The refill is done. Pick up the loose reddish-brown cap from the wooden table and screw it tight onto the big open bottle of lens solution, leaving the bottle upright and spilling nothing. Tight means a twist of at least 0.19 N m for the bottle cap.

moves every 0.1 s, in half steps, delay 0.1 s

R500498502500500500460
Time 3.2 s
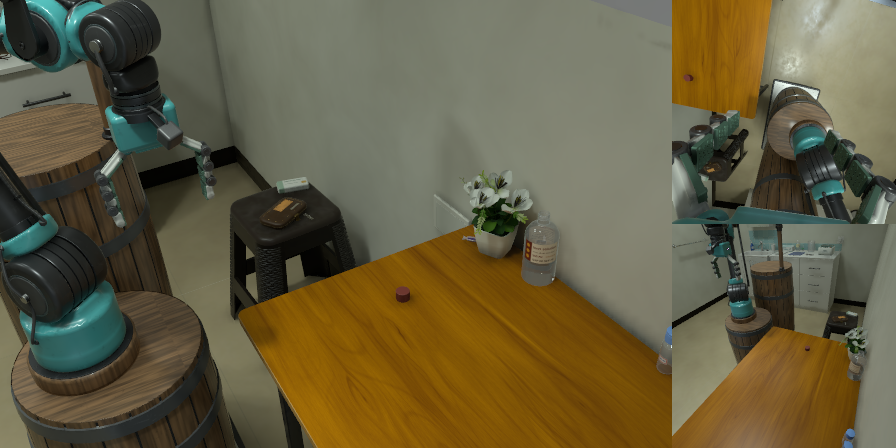C533 R428627458500600500411500455116

R512500508500496500460
R530504516498490498460
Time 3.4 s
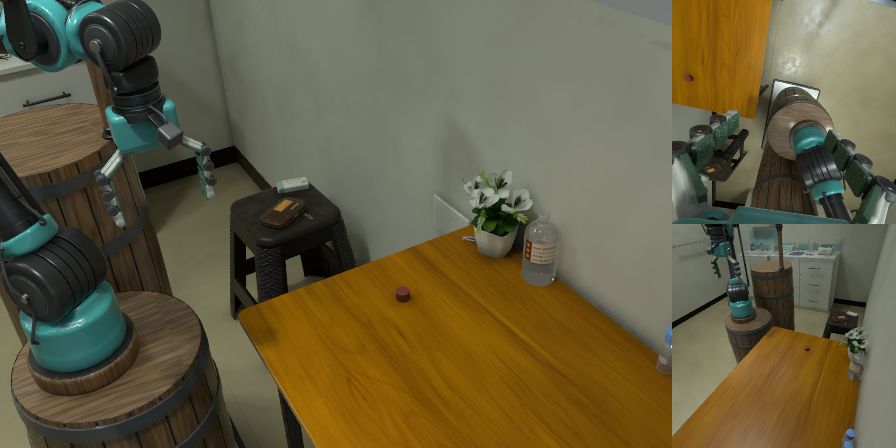C533 R429627459500600500411500454116

R556510526496482498500
R576514535496476496460
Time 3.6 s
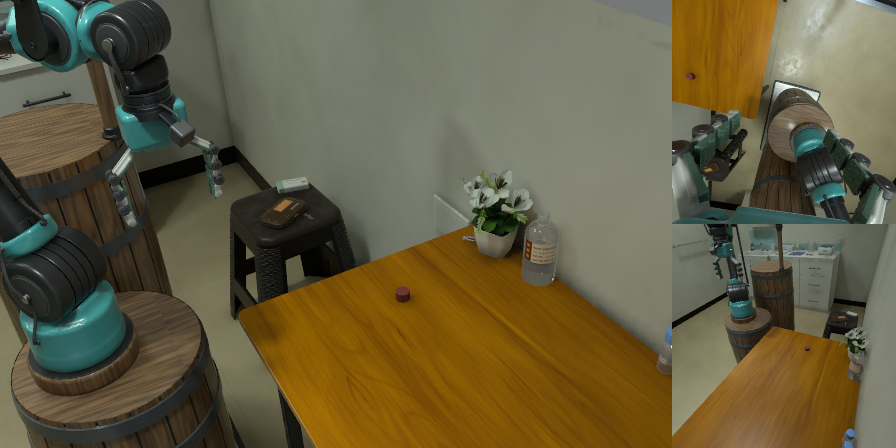C533 R434629461501600499414500449105

R592516541496472496460
R598516543494468494460
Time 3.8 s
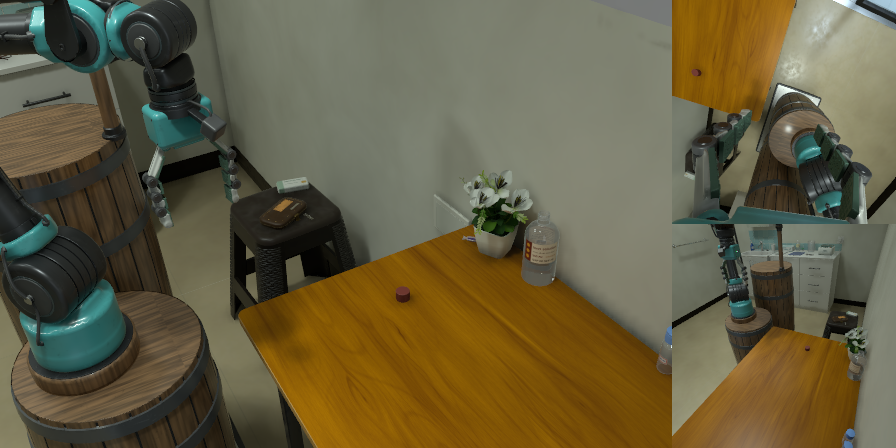C533 R444631465502600497420500440077

R602516545496466494463
R600518547496468494500
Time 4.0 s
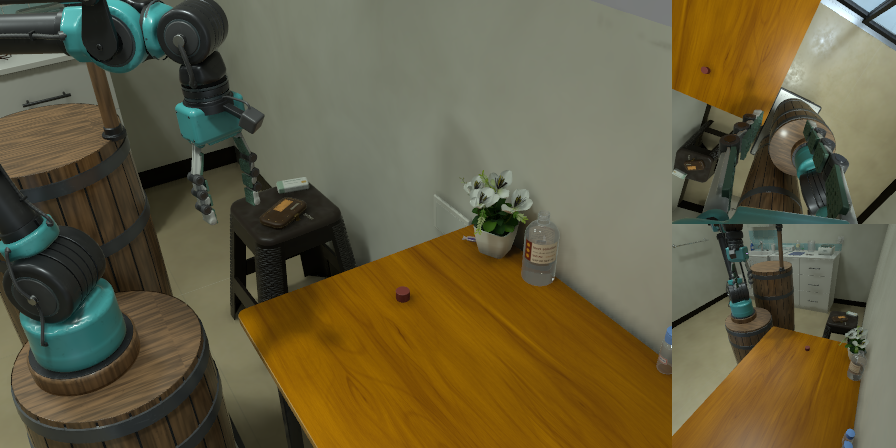C533 R455632470504600495428499431048

R602518547496468494500
R602518545496468492500
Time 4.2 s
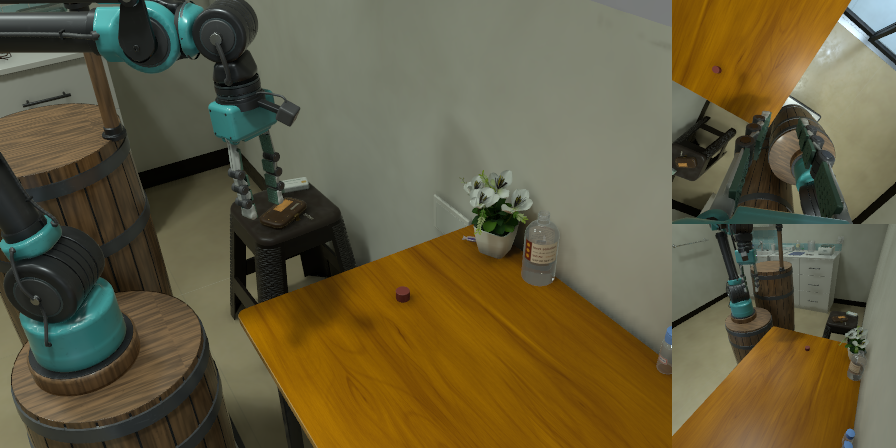C533 R465635475506600493436499423040

R602516545498468492500
R600516545498466492500
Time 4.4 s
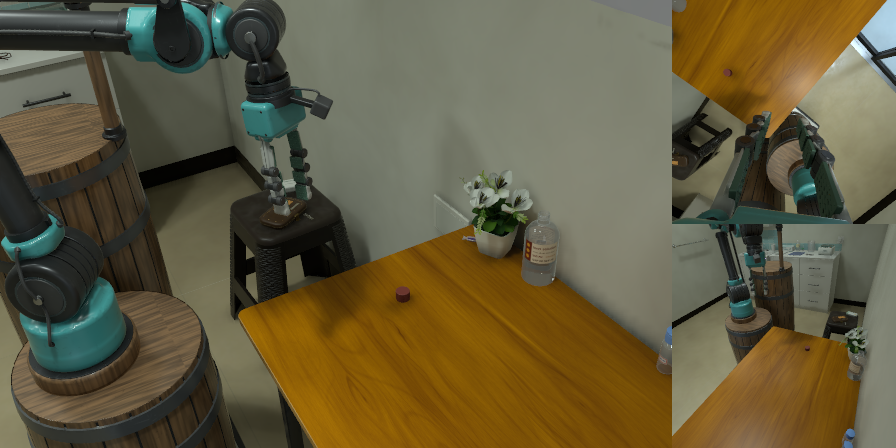C533 R476637479509599493446499416040

R600518547498466492500
R600518547498468492500
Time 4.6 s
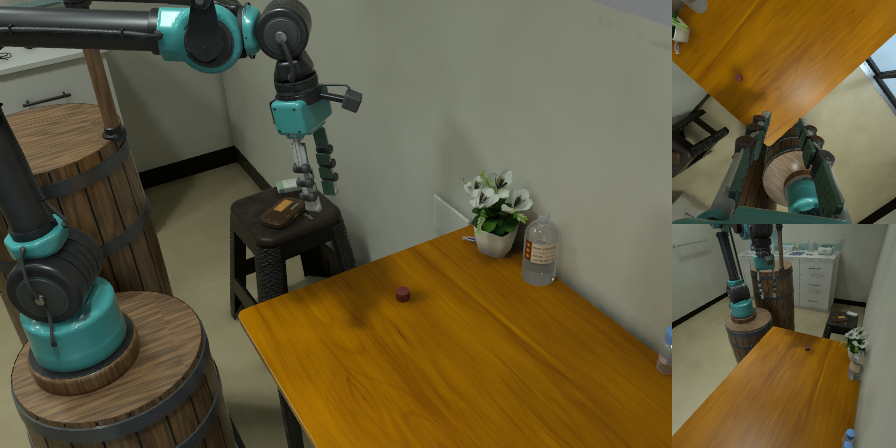C533 R487639484512599493457499410040

R602516545500468492500
R602516545500468490500
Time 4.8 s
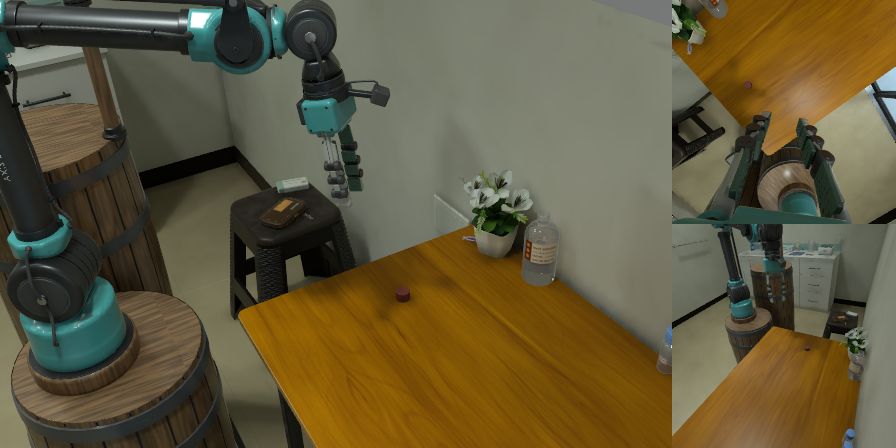C533 R498641489515599494468499405040

R600516545500466490500
R600516545500466490500
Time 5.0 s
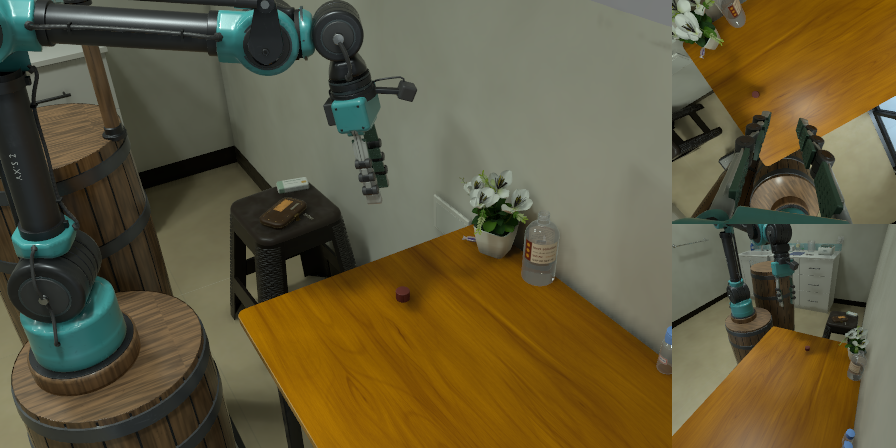C533 R509643494519598496479500402040

R600516545500468492500
R600516545500468492500
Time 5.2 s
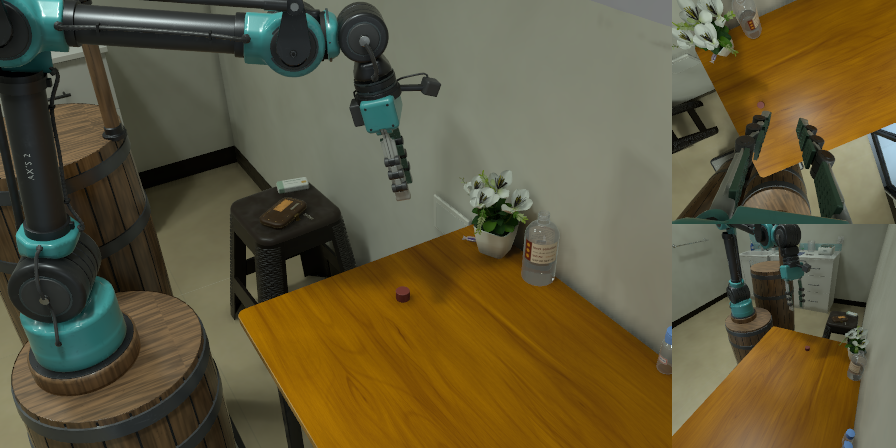C533 R520645498522598498491500400040

R600516545500468490500
R600516545502468490500
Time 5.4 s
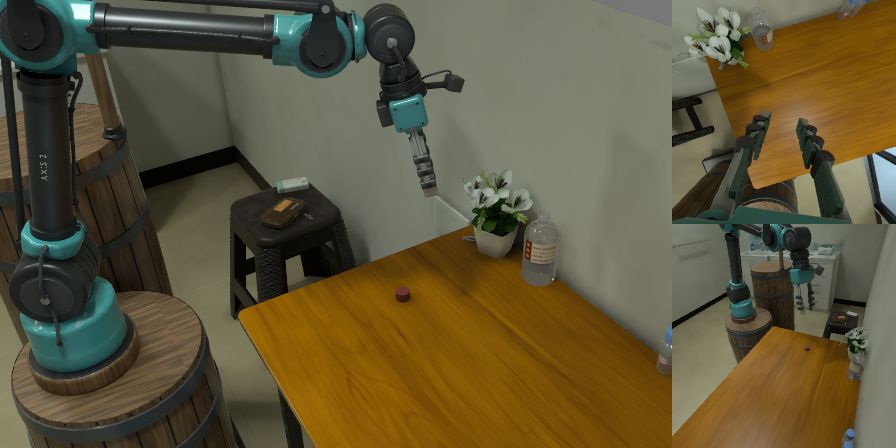C533 R531647503524597500503500400040

R600516545502466490500
R600516545502466492500
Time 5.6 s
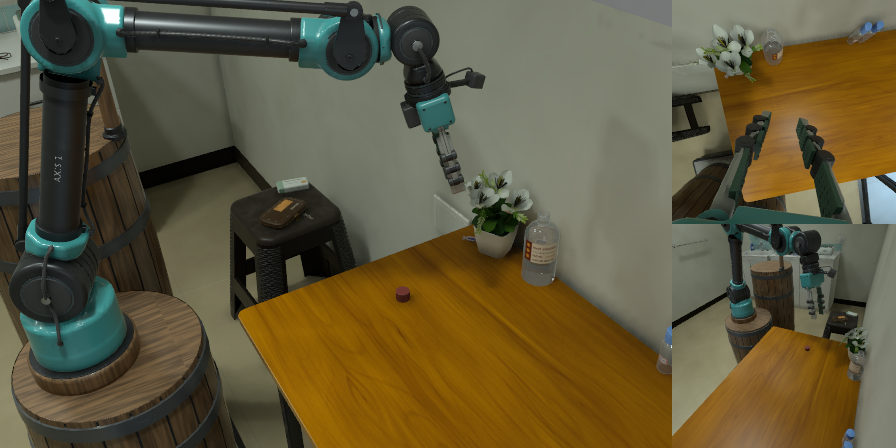C533 R542649508527596504515500401040

R598518545502468492500
R598522543504468490500
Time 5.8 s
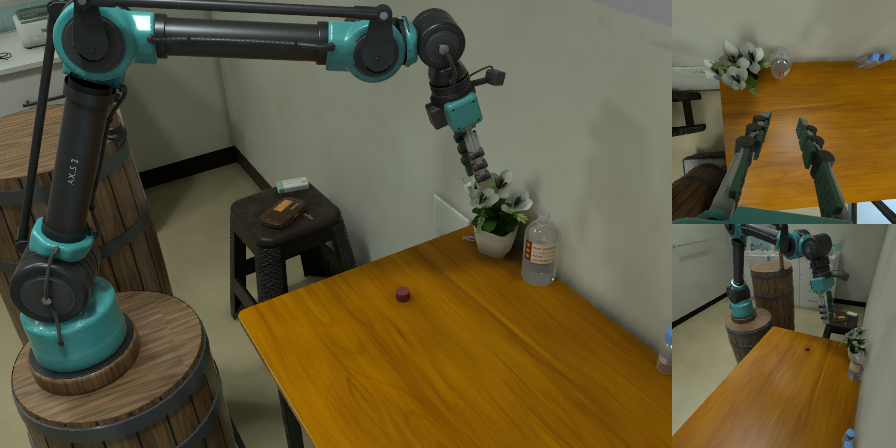C533 R550651512528596507524500403040

R594532541504472490500
R588544541502476492500
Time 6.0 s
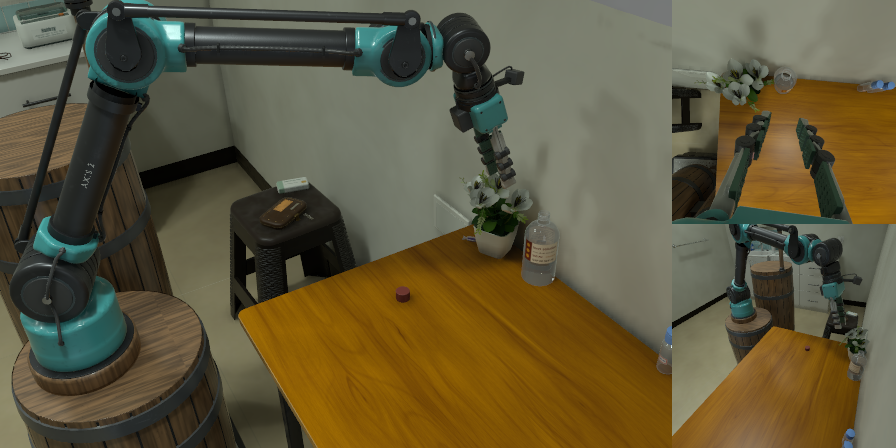C533 R563655517530595512537500407040

R574554537502484496500
R560556529
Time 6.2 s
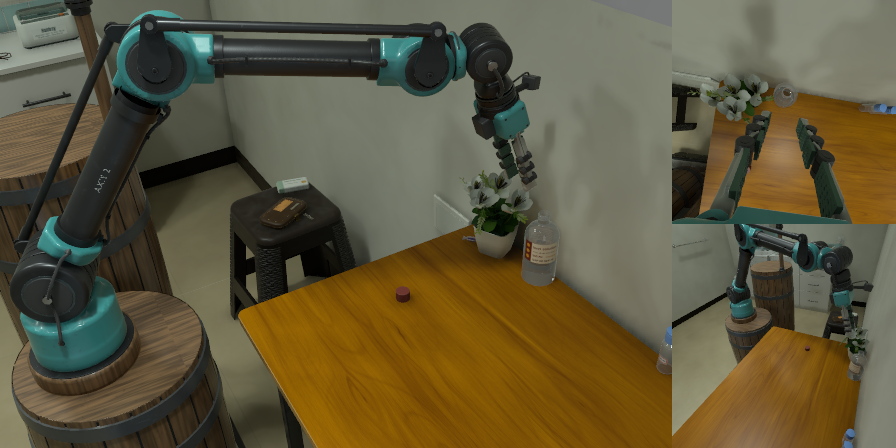C533 R572661522530594514543500410040

R542546520
R526532512
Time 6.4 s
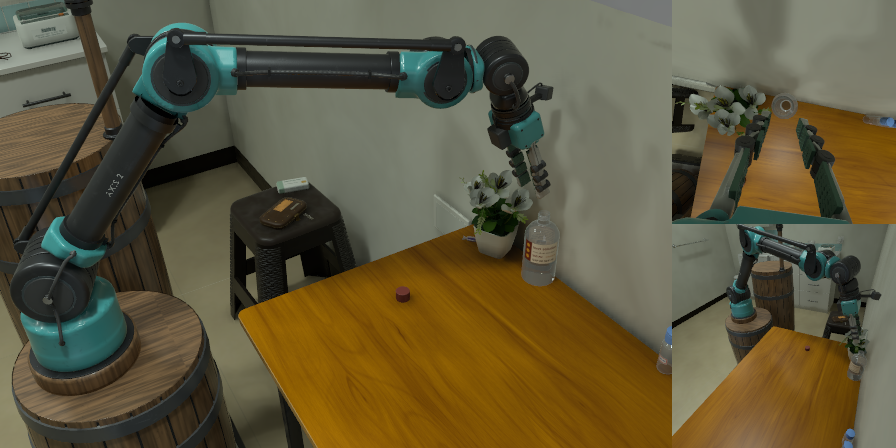C533 R577667524530594515544500410040

R512518506
hold
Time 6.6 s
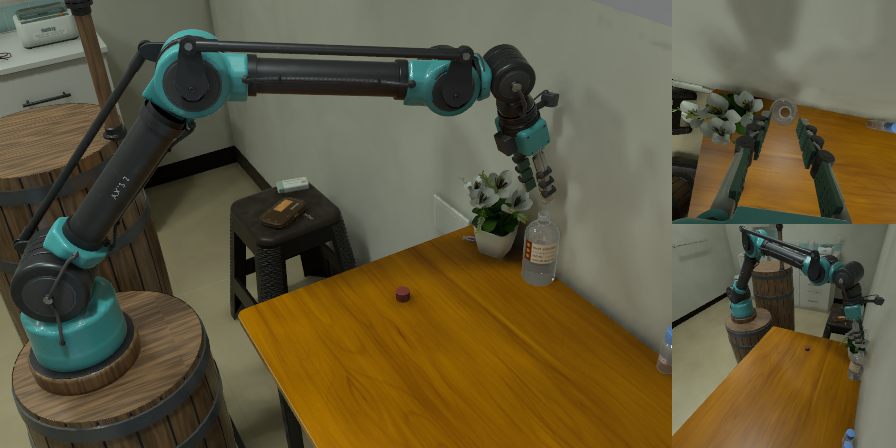C533 R579670525530594515544500410040

hold
hold
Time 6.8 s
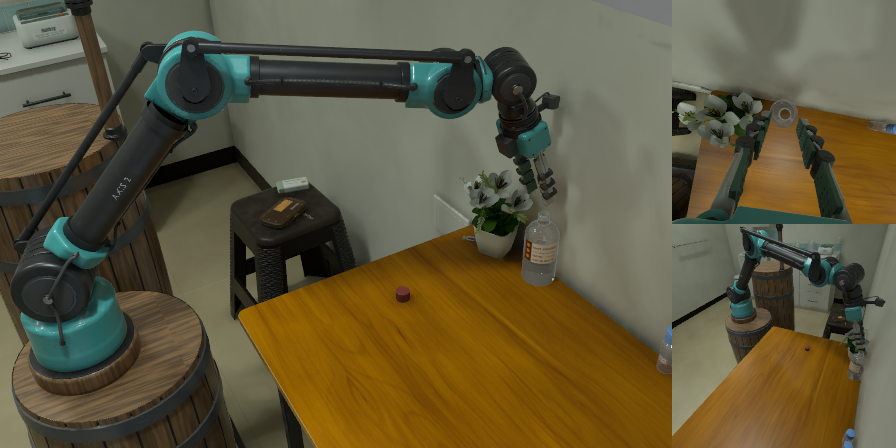C533 R579670525530594515544500410040

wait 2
R496494498
R496492498
hold
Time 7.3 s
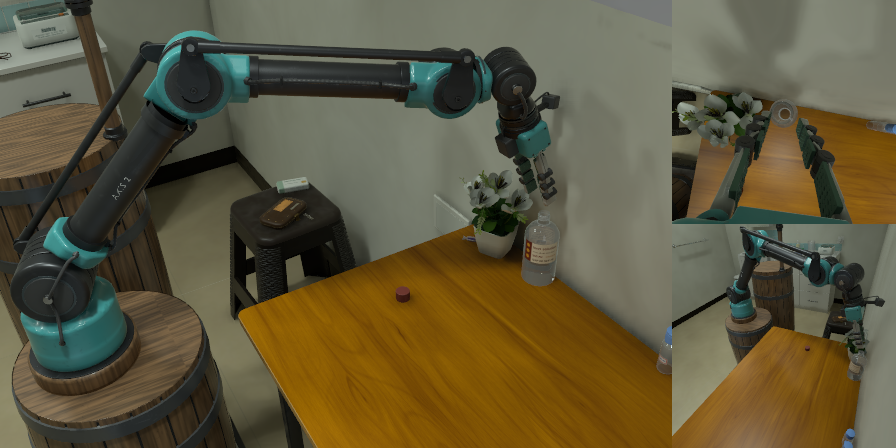C533 R579670524531594515544500410040

hold
hold
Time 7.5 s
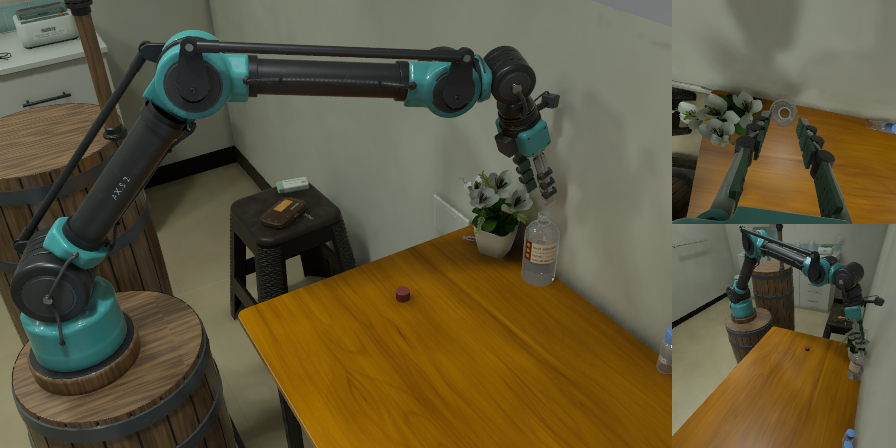C533 R579669524531594515544500410040

R502514500
R506532502
R510548502
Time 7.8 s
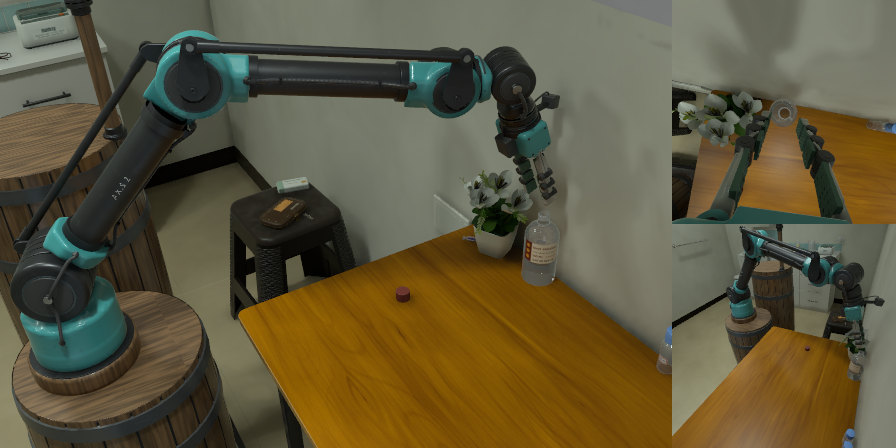C533 R579672524531594515544500410040

R512550504
R512542506
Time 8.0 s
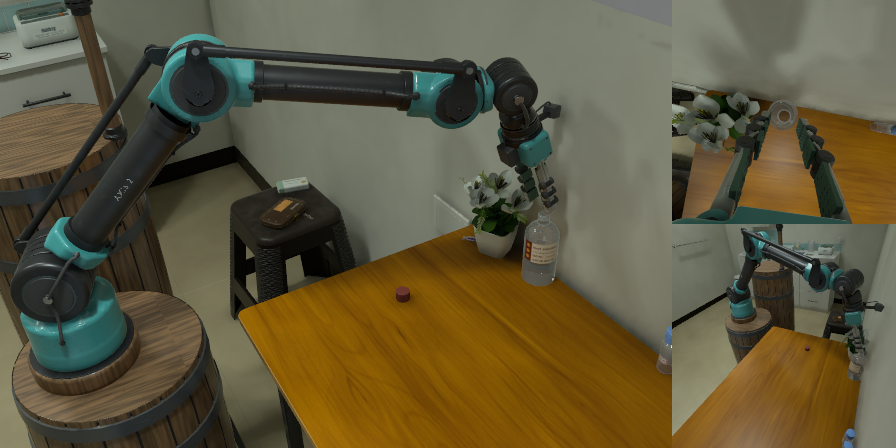C533 R581677525531594515544500410040

R506526506
R502512502
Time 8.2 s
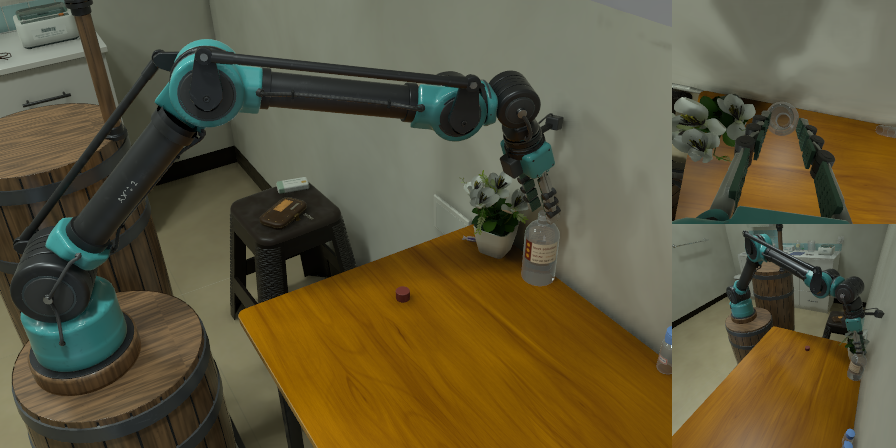C533 R582682525531594515544500410040

hold
R498496500
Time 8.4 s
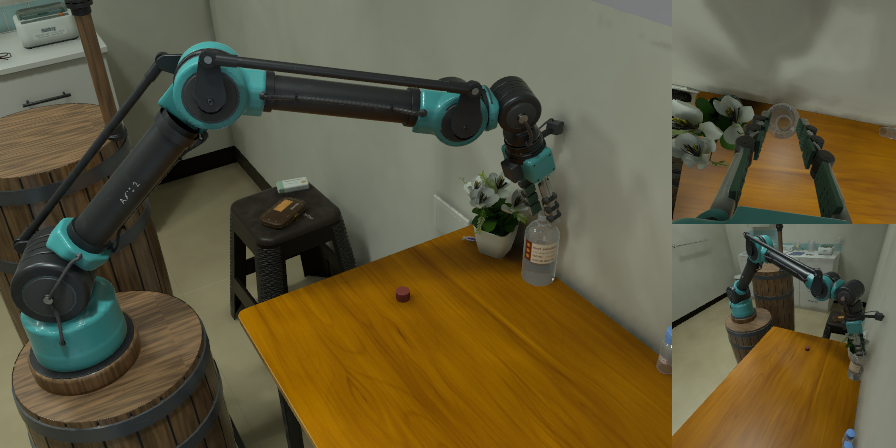C533 R582683525531594515544500410040

R498494500500500500474
R498496500
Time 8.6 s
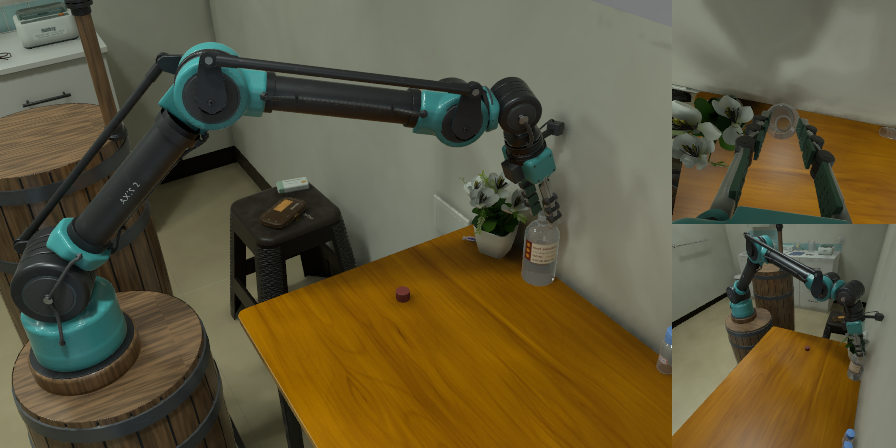C533 R582683525531594515544500410040

hold
hold
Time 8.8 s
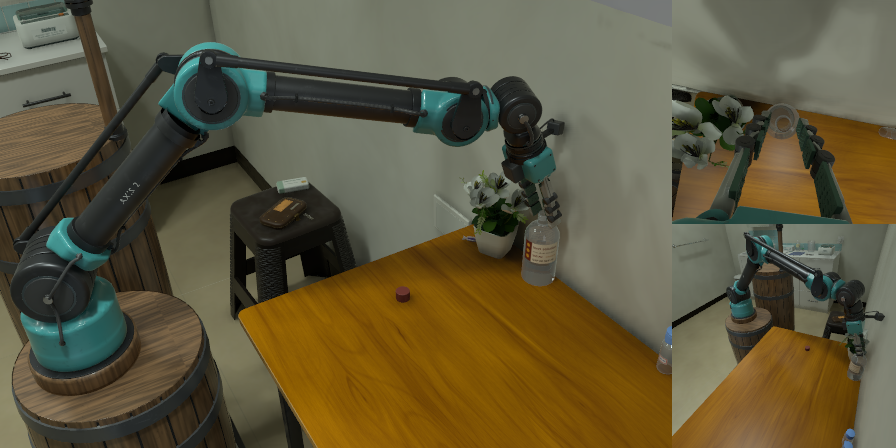C533 R582683525530594515544500410040

hold
hold
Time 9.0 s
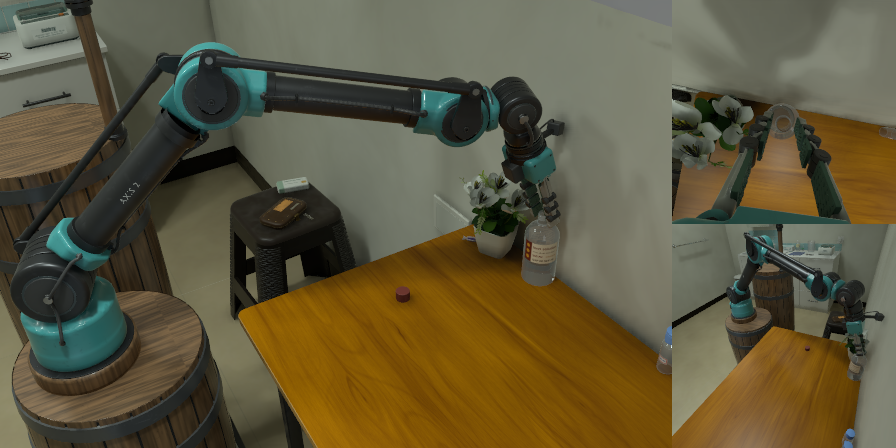C533 R582683525530594515544500410022

hold
hold
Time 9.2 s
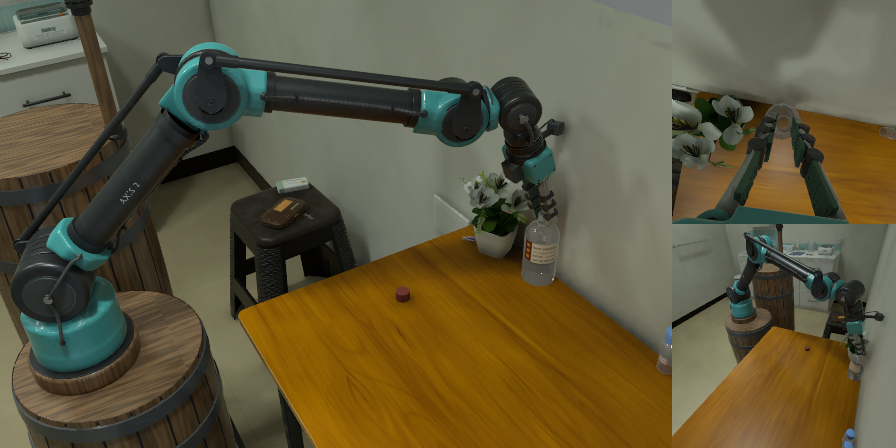C533 R582683525530594515544500410021

hold
R498496500500500500490
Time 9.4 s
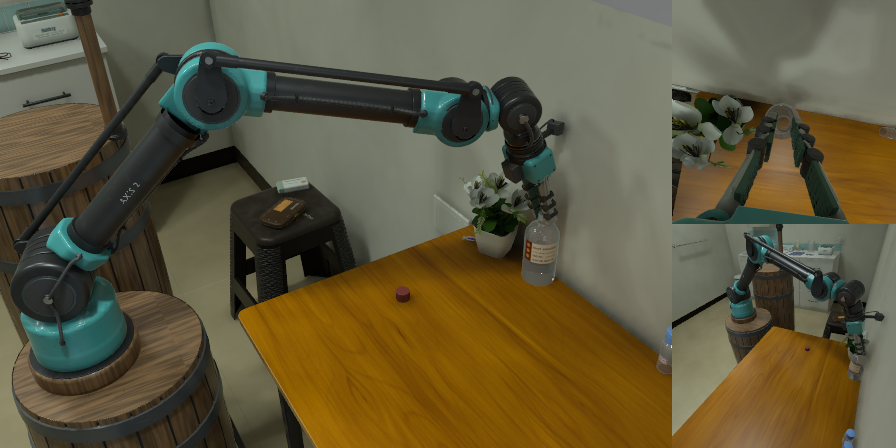C533 R582683525530594515544500410021

hold
hold
hold
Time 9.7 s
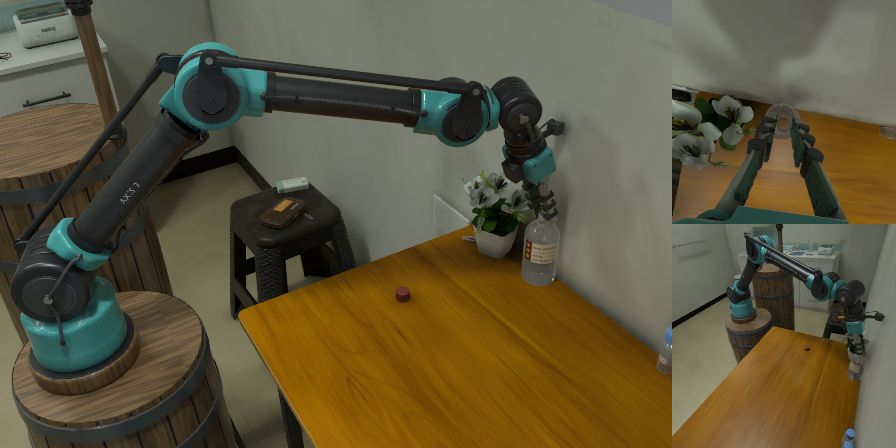C533 R582683525530594515544500410021

hold
hold
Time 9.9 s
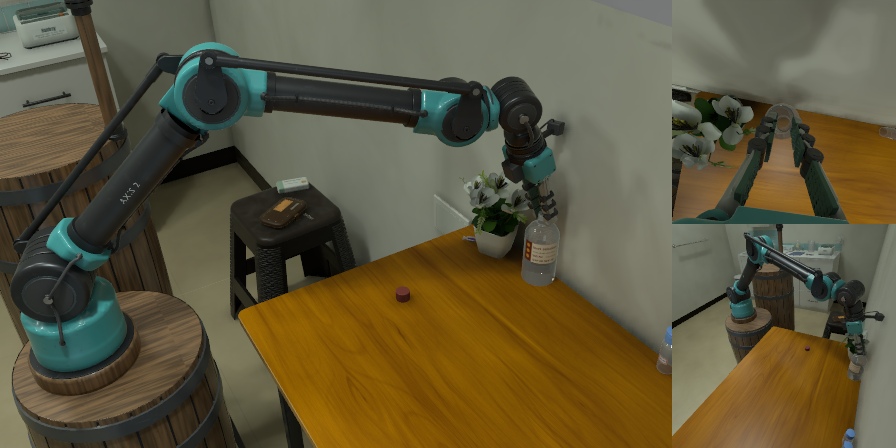C533 R582683525530594515544500410021

R492490488
R484486474
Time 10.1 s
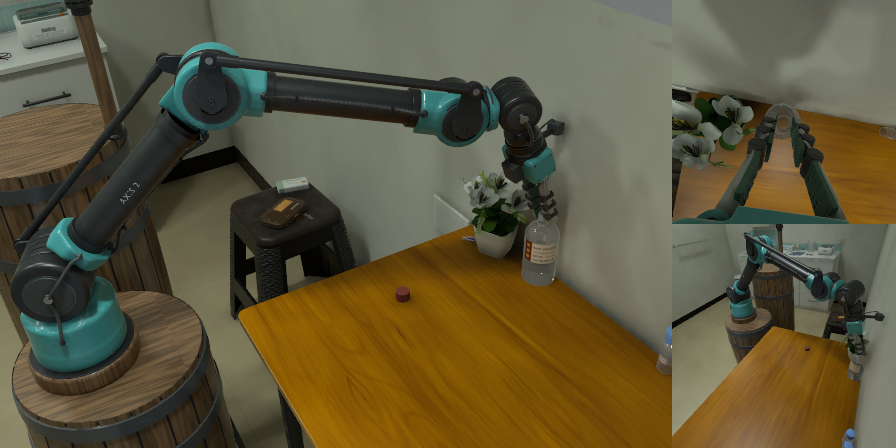C533 R582683524530594515544500410021

R472484462
R464488458
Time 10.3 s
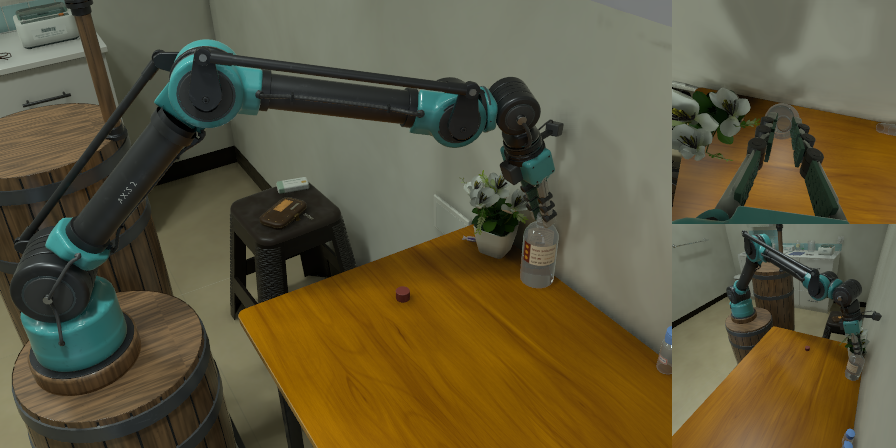C533 R580682522530594515544500410021

R456490456
R454494454
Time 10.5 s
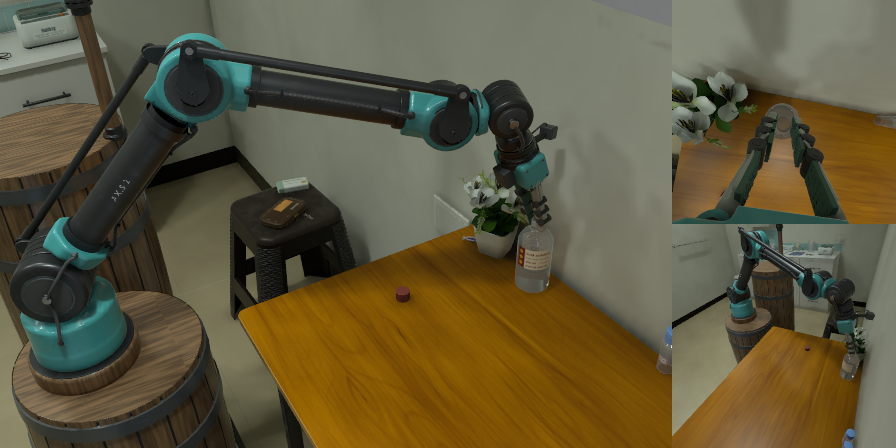C533 R575681516531594515544500410021

R458498460
R466500466
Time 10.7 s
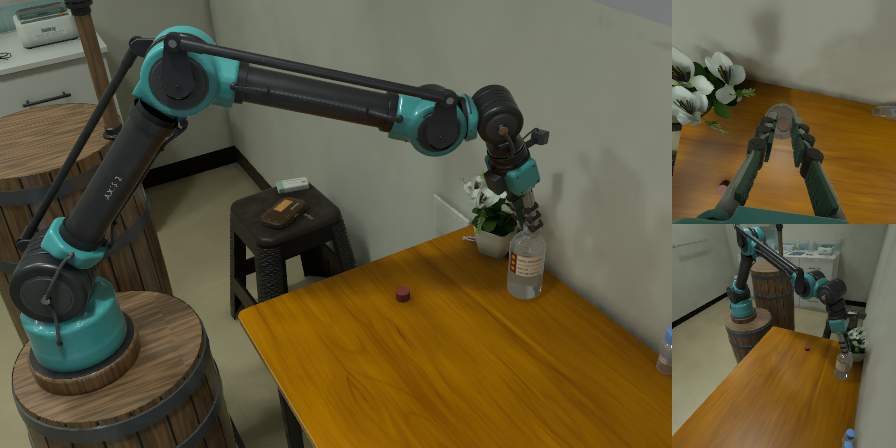C533 R570681512531594515544500410021

R476506478
R486510490500500500524
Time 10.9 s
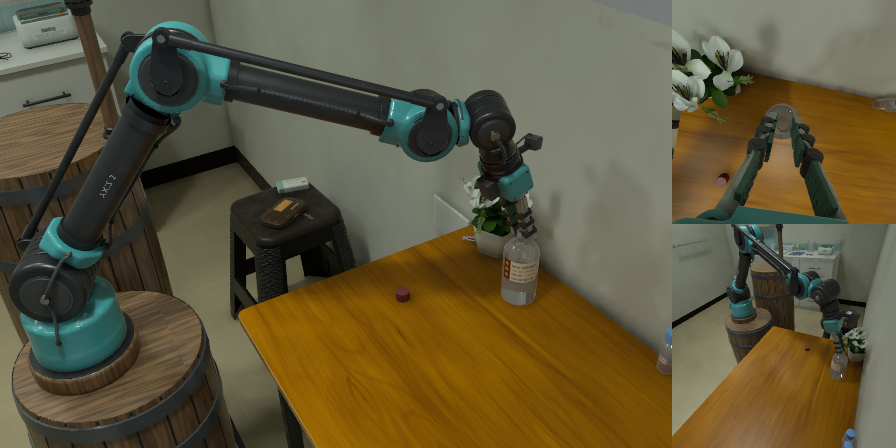C533 R568682509531594515544500410021

R494506498
hold
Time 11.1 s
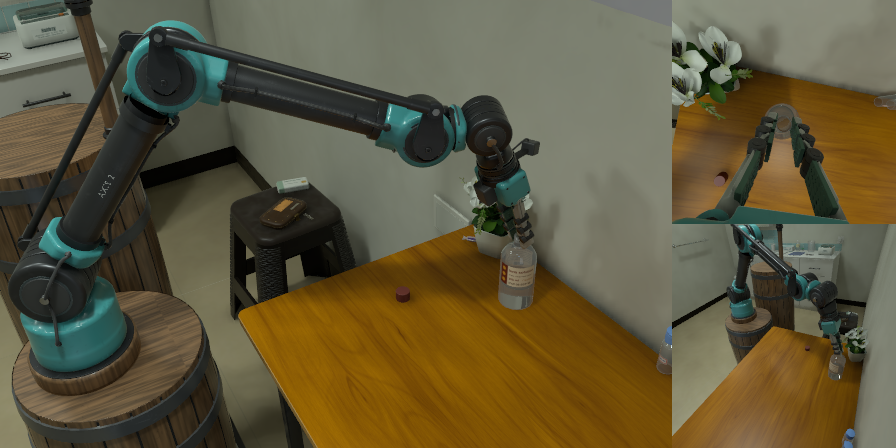C533 R567683509531594515544500410021

hold
R498498500
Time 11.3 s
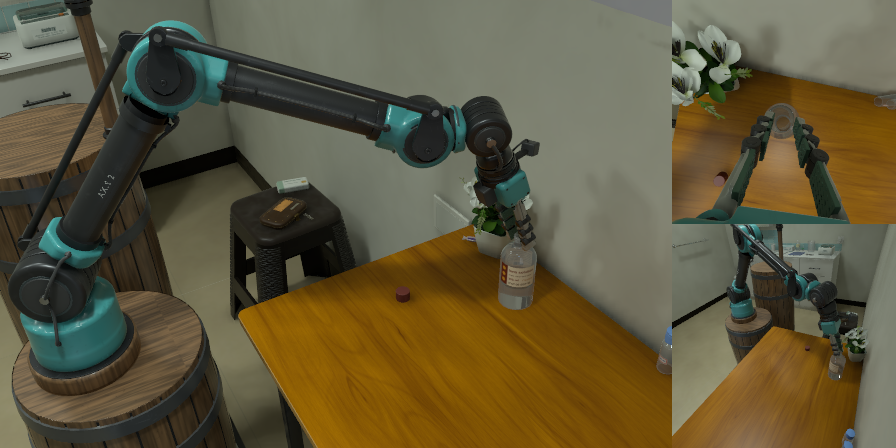C533 R567683508531594515544500410043

hold
hold
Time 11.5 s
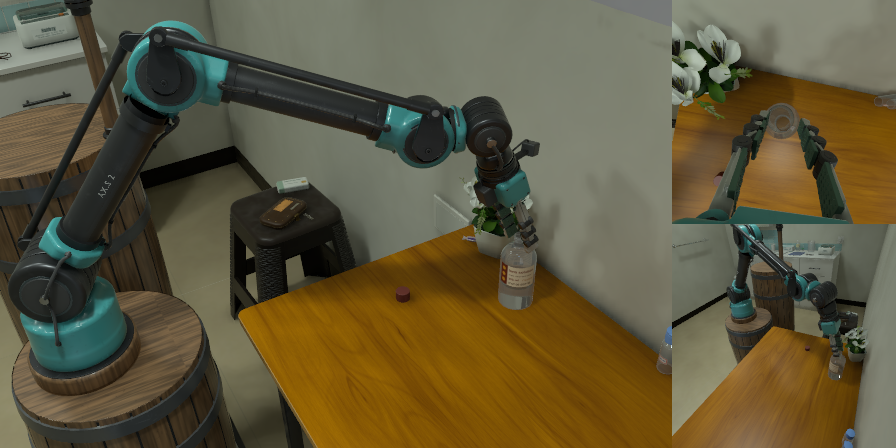C533 R567683508531594515544500410045

hold
R490478498498498500500
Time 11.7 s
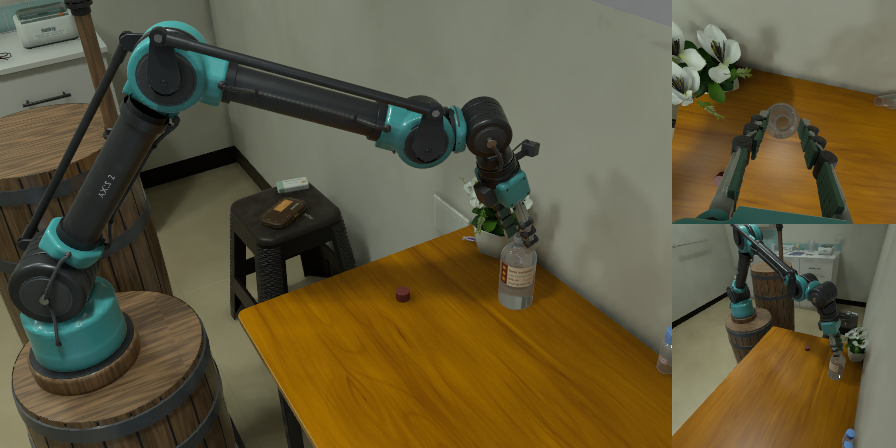C533 R567683508531594515544500410045

R480458496498494500500
R466448496498482504500
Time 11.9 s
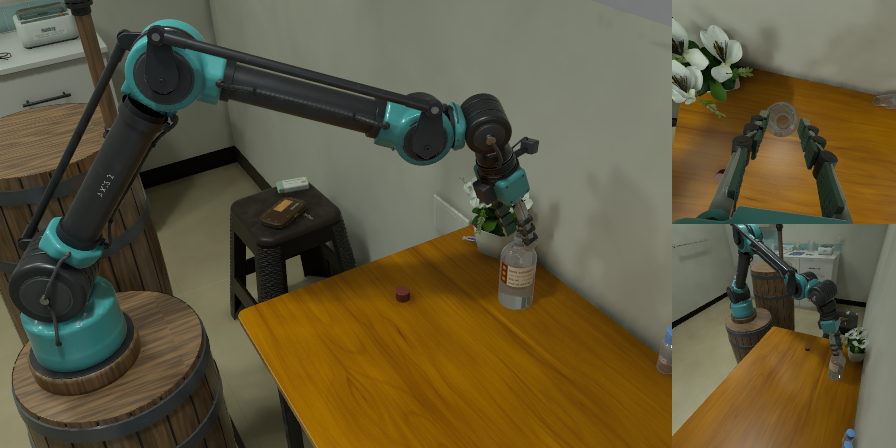C533 R566680508530594515545500411045

R458452496496470508500
R448462500494464508500
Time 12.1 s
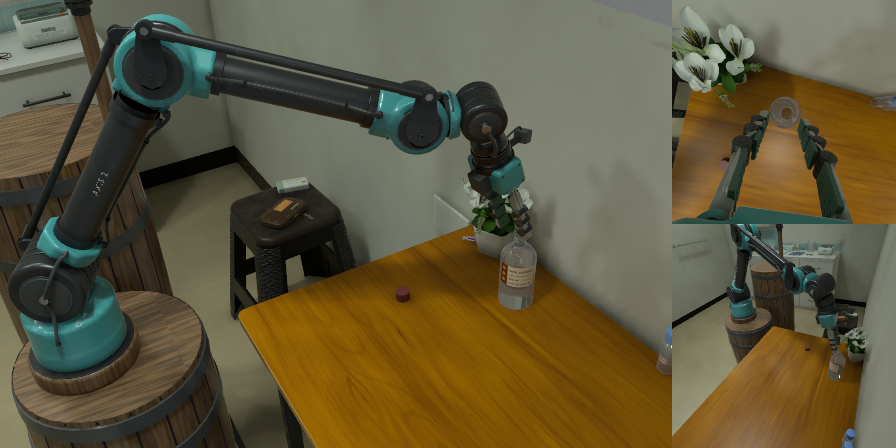C533 R561675508526595517555500416045

R438476505494462508500
R432492507494462508500
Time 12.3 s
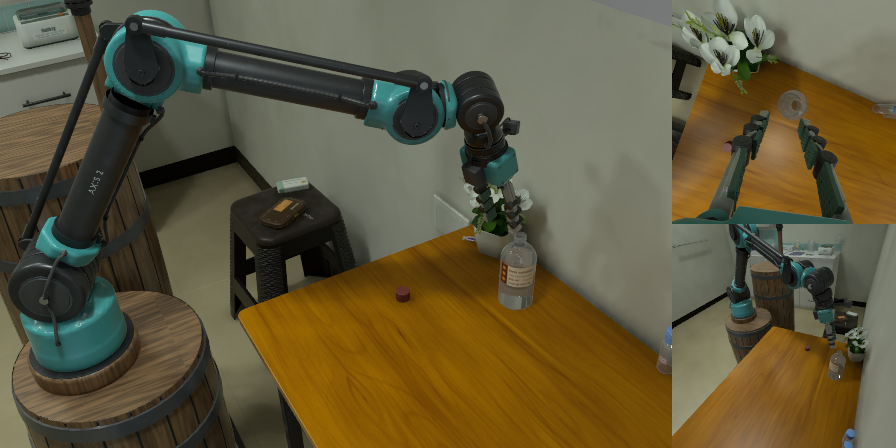C533 R555672508521596518566500425045

R432506509492462506500
R434516511492464506500
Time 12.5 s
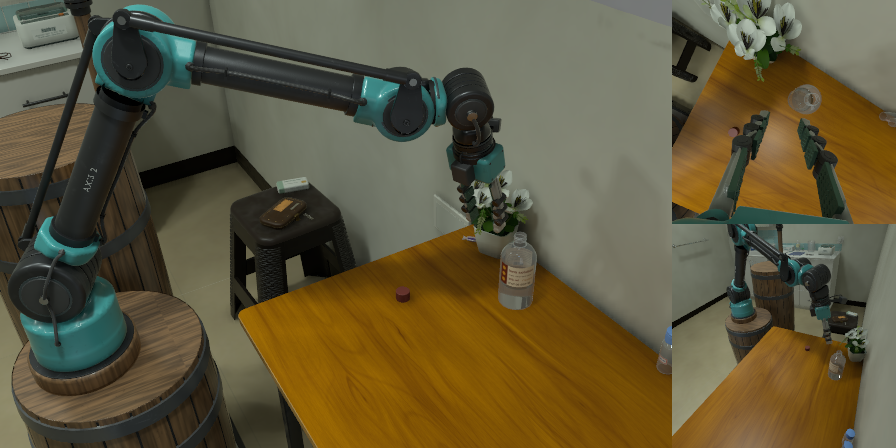C533 R548673509516597518576499435045

R438522513492464506500
R442528513492462506500
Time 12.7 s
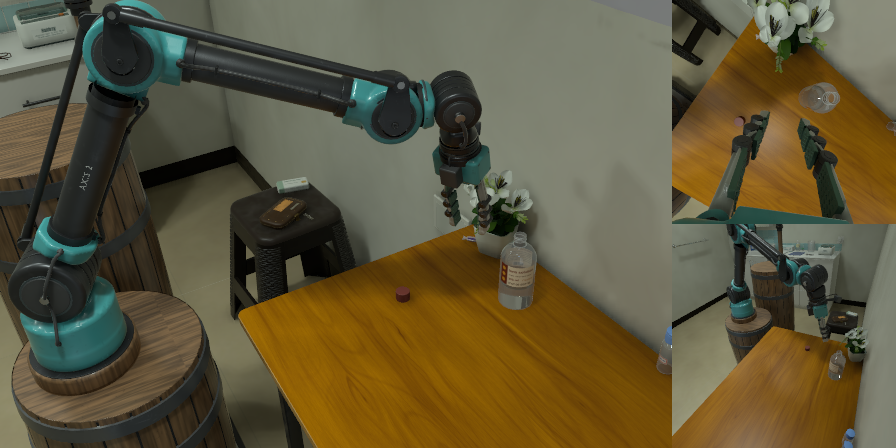C533 R542676510512598517584499445045

R442532513490462506500
R444536512490464506500
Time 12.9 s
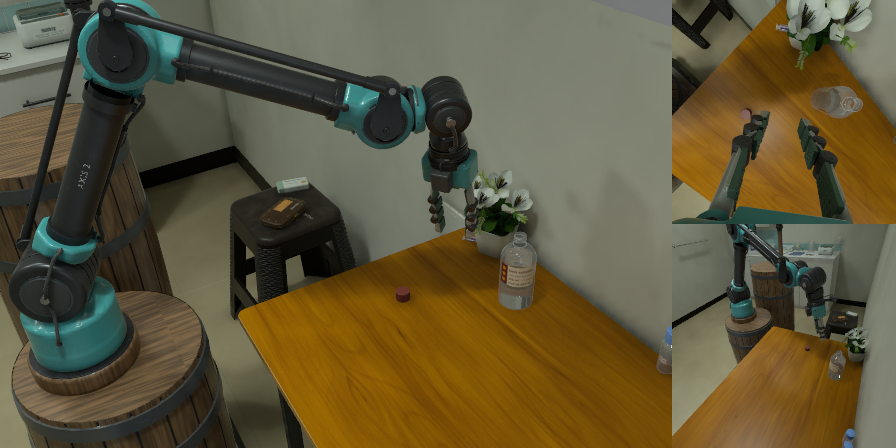C533 R537678511509598516589499455045

R446538512490464506500
R450540510490462504500
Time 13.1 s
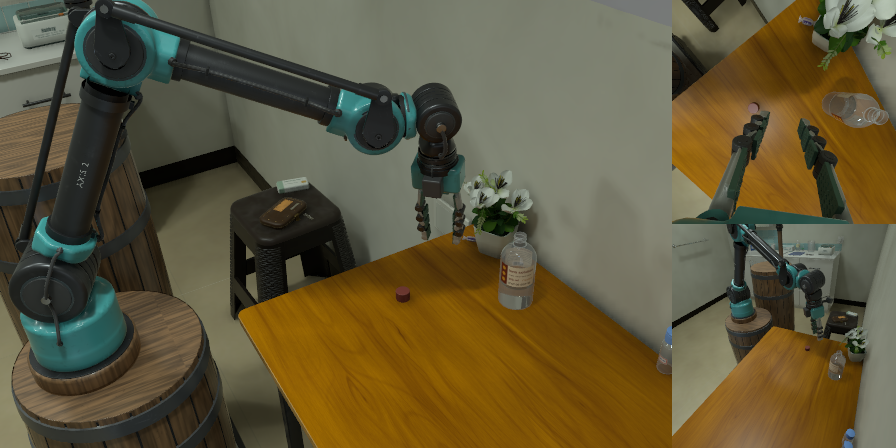C533 R531683513505599513594500467045

R452542508490462502500
R454544508490464502500
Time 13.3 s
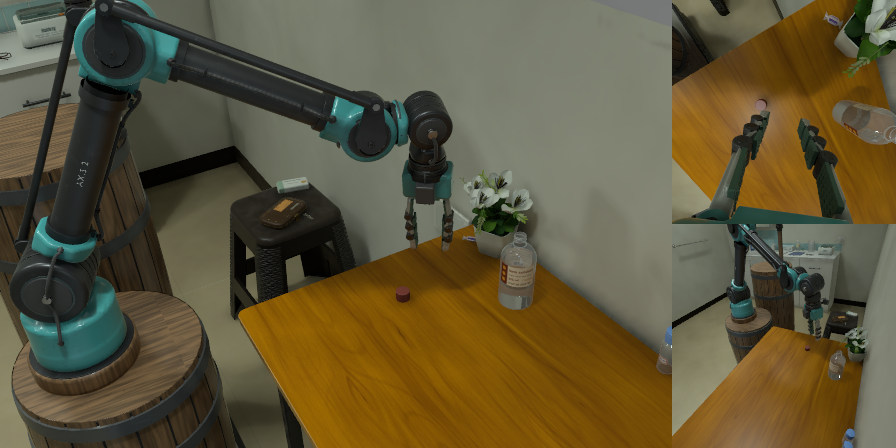C533 R525689514502600509599499484045

R456548510490464502500
R460550506490462500500
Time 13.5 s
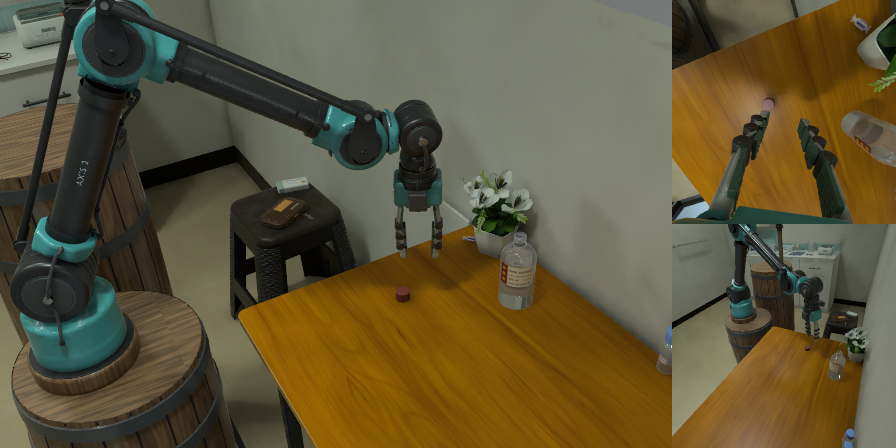C533 R521694515500600505600500497045

R466550504490464500500
R474542504492476500500
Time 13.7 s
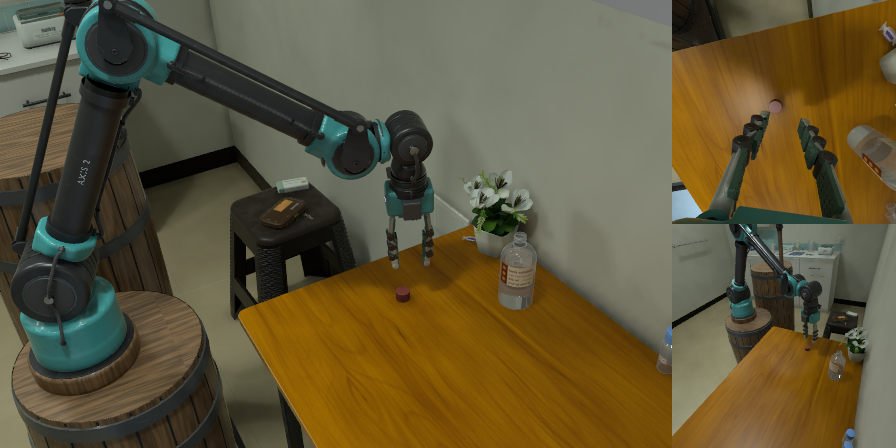C533 R517700516500600502599500511045

R482532504496490500500
R488516502
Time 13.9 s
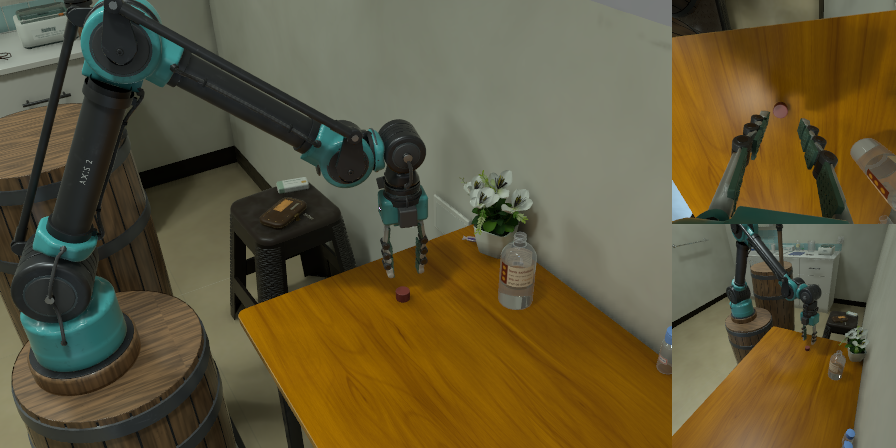C533 R515704516500600500599500516045

hold
hold
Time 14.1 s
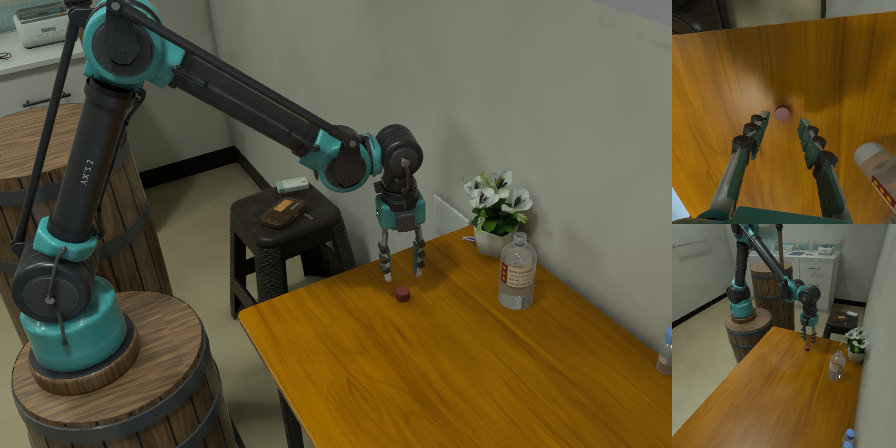C533 R515705516500600500599500516045

hold
R498512498
R496530496
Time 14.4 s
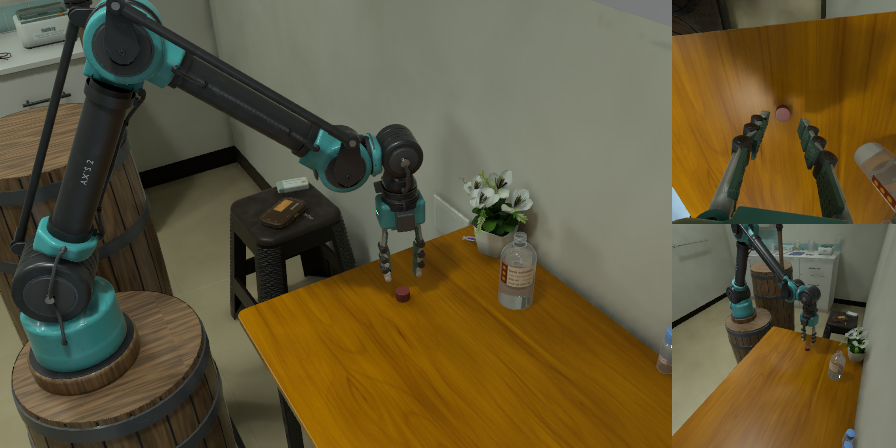C533 R515706516500600500599500516045

R496542496
R496544496
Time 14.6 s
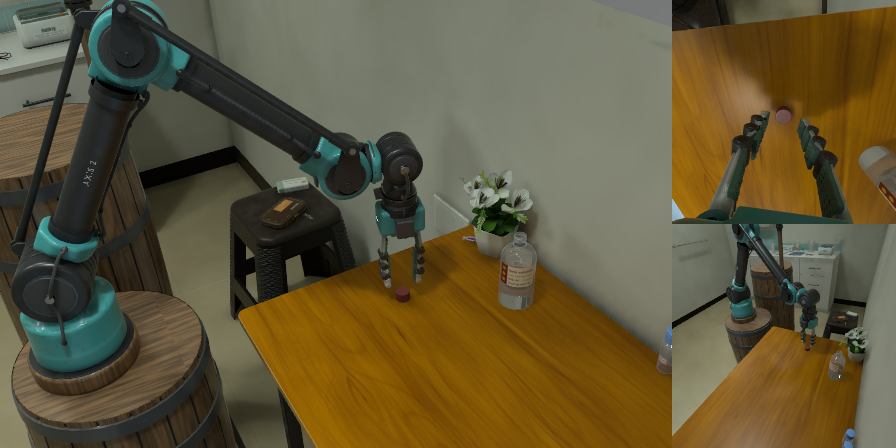C533 R514709516500600500599500516045

R498536498
R498524500
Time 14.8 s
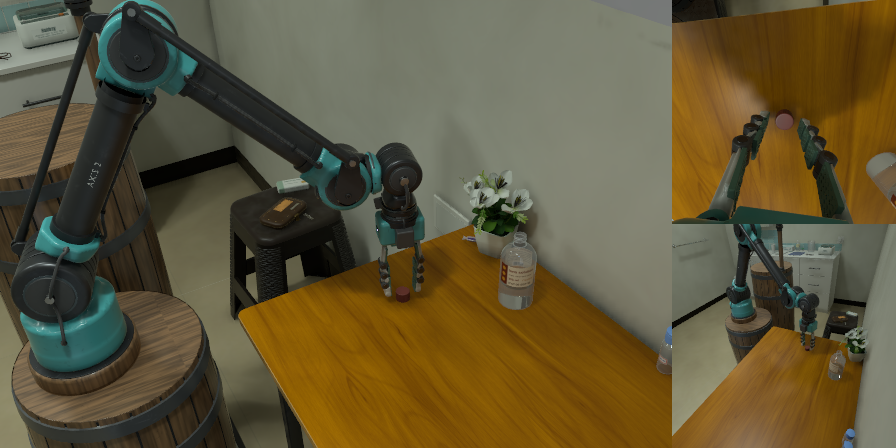C533 R514714515500600500599500516045

R498512500
hold
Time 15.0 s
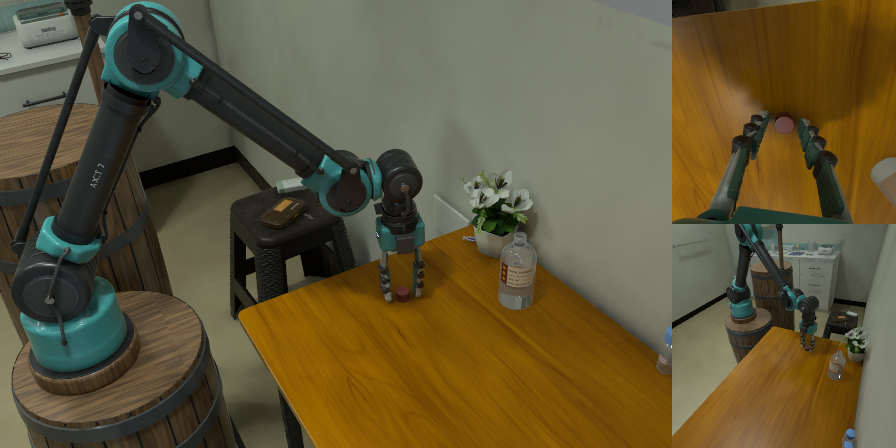C533 R514717515500600500599500516045

hold
R498496500500500500460
R498496500500500500460
R500496500500500500460
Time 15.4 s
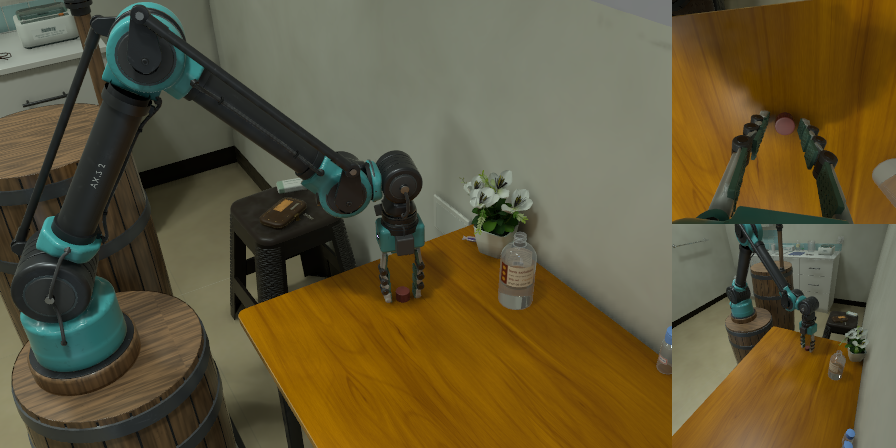C533 R514717515500600500599500516045

hold
R498498500500500500460
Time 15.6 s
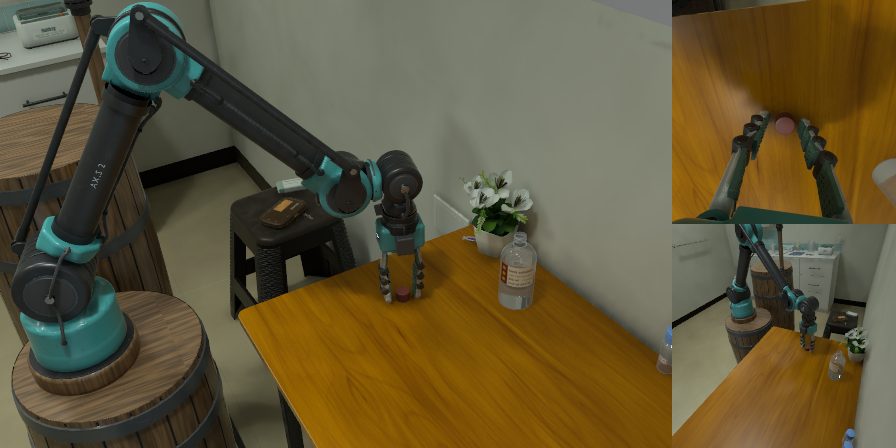C533 R514717515500600500599500516043

R498498500500500500467
hold
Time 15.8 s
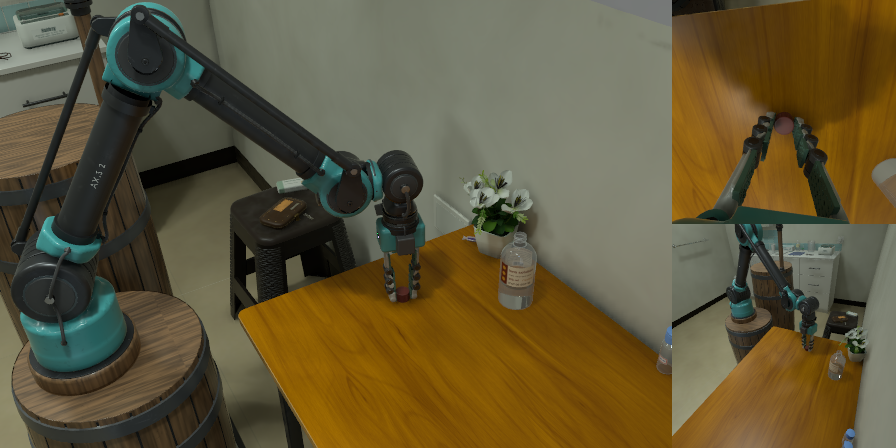C533 R514717515500600500599500516027

hold
hold
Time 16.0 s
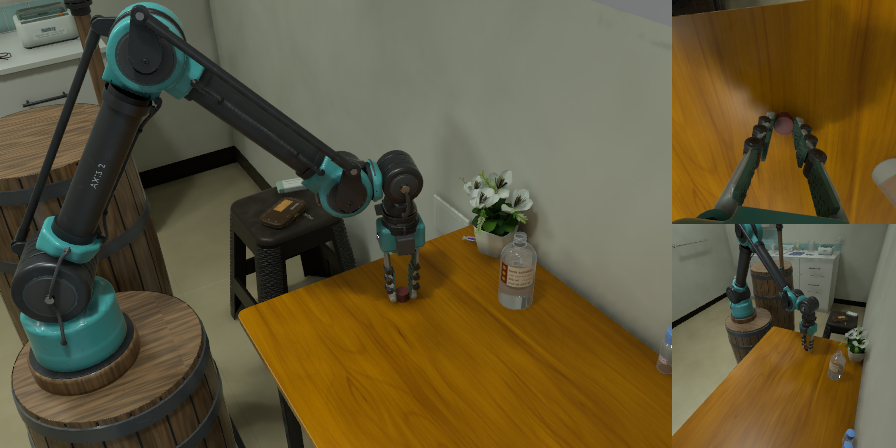C533 R514717515500600500599500516026

hold
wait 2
R500476500500496500500
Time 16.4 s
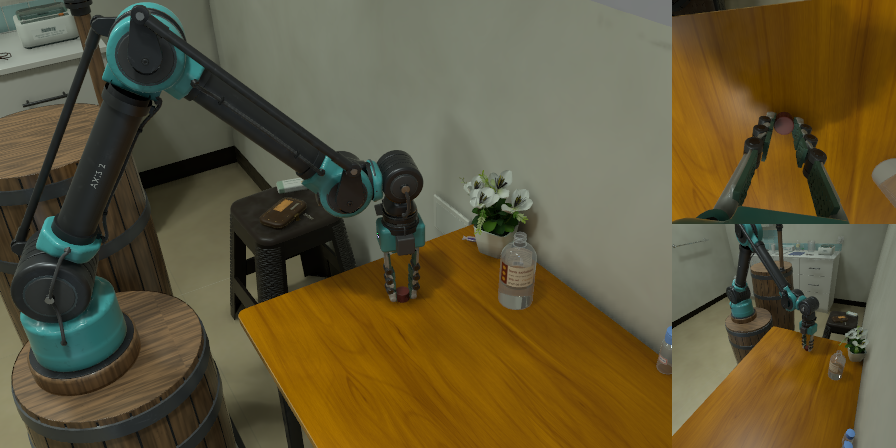C533 R514717515500600500599500516026

R502454500500492500500
R508436500500480500500
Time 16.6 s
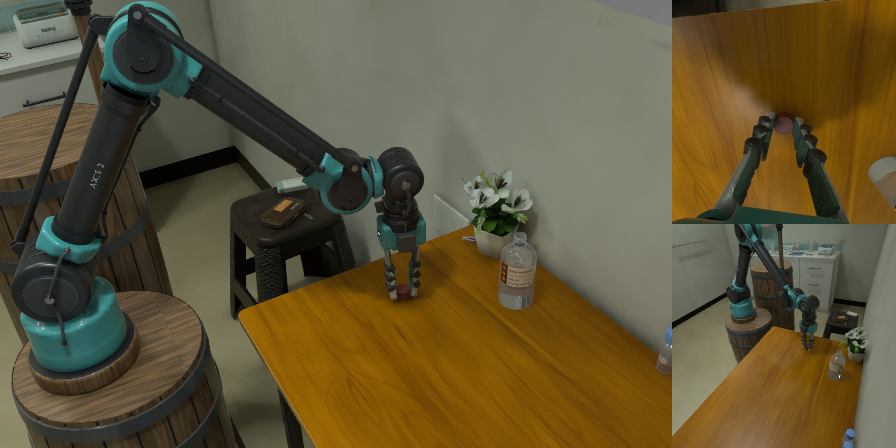C533 R515712515499600500598500518026

R516428498500468498500
R524426496500462498500
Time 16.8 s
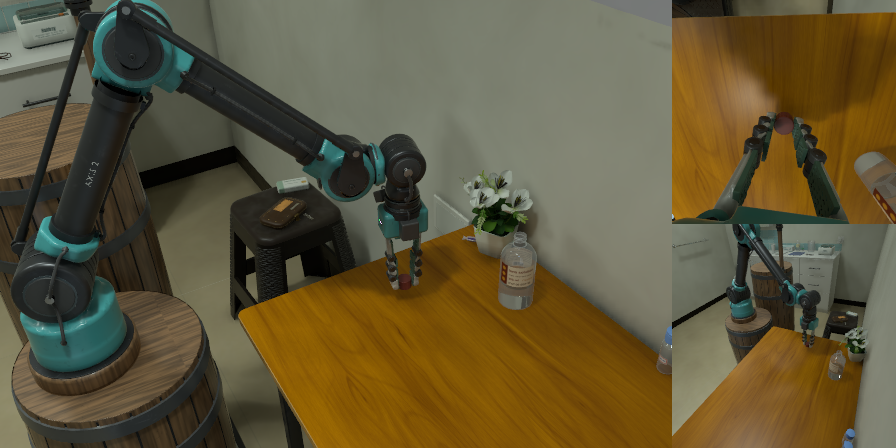C533 R517705515500600500596500529026

R532430496500460500500
R540434496500460500500
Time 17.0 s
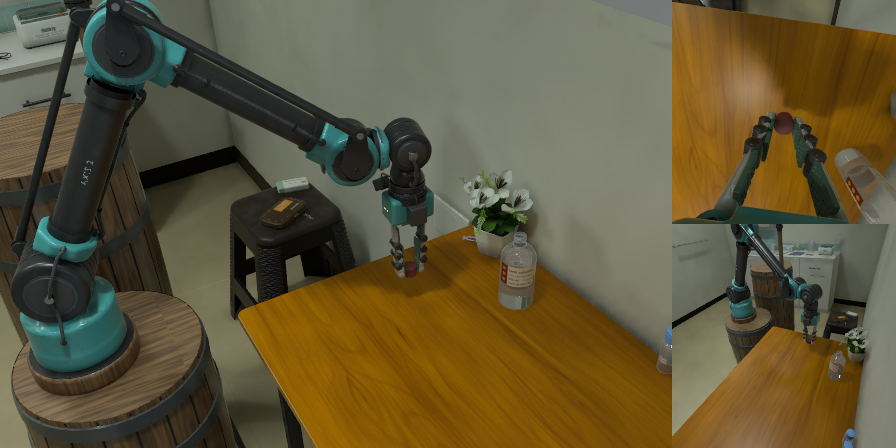C533 R520698515500600500590500543026

R546436496500460498500
R550440496500460498500
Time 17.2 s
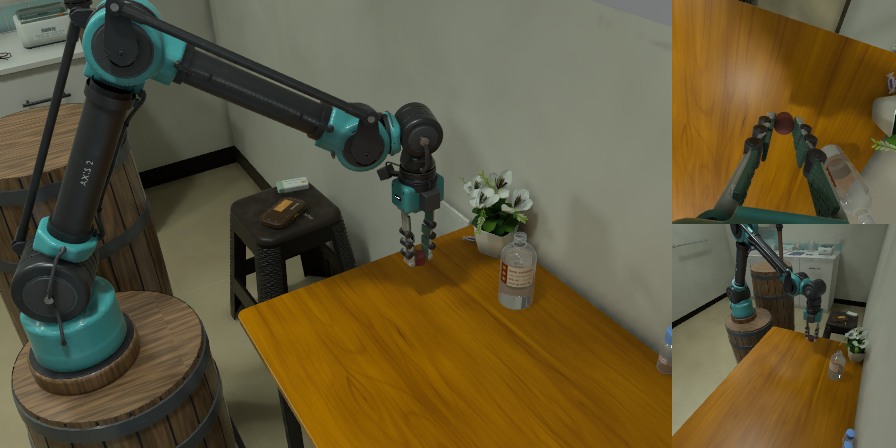C533 R525691514500600500583500556026

R552442496500460498500
R552444494500460500500
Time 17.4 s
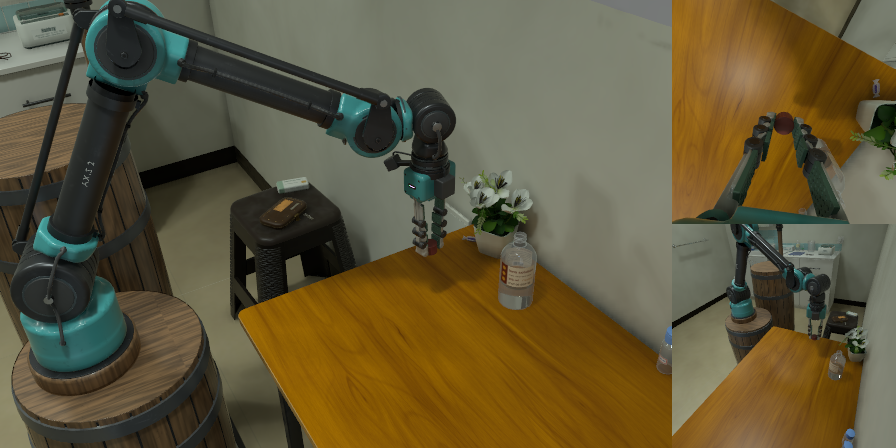C533 R531685513500600500574500567026

R554444494500460500500
R556448494500460498500
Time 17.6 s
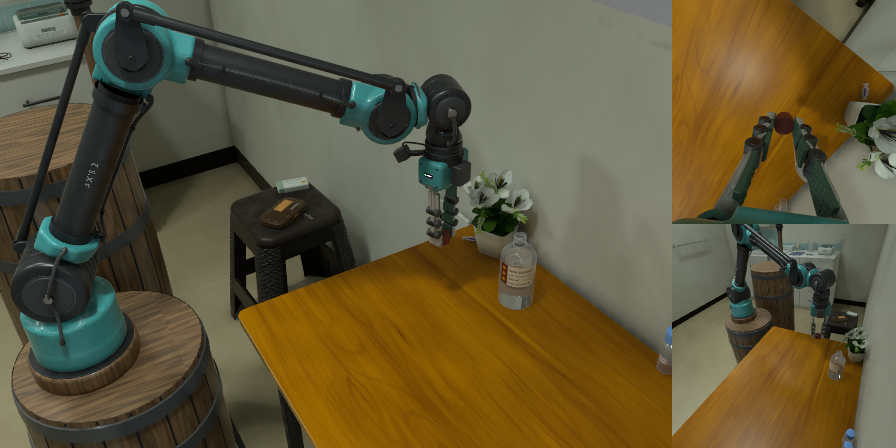C533 R536679513499600500563501578026

R558452493500462498500
R562456493500462498500
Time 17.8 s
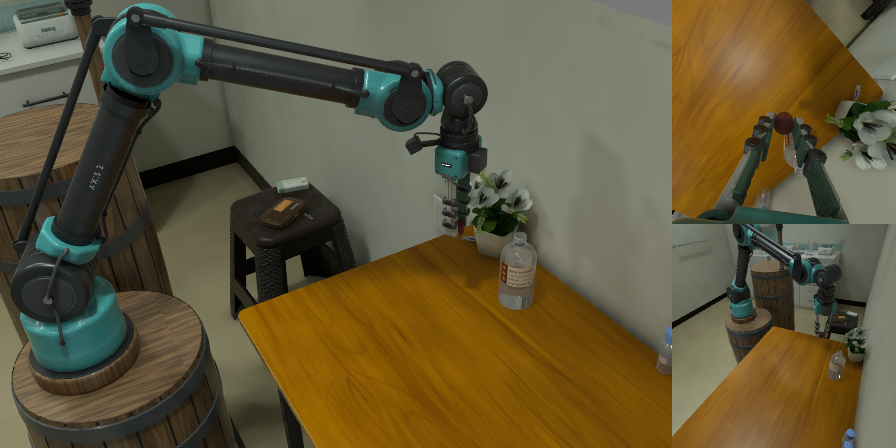C533 R543674512499600500551501586026

R566464493500460498500
R570476491500460498500
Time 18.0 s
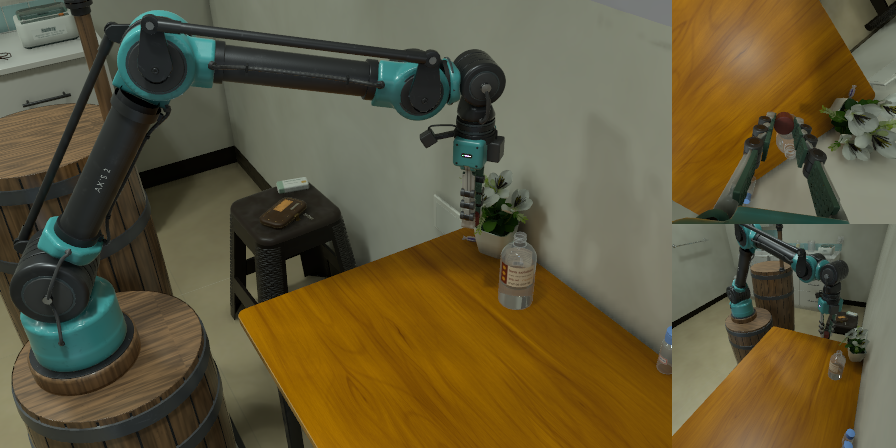C533 R550670511499600500538500592026

R572488491500462498500
R570504493500468500500
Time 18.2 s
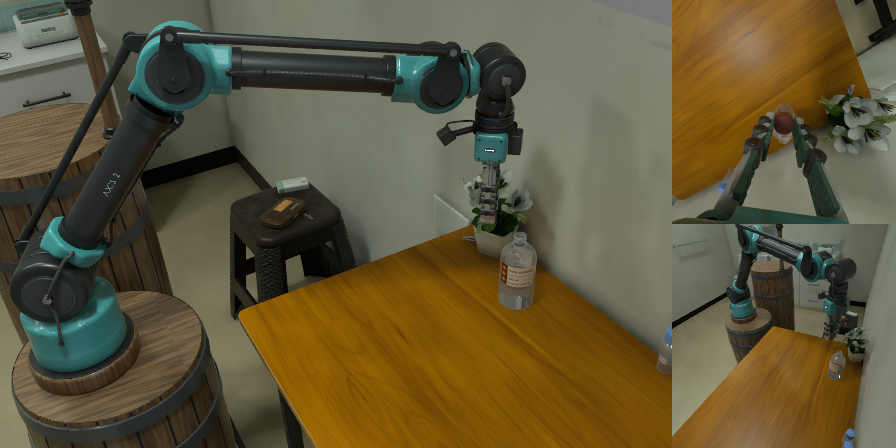C533 R558669510500600500525500597026

R562516493500476500500
R542524496500486498500
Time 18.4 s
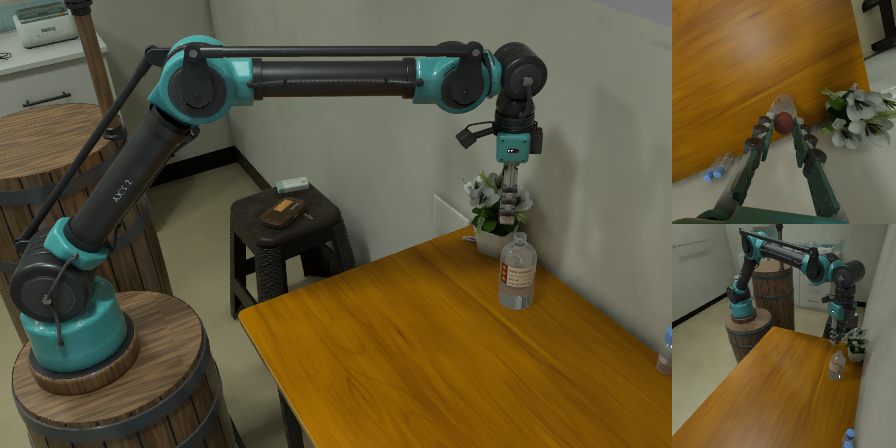C533 R565671509499600500515500599026

R520524498
R504514500
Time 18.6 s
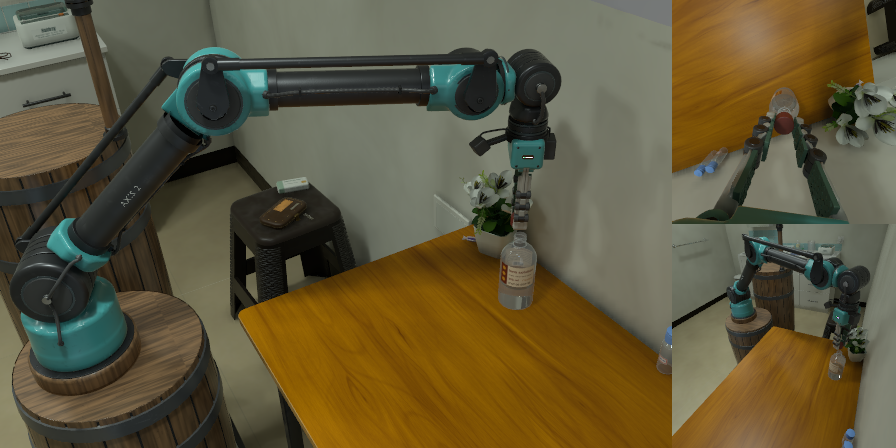C533 R567673509499600500513500599026

hold
R498498500
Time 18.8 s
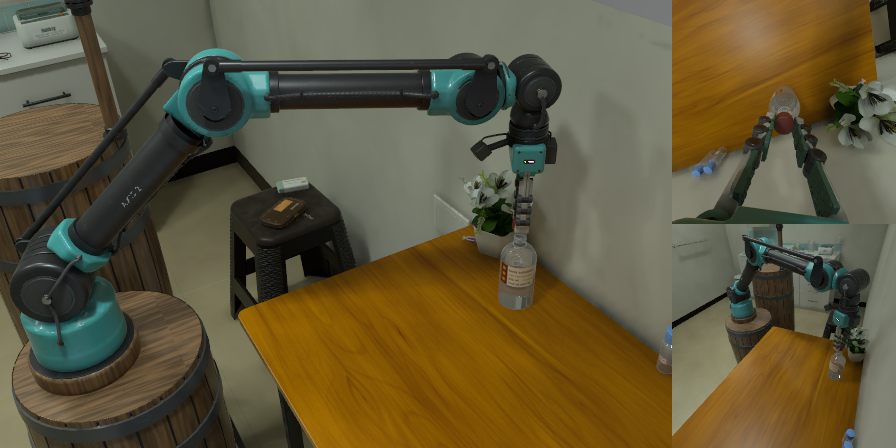C533 R568675509500600500513500599026

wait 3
R498498500
R500502502
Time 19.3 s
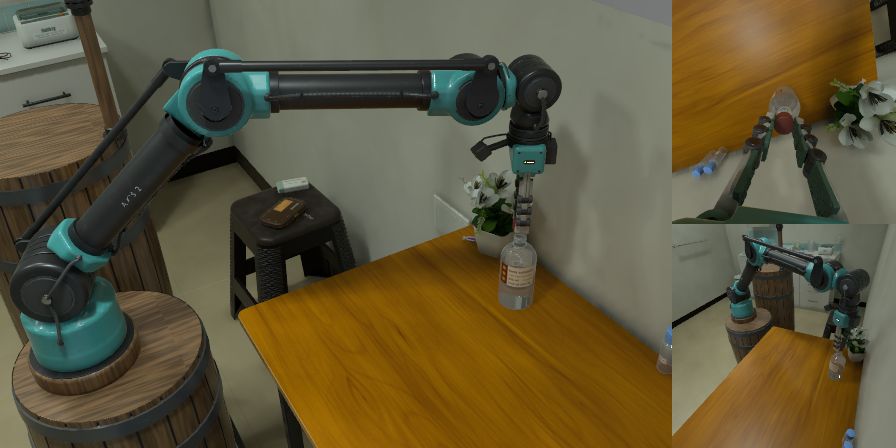C533 R568675509500600500513500599026

R502506502
R500508502
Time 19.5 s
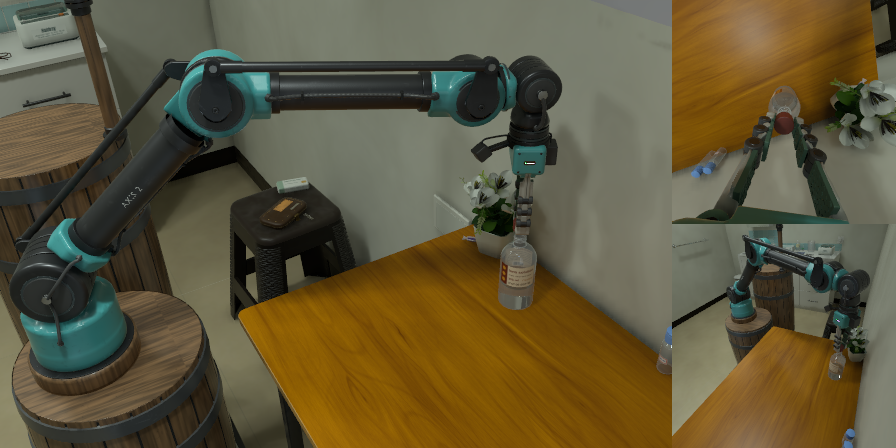C533 R568676509500600500513500599026

R498508500
R496506500
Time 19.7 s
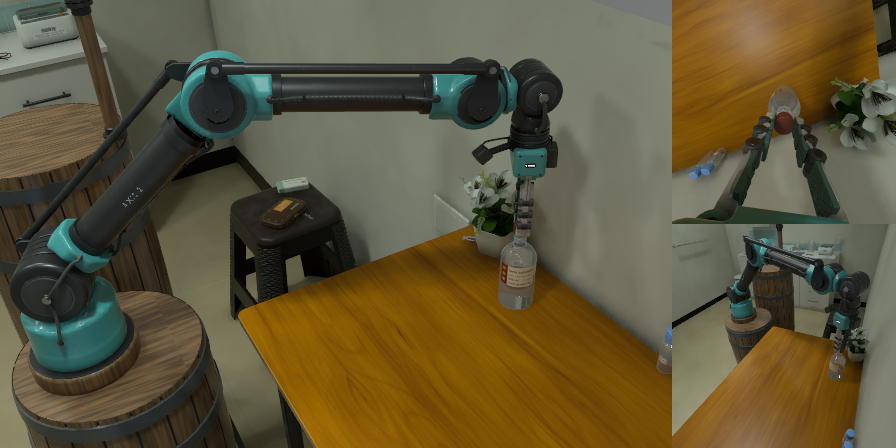C533 R568677509500600500513500599026

R498506500
R498506500
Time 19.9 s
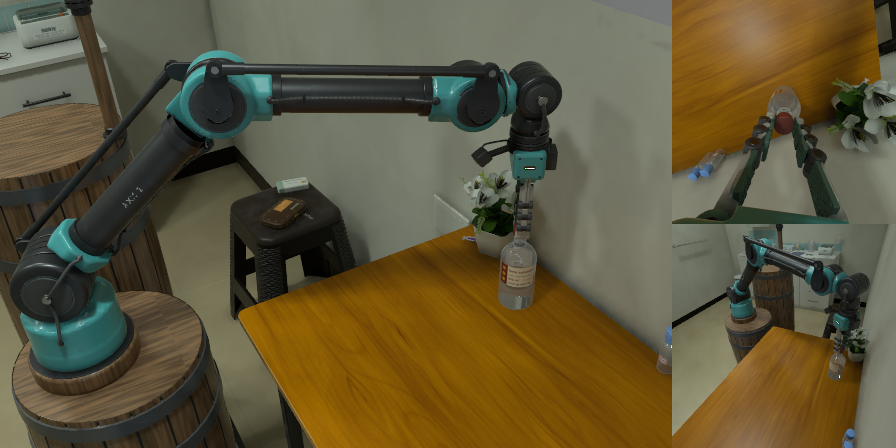C533 R568678509500600500513500599026

R498506500
R498506500
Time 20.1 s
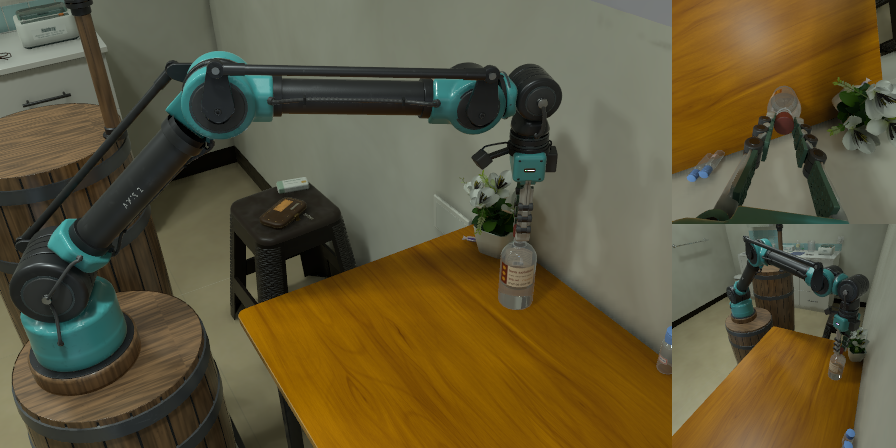C533 R568679509500600500513500599026

R498508500
R498508500
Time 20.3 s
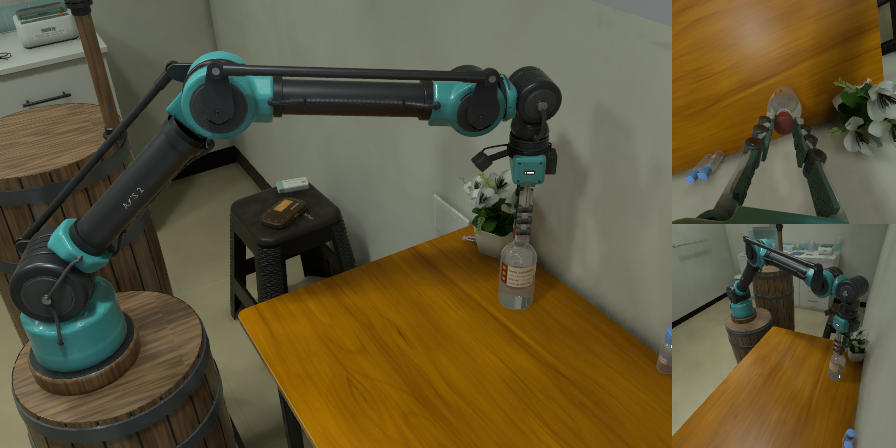C533 R568681509500600500513500599026

R498508500
R498508500
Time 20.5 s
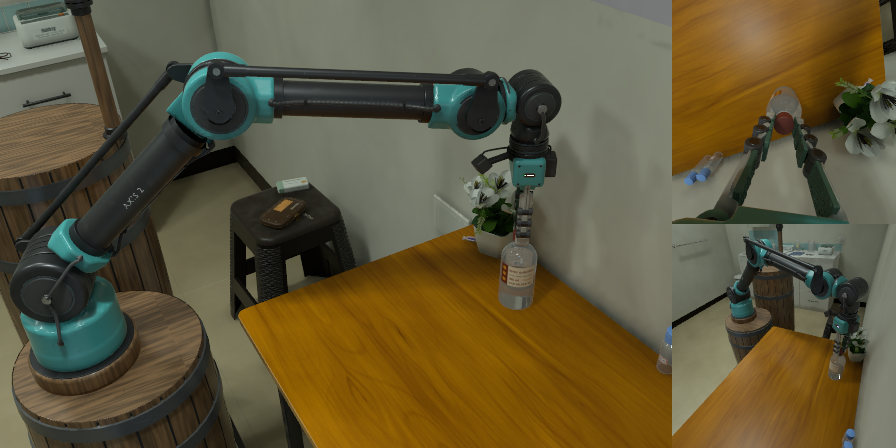C533 R568682509500600500513500599026

R498496500
hold
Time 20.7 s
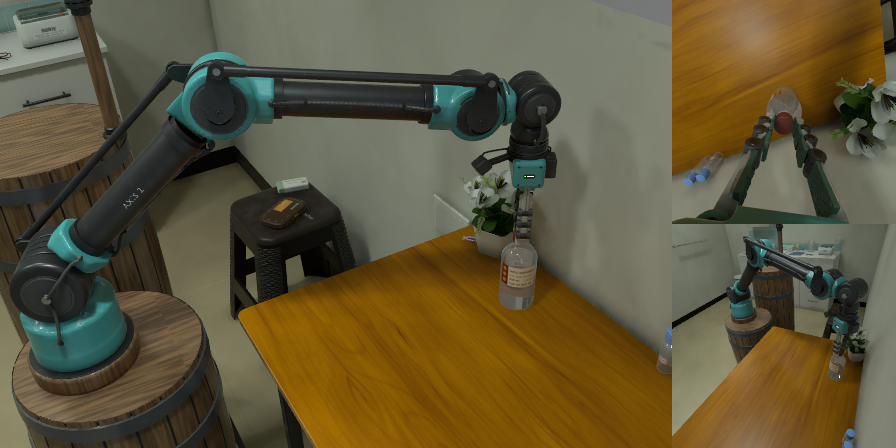C533 R568682509500600500513500599026

hold
hold
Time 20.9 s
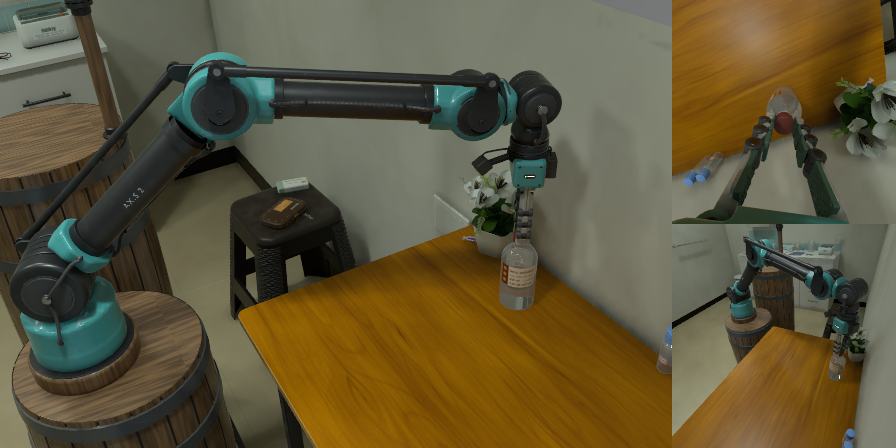C533 R569682509500600500513500599026

hold
hold
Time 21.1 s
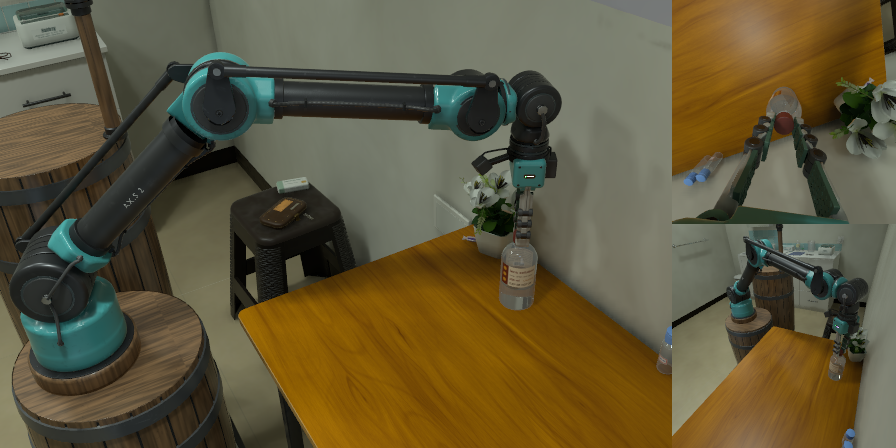C533 R569682509500600500513500599026

R496502502
R496508502500508500500
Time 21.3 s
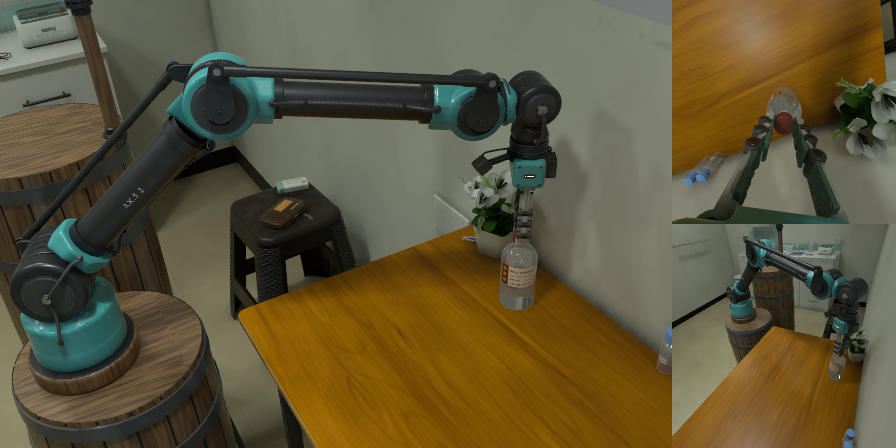C533 R568682509500600500513500599026

R498510502500546500500
R498510502502588500500
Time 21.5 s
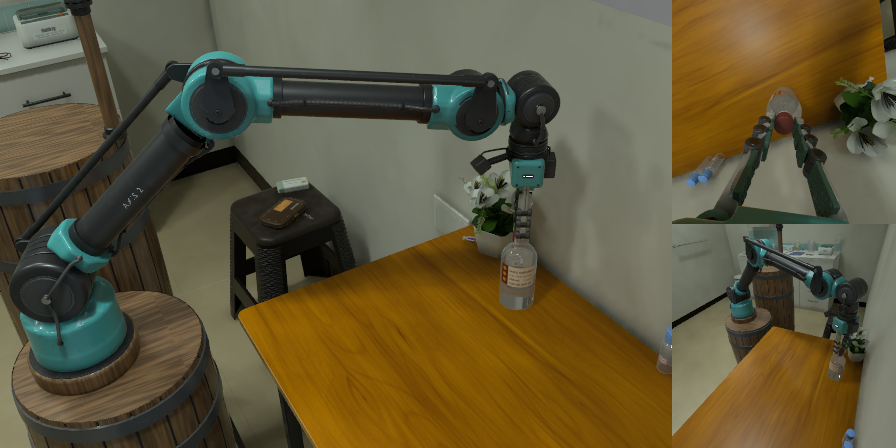C533 R568682509500600500526500597026

R498510502502610500500
R498510502502614500500
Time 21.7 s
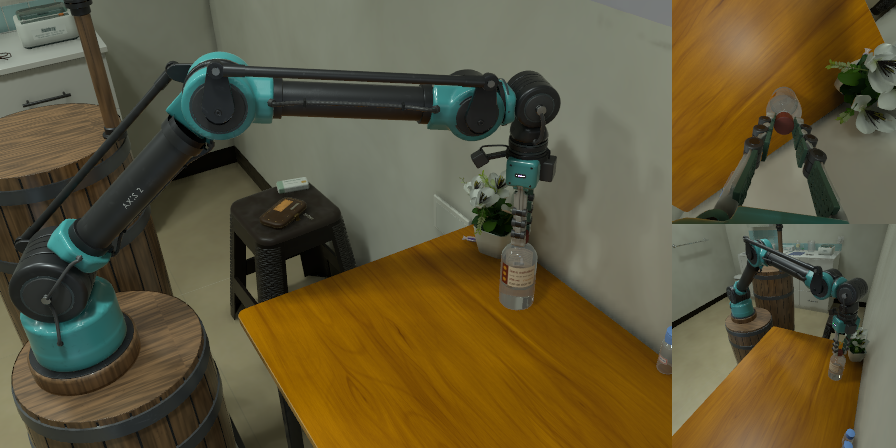C533 R568682509501600500553500585026

R498510502500614502500
R498510502500614500500
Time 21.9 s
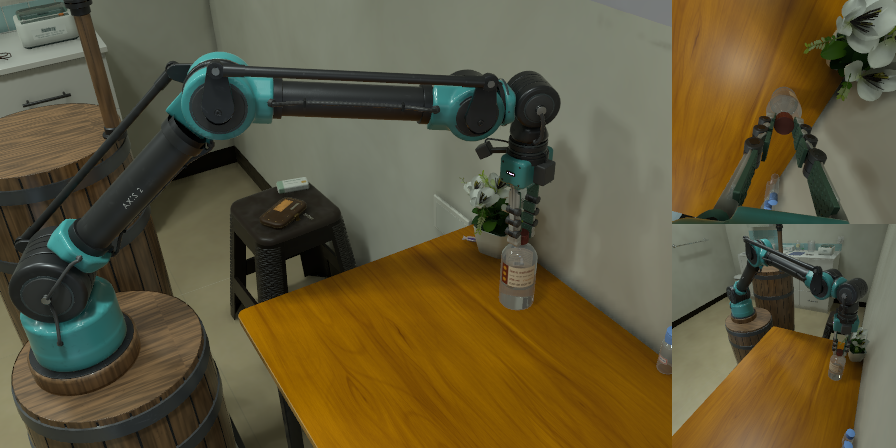C533 R568682509500600500588500548026

R498510502502614500500
R496510502502616500500
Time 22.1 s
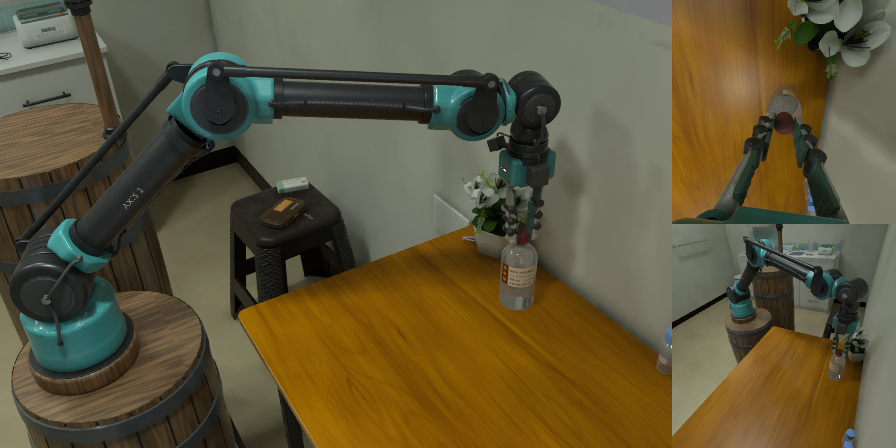C533 R568682509500600500600500508026

R498510502500616500500
R498510502500614500500
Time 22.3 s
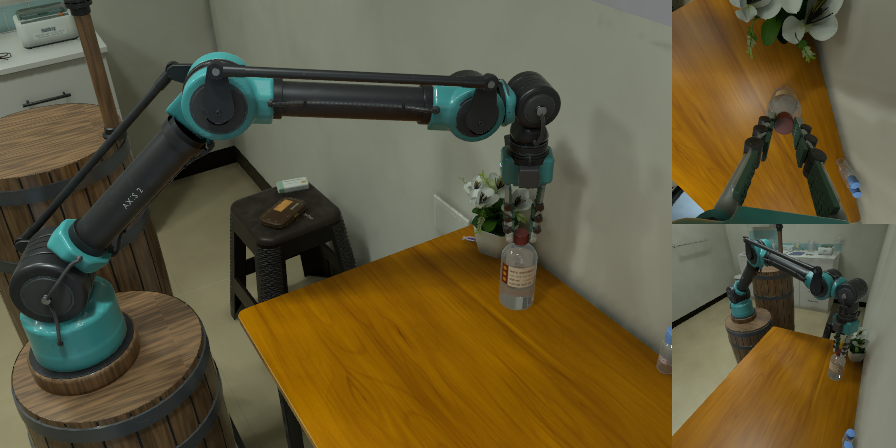C533 R568682509500600500597499477026

R498510502502614500500
R498510502502614500500
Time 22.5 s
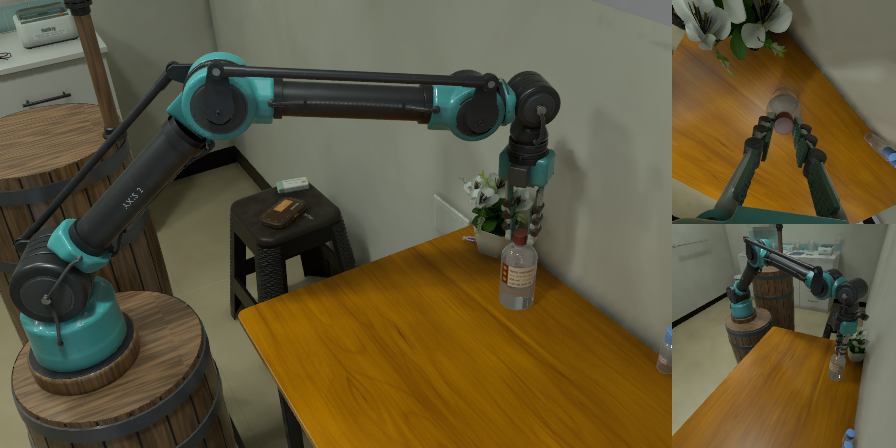C533 R568682509500600500573499432026

R498510502502616500500
R498510502500616500500
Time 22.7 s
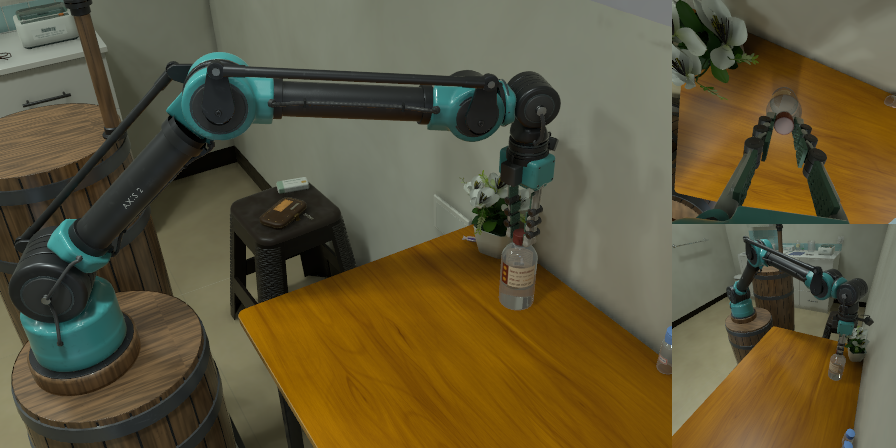C533 R568682509500600500539500408026

R498510502500614500500
R498510502502614500500
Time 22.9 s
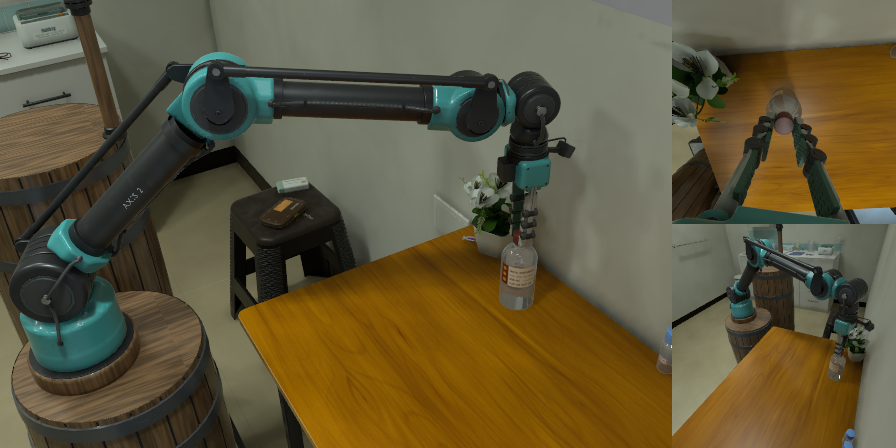C533 R568682509500600499499499400026

R498510502502614500500
R498510502502614500500
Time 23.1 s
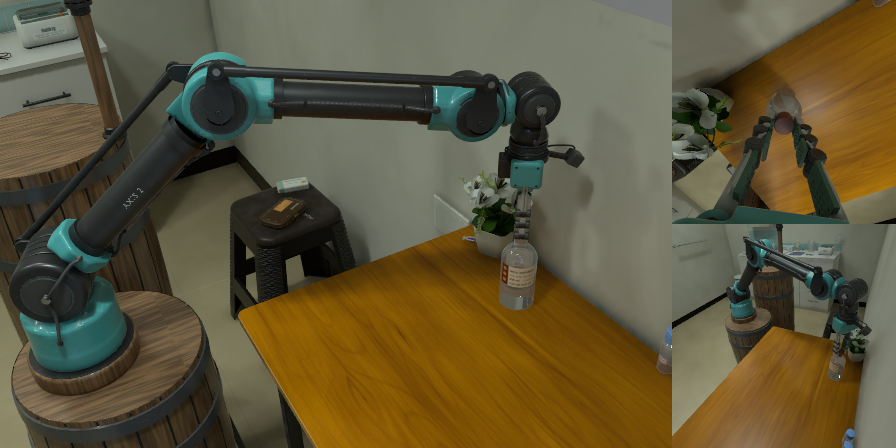C533 R568682509500600500458500409026

R498510502500616500500
R496510502500616500500
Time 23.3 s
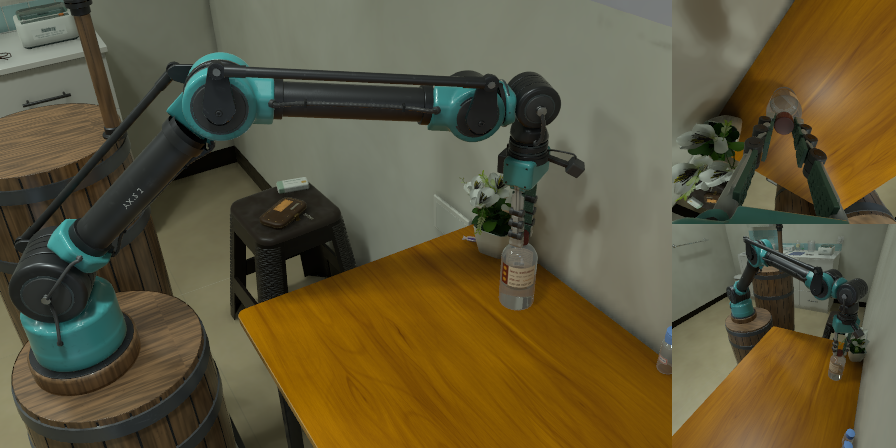C533 R568682509500600500425500434026

R498510502502614500500
R498510502502614500500
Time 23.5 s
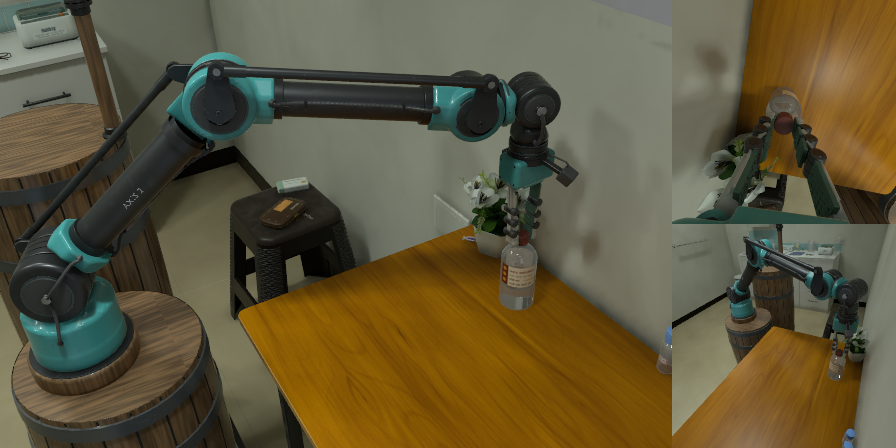C533 R568682509500600500405500470026

R498510502502616500500
R496510502500616500500
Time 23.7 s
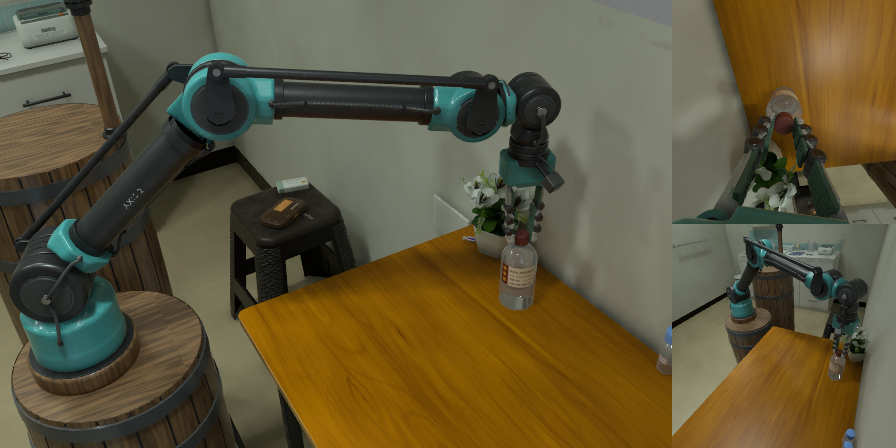C533 R568682509500600500401500511026

R498510502500614500500
R498510502502614500500
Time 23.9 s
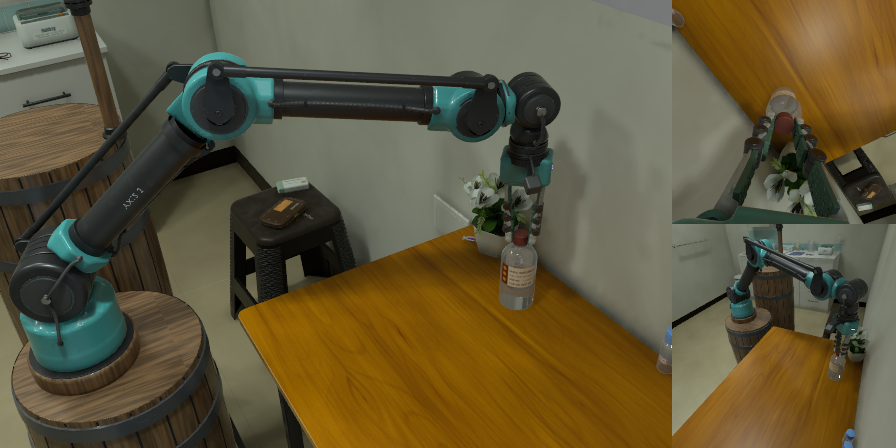C533 R568682509500600499414501550026

R498510502502614500500
R498508502500608500500
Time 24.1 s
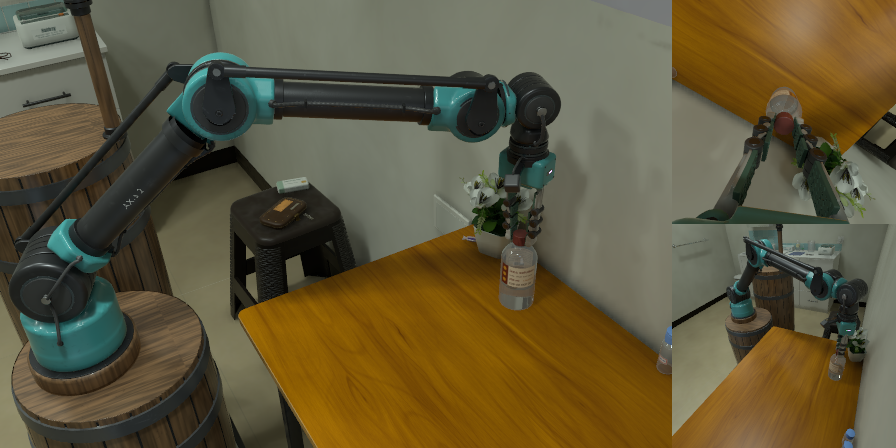C533 R568682509500600500441500581026

R498504502500568500500
R496498502502526500510
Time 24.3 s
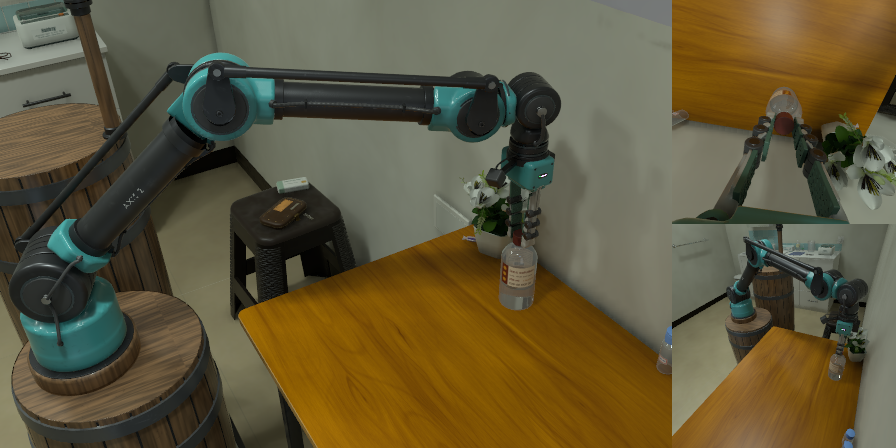C533 R568682509500600499466501594026

R496496500
hold
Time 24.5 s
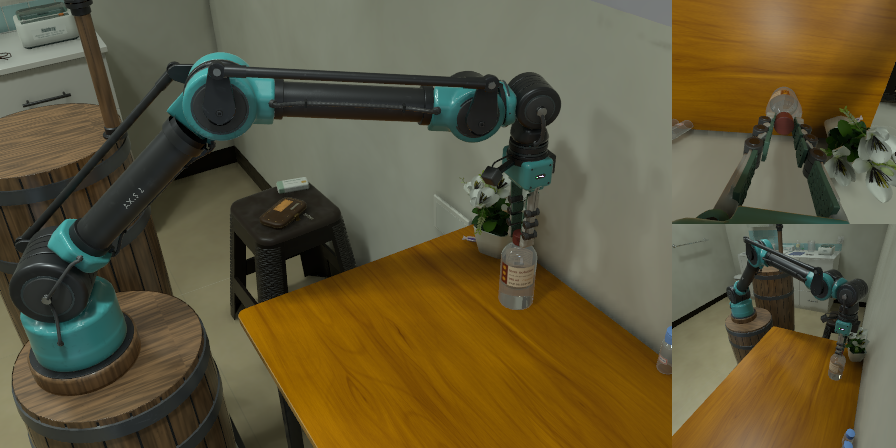C533 R568682509500600500468500595026

R498496500
hold
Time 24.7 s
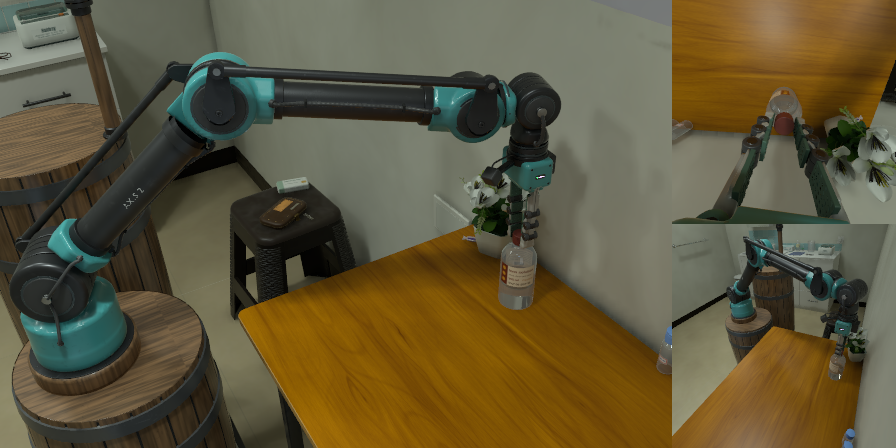C533 R568682509500600500468500595036

hold
R498494500
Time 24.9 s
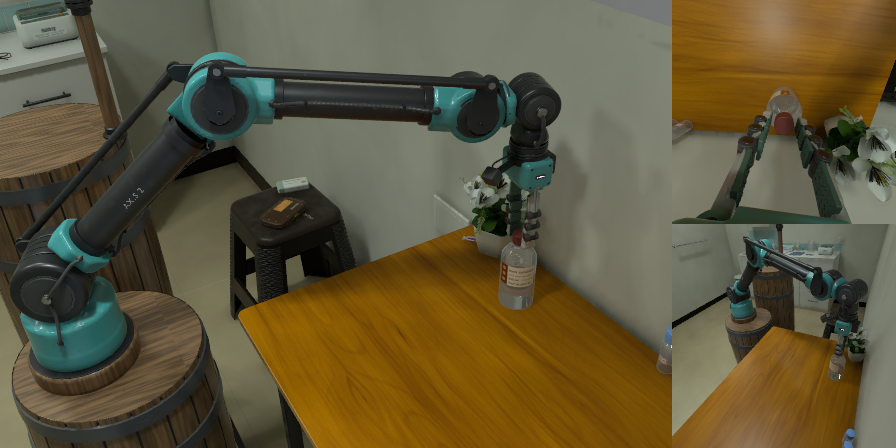C533 R568682509500600500468500595036

R498478500
R498464500500494500464
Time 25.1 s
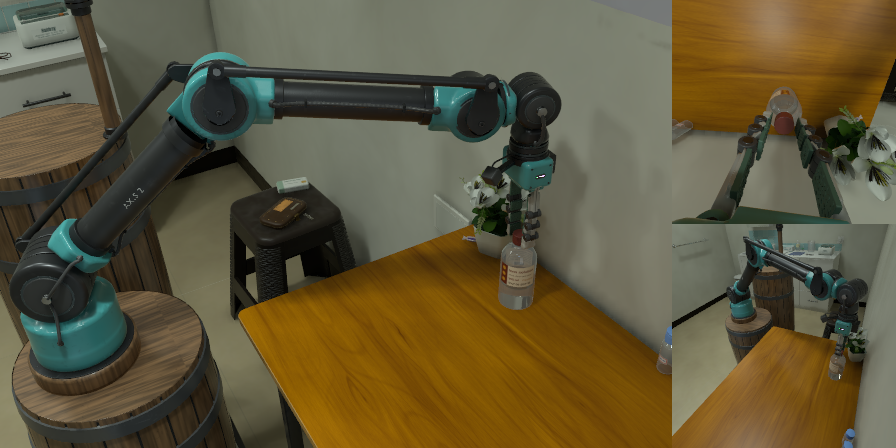C533 R568681509500600500468500595036

R496470500500454500500
R496486500500412500500
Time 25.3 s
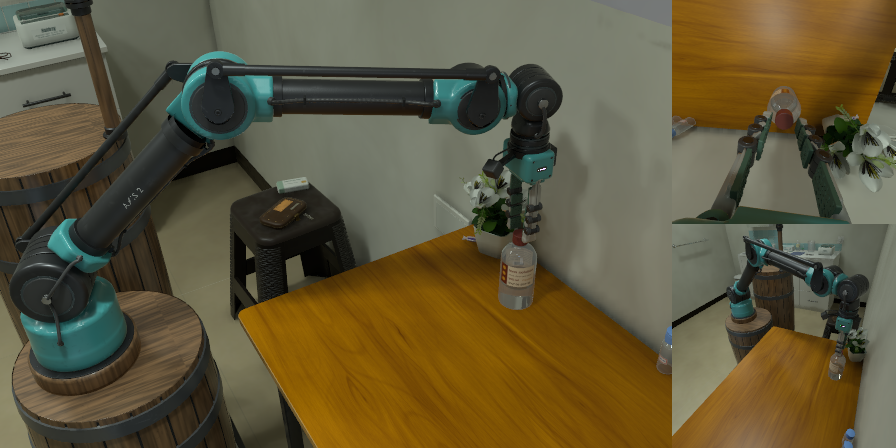C533 R568678509500600500456500590036

R498496500500392500500
R498498500500388500500
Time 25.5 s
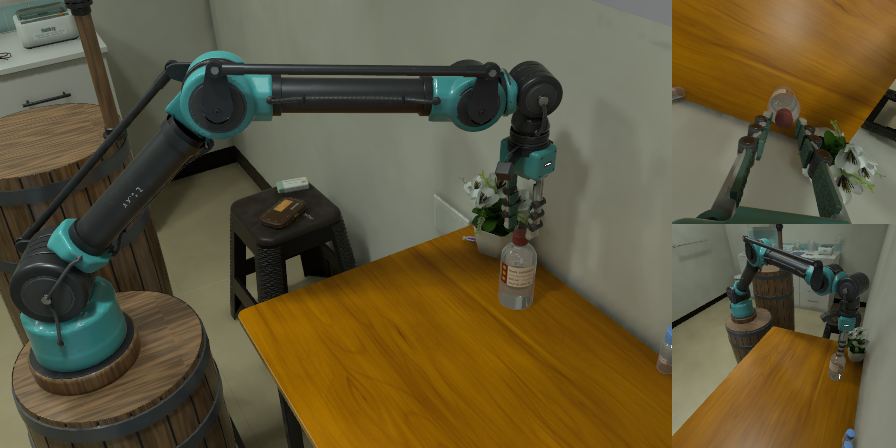C533 R568677509500600500425499566028

R498498500500386498500
R498496500500386498500
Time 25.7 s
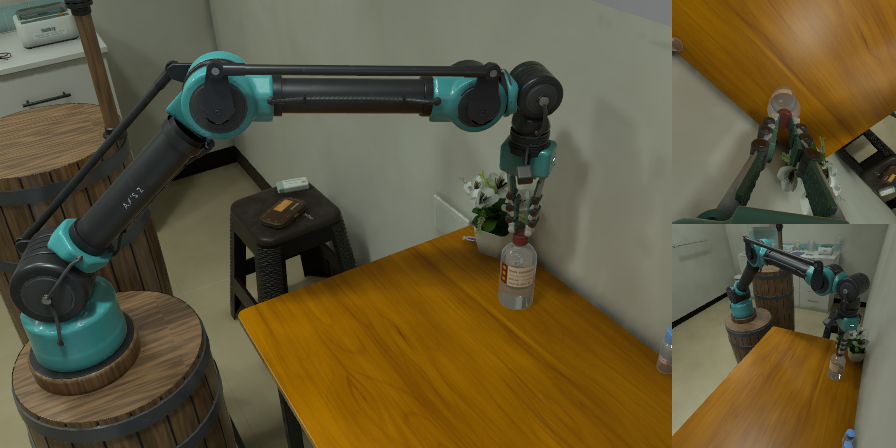C533 R568678509500600500404500529002

R498496500500388500500
R498498502500388500500
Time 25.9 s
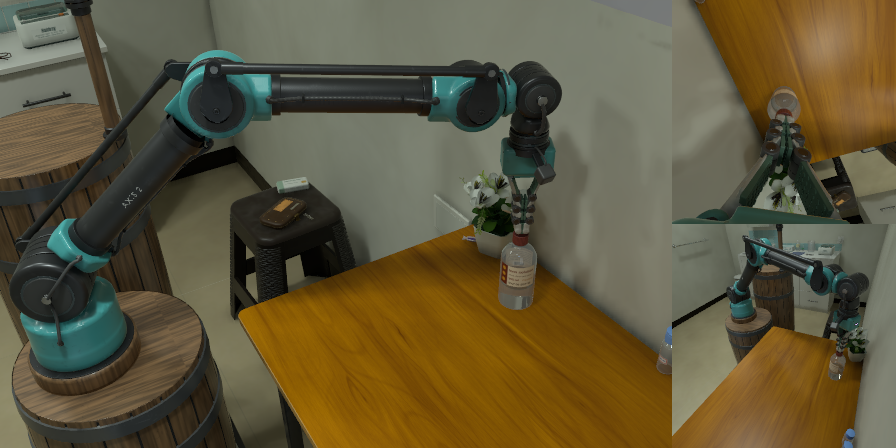C533 R568678509500600500401500489000

R498500502500386500500
R498498500500386500500
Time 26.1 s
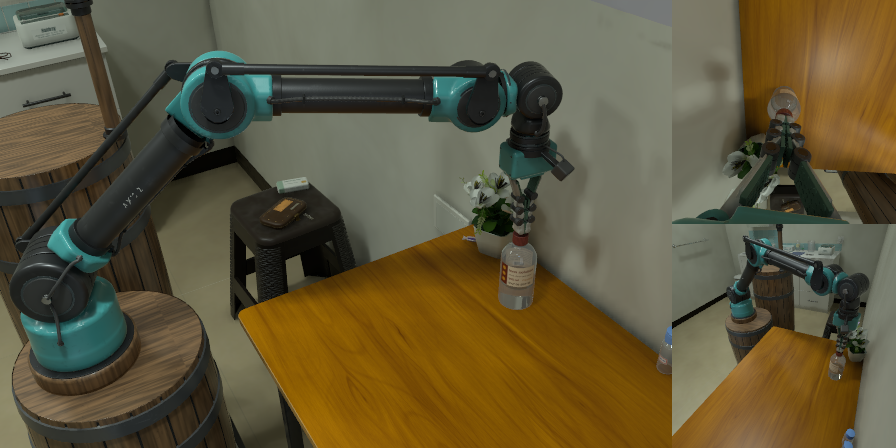C533 R568678509500600500414500449000

R498498500500388500500
R498500500500394500500
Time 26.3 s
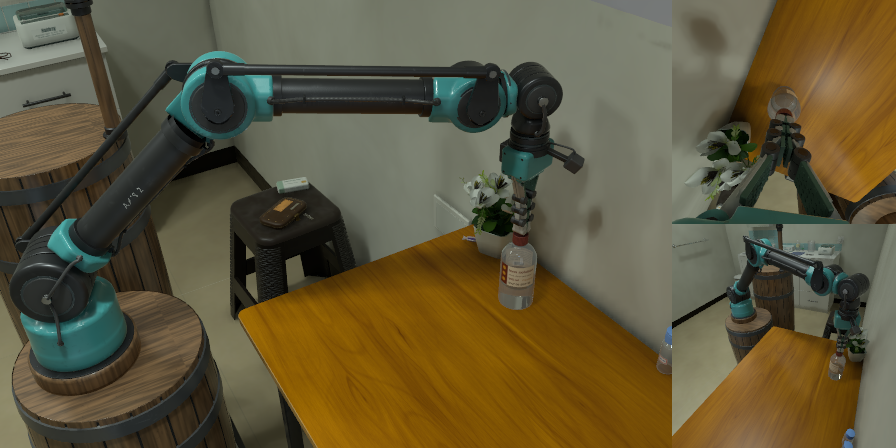C533 R568678509500600500441500419000

R498506500500432500500
R498512500
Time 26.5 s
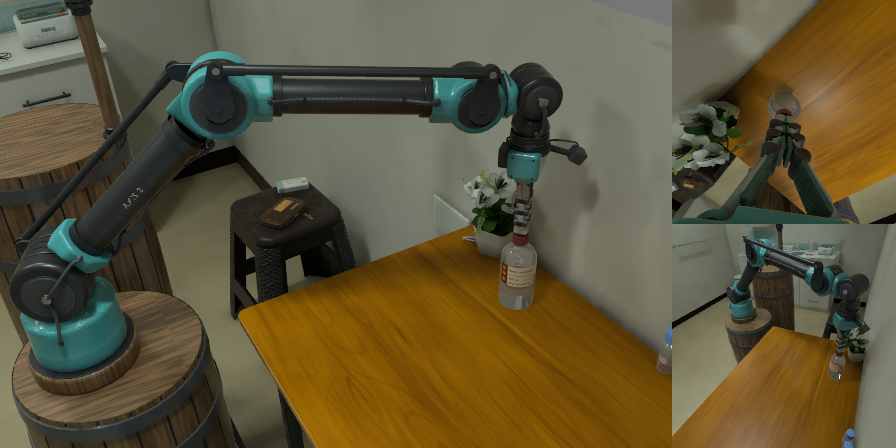C533 R568679509500600500467500406000

hold
hold
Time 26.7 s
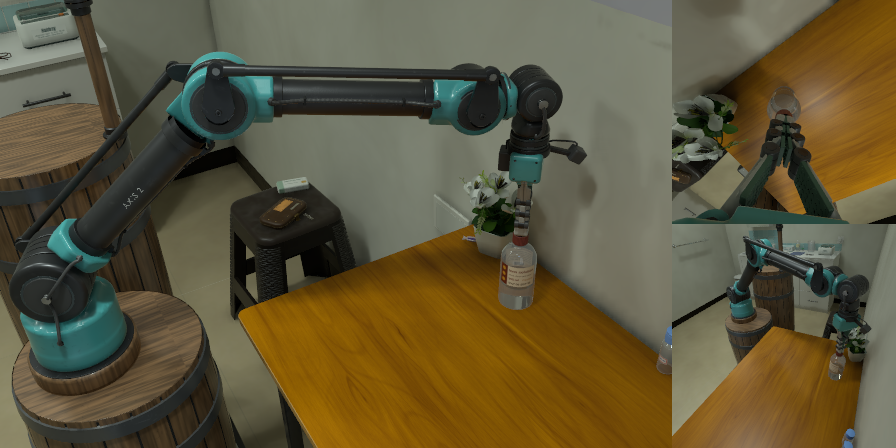C533 R568679509500600500468500405000

R498508500500506500500
R498512500500534500500
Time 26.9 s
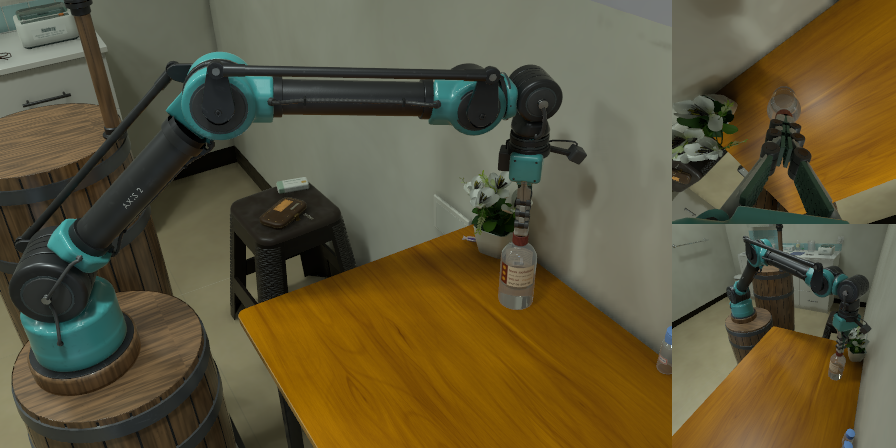C533 R568679509500600500467500406000

R498518500500568500500
R498522500500584500500
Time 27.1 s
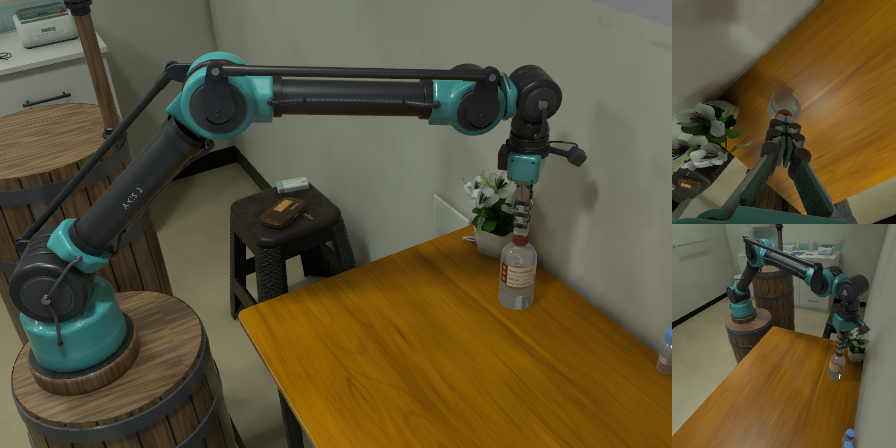C533 R568679509500600500447500415000

R498526500500588500500
R498526500500588500500
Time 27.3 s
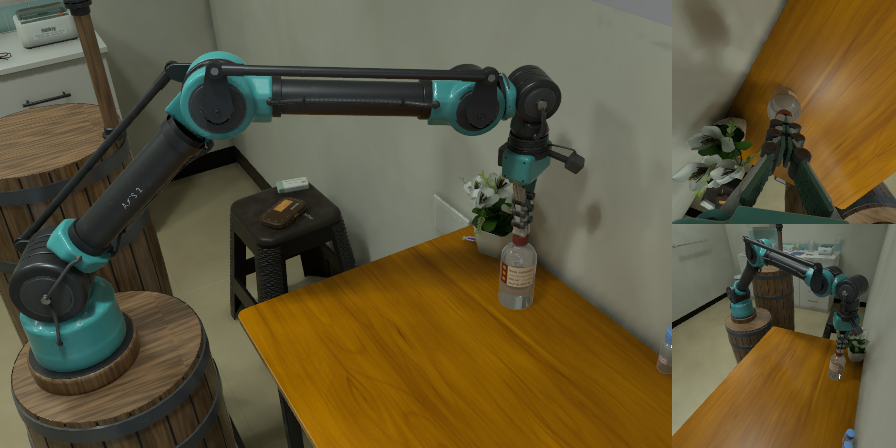C533 R568679509500600500429500430000

R498528500500588502500
R498528500500588502500
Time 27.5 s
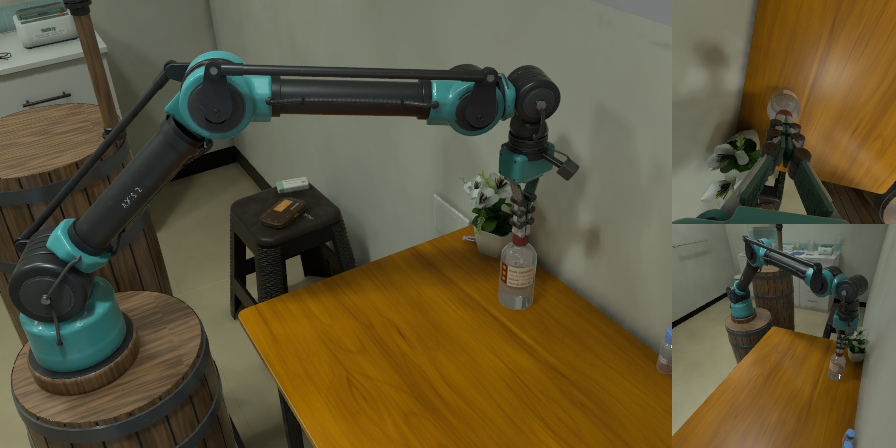C533 R568679509501600500407501463000

R498530500500588502500
R498530500500588500500
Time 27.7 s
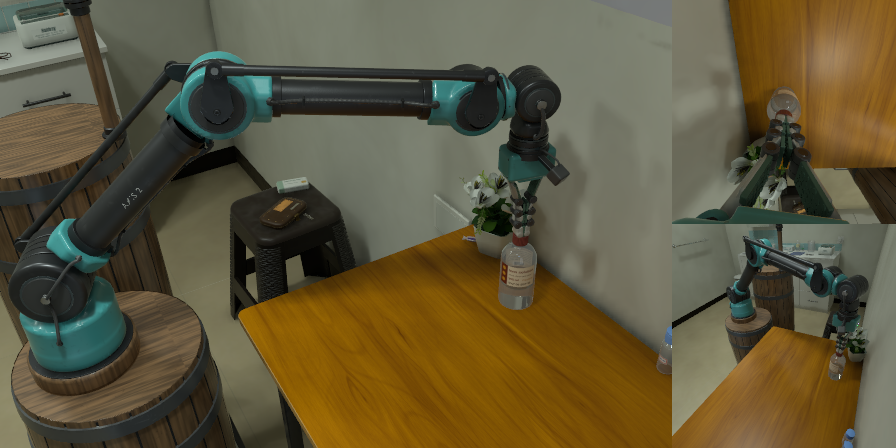C533 R568679509500600500401500485000

R498530500500588500500
R498530500500588502500
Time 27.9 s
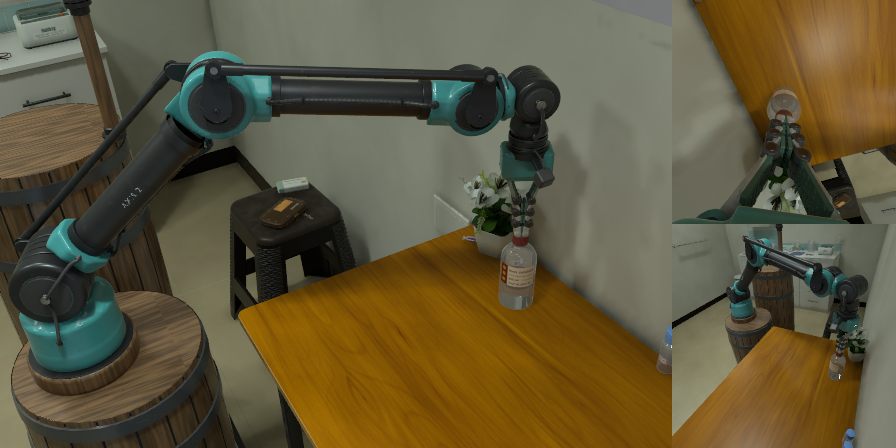C533 R568679509501600500403501524000

R498528500500588502500
R498530500500586502500
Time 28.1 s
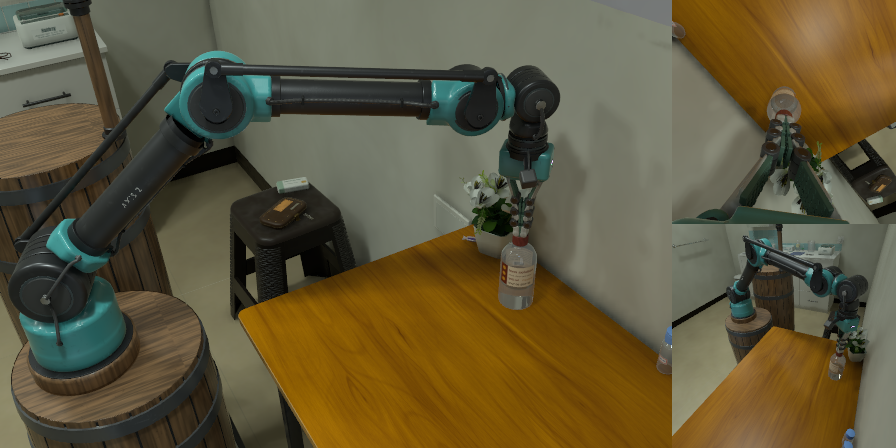C533 R568679509500600500415500553000

R500530500500584500500
R502530500502580500500
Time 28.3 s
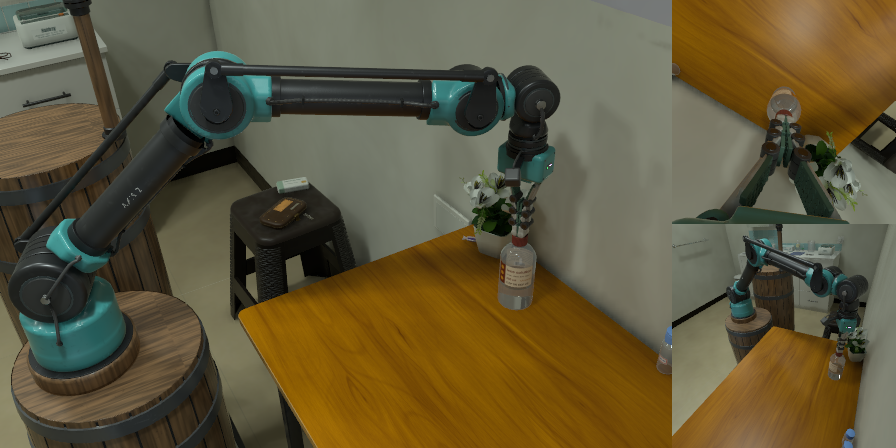C533 R568679509500600500434500575000

R502532500500568500500
R502532500500554500500
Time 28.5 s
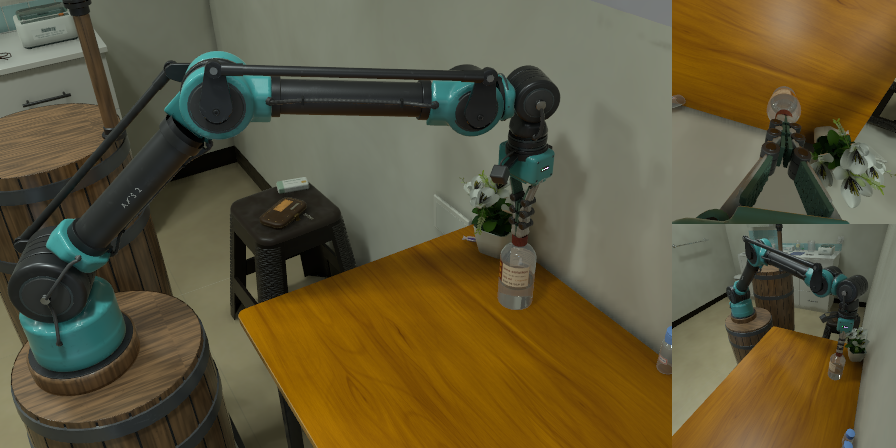C533 R568679509500600500455500589000

R502532502500534500500
hold
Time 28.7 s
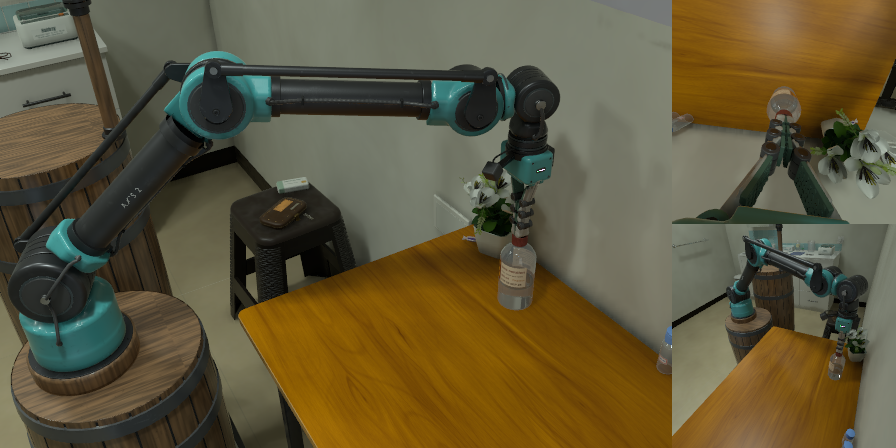C533 R568679509500600500466500594000

hold
hold
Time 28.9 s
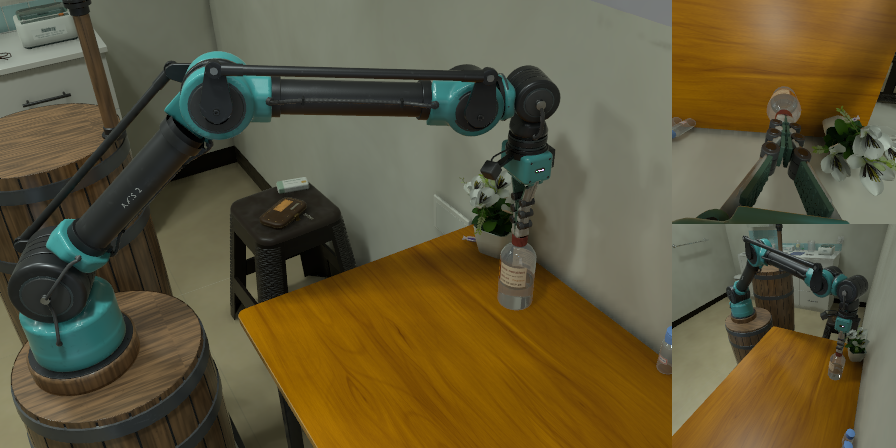C533 R568679509500600500467500594000

R502514500500504500540
R500492500500504500540
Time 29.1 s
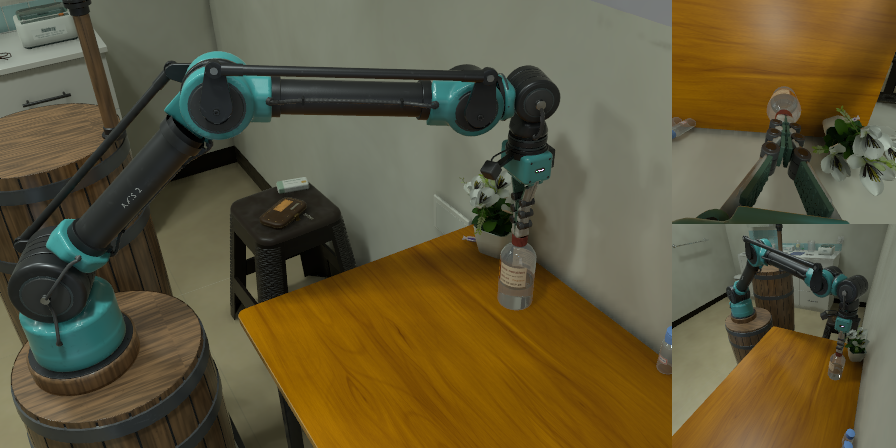C533 R568679509500600500467500594000

R496460498500502500540
R486426494502502500540
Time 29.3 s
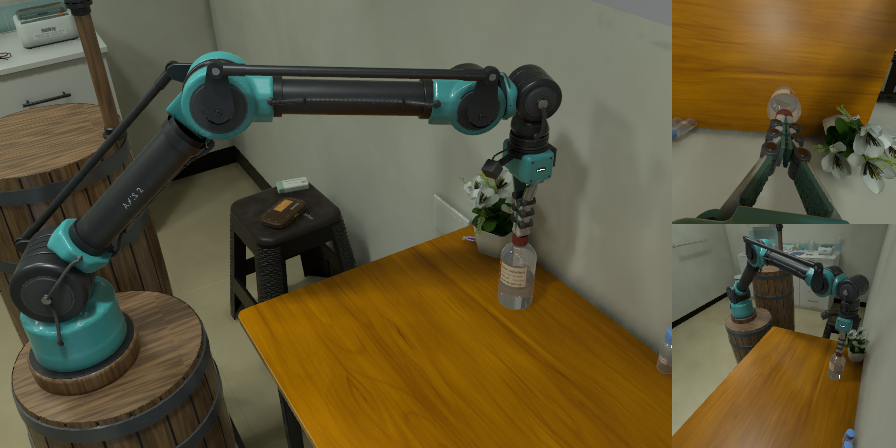C533 R568677509500600500468500595001

R466414484502502500540
R452420476500502498540
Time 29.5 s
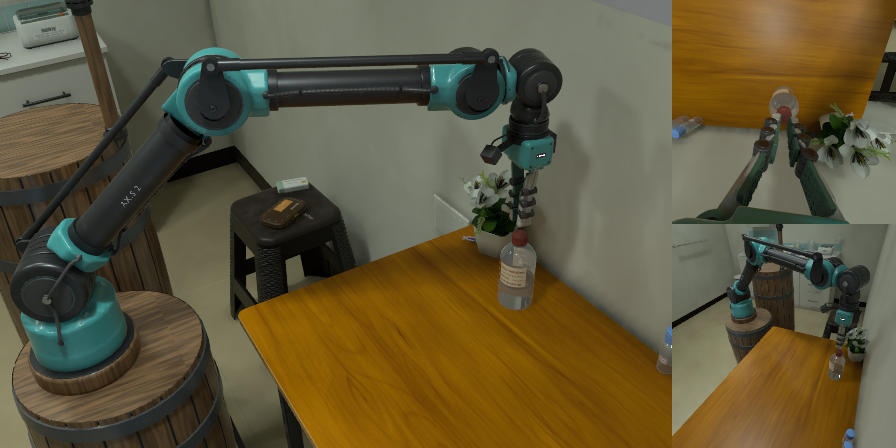C533 R565668507499600500468499595024

R450436476500500498540
R458454482500500500540
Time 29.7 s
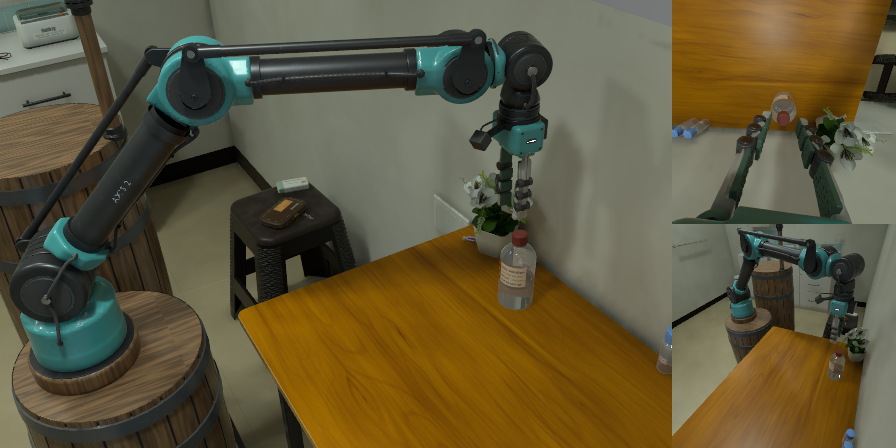C533 R560661505500600500468500595053

R476474490500500500528
R490490496
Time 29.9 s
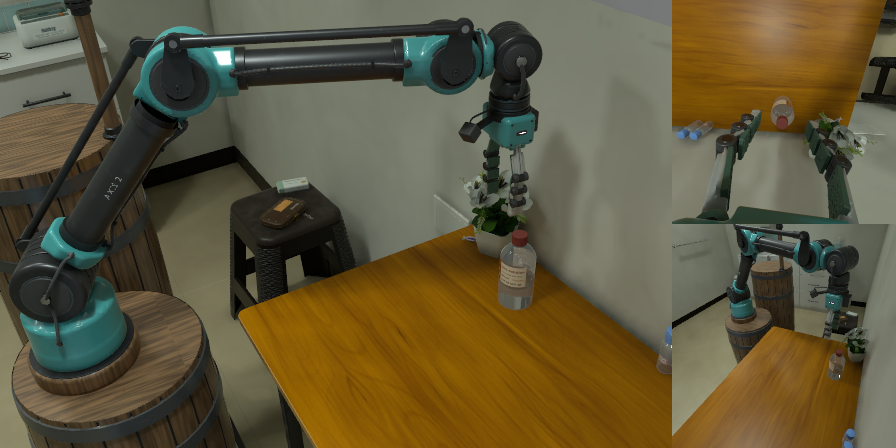C533 R557658504500600500468500595080

hold
hold
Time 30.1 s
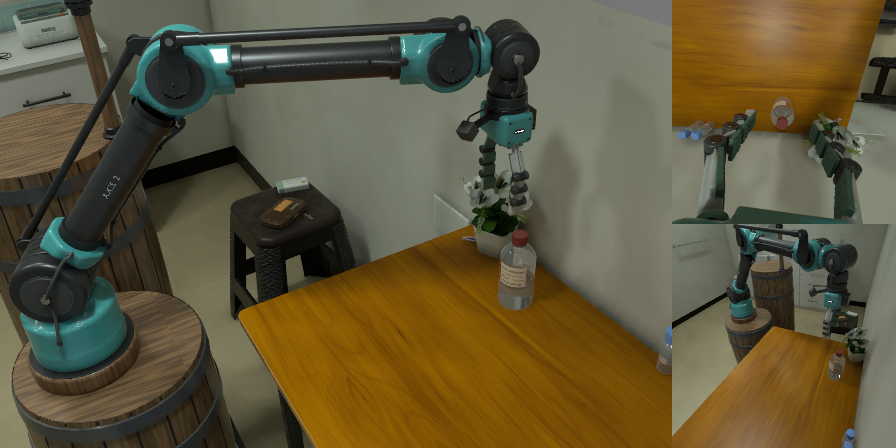C533 R557658504500600500468500595081

hold
hold
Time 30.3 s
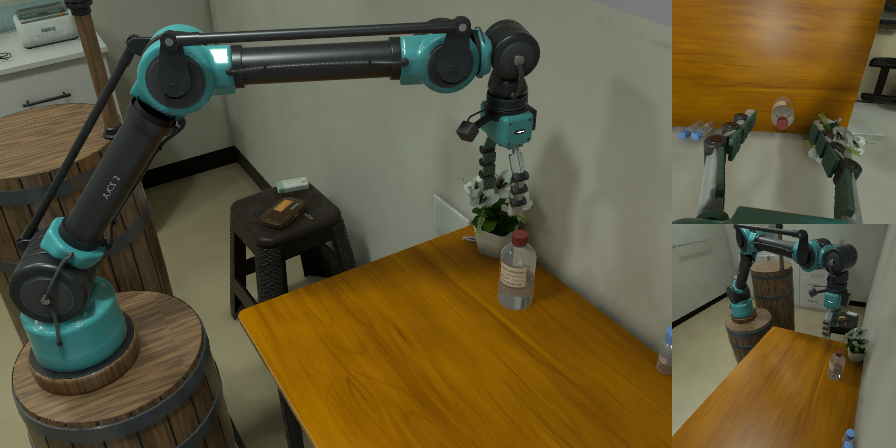C533 R557658504500600500468500595081

hold
hold
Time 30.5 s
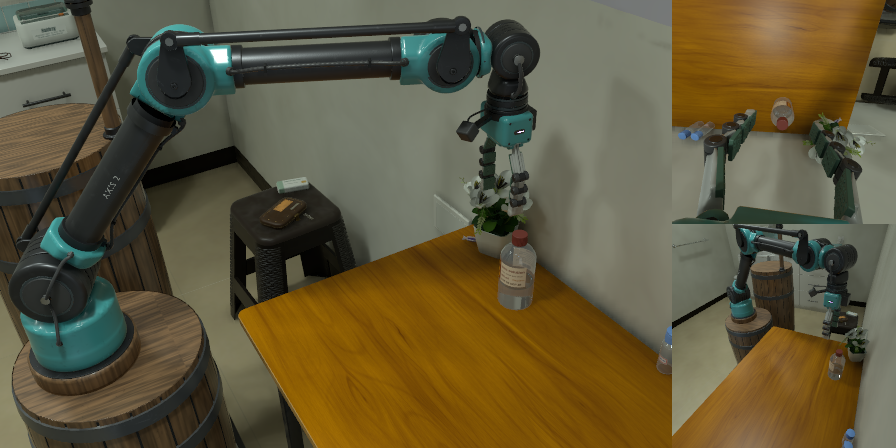C533 R557658504500600500468500595081

hold
hold
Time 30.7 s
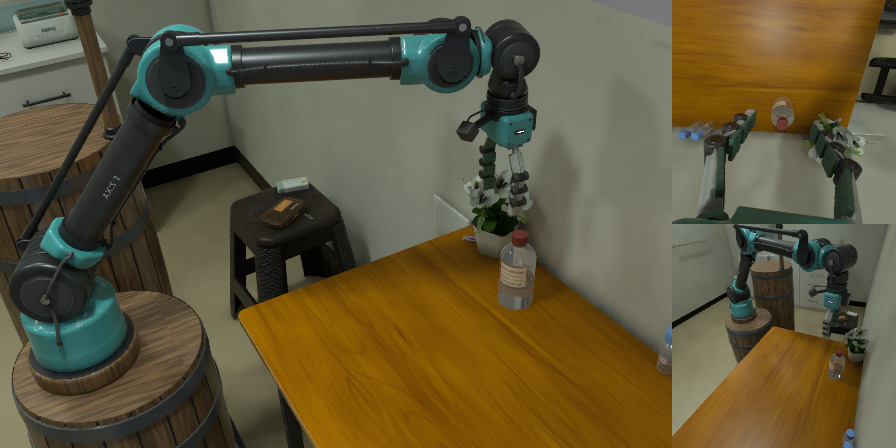C533 R557658504500600500468500595081

hold
hold
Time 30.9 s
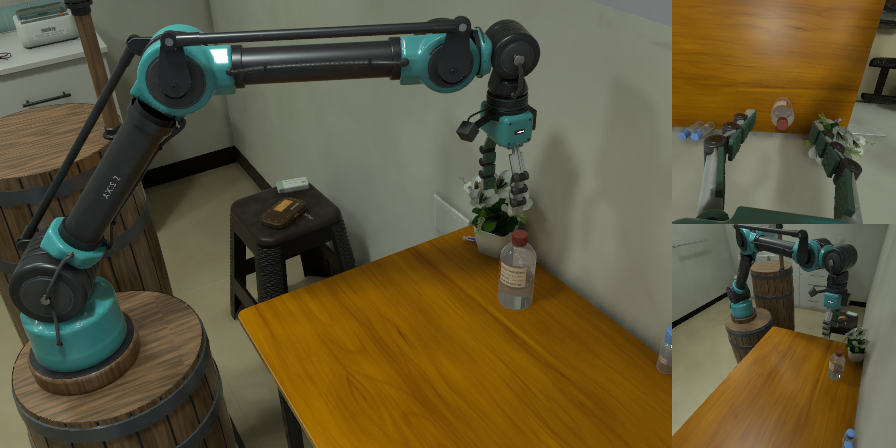C533 R557658504500600500468500595081

done
